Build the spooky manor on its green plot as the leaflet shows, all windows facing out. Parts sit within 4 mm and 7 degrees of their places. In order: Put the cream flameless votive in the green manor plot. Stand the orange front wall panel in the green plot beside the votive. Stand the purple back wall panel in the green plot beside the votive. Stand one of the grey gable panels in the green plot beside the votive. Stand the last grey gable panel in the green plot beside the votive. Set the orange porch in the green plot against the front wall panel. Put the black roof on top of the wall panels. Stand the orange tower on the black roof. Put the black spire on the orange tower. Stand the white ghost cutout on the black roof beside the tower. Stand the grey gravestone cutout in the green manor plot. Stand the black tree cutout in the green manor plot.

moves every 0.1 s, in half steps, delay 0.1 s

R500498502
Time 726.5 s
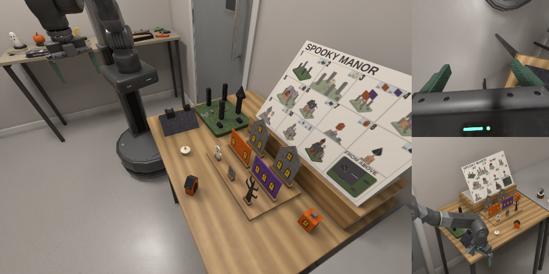C544 R381578415500600500575500566110e385471494

B500499501
B500495505
B501490509
R500500500 B501485514
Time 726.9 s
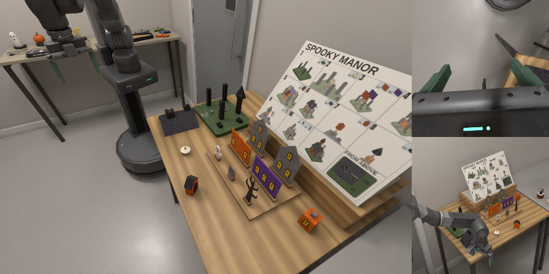C544 R381578414500600500574500567110e384471492

B502481519
B502476523
B503472527
B503467532
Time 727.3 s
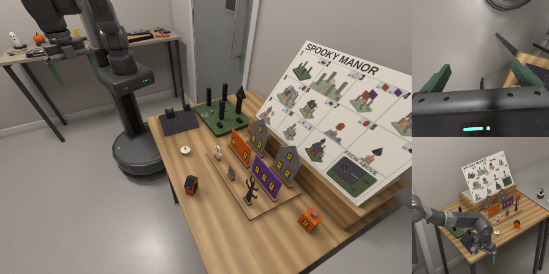C544 R383578407500600500569500572110e381471486

B504463536
B504459540
B505455544
B506451548
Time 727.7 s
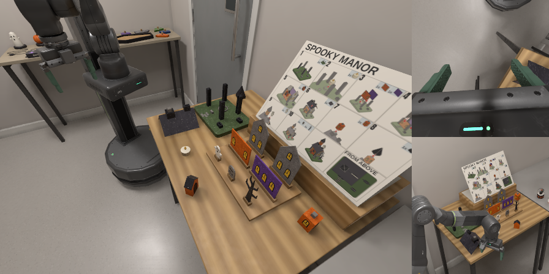C544 R387578397500600500560500580110e375471474

B506448551
B507445554
B507442557
B508439560
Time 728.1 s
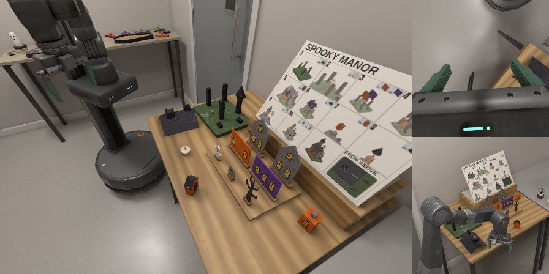C544 R394578383500600500546500589110e370471457

B508436562
B509434564
B509432567
B509430569
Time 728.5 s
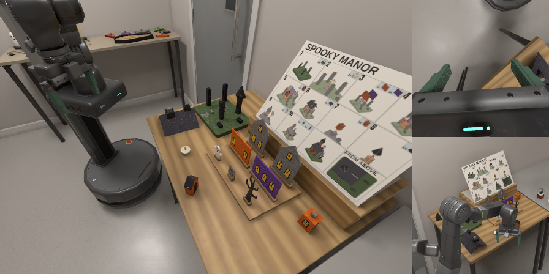C544 R406578368500600500528500596110e368471436

B509428570
B510427570
B510427571
B510427572
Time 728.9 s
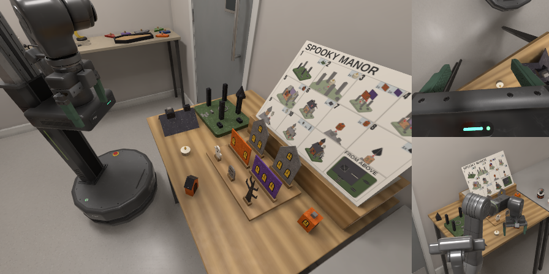C544 R422578354500600500507500600110e370471413

B510426573
B511426573
B510426572
B510427571
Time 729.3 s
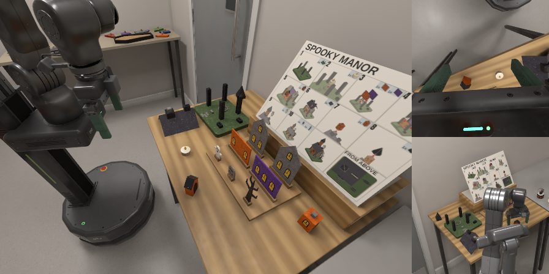C544 R441578344500600500485500599110e378471390

B510428571
B510430569
B509431567
B509433566
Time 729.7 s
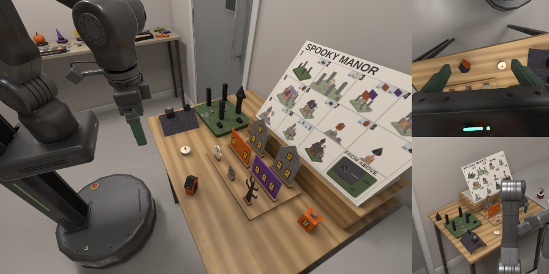C544 R461578339500600500464500593110e389471371

B508435564
B508438561
B507440558
B507443556
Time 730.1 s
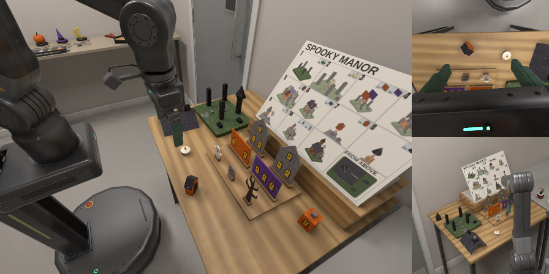C544 R479578338500600500447500585110e403471356

B506446553
B506450549
B505453545
B505457542
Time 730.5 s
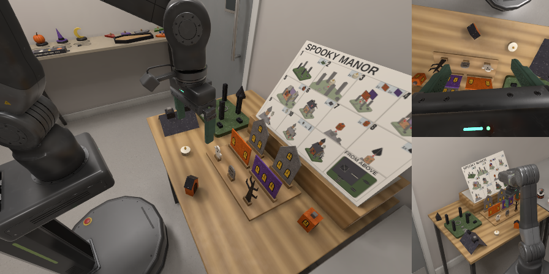C544 R494578340500600500435500576110e415471346

B504461538
B504466534
B503470530
B502474525
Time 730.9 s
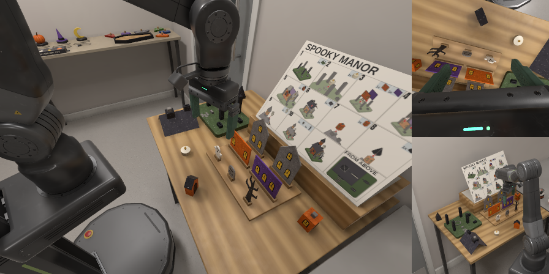C544 R504578342500600500427500569110e425471340

B502478520
B502483516
B501488512
B500493507
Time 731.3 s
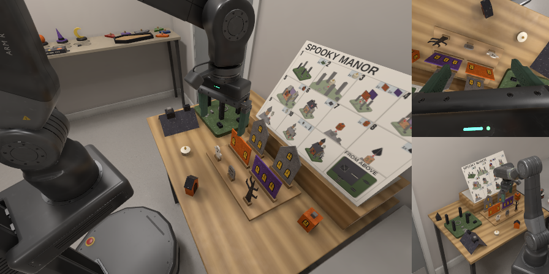C544 R509578344500600500424500565110e430471337

hold
hold
hold
hold
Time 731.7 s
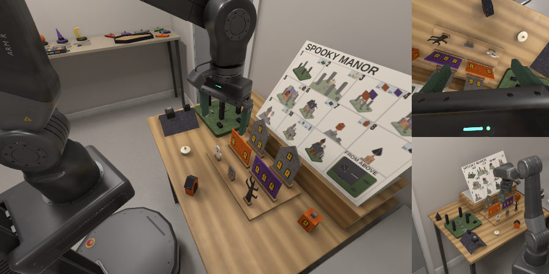C544 R509578344500600500424500564110e431471337

R498500502500502500497
R491506505500510500500
R484516512500520500491
R473530521500538500500
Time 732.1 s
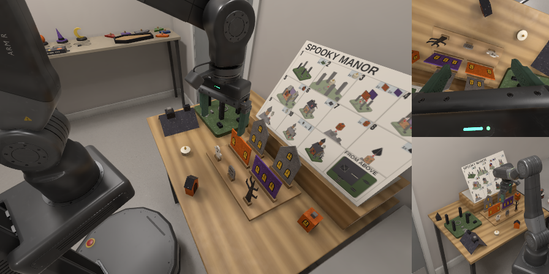C544 R508580345500600500429500570110e431471337

R462542527500552500482
R455550534500564500500
R450556540500572500491
R450560542500576500500
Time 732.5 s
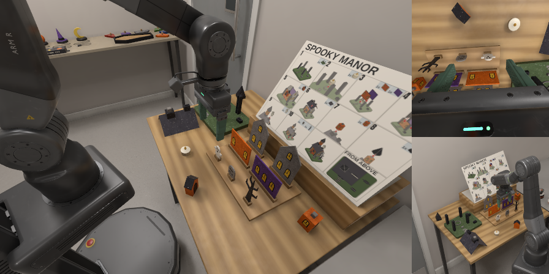C544 R499591352500600500468500595083e431471341

R450562540500578500491
R448562540500578500500
R448562540500576498491
R450564540502576498500
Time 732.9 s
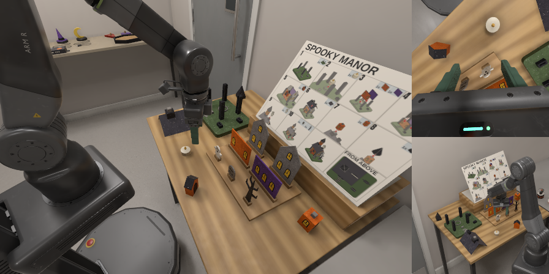C544 R488605361500600499525501597065e433473348

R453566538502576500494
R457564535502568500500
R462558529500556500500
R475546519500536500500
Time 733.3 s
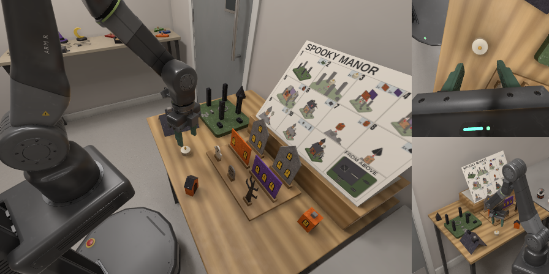C544 R479619369500600500569500573059e438478358

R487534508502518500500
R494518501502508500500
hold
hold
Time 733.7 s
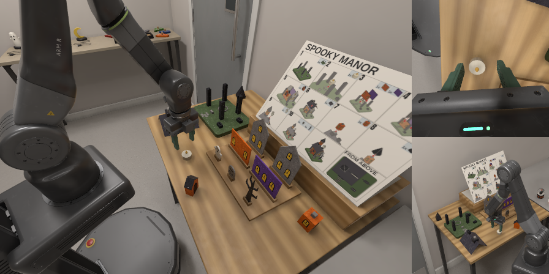C544 R478624370500600500575500566059e441480362

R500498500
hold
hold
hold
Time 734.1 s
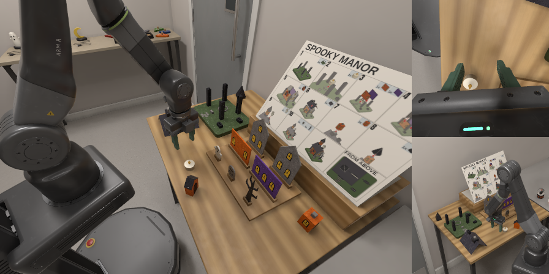C544 R478624370500600500575500566059e441480361

hold
R502496486
R508492467
R516486444
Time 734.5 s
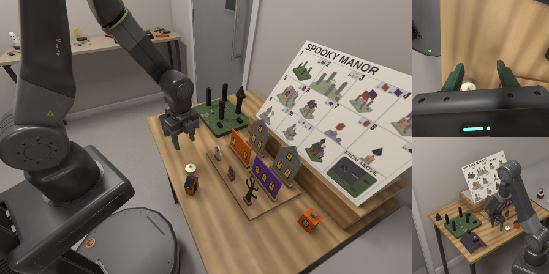C544 R479623367500600500575500566059e442480359

R520484426
R521488420
R518498428
R512510453
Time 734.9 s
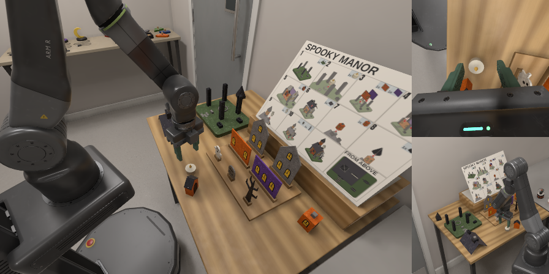C544 R483621351500600501575500566059e444478350

R505518476
R501512492
hold
hold
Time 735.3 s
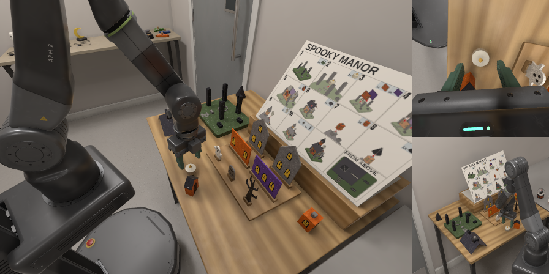C544 R484623348500600500575500566059e448480349

hold
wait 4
R498512502
R498526502
R498536500
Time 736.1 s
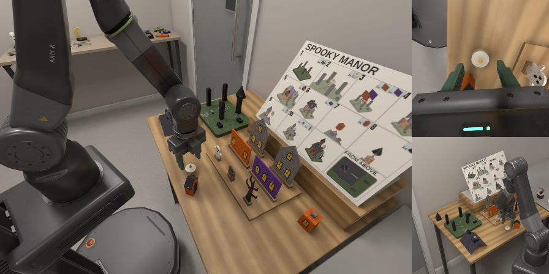C544 R484626348500600500575500566059e450482351

R498540500
R498536500
R498526500
R498512500
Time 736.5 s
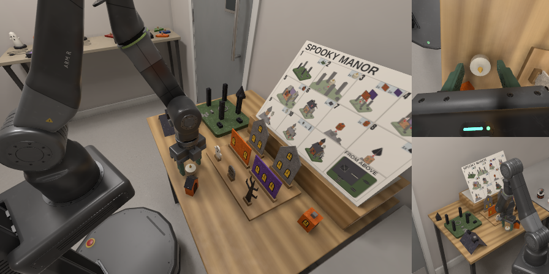C544 R484634348500600500575500566059e457487354

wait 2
R498498500500500500460
R498498500500500500460
R498498500500500500460
hold
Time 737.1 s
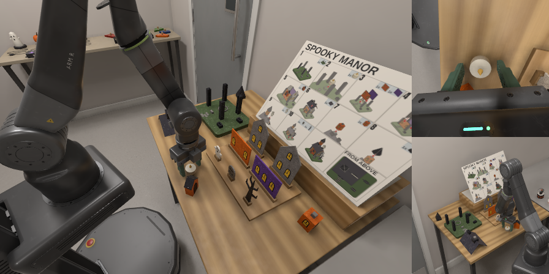C544 R484634348500600500575500566059e458487354

R498500500
R498500500500500498460
hold
hold
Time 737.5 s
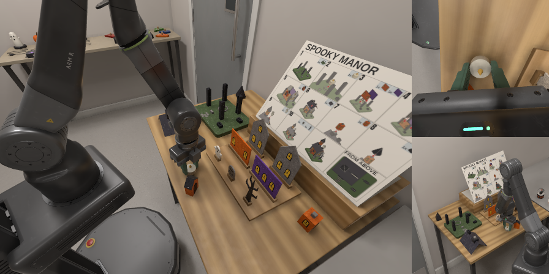C544 R484634348500600500575500566036e457487354

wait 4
R498484502
R499466506
R501450526500502500500
R501444551500504500500
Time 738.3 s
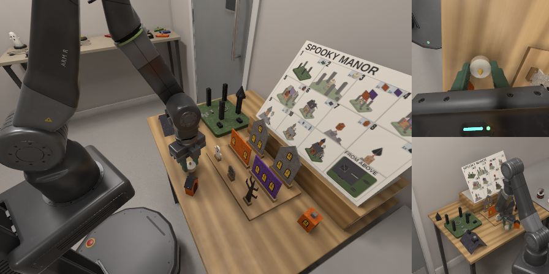C544 R484628351500600500575499566036e451483353

R504450575500504500500
R504460593500506500500
R506472604500508500500
R506480606500508500500
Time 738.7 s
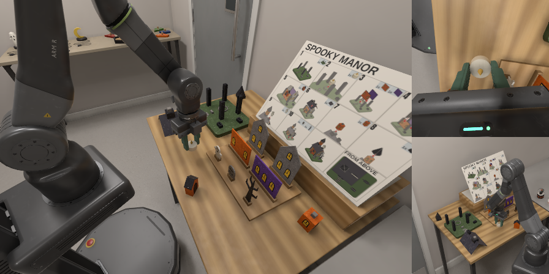C544 R485619370501600500578500562036e441480359

R506486604502508500500
R506488604502508500500
R508490606502506500500
R512492607500506500500
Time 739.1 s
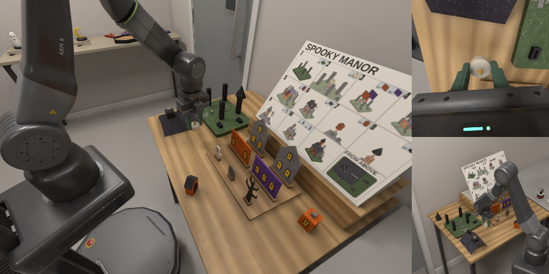C544 R487616393500600500582500558036e439482368

R515492603500508500500
R521492602502508500500
R529492601502508500500
R538492598502508500500
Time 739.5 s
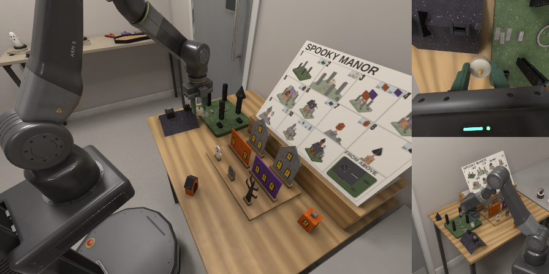C544 R492615416500600499585500553036e441489379

R551490585502508498500
R565492573500506498500
R579502557500506500500
R585514542502506500500
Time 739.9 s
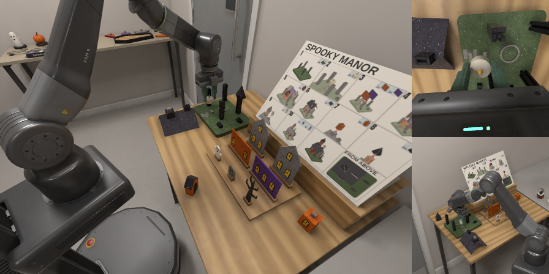C544 R506614433500600499588501548036e448499388

R571532526
R548548516500502498500
R525550509
R510540503
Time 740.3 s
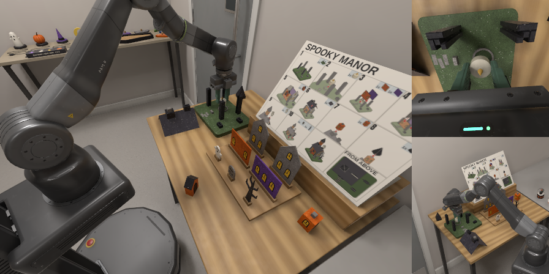C544 R518623437500600499589500546036e457511393

R500520498
hold
hold
hold
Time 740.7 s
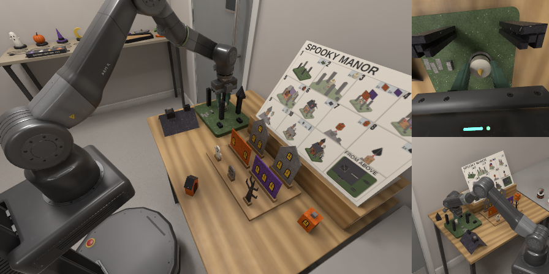C544 R518626437500600500589500546036e457512394

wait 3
R498498498
hold
hold
R500502498506500503500
R500506498507500505500
R500508498506500503500
R498510500
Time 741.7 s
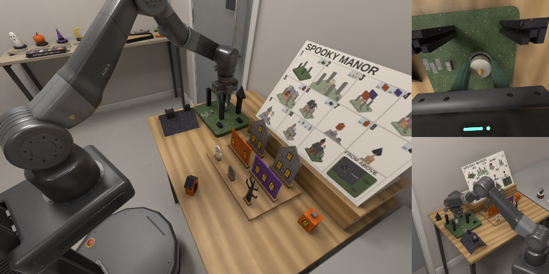C544 R518627437498600503589500546036e459512393

R498510498
R498508498
hold
hold
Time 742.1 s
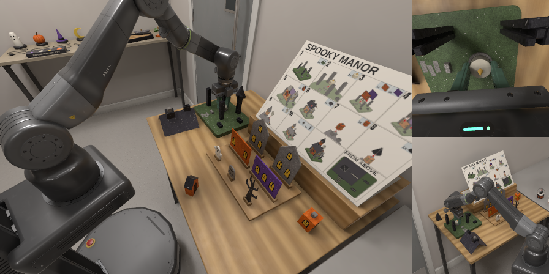C544 R518629437498600503589500546036e459513393

R498502500500500500518
hold
hold
hold
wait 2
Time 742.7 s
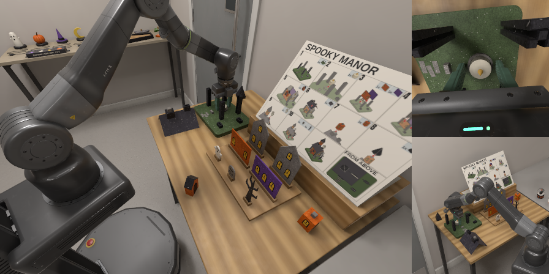C544 R518630437498600503589500546054e459513393

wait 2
R498480498
R498460498
R499434496
R501416492500500500497
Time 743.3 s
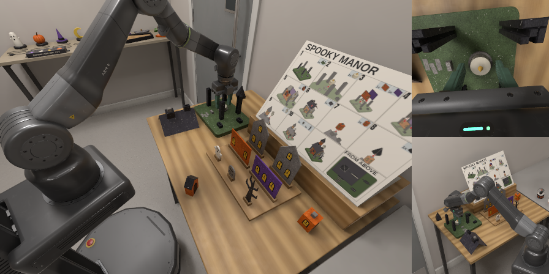C544 R518624437498600503589500546054e457509391

R503406476
R504410456
R507432430498502500500
R510458411498502500489
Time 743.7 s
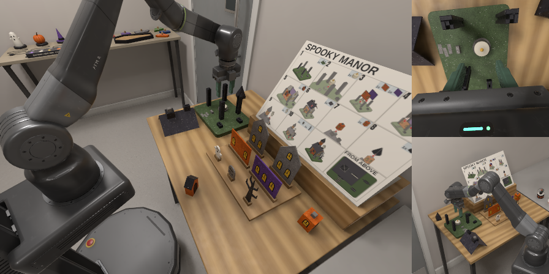C544 R519605430499600504589500546052e453498382

R511480399498502500500
R512492395498502500496
R514498393
R512500391498502500495
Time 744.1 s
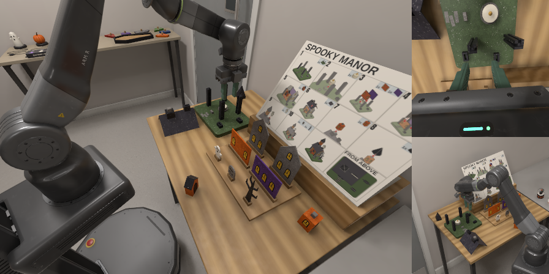C544 R522601408499600503589500545039e453491370

R512502391
R512502391498500500496
R512504393498500500500
R512506395496502497496
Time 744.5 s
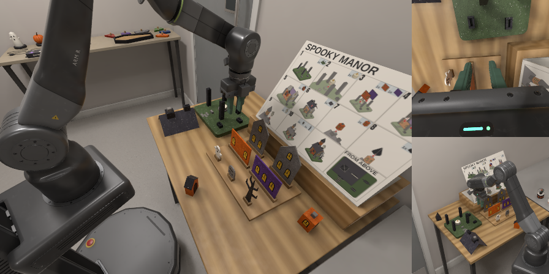C544 R525602384499600502590500544030e455487359

R511510403
R509512416
R505518444
R502520470
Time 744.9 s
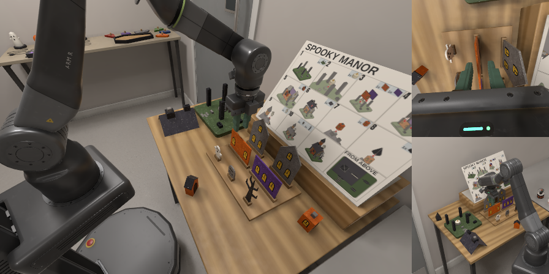C544 R528605365500600501590500543026e458487352

R497512490
hold
hold
hold
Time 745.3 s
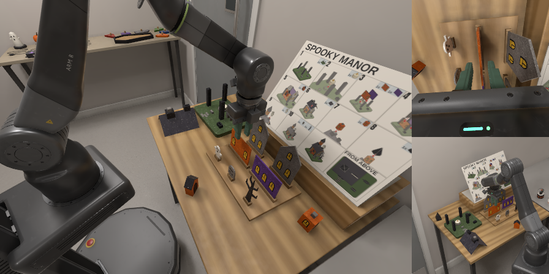C544 R528607362500600500590500543026e459487352

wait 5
R496508499
R496520499500502500500
R498530502
R498532502
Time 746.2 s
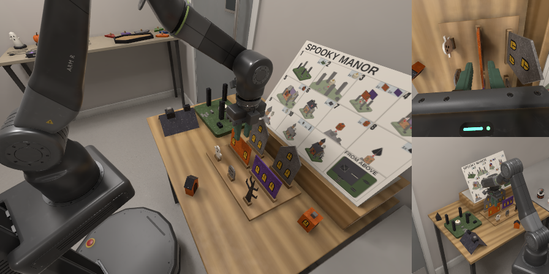C544 R528610362500600500590500543026e461489353

R498528500
R496520499
R496508499
hold
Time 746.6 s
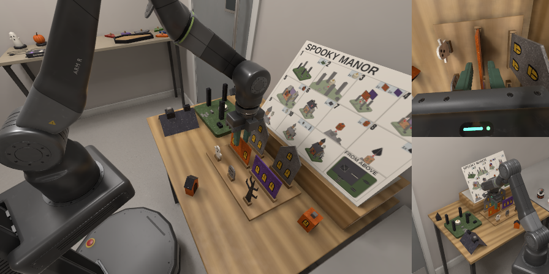C544 R528616363500600500590500543026e463491354

R498498500
R498498500500500500474
hold
hold
hold
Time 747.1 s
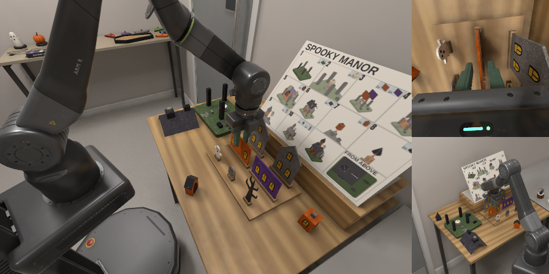C544 R528616363500600500590500543016e463491354

hold
hold
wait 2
R498482500
R498460502
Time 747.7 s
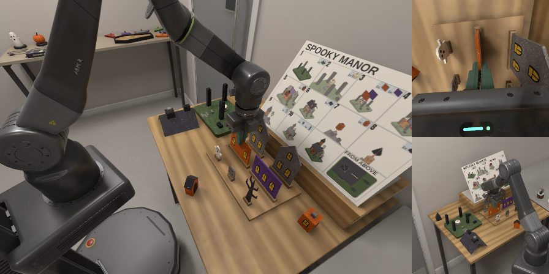C544 R528615363500600500590500543003e463491353

R495432509
R489414523
R484414548
R476424572498498500500
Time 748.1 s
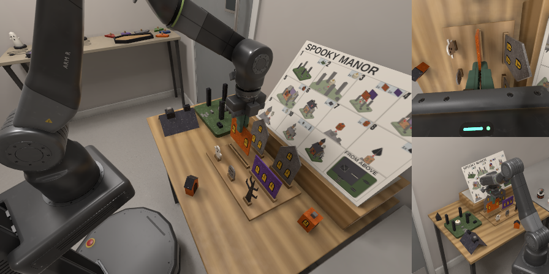C544 R526598368500600500590500543003e454484353

R474440589
R469456599
R468470603502498500500
R468478605
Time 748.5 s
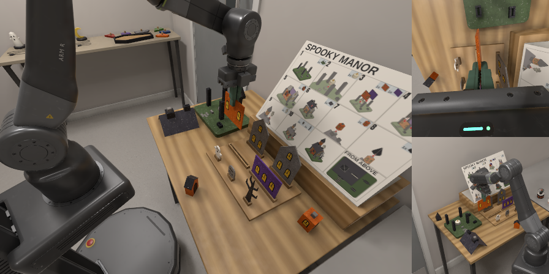C544 R520588389500600499590500544003e446482359

R468482605
R468486607
R466490606500498500500
R468494605
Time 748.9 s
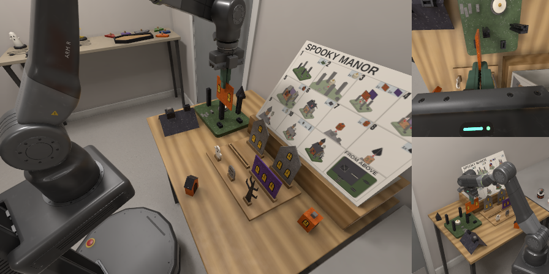C544 R514585412500600499589500545003e443485369

R471498597502498500500
R473504583
R481512556
R490518529
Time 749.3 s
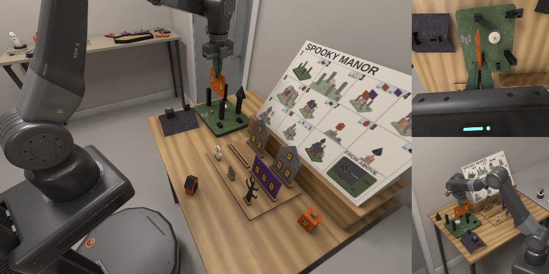C544 R508587431500600500589500546003e442489378

R497512510
hold
hold
hold
hold
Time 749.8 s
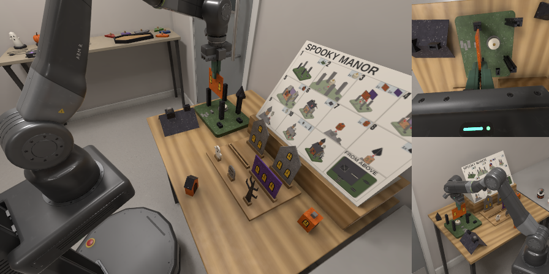C544 R508588432500600500589500546003e443490380

hold
hold
R501500496
hold
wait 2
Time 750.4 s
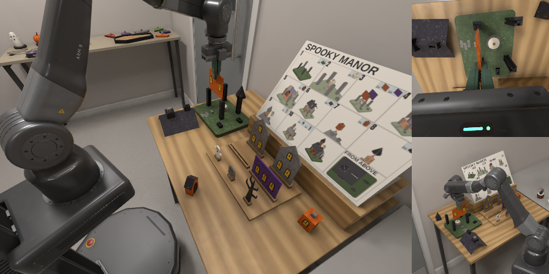C544 R508589432500600500589500546003e443490379

R496500499
R494504499500498500500
R496508499
R498510500
R498516498
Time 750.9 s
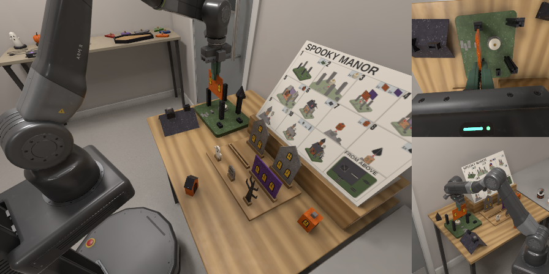C544 R508591432500600500589500546003e443491380

R498522498
R498534498
R498546498
R498556500
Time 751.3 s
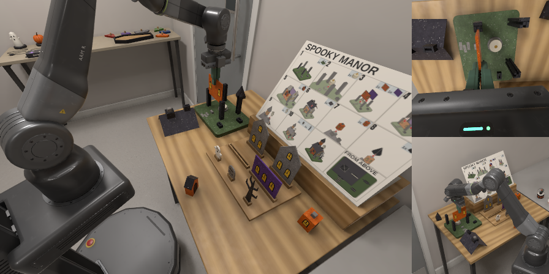C544 R508598432500600500589500546003e445493382

R500560500
R498556498
R498548498
R498534498
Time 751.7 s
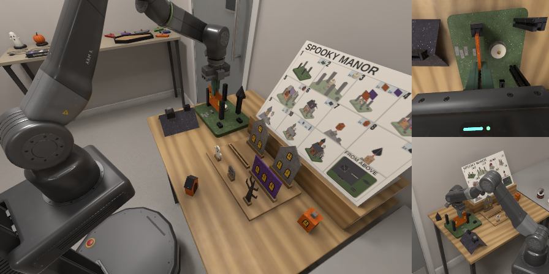C544 R508611432500600500589500546003e448498386

R498520500
R498510500
R498506498
hold
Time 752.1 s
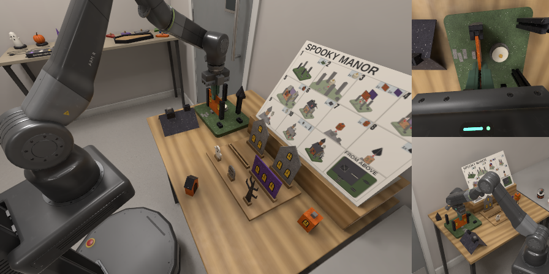C544 R508614432500600500589500546003e449499387

hold
hold
R498500500500500500517
hold
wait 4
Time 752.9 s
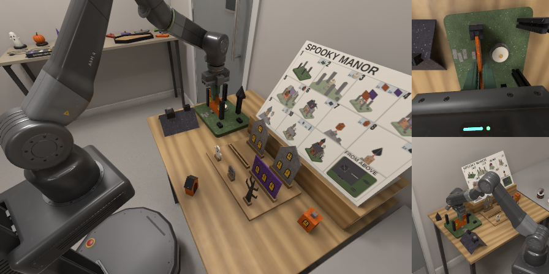C544 R508614432500600500589500546020e449499387

R500498498
hold
hold
hold
R498482498
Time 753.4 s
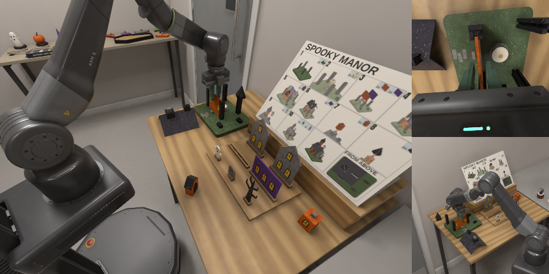C544 R508614432500600500589500546020e449499387

R498464498
R501446492
R505440480
R514446453
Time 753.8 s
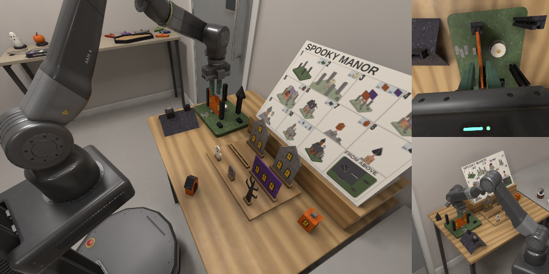C544 R508604430500600500589500546020e447495383

R524456425
R533470405
R535482400500502500503
R536492396
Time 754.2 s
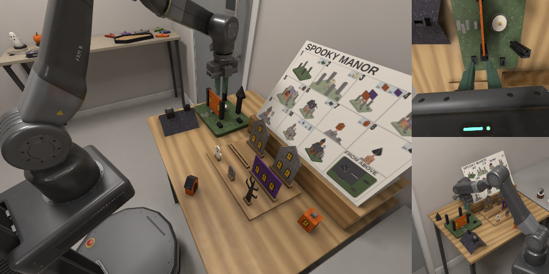C544 R515597411500600501589500546020e448489372

R534496396
R534500396
R534502396
R534502396498502498500
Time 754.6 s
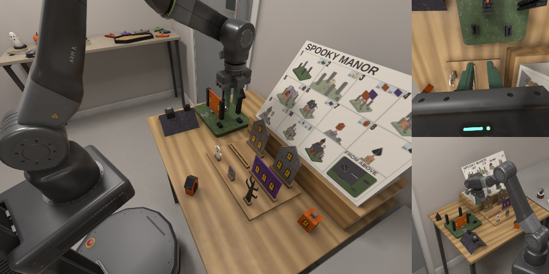C544 R523597389500600501589500546023e452486361

R534504398
R536504398
R534506398
R534506398500502500503
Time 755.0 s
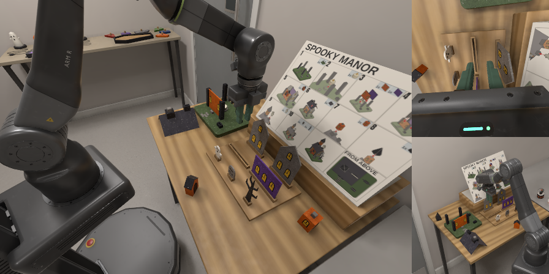C544 R531599366500600500589500545023e457486352

R534506398
R534506398
R533506400
R531512405
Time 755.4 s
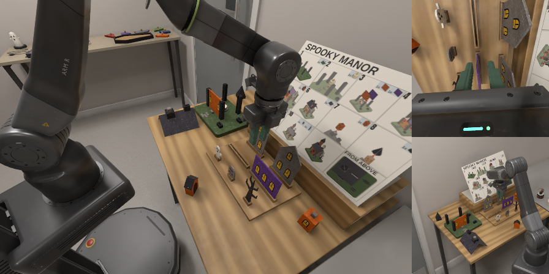C544 R539601344500600501590500544026e463488342

R527520417498502500500
R515526446
R505526474
R501516492
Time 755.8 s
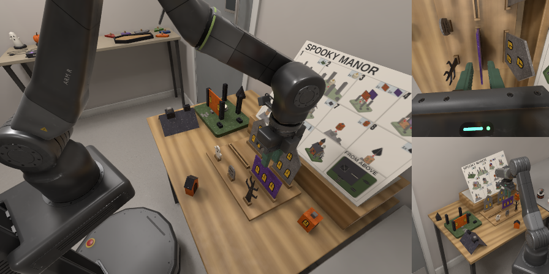C544 R543606331500600500590500543026e469492337

hold
hold
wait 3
R496496501
hold
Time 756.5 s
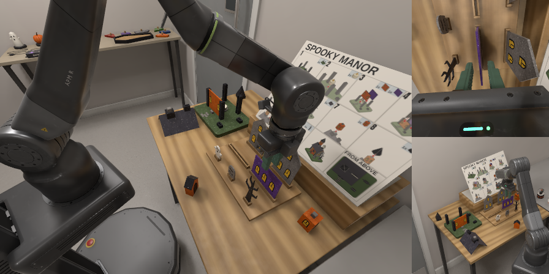C544 R544607331500600500590500543026e469493337

hold
hold
R496510499
R496522499
R498532500
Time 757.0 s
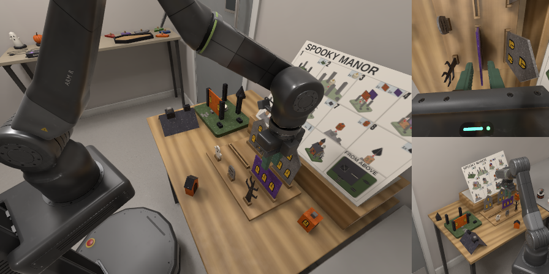C544 R543608331500600500590500543026e470493337

R498534500
R496530499
R496522499
hold
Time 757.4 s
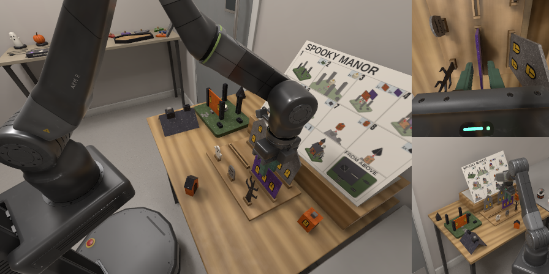C544 R543615331500600500590500543026e473496338

hold
R498498500
R498498500500500498474
hold
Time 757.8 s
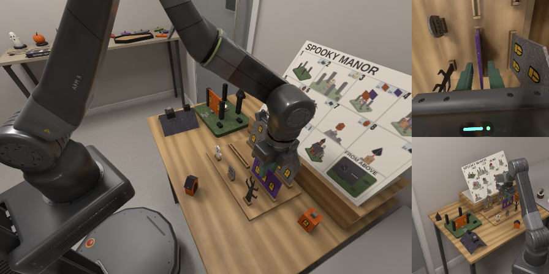C544 R543616331500600500590500543026e473496338

hold
hold
hold
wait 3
R498482500
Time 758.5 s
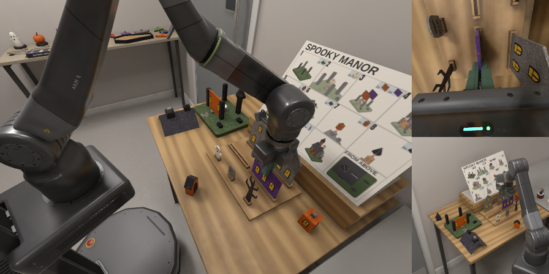C544 R543616331501600500590500543003e473496338

R496464501502498500500
R490444511500490500500
R483432524500478500500
R469434548500460500500
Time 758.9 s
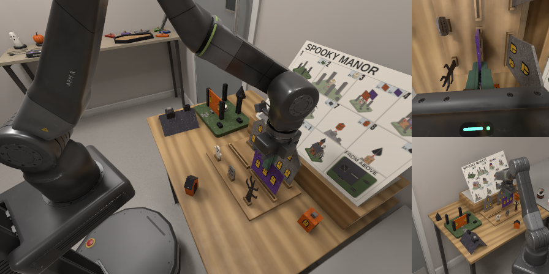C544 R542605334500600500586500551003e467491338

R459444569500442500500
R451458582500430500500
R448470586500424500500
R448478586500424500500
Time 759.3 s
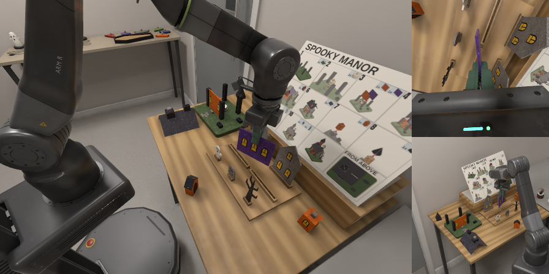C544 R532596350501600500551500586003e456484345

R450482586500424500500
R454484589500424500500
R460484590500424500500
R466486588500424500500
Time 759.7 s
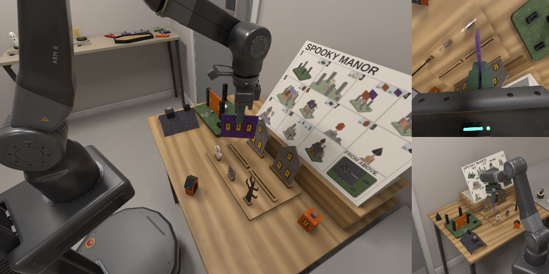C544 R523593370501600500496500600003e449481352

R474486589502426500500
R480484592502426500500
R486484593500424500500
R494484592500424500500
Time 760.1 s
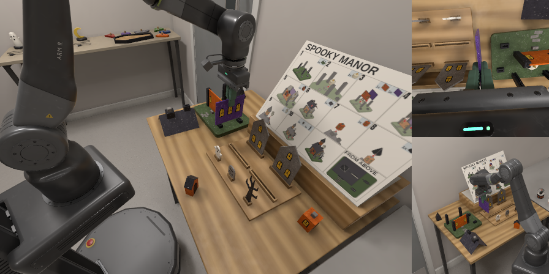C544 R519590390501600500442500582003e446482360

R500486593500424500500
R508486594500424500500
R514486595500424500500
R518486595502424500500
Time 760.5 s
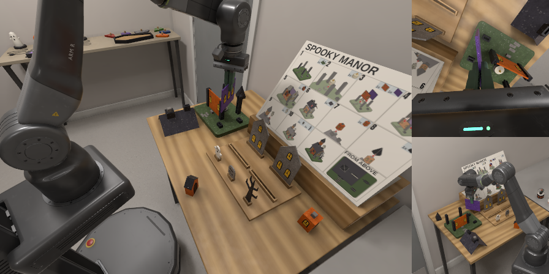C544 R520587411500600500407500537003e448487370

R522486596502424498500
R522488596500424498500
R522494594500426500500
R520500581500436500500
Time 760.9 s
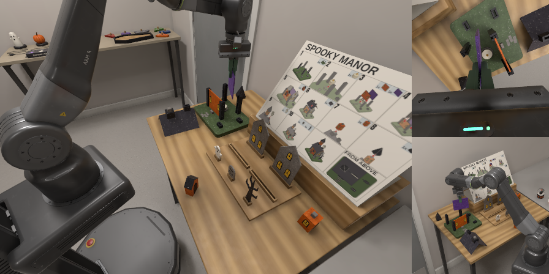C544 R525585432500600500402500480003e453498382

R516506565502448498500
R509512541502466498500
R503516521500484500500
R501512506500494500500
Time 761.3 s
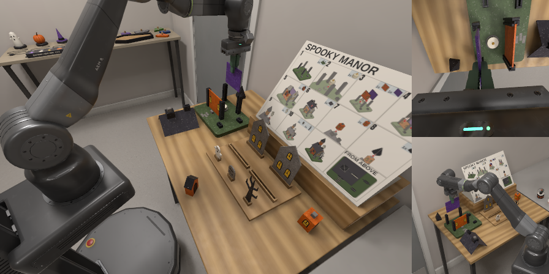C544 R528588442500600500411500455003e456505389

hold
hold
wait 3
R498498498
R499498496
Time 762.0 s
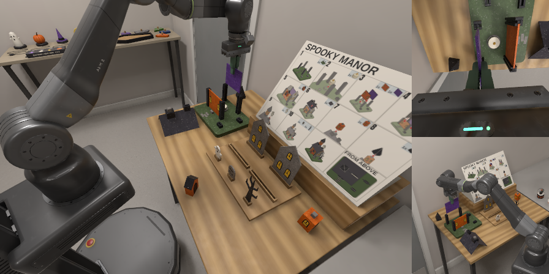C544 R528588442500600500411500454003e456506389

hold
hold
hold
R500504500
R500510500
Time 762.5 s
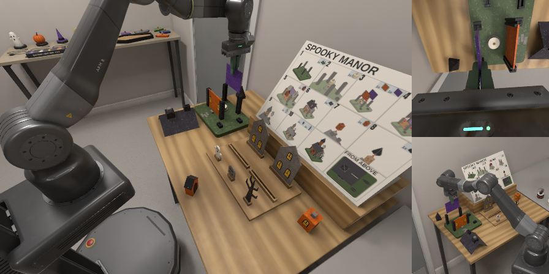C544 R528588442500600500411500454003e456506389

R500512500502500502500
R498512500
R498516500500500500500
R498522500
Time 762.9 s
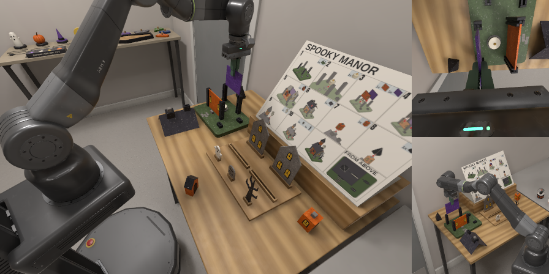C544 R528591442499600501411500454003e457507389

R498534498
R498546498
R498556500
R498560500
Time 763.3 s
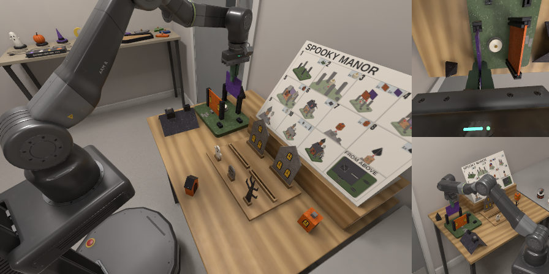C544 R528600442499600500411500454003e458510391

R498556498
R498546498
R498534498
R498520500
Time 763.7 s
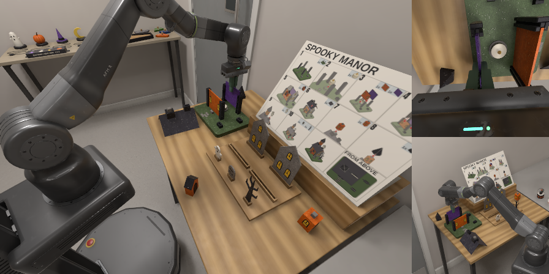C544 R528612442499600500411500454003e460514393

R498510500
R498504500
hold
hold
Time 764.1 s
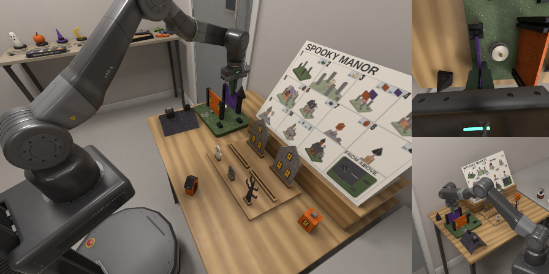C544 R528614442500600500411500454003e461515393

R498502498502500500517
hold
R498502498500500500500
hold
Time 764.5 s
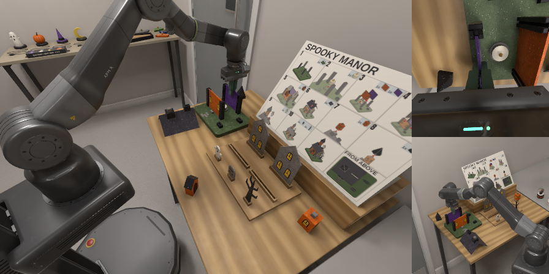C544 R528614442500600500411500454003e460515393

hold
hold
hold
hold
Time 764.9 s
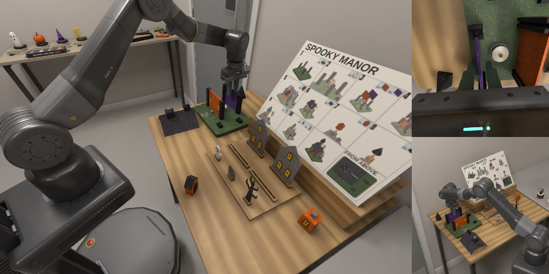C544 R528615442500600500411500454020e461515393

R500482500
R500466500
R499448494
R500436484
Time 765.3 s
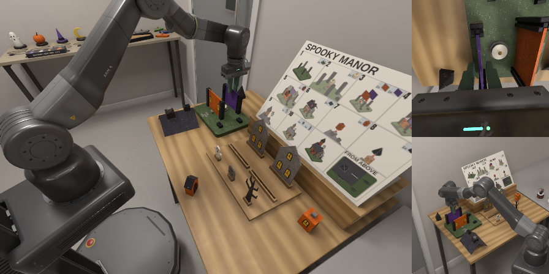C544 R529608442500600500411500454020e459512392

R507434461
R514442437500500500503
R517454419
R518464408500502500500
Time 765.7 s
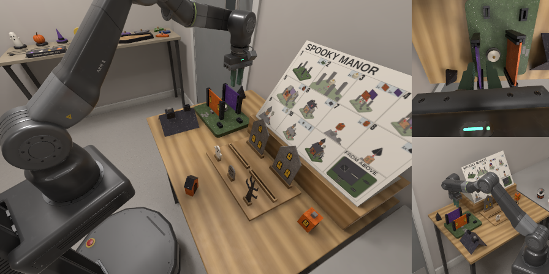C544 R531596430500600501411500454023e458503383

R521474404
R521480402
R521484402
R521486402500502500500
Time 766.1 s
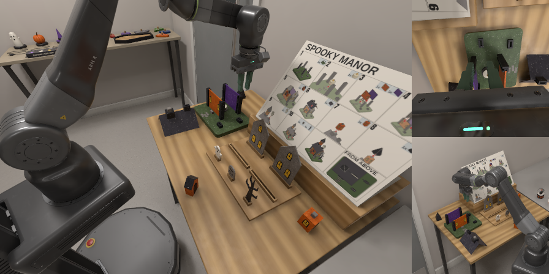C544 R536591409500600501411500455023e459496372

R521488402
R521490402498502500503
R521492402
R521496404
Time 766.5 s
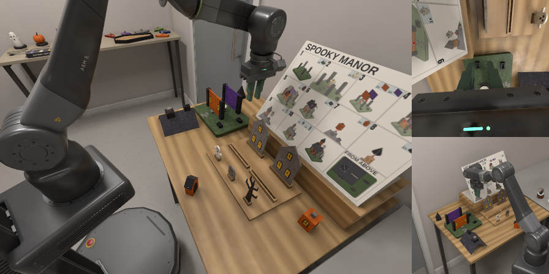C544 R541590387500600501410500456023e461492361

R518500412500502500500
R514508425
R508514453
R503516476
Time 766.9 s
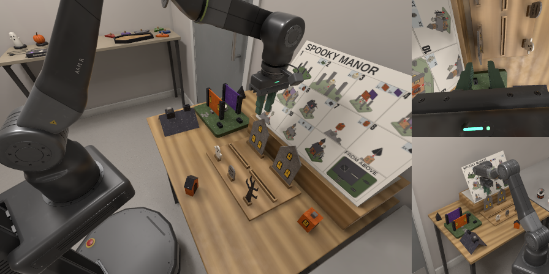C544 R545591371499600501410500457026e464492354

R499510492
hold
hold
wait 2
R496498501
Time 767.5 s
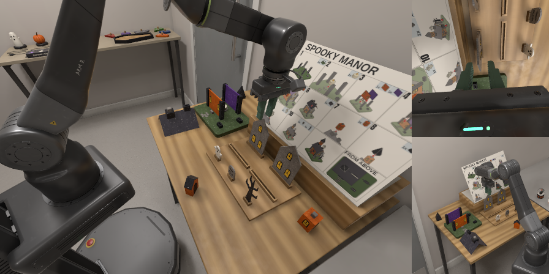C544 R545593370499600501410500457026e464492354

hold
R496498501
hold
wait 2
R498510500
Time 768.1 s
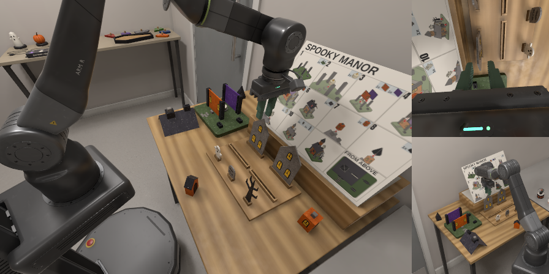C544 R545593371499600501410500457026e464492354

R496522499
R496532499
R496534501498500498500
R498528502
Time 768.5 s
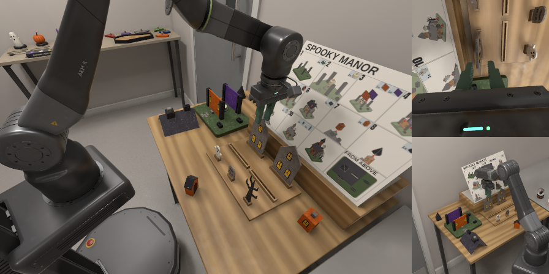C544 R545599371500600500410500457026e466494355

R496520499
R496510497
hold
hold
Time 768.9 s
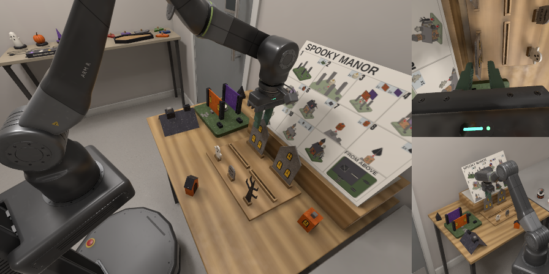C544 R545603371500600500410500457026e467495356

R498498502500500500474
hold
R498498500
hold
hold
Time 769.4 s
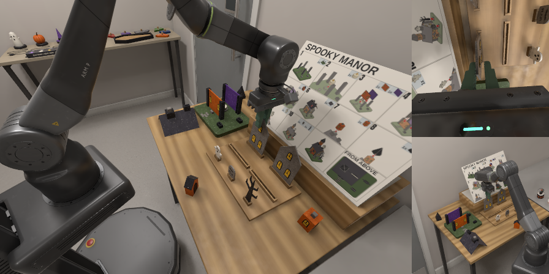C544 R545603371500600500410500457003e467495356

hold
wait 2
R498482500
R496464501
R493440507500504500500
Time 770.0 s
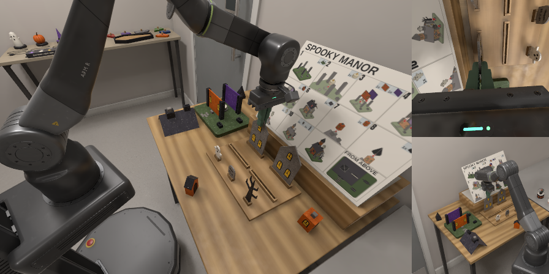C544 R545599371500600500410500457003e466494355

R489424519500510500500
R481418540500522500500
R472426561500534500500
R464442578500542500500
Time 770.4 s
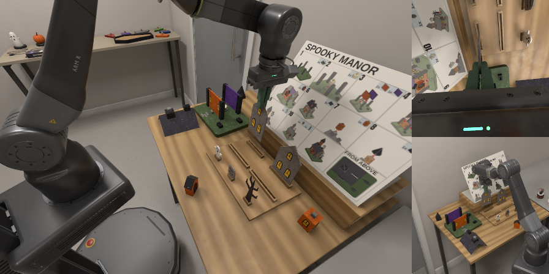C544 R541583379500600500404500472003e459489357

R460456586500548500500
R460466592500550500500
R457474593502552500500
R457480593502552500500
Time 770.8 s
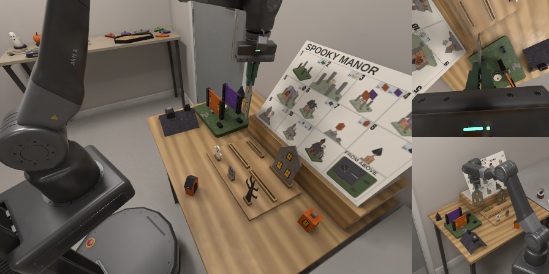C544 R533575399500600500400500509003e452487364

R457484593500552500500
R457488595500554500500
R457490595502554500500
R457490595502554500500
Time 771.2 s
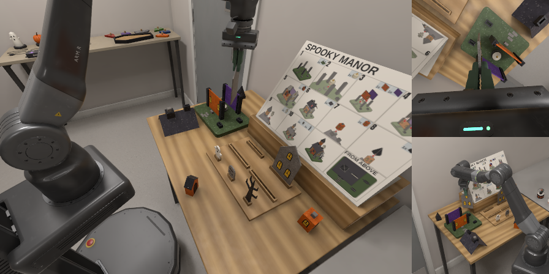C544 R524573420500600500412500547003e448489373

R457492595500554500500
R457496595500552500500
R458498591502552500500
R463502580502546500500
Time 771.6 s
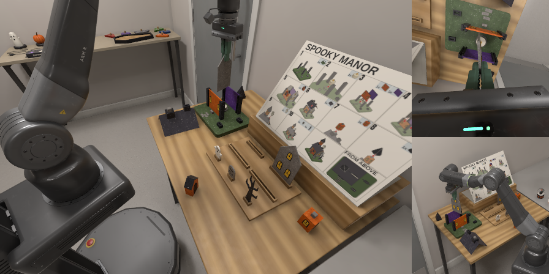C544 R515572441500600500437500578003e445494383

R470506563500536500500
R481514540500524500500
R491516521502512498500
R497510506502504500500
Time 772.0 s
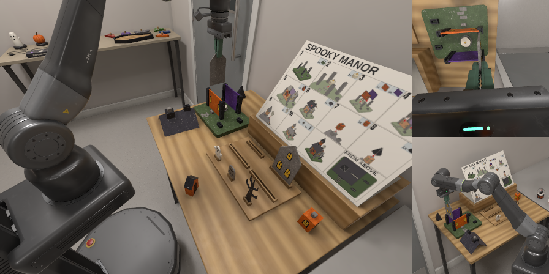C544 R511575451500600500453500588003e444498389

hold
R498498498500500500500
hold
R498500498
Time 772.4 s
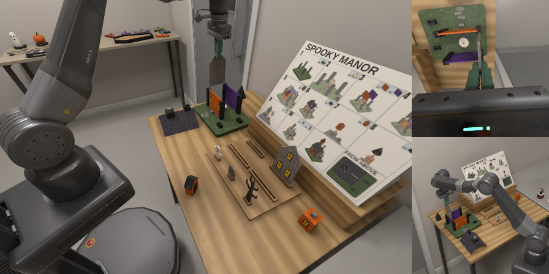C544 R511575451500600500454500589003e444498389

R501502496
R501506496
R501510496
R500512498
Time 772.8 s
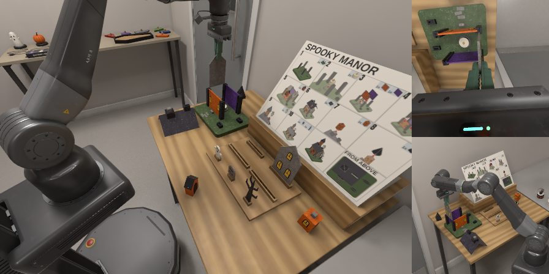C544 R511577451500600500454500589003e445498389

R498516498
R498522498
R498534498
R498546498
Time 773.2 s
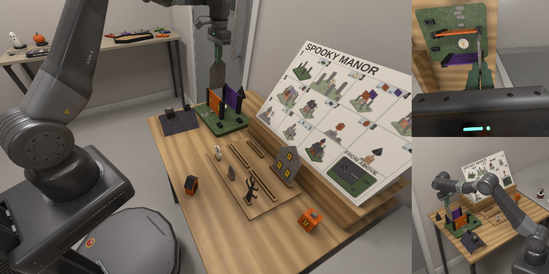C544 R511582451500600500454500589003e445499390

R498556500
R498560500
R500556498
R500548498
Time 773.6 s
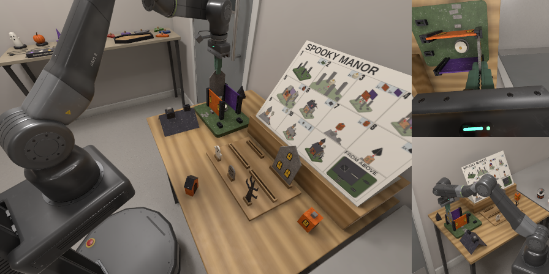C544 R511595451500600500454500589003e447503392

R498532498
R498520498
R498510498
R498506498
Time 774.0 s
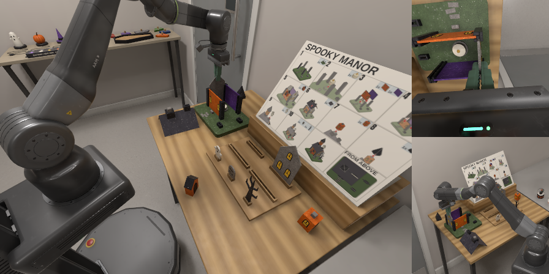C544 R511601451500600500454500589003e448504394

hold
hold
R498502500500500500517
hold
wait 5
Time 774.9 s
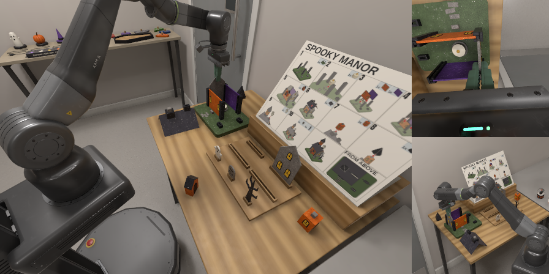C544 R511601451500600500454500589003e448505394

hold
hold
hold
hold
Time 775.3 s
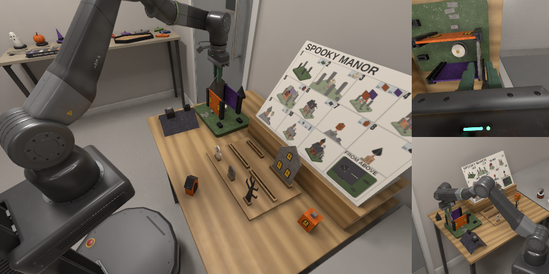C544 R511601451500600500454500589020e448505394

hold
hold
R500498498
R501498496
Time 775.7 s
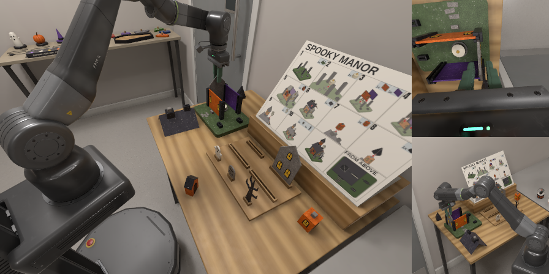C544 R511601451500600500454500589020e448505394

hold
hold
hold
R500484498
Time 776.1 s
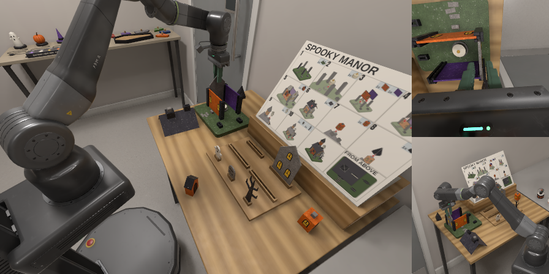C544 R511601451500600500454500589020e448504394

R500466498
R501448494
R502438486500504500500
R513440465500514500500
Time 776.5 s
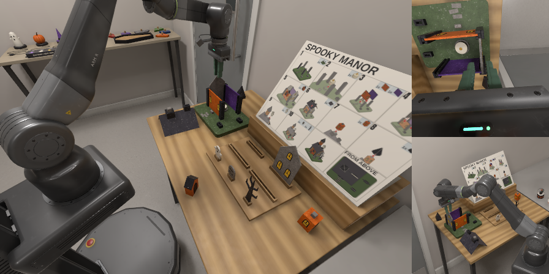C544 R512591449500600500455500589020e447501391

R526452441500524500500
R537466420500532500500
R538478408500538500500
R539488402500540500500
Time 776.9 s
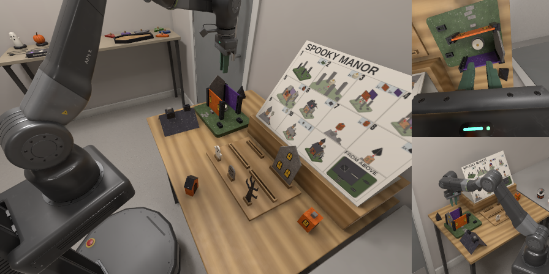C544 R519583434500600500476500597020e448494381

R541492403500540500503
R541496405498540500500
R541500405498538500500
R541502405500538500500
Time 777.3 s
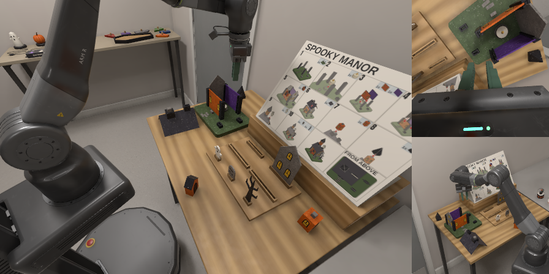C544 R528583413500600500506500600023e452491371

R541504403500540500500
R541504403500540500500
R539504404498540500500
R539504404498540500500
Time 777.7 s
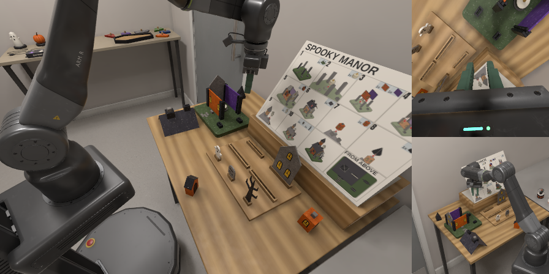C544 R538584392499600500536500593023e457490362

R541504405500538498500
R541504405500538498500
R539502404500540500503
R541502405498540500500
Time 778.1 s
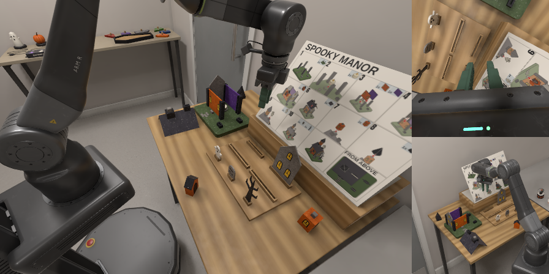C544 R547585371500600500562500579023e463491354

R541504405498538500500
R539506404500538500500
R539506406500538500500
R535510416500536498500
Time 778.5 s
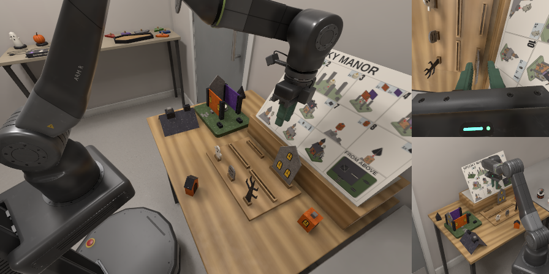C544 R556587350499600500582500557026e470495345

R527520431498530498500
R516524456498518500500
R507526479500508500500
R501516492
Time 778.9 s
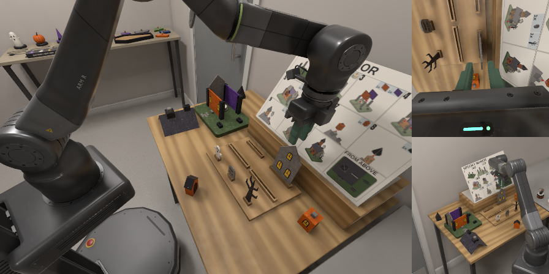C544 R561592339499600500590500544026e475499341

hold
hold
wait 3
R496498501
hold
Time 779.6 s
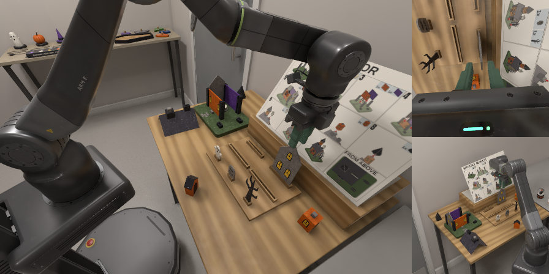C544 R561593339500600500590500544026e475499340

hold
hold
R496508499500502500500
R494520499
R494532499
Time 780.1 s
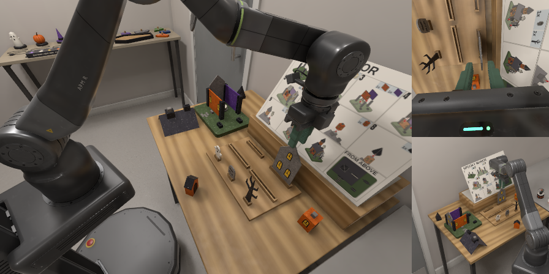C544 R561594339500600500590500543026e476499341

R494536499
R496532499
R496522499
R496510499
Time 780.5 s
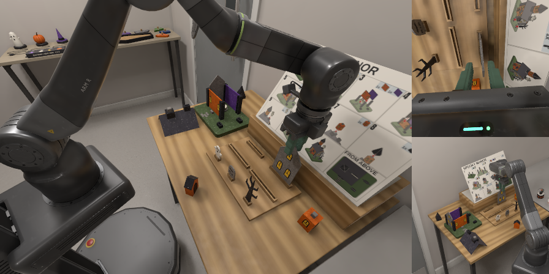C544 R560602339499600500590500543026e478501341

hold
hold
R498498500500502498474
hold
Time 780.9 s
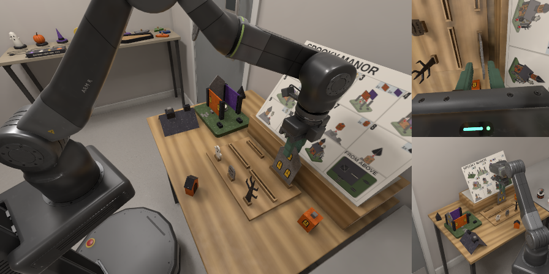C544 R560603339500600500590500543026e478501341

hold
hold
hold
hold
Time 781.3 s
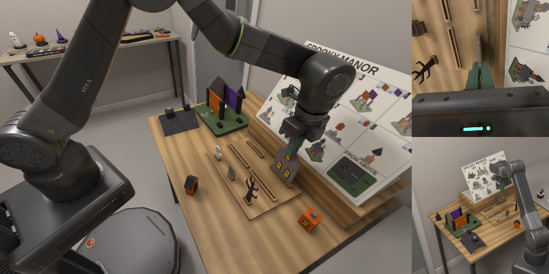C544 R560603339500600500591500543003e477501341

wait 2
R498482502
R496464503500498500500
R492444513500492500500
R486434526500486500500
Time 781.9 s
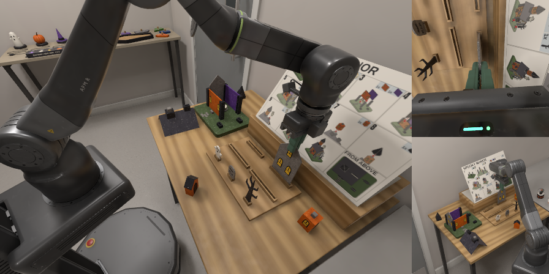C544 R560596340500600500589500545003e475499341

R475436551500472500500
R466444572500460500500
R460454588500452500500
R460464592500450500500
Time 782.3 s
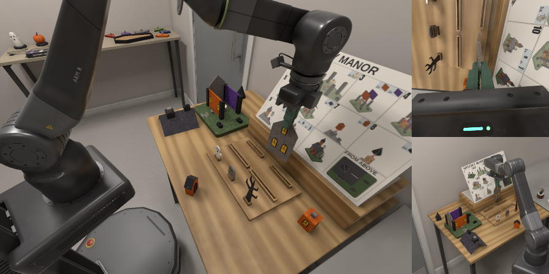C544 R554584355500600500574500568003e467492347

R459470593500448500500
R459474595500448500500
R457476597500448500500
R457478595500448500500
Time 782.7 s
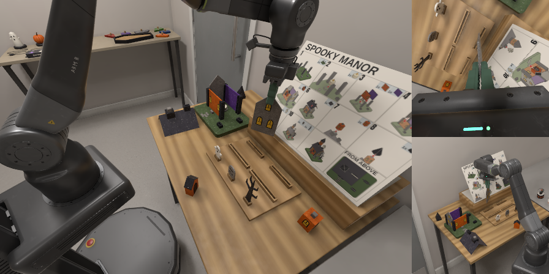C544 R545578376500600499542500591003e460489355

R457480595500448500500
R459480597502448500500
R457482597502446500500
R457484595500446500500
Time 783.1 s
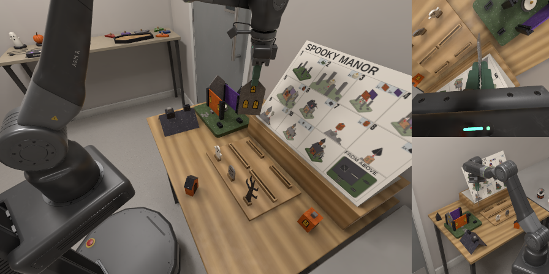C544 R536575397500600500503500600003e454488363

R459486595500448500500
R459490593500450500500
R463494584500454500500
R469502567500462500500
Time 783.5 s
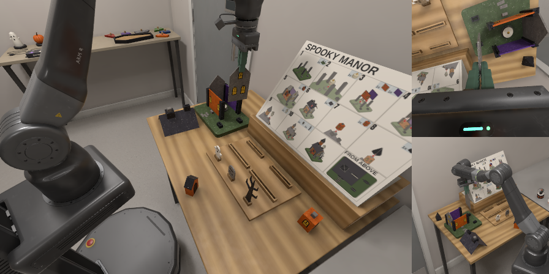C544 R528573417501600499465501594003e450490372

R480510542502476500500
R489514521502488500500
R495510507
hold
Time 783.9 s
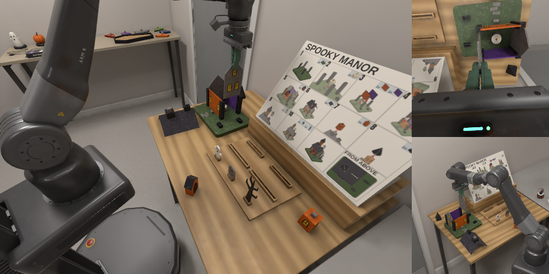C544 R525575424500600500454500589003e450492375

hold
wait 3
R501498496
hold
hold
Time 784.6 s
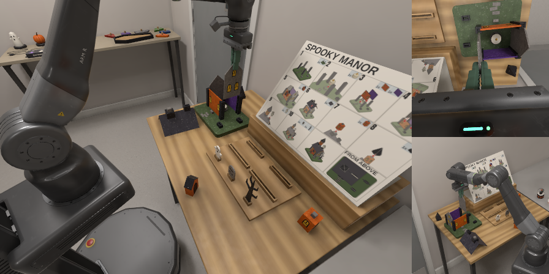C544 R526575423500600500454500589003e450492375

hold
R496502499
R494506499498500502500
R496508499
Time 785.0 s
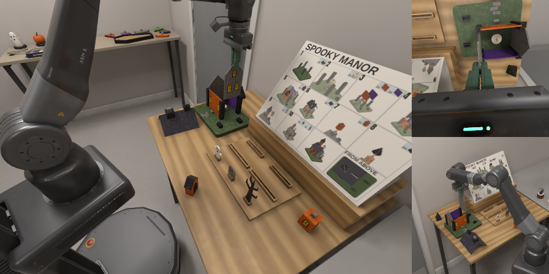C544 R525576423500600499454500589003e450492376

R498510500
R498516498
R498522498
R498534500
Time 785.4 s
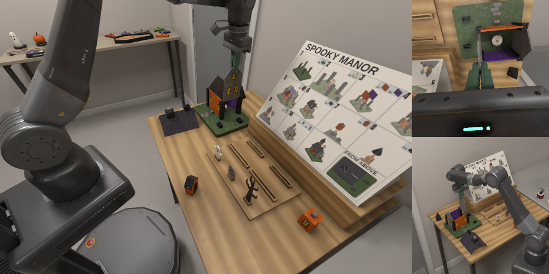C544 R525580423500600499454501589003e451493376

R498546500
R496556499
R496560497
R498556498
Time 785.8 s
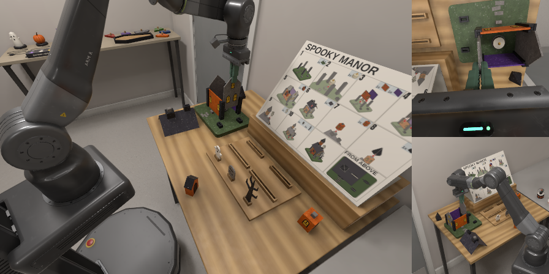C544 R525592423500600499454501589003e453496379

R498548498
R498534498
R498518500
R498508500
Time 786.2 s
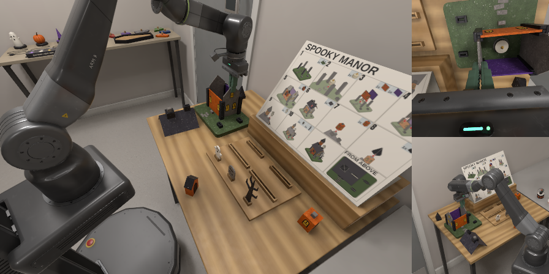C544 R525600423499600499454501589003e455499380

R498506500
hold
hold
R498502500500500500517
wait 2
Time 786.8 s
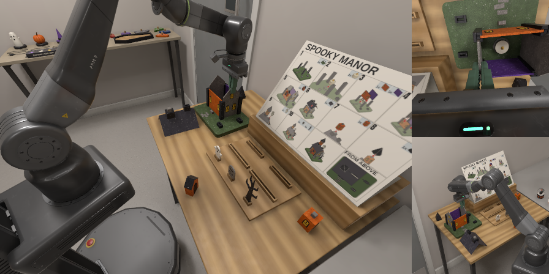C544 R525601423499600499454501589003e456499381

hold
R498498498
hold
hold
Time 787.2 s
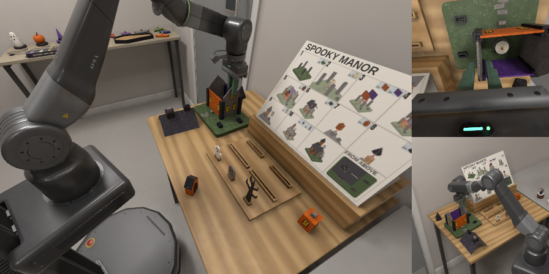C544 R525601423499600499454501589020e456499381

hold
R498480500
R498462498
R497444494500496498500
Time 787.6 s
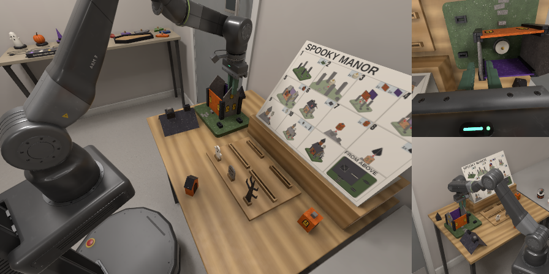C544 R525598423499600499454501589020e455498380

R492438485500490498505
R483450461502474498500
R474470436502458498510
R467488415503444496500
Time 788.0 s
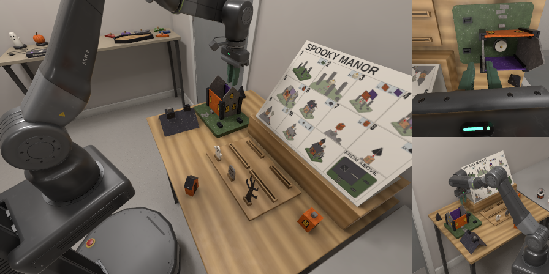C544 R523588417501600500442500582022e449489372

R460504404504434497506
R459516400504430497500
R459522400504432497505
R459526400504432499500
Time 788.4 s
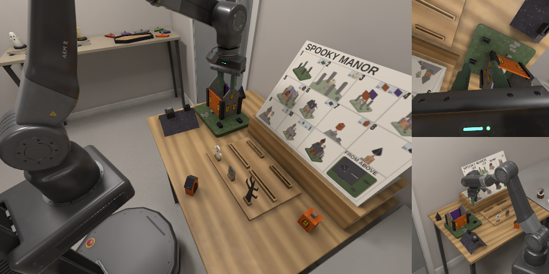C544 R515589397503600505411500545041e442480359

R458528402504432499506
R458530402504432499500
R457530401504432501505
R457530401504432501500
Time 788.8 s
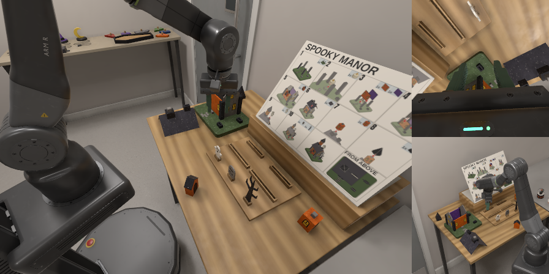C544 R506596375500600509400501495052e439476349

R458530402504432501506
R457530401504432503500
R457532401504432503505
R458534402504432503500
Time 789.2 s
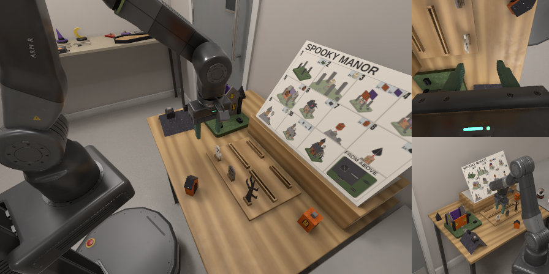C544 R497603354493599512415501447063e440475341

R458536404501434504504
R463538414501440504500
R469538429502450502500
R478534453500468502500
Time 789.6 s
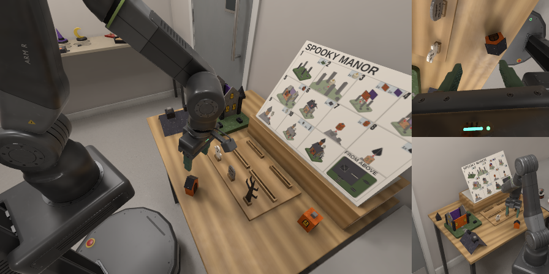C544 R489611334486599509448501415067e446477335

R487528476500482502500
R495516491
hold
hold
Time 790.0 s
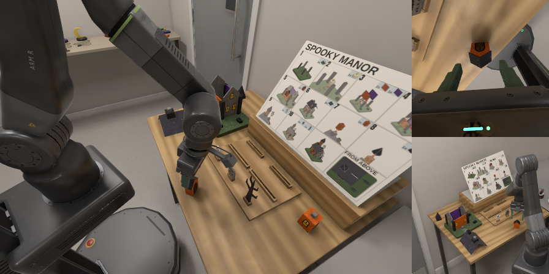C544 R487616329484598508459501409067e450479334

hold
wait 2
R497498504
hold
hold
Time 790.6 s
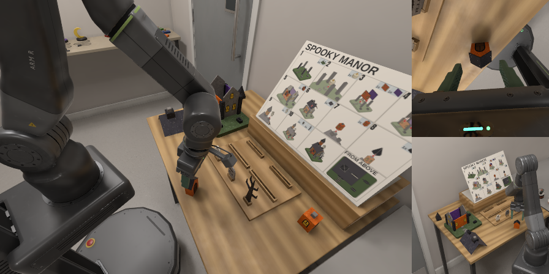C544 R487616329484598508458500409067e450479334

hold
R498514500
R496528499498500498500
R496540499
R496544499498498500500
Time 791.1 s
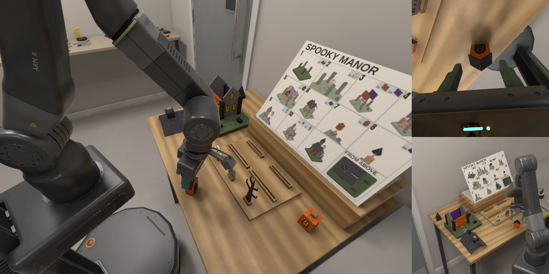C544 R487620329485599507458500409067e454481335

R498538500
R498528502
hold
R498502500
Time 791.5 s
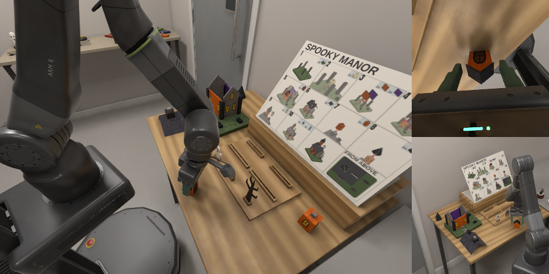C544 R486628329484599506459499409067e460485336

hold
R498500500500500500460
R498498500500500500460
R498498500500500500460
R498498502500500500460
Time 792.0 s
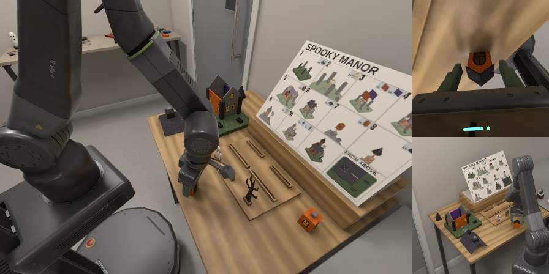C544 R487628329484599507459499409049e460485336

R498500502500500500490
R498500500500500500490
R498500500500500498490
hold
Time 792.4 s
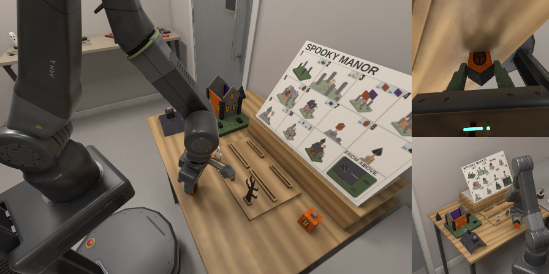C544 R486628329484599507459499409047e460485336

R498500500500500500500
hold
hold
hold
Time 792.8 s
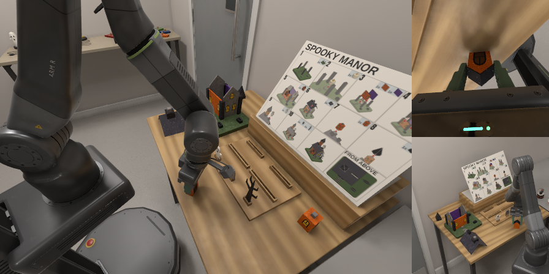C544 R486628329484599507459500409047e460485336

hold
R498484502
R499466508500504500500
R501448526500516500500
R505442551500532500500
R510446576500548500500
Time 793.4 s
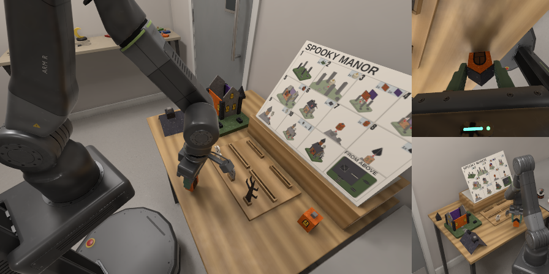C544 R487620333485599508451499413047e451480337

R512456594500558500500
R513466603502564498500
R514474607502566498500
R516480607502568500500
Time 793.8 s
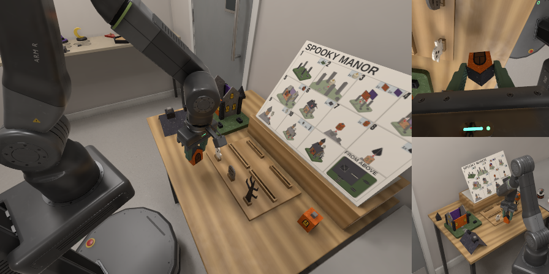C544 R490611353491599513419500442047e443476344

R516484607502568500500
R516486607502570500500
R516486607500570500500
R516488605500568498500
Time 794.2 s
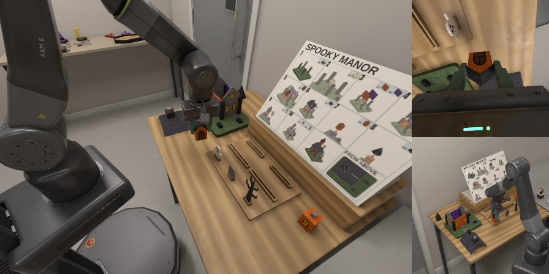C544 R494608377498599516401500490047e439477353

R516488605502568498500
R516488605502570498500
R516490605502570500500
R516496605502570500500
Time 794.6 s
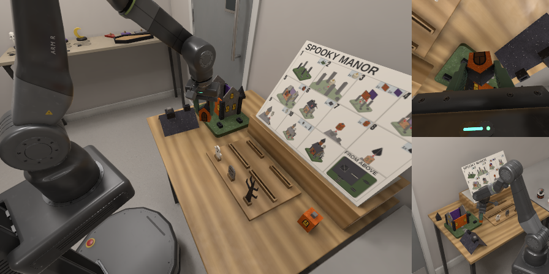C544 R498606400507599515409501540047e438480364

R517502603502568498500
R513512597500566498500
R511524586500560500500
R510540562502542500500
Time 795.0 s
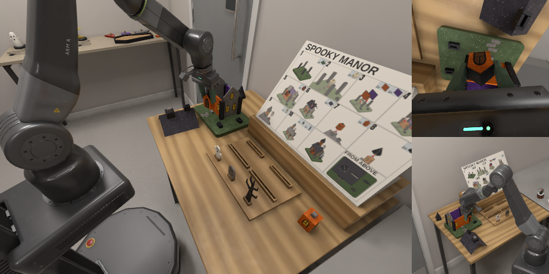C544 R501607422514599509439501579047e439488378

R505550535502526498500
R502548512
R500538502502504500500
R498520498
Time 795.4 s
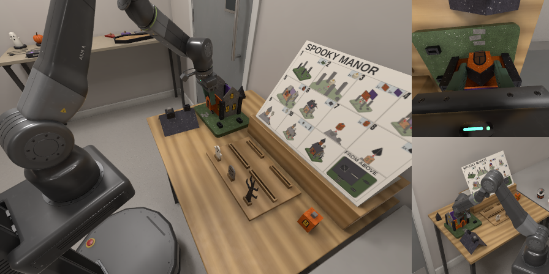C544 R503618430516598507453501588047e443494385

R499506496500500500500
hold
hold
hold
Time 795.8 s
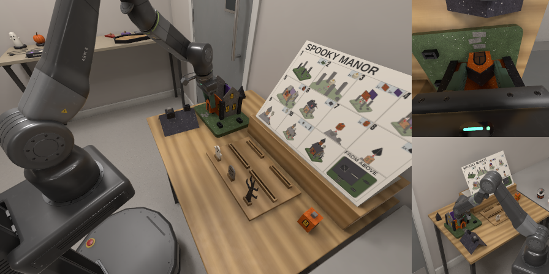C544 R503619429516598508454501589047e443495386

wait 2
R500498498
hold
R498498498
hold
R498498498
R502498498
R508498501502500502500
R508500501504500503500
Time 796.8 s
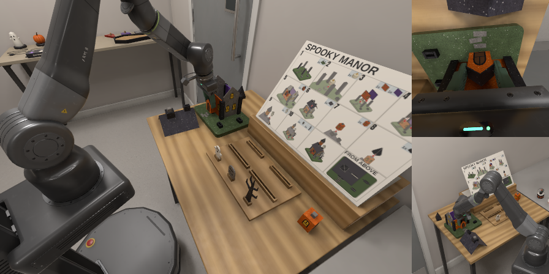C544 R503619429515599508454500589047e444495386

hold
R498504498
R498508500
R500512500
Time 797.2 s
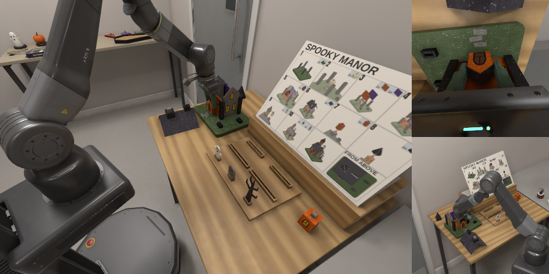C544 R504621429515599509454499589047e445496386

R500514500
R498512498
R498506498
hold
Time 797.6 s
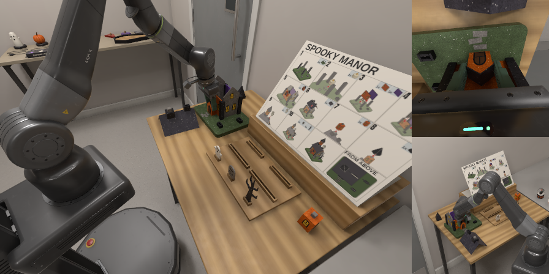C544 R504623429515599509454499589047e446497387

hold
R498500498500500500517
hold
hold
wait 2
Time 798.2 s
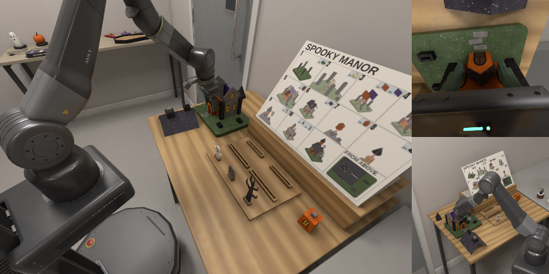C544 R504623429515599509454499589064e446497387

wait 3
R498484500
R498466500
R498444498
R496430497
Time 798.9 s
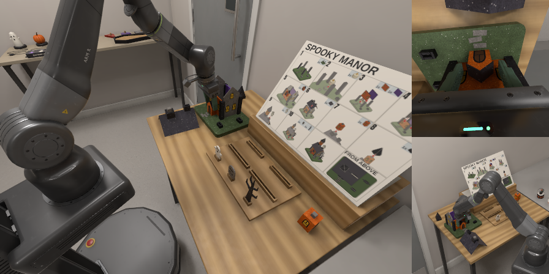C544 R504619429515599509454499589064e443493384

R481430491498502502500
R460440485497502504497
R434456477497504506500
R415472469495504509500
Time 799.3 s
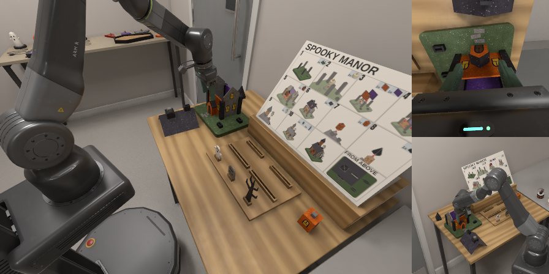C544 R498605427513599508455499589064e435485377

R406486465495504509500
R404498465495506509497
R402506465494506511500
R406510465494506511500
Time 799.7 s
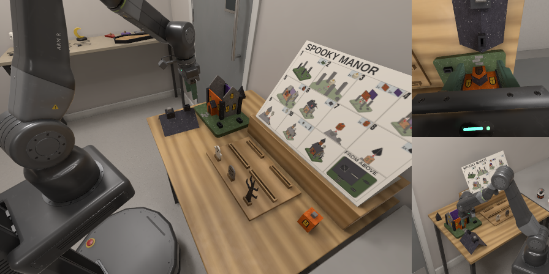C544 R478603420507600504458499591058e425479372

R415516469495504509500
R427522472497504508500
R452524482497502506500
R477524491
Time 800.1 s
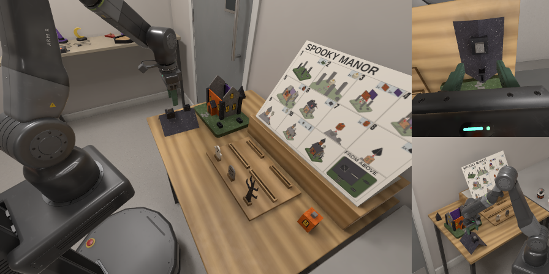C544 R461607414501600501461500592058e420477371

R492516497
hold
hold
hold
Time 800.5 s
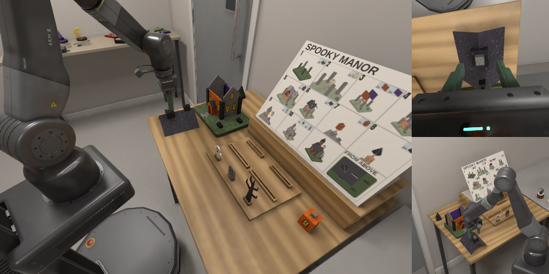C544 R459610414500600500461500592058e420478372

R500512498
R500528498500502500500
R500542498
R500546498
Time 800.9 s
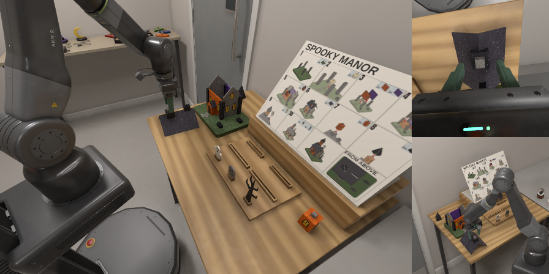C544 R459615413500600500462500593058e423480376

R500538498
R500526500
R498514498
hold
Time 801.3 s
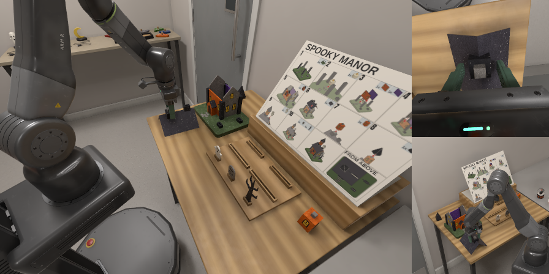C544 R459622414500600500462500593058e425483381

hold
R500498498502500500460
R500498498502500500460
R498498498500500500460
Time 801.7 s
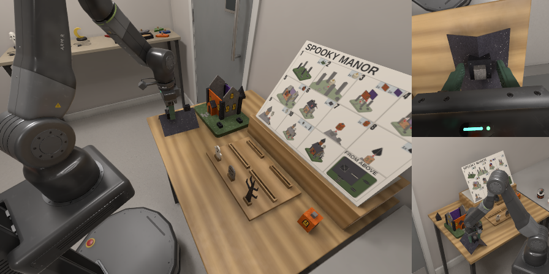C544 R459622413499600501462499593057e425483380

R498498498500500500460
R500498500500500500464
hold
hold
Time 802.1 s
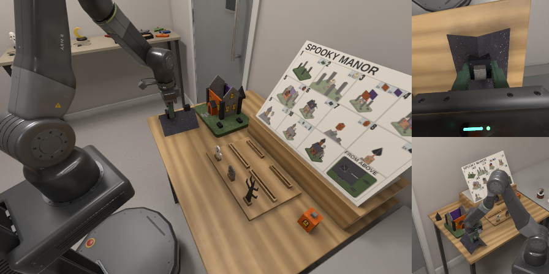C544 R459622414499600500462500593035e425483381

R498500498
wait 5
R500482498
R500462498
R504432501500504498500
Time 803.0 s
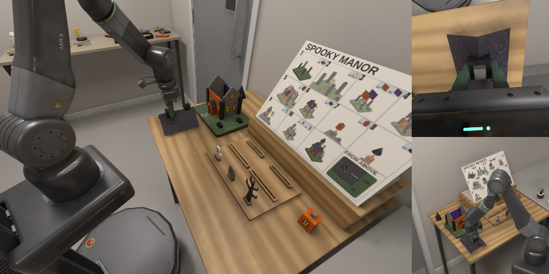C544 R459618414499600500462500593035e424481378

R508412503500508498500
R517400508500514500500
R529398512500522502500
R544402520500532500500
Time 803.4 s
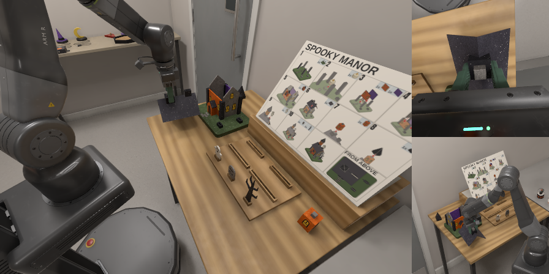C544 R463597415500600500472500596035e419475366

R555410527500540500500
R568424535500550500500
R577436540500558500500
R585450543500564500500
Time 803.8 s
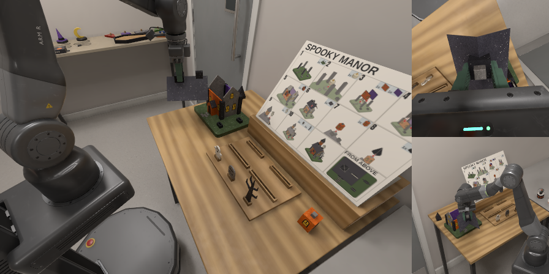C544 R477580423499600500509500600035e422475365

R589460544500568498500
R591466544500570498500
R591470546500570498500
R591474546500568500500
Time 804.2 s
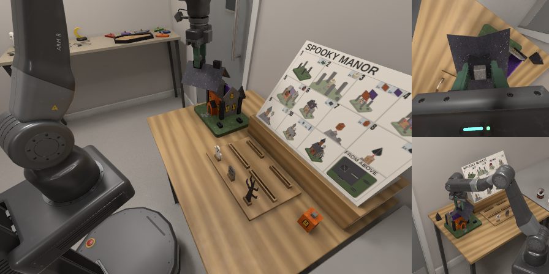C544 R497573433500600500558500581035e433483374

R587482544502566500500
R572502536502556498500
R553526527500542498500
R530554516500526498500
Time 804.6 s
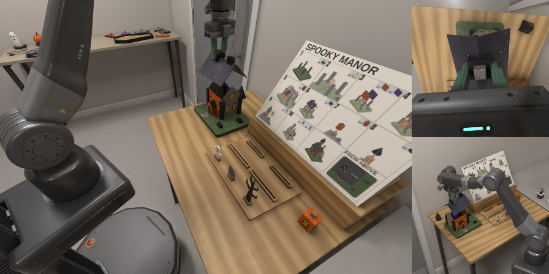C544 R514573441499600500586501551035e445493383

R513574508500512498500
R504566501
R500544500
R498520498
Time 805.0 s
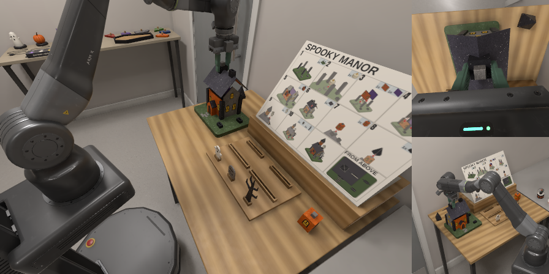C544 R516587443500600500589500546035e448498387

hold
hold
hold
R496502501
R496506501502502500500
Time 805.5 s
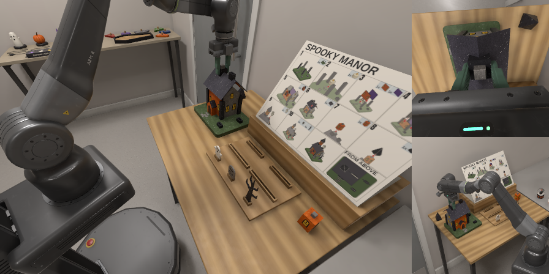C544 R516588443500600500589500546035e448498387

R496508499
R498510498500500500500
R498522498
R498530500
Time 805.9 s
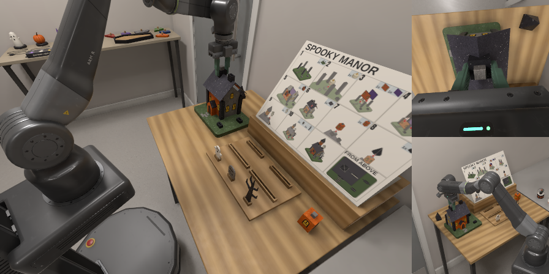C544 R515590443500600501589500546035e448499387

R498524500
R498512498
hold
hold
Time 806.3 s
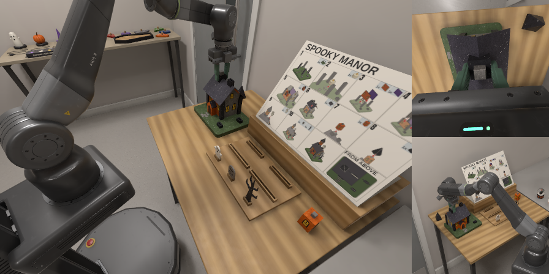C544 R515595443500600501589500546035e449500388

hold
R498500500500500500517
hold
hold
hold
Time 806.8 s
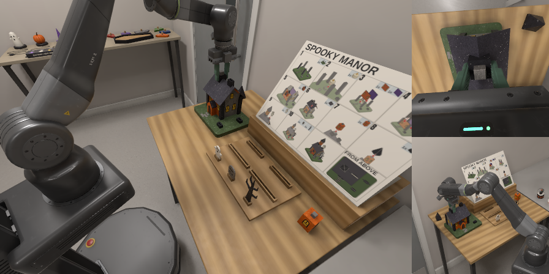C544 R515595443500600500589500546052e449500388

hold
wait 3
R500482498
R500464498
R499450496
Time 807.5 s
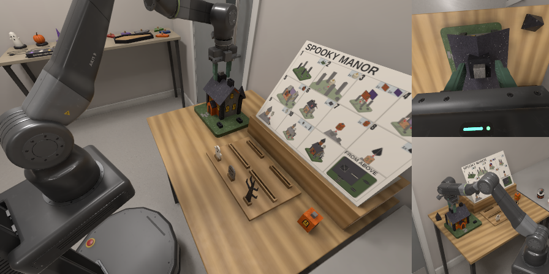C544 R515592443500600501589500546052e448499388

R499446492
R507454475
R518470452
R526488425
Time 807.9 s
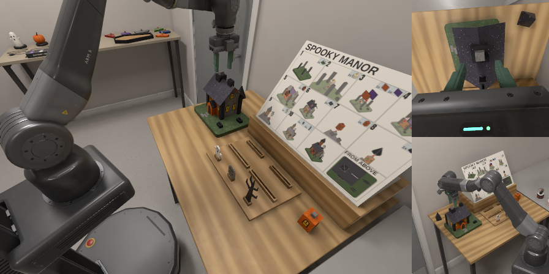C544 R517583438500600501589500546052e448495383

R534498408500498500500
R535506400
R538510398500498500500
R538512398
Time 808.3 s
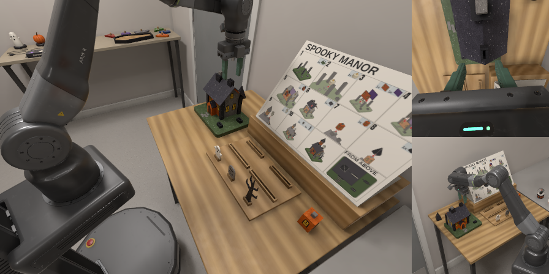C544 R525584417500600501588500547052e451491373

R537510400500498500500
R535510400
R536510398
R536510398498498500500
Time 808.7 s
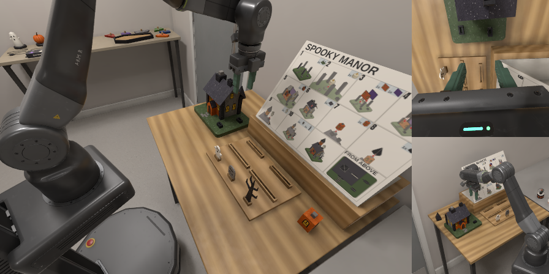C544 R534586395500600501588500548052e455489363

R535510400498498500503
R537510400
R537510400500498500500
R535510400
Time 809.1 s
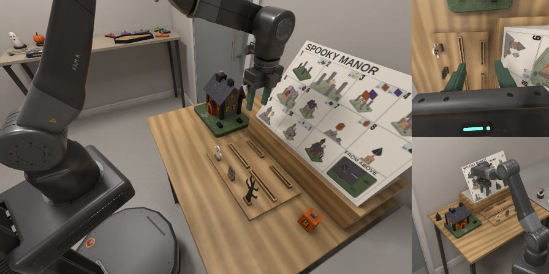C544 R542589373499600501587500549055e461490354

R535510400
R535510400498498498500
R535510400
R535510400
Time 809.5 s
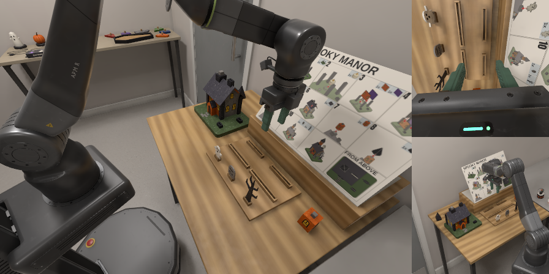C544 R551592351500600501587500550055e467492345

R535512402500498500500
R535516402
R535520402
R535524402498498500500
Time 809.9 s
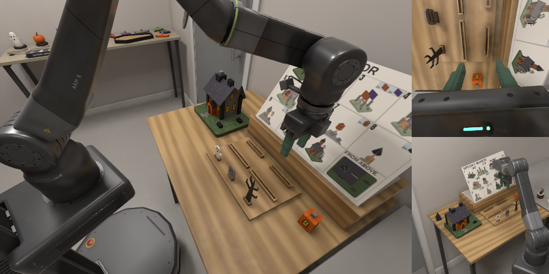C544 R559595329499600501586500551055e475498336

R533530403
R532540409
R529550415500498498500
R523562430
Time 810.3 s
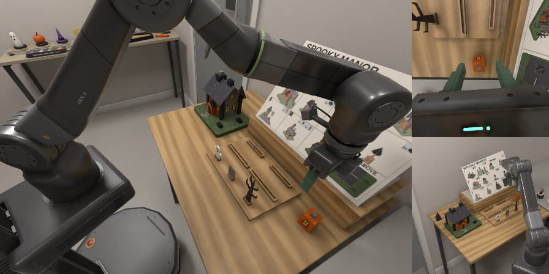C544 R567604309499600501585500552055e484508326

R517568450
R510560473
R501542490
R496520497
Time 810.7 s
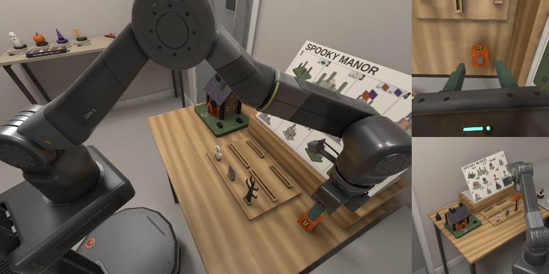C544 R569617302500600501585500553055e490516322

hold
hold
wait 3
R498496502
hold
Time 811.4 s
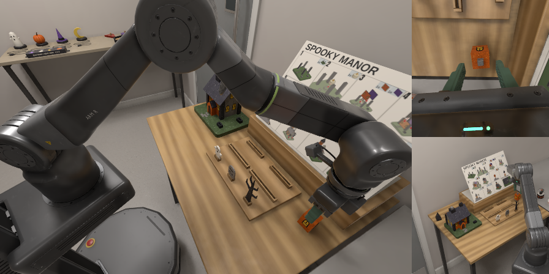C544 R569618302500600500585500553055e490516322

hold
hold
R496512499
R496528499
R498542500
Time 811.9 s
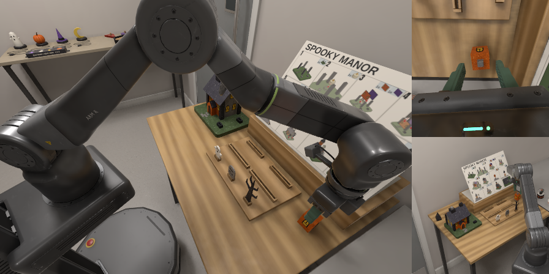C544 R569621302500600500585500553055e491517322

R498548500
R498542502
R498526502
R496512499
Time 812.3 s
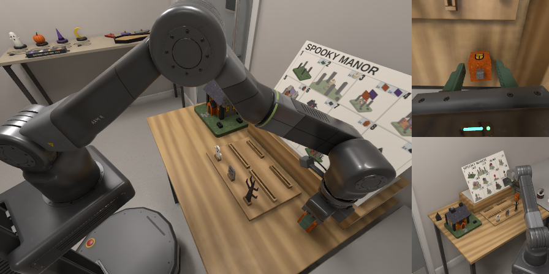C544 R569630302500600500585500553055e493522322

hold
R498498500
R498498500500500500460
R498498500500500500460
R498496500500500500460
hold
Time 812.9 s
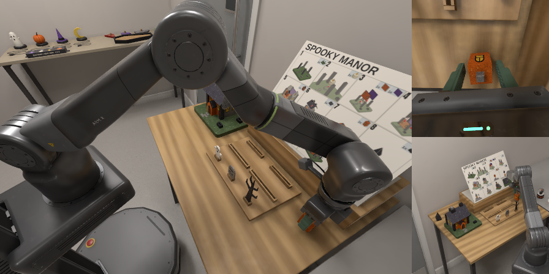C544 R569631302500600500585500553045e493522322

R498498500500500500465
hold
hold
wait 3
R498480502
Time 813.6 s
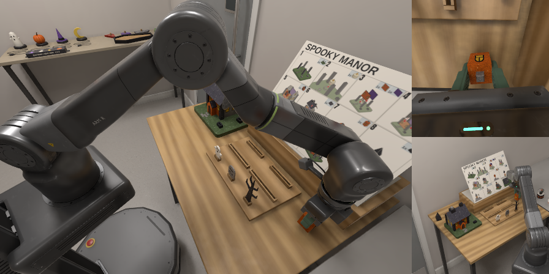C544 R569631302499600500585500553035e494522322

R495462505
R486442526
R477432549
R470430571
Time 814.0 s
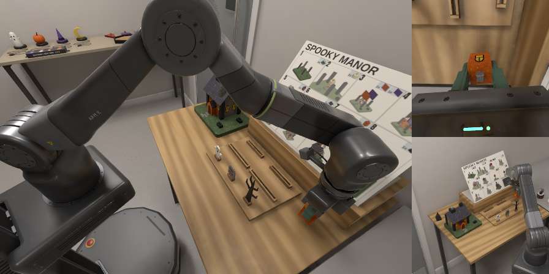C544 R567620308500600500585500553035e489514325

R465440582500502500500
R462448588
R462452592500502500500
R461454594
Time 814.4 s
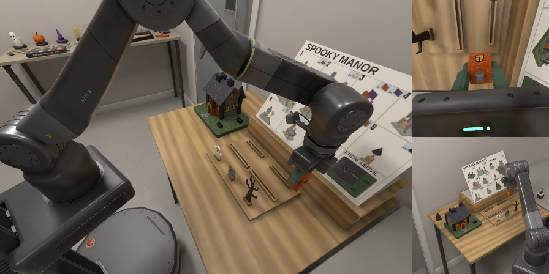C544 R560608326500600500586500551035e480503335

R461458594
R461462596
R461462596500502500500
R461462596
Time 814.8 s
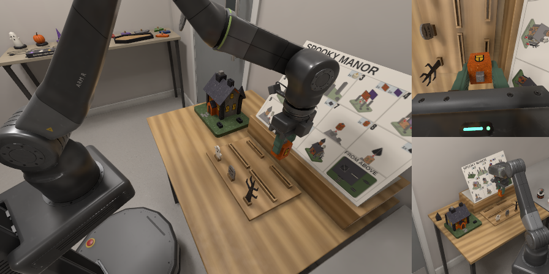C544 R552600348500600500586500551035e471495345

R459464595502502500500
R459464595
R459462595500502500500
R461464598
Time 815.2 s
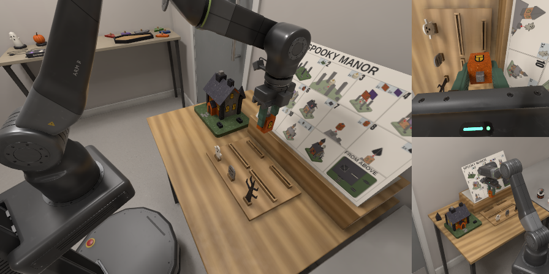C544 R544592369500600500587500550035e462491353

R461464598
R461464596
R459464595502502500500
R461462596
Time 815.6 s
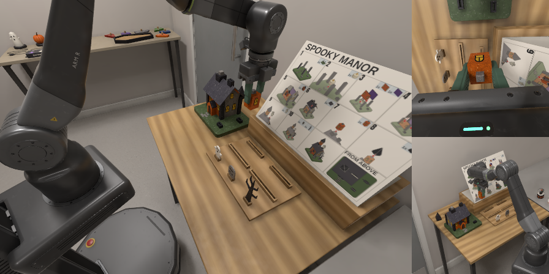C544 R535585390500600500587500549035e455488361

R459464595
R461466596500502500500
R461466598
R461470598
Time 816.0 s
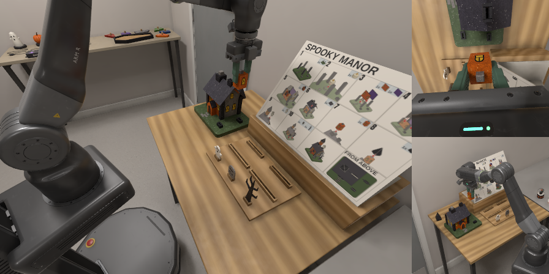C544 R527577411500600500588500548035e450489369

R459472597502502500500
R459478599
R459486597
R464500586500502500500
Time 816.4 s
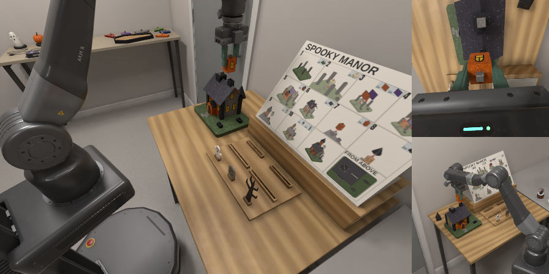C544 R519573433500600500588500547035e446492379

R470514571
R482526544
R491528519
R498518502
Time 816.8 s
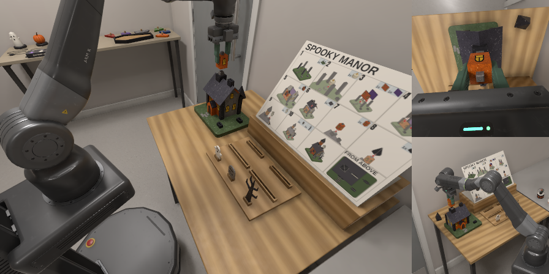C544 R515578444500600500589500546035e446496386

R498506498
hold
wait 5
R501498496
hold
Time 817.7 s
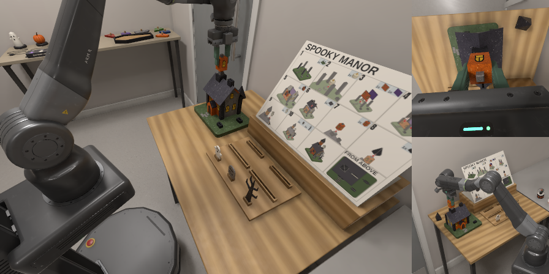C544 R515578444500600500589500546035e446496386

R498498498
hold
R498502500
R498506500
R498510498500500502500
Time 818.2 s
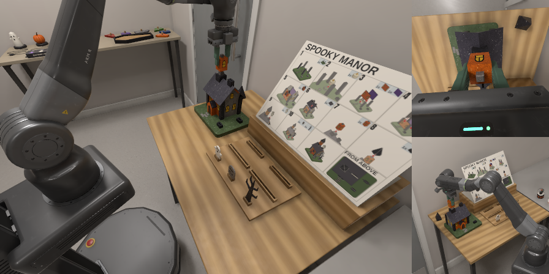C544 R515579444500600500589500546035e446496386

R498510498
R498512498
R498516498
R498516498
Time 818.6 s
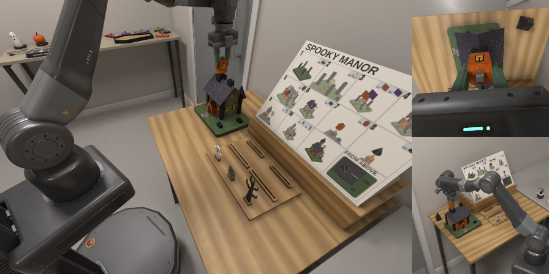C544 R515582444499600500589501546035e447497386

R498514498
hold
R498502500
hold
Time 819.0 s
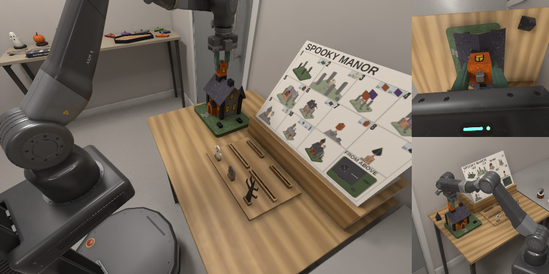C544 R515584444499600500589501546035e447498387

R498500498500500500500
hold
hold
R498502500500500500517
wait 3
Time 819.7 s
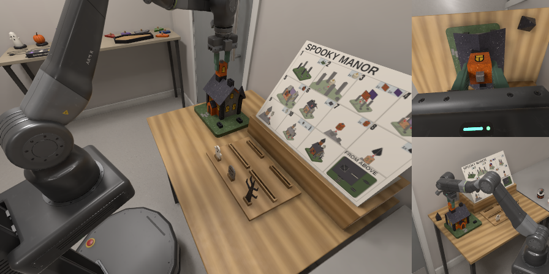C544 R514584444499600500589500546041e447498387

R498498498
hold
hold
hold
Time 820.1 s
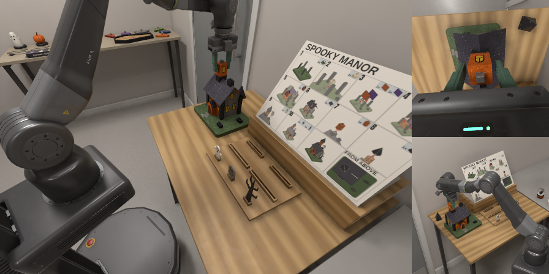C544 R514585444499600500589501546052e447498387

R500480498
R500460498
R498434500
R502418502498496500500
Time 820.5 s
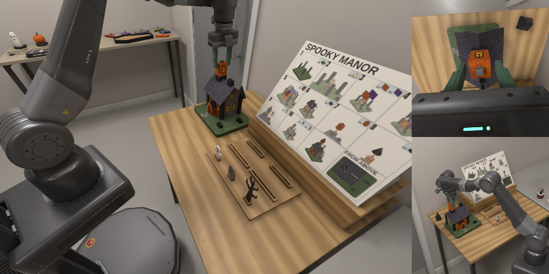C544 R515577444499600500589500546052e446496385

R513424510496482497500
R523448521493468495503
R536482533489452492500
R547510542487440488505
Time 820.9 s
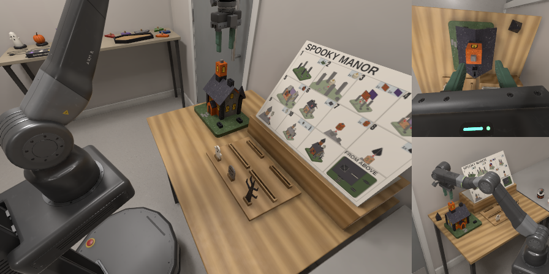C544 R520565448503600495576500565055e448501390

R554532548490434487500
R554542549490432485500
R556552550492432483500
R554562551494434481504
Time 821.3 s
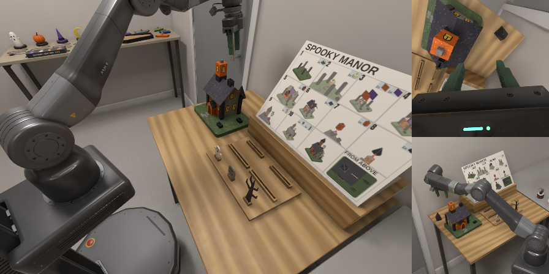C544 R532574459517598493535501594057e454517401

R550576549498438482500
R544586546500442484500
R537596537500452486500
R529600528502464488500
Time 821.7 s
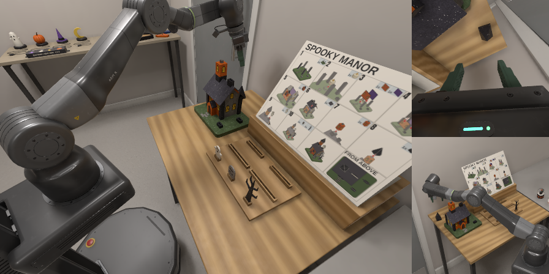C544 R542593470530595502493501600061e457528406

R518600518503476492500
R511594511503486496500
R503574504502492498500
R500548500
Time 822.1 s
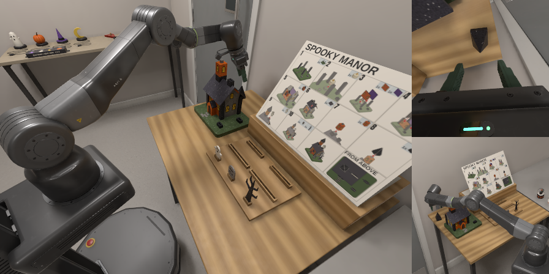C544 R545613473533594507480500598061e460536408

R498520498
hold
hold
hold
R498512498
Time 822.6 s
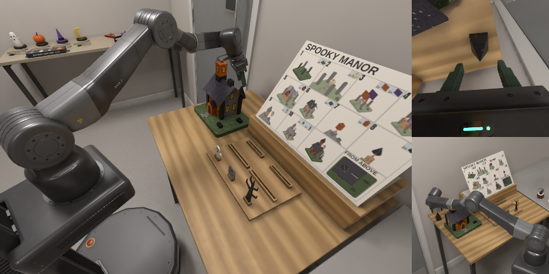C544 R545615473533594507480500598061e460537408

R500528498
R500546498
R500558498500500498500
R498560498
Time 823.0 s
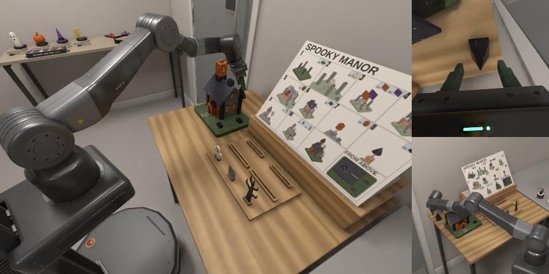C544 R545625473533594507480500598061e461541409

R498552500
R498538498
R498526498
R498512498
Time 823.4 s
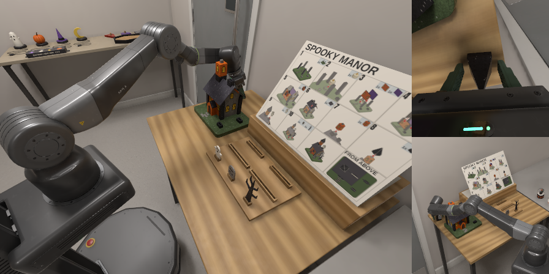C544 R545634473534594507480500598061e462546410

hold
hold
R500498498500500500460
R500498498500500500460
R498498498500500500460
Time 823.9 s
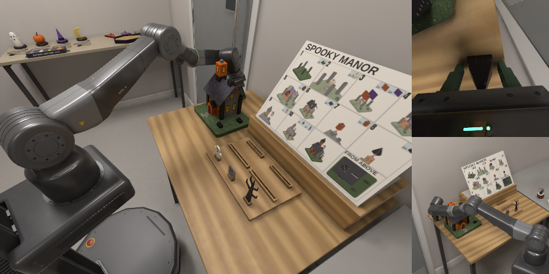C544 R546635473534594507480500598061e462547410

R498498500500500500460
R498498500500500500460
hold
hold
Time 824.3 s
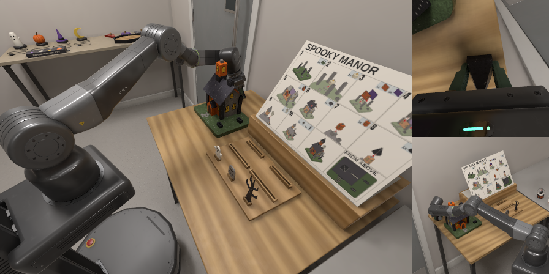C544 R545635473534594507480500598041e462547411

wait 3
R498482498
R498462498
R497434496
R495414493
R489400490500498500500
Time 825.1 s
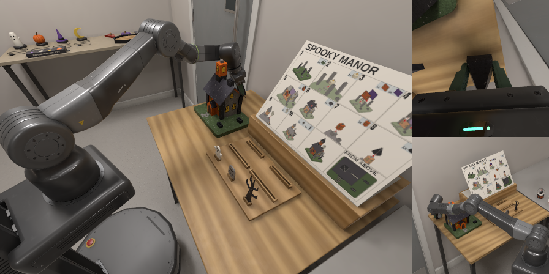C544 R545625473534594507480500598041e460539409

R486396486500496500500
R480396481500496500500
R475398477500494500500
R468400470500492500500
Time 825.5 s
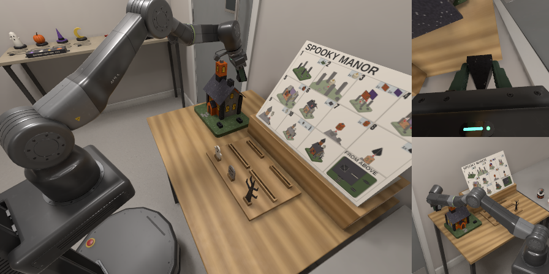C544 R542603469534594508477500597041e456522403

R462404465500490500500
R455410458498490502500
R452416453498488502500
R446422451500486500500
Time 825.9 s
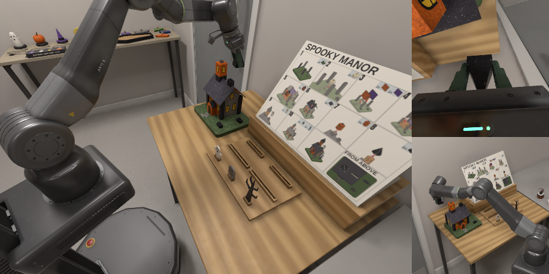C544 R533583461533594510469500595041e447503393

R443426446500486500500
R441434444500486500500
R443448446500486500500
R451474455498488502500
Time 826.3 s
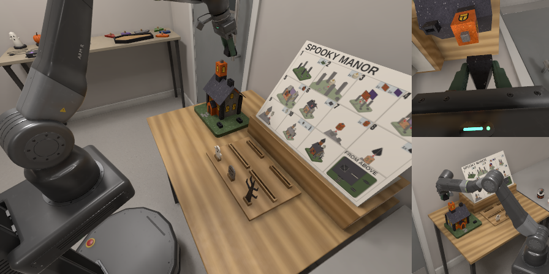C544 R521568450532594515459500591041e436487379

R464500467498492502500
R480520481500496500500
R491528489
R497518496
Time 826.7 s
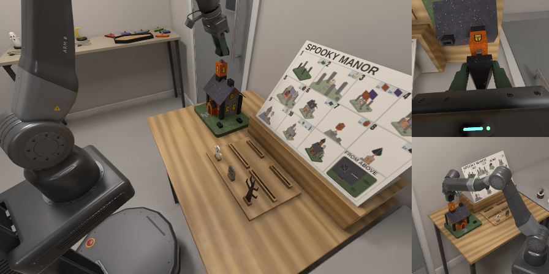C544 R515569444531594516454500589041e433483375

R498506498
hold
hold
R500502498500498502500
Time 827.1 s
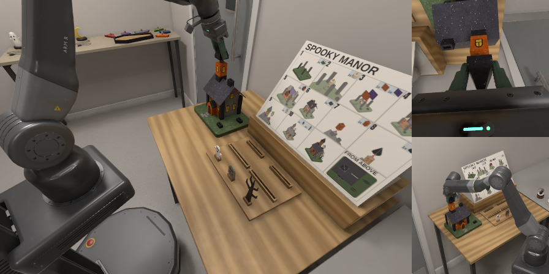C544 R514571444531594516454500589041e433483375

R502506500
R502510500
R500510498
R498514498
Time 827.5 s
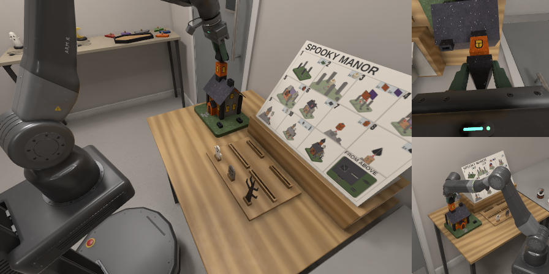C544 R515573444530594516453500589041e434484376

R498518498
R498514500
hold
hold
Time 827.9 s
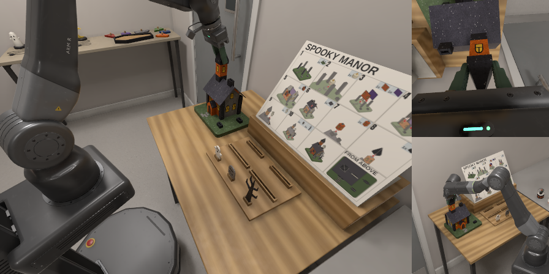C544 R515576444530594516454500589041e435485377

hold
R498500498500500500517
hold
hold
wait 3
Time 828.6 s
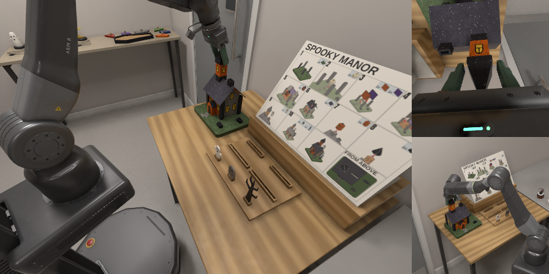C544 R515576444530594516454500589058e435485377

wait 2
R498482498
R498462498
R498434498
R498418498
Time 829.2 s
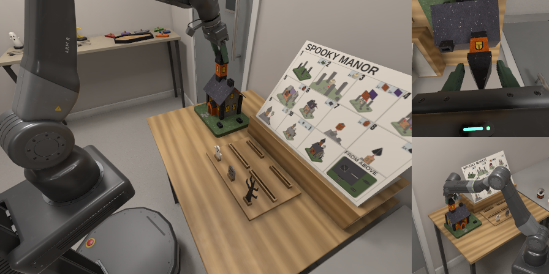C544 R515570444530594516454500589058e433483375

R499420494500498500500
R498438486500492502497
R497466465497482504500
R495494445497472506500
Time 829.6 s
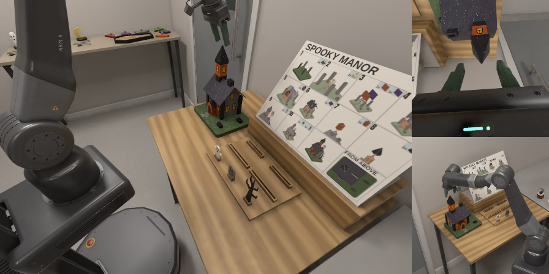C544 R515555442528594517450500586058e431480370

R492522424495462507500
R489540412493454507492
R490552408491452507500
R490558408491452507497
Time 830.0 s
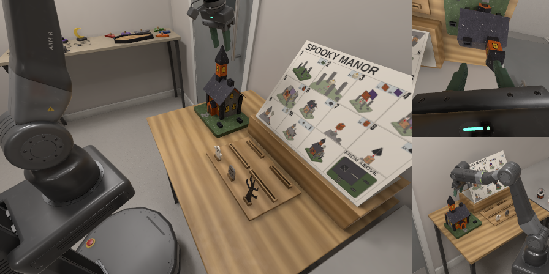C544 R513561425518596520426500567047e431476361

R490560410491452507500
R489562412491452505496
R489564412489454505500
R492564410488454502496
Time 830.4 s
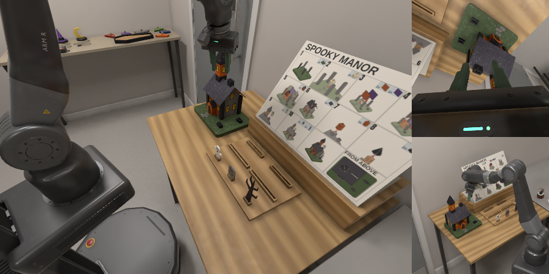C544 R511575406507598518407500537040e434476356

R492562410490454503500
R492562410490454501497
R491564412488454500500
R493566412488454498496
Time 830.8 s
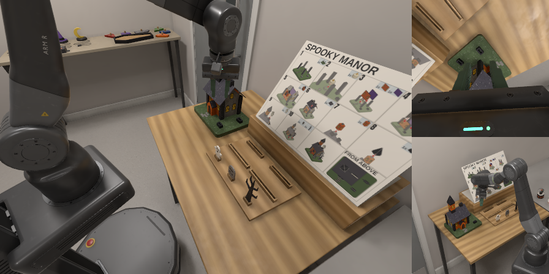C544 R510589386500599512400500503033e440477353

R493568412490456499500
R493566416490456499500
R494564425490460497500
R494560437492468497497
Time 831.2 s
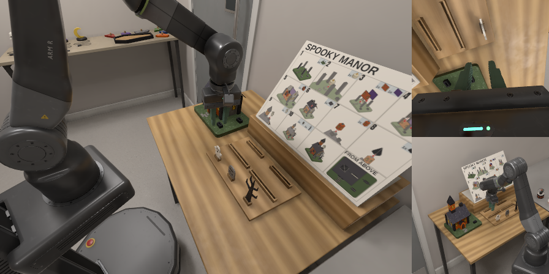C544 R509604368498600504405499470029e447480351

R496548457494478497500
R497534477496488497500
R499518492
hold
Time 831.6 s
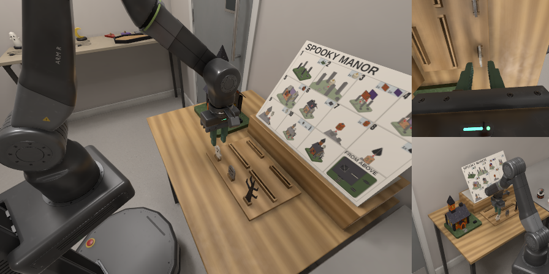C544 R508614360500600500410500457026e452483352

hold
hold
R496498499
R496500499
R498510500
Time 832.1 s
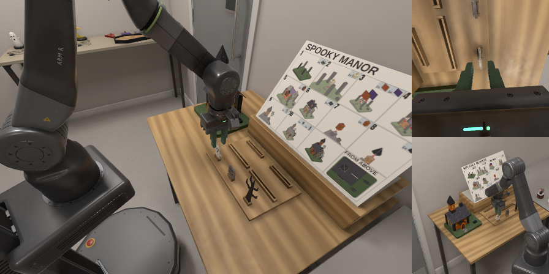C544 R508614360500600500410500457026e452483352

R498522500
R496534501
R496538501
R498532502
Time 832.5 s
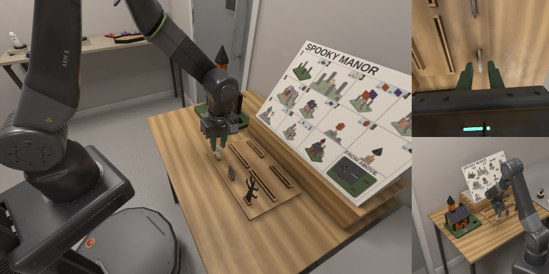C544 R508621360500600500410500457026e456486354

R498522500
R498510500
hold
hold
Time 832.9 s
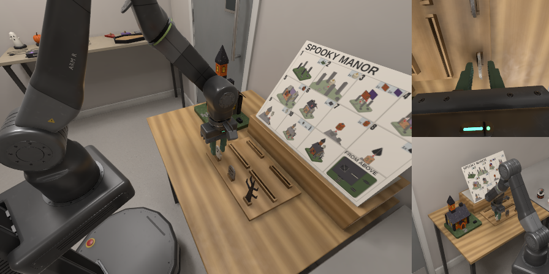C544 R508625360500600500410500457026e458488355

R498498500500498500474
hold
hold
hold
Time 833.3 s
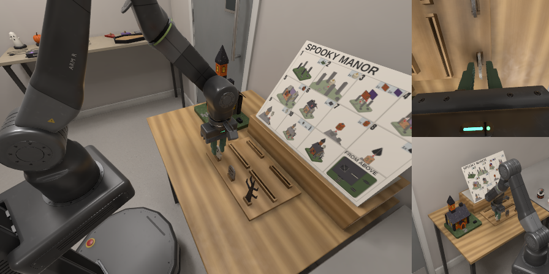C544 R508624360500600500410500456004e458488355

hold
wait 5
R496500499
hold
hold
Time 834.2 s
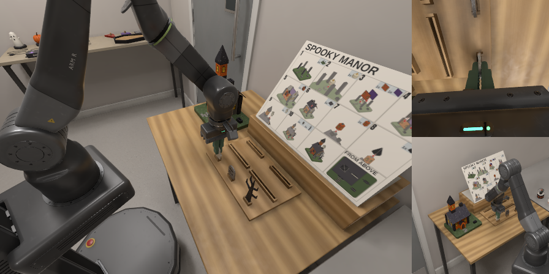C544 R508625360500600500410500456003e458488355

R496484499
R496464501
R499438506
R502418514
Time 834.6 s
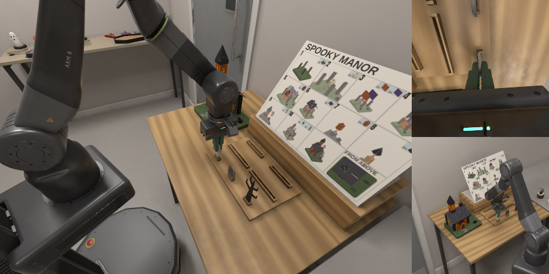C544 R508617361500600500410500456003e453484353

R506412533
R509414552
R513422566
R516430577
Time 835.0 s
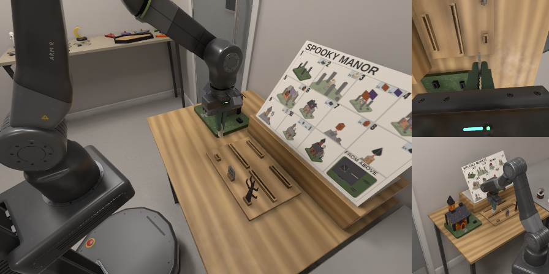C544 R511599371500600500410500456003e444479353

R517440585
R517446587502498500500
R518452591
R520456593
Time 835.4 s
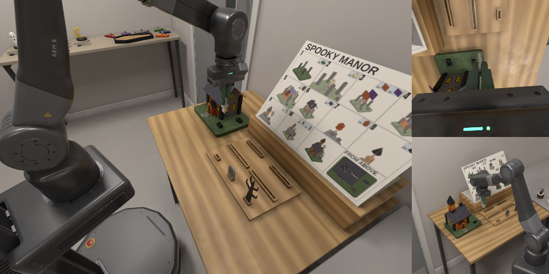C544 R515587390500600500411500455003e443480359

R520460593500498500500
R518460593
R518460593
R518462591
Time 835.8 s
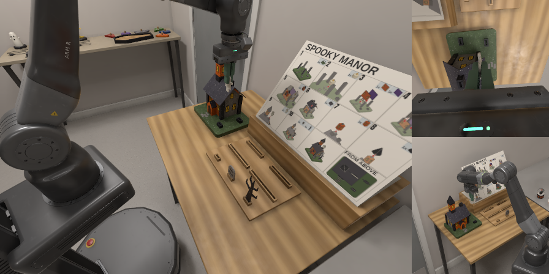C544 R519578411499600500411499454003e445485368

R517474583
R515488569502498498500
R508504543
R502516518
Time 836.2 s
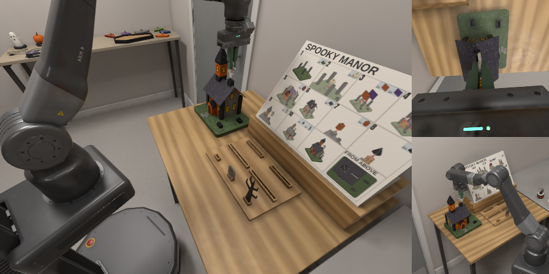C544 R523576426500600500411500454003e449491376

R499512506500500500500
hold
hold
hold
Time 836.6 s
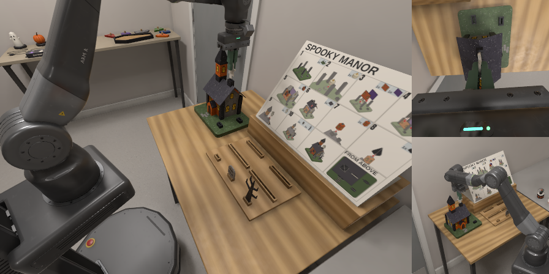C544 R523577427500600500411500454003e449492377

R500504498
R501508496
R501510496
R498510498
R498514500500502498500
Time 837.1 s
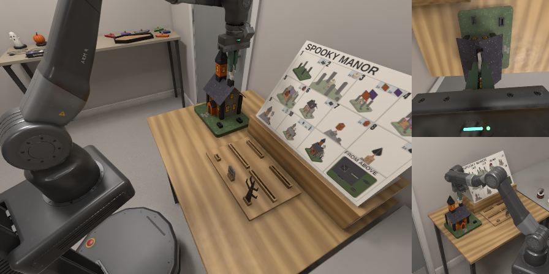C544 R524579427500600500411500454003e450493377

R498516500
R498512500
R498508498
R498504498
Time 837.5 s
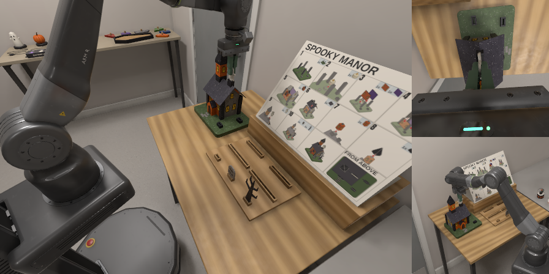C544 R523582427500600500411501455003e450493378

hold
hold
R498502500500500500517
hold
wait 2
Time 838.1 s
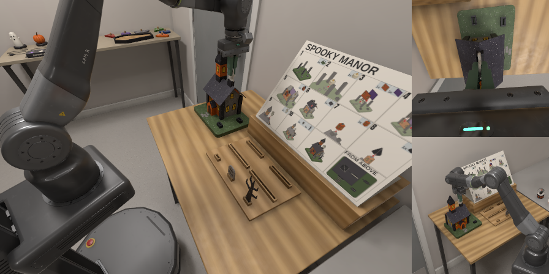C544 R523583427500600500411501455020e450494378

hold
hold
hold
hold
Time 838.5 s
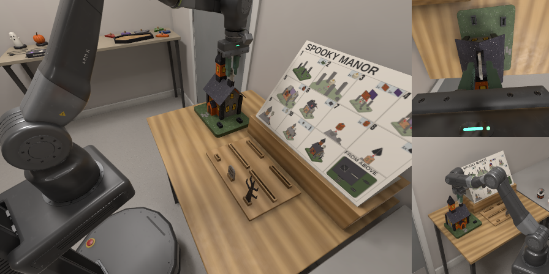C544 R523583427501600500411501455020e450494378

R498482498
R498464498
R499450496
R498446488
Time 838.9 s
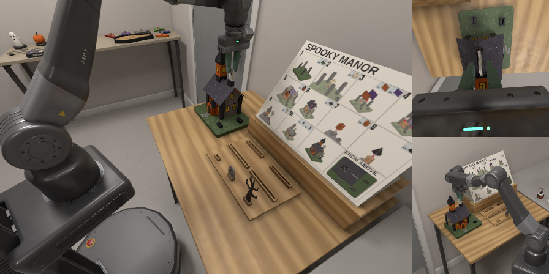C544 R523577427501600500411501455020e449492377

R496458467502500502500
R495478445504500503500
R494502421504500503500
R494520406504500503500
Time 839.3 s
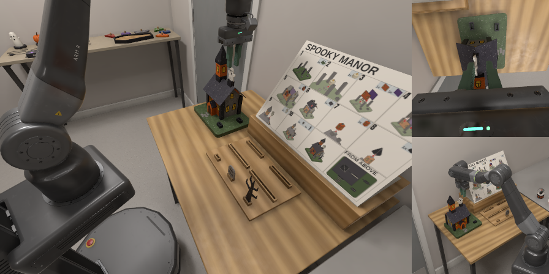C544 R523572416499600503411500455020e447486369

R493532402506502503500
R493538402506502503503
R492540404504500503500
R494544406504500503500
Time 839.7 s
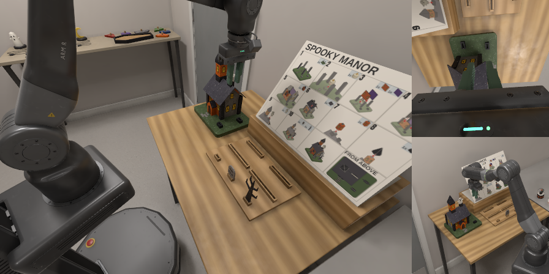C544 R522580394497600507411500455020e446482359

R494546406504500503500
R494546406504502503500
R492546408504502503500
R492548410504500503500
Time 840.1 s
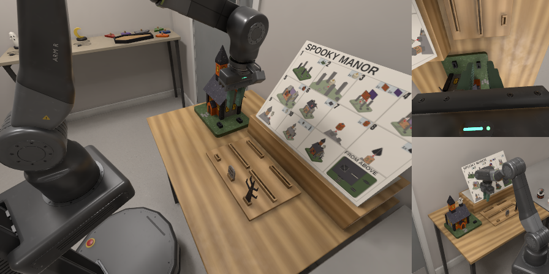C544 R521591374495599510410500456023e448481351

R494550410504500503500
R494550410504502503503
R492552410504502501500
R491552412504500501500
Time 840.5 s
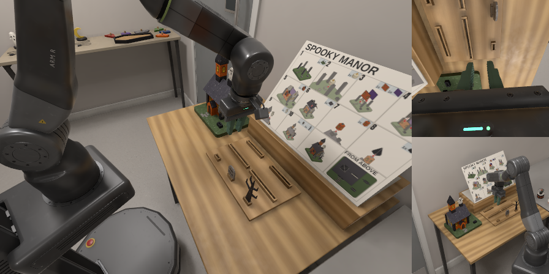C544 R520602355493599514410500457023e454482343

R493552418502500502500
R495550431502500502500
R494544455
R497530477500500500500
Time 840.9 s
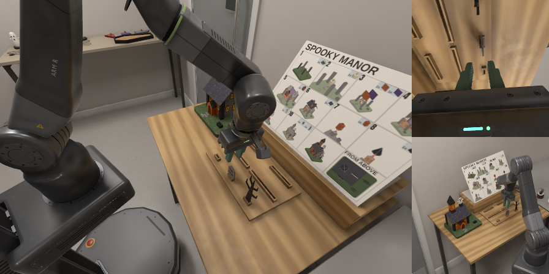C544 R519613340492598516410499456026e461486337

R497516492
hold
hold
hold
R498508500
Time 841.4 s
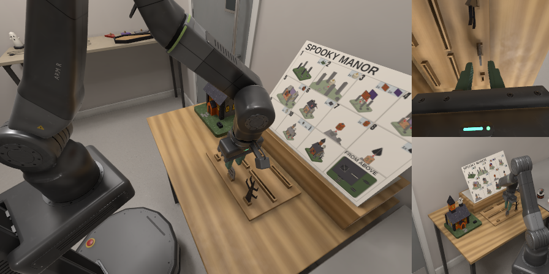C544 R519615339492598516410499457026e463487337

R496520499
R496530499500500498500
R498534500
R498530500
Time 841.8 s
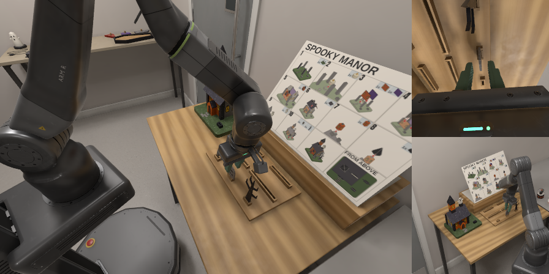C544 R519622339492598516410500456026e466490337

R498522502
R496510501
hold
R498498500
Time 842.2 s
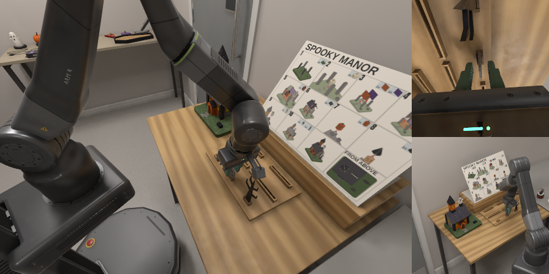C544 R518625339492598516410500456026e468492338

R498498500500500500474
R498498500
hold
hold
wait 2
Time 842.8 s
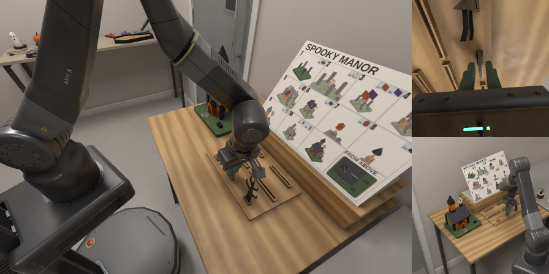C544 R519625339492598516410500456003e468492338

hold
hold
R498484500
R498468502
R497450508
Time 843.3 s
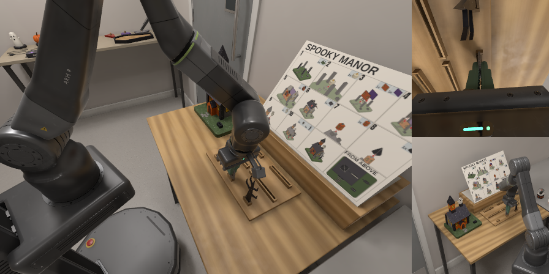C544 R519623339492598516410500456003e466490337

R495442522
R493446550
R492458576
R490474591500498500500
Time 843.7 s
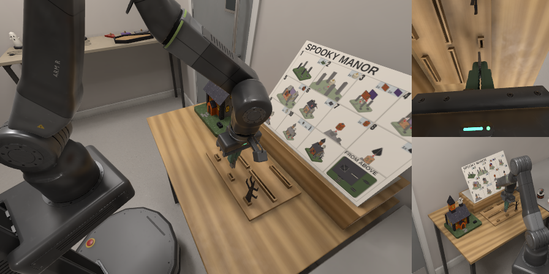C544 R518612347493599516410500457003e458485341

R489486597
R489496601
R489500601
R489504601502498500500
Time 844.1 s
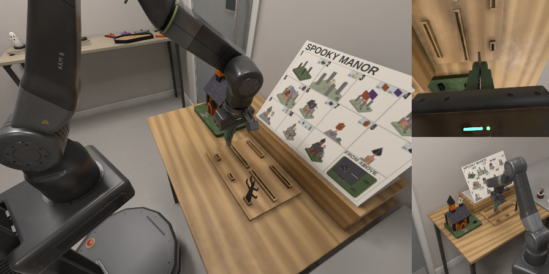C544 R516609368492599515410500456003e456485352

R487506599
R489510599
R489512597
R488516589
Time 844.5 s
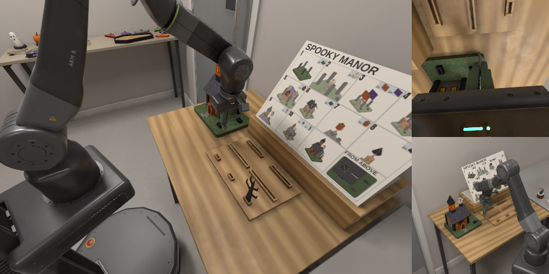C544 R514611390492598515411500455003e455489363

R490520577502498498500
R493522550
R497520524
R497512506500500500500
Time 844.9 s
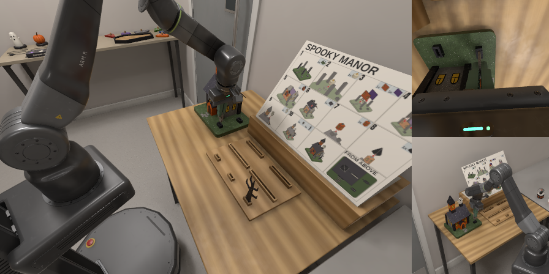C544 R513616404492598516411500454003e456493370

R498504502
hold
hold
R498504498500500502500
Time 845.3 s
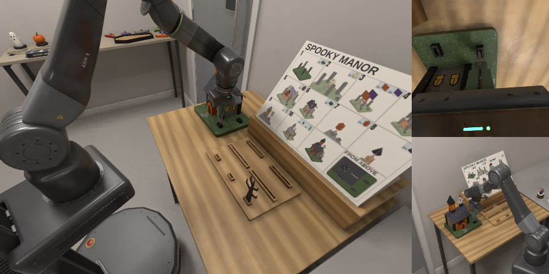C544 R513617405492598516411500454003e456493370

R498508498498502502500
R498510498
R498512500
R498514500
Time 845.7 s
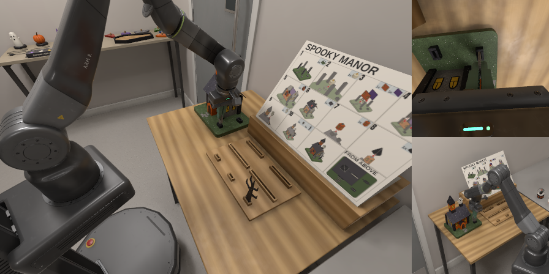C544 R513620405492599515411499455003e458495371

R498516500
R498514498
R498508498
R498504500
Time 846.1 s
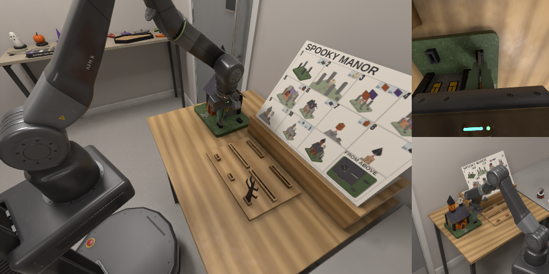C544 R513623405491599515411499455003e459496372

hold
hold
R498502500500500500517
hold
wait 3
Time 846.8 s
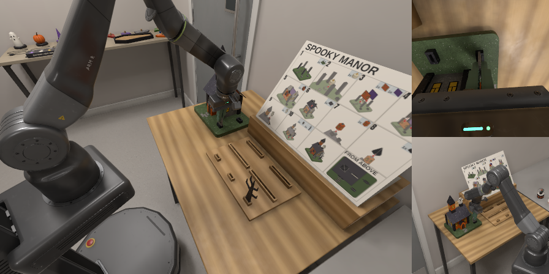C544 R513623405491599515411499455019e459496372

hold
hold
hold
R498482500
R498464498
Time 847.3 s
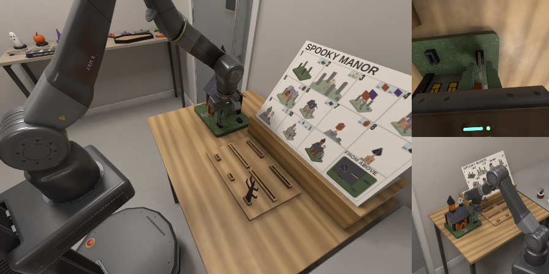C544 R513622405491599515411499455020e459496372

R499446494
R500436486
R505436460
R513444433
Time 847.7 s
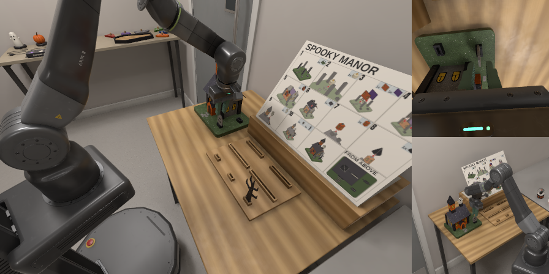C544 R513609401492599515411499455020e454489366

R516456411
R517466401500500500503
R517474399
R517480399
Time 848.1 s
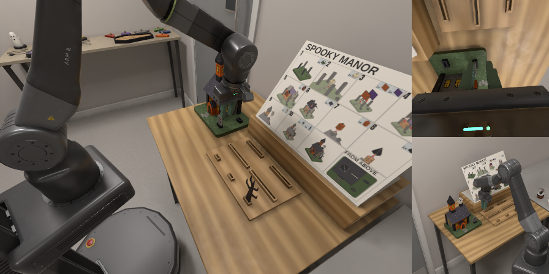C544 R517602380492598515411499455020e453484354

R518484397500502500500
R518488397
R518490397
R518490397
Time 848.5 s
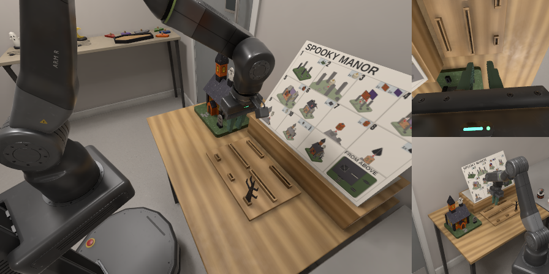C544 R522599358492598516410499456023e454483344

R518490397
R518492397500500500503
R518496397
R515498399498502500500
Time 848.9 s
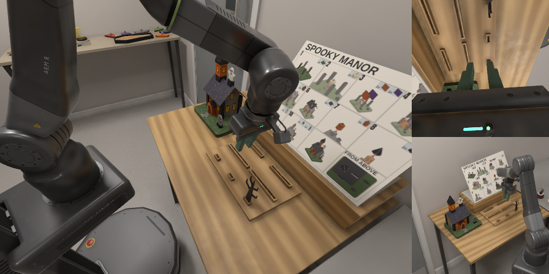C544 R526598335491598516410499456026e458483334

R514502407
R512508421
R509514449
R501518474
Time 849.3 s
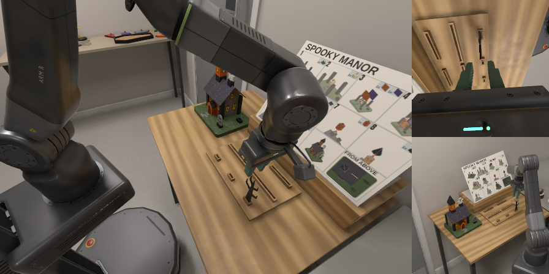C544 R529600318491598516410499456026e462486326

R499512492
hold
hold
hold
R496514499
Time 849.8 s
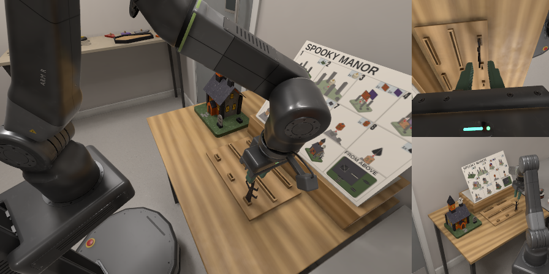C544 R529601317492598515410499456026e463487326

R496532499500500498500
R496550501
R496556501
R498546502
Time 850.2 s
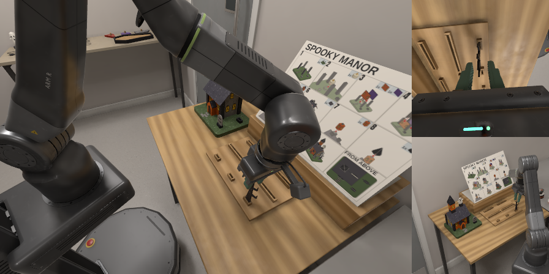C544 R529611317492598516410500456026e467490326

R498532502
R498514500
hold
R498498500
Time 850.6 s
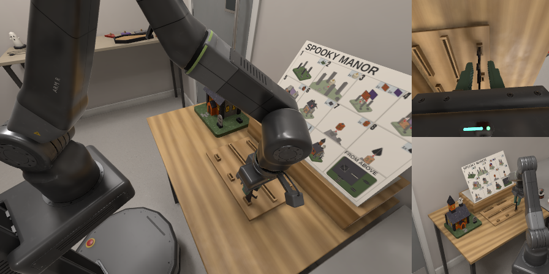C544 R529615317492598515410500456026e470492326

R498498502502500498474
hold
R496498499500500500500
hold
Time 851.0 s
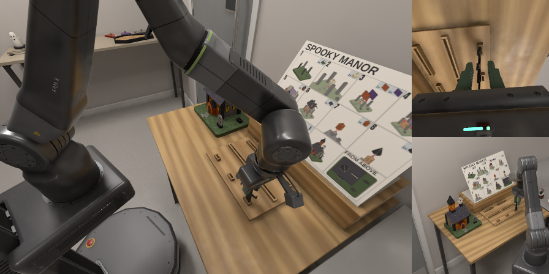C544 R529615317493598516410501456023e469492325

hold
hold
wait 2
R498482500
R500466502
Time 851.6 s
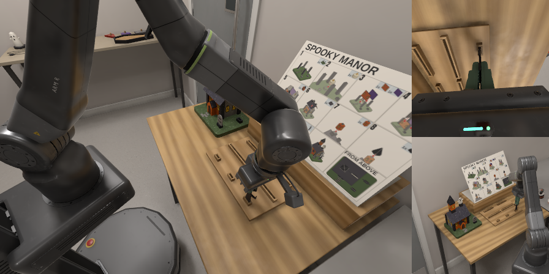C544 R529614317493598516410500456003e469491325

R498450514
R500444530
R502450559
R503462585
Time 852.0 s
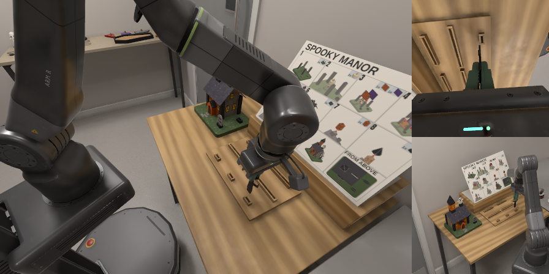C544 R529604324493598516410500456003e463487329

R505476601
R504484605
R504492607
R504496607502498500500
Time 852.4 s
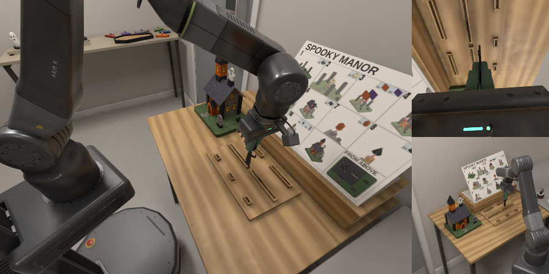C544 R531600347493598516410500456003e461486339

R506498608
R506500606
R504502607
R504504607
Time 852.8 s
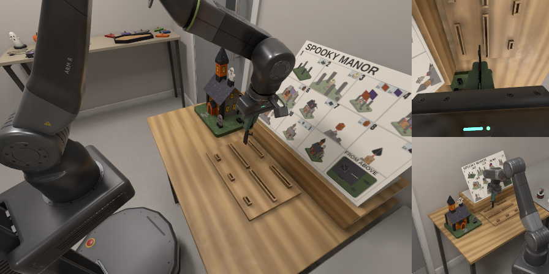C544 R533600371492598516411500455003e462489350

R504504605500498498500
R504506605
R504508605
R505510603
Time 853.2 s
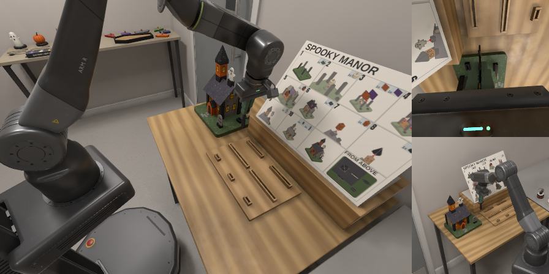C544 R534602394492599515411500454003e463494362

R504514595
R503516583
R501520555
R498520528
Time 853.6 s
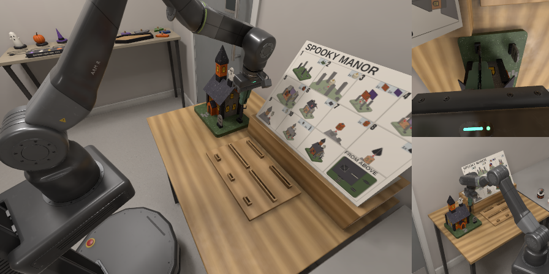C544 R535606412492599515411500454003e465501372

R499512510
hold
R498498498
hold
R498498498500498500500
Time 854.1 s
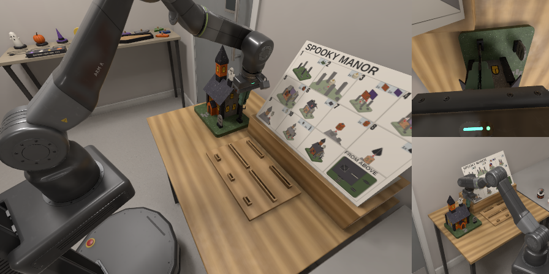C544 R535608413493598516411501454003e466502373

R496504499
R496508499498498502500
R496510499
R498510498
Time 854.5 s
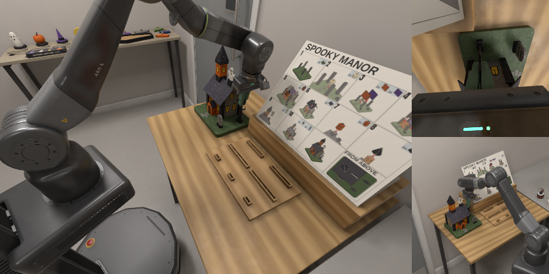C544 R535609413491599515412499453003e466503373

R498514498
R498516500
R498516500
R496510499
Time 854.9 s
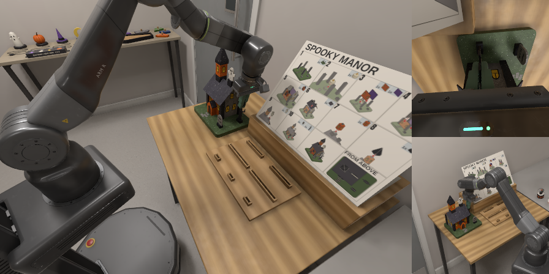C544 R535613413491599515412499453003e467505374

hold
hold
hold
R498500500500500500517
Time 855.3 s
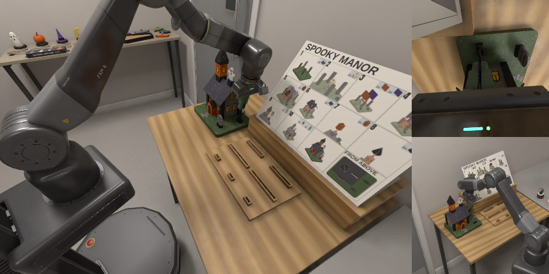C544 R535613413492599515412500453003e467505374

hold
hold
hold
hold
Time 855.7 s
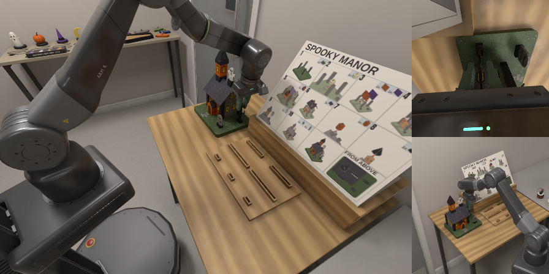C544 R535614413492599515412500453020e468505374

hold
R498482498
R498462498
R498436500
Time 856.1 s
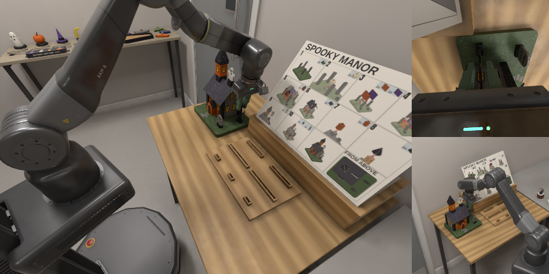C544 R535611413492599515412500453020e466503373

R498418498
R500404488
R503400474500500500530
R505402464
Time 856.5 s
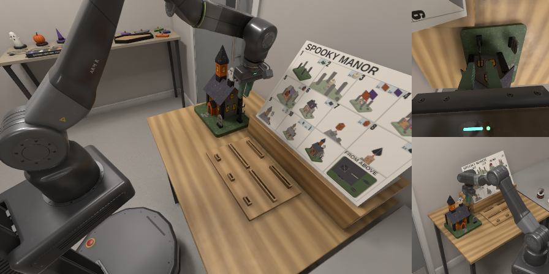C544 R535593411492599515412500453020e461496368

R507404459500500500540
R508410457500500500540
R507420459500500500540
R504440468498500502540
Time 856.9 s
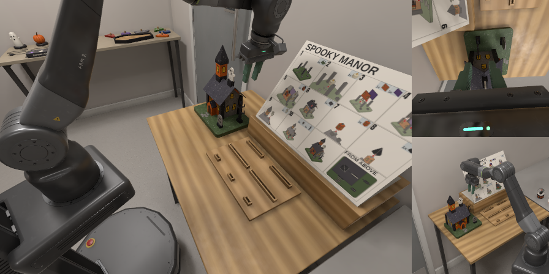C544 R537573402492599515412500453052e458490361

R501460478498500502540
R499482490500500500540
R499492496500500498540
R496498499500500500540
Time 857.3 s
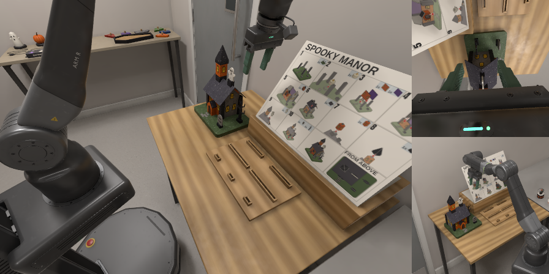C544 R538566398492599515412500453081e457489360

R496498499
hold
hold
hold
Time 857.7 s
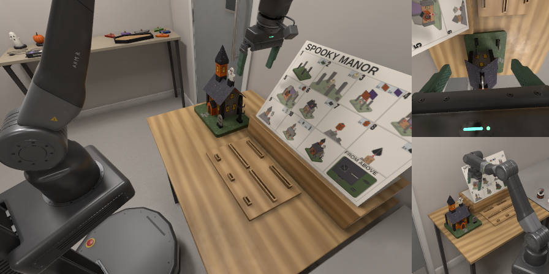C544 R538566398491599515412499453110e457489360

hold
hold
hold
hold
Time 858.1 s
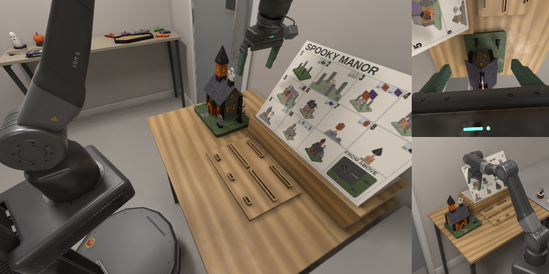C544 R538566398491599515412499453110e457489360

hold
hold
hold
hold
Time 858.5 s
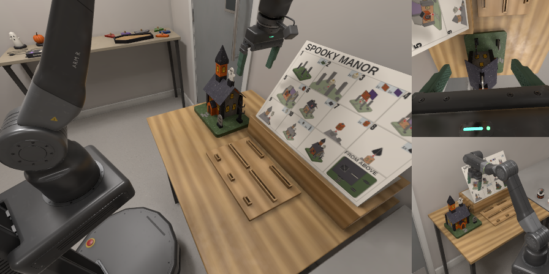C544 R538566398491599515412499453110e457489360

done
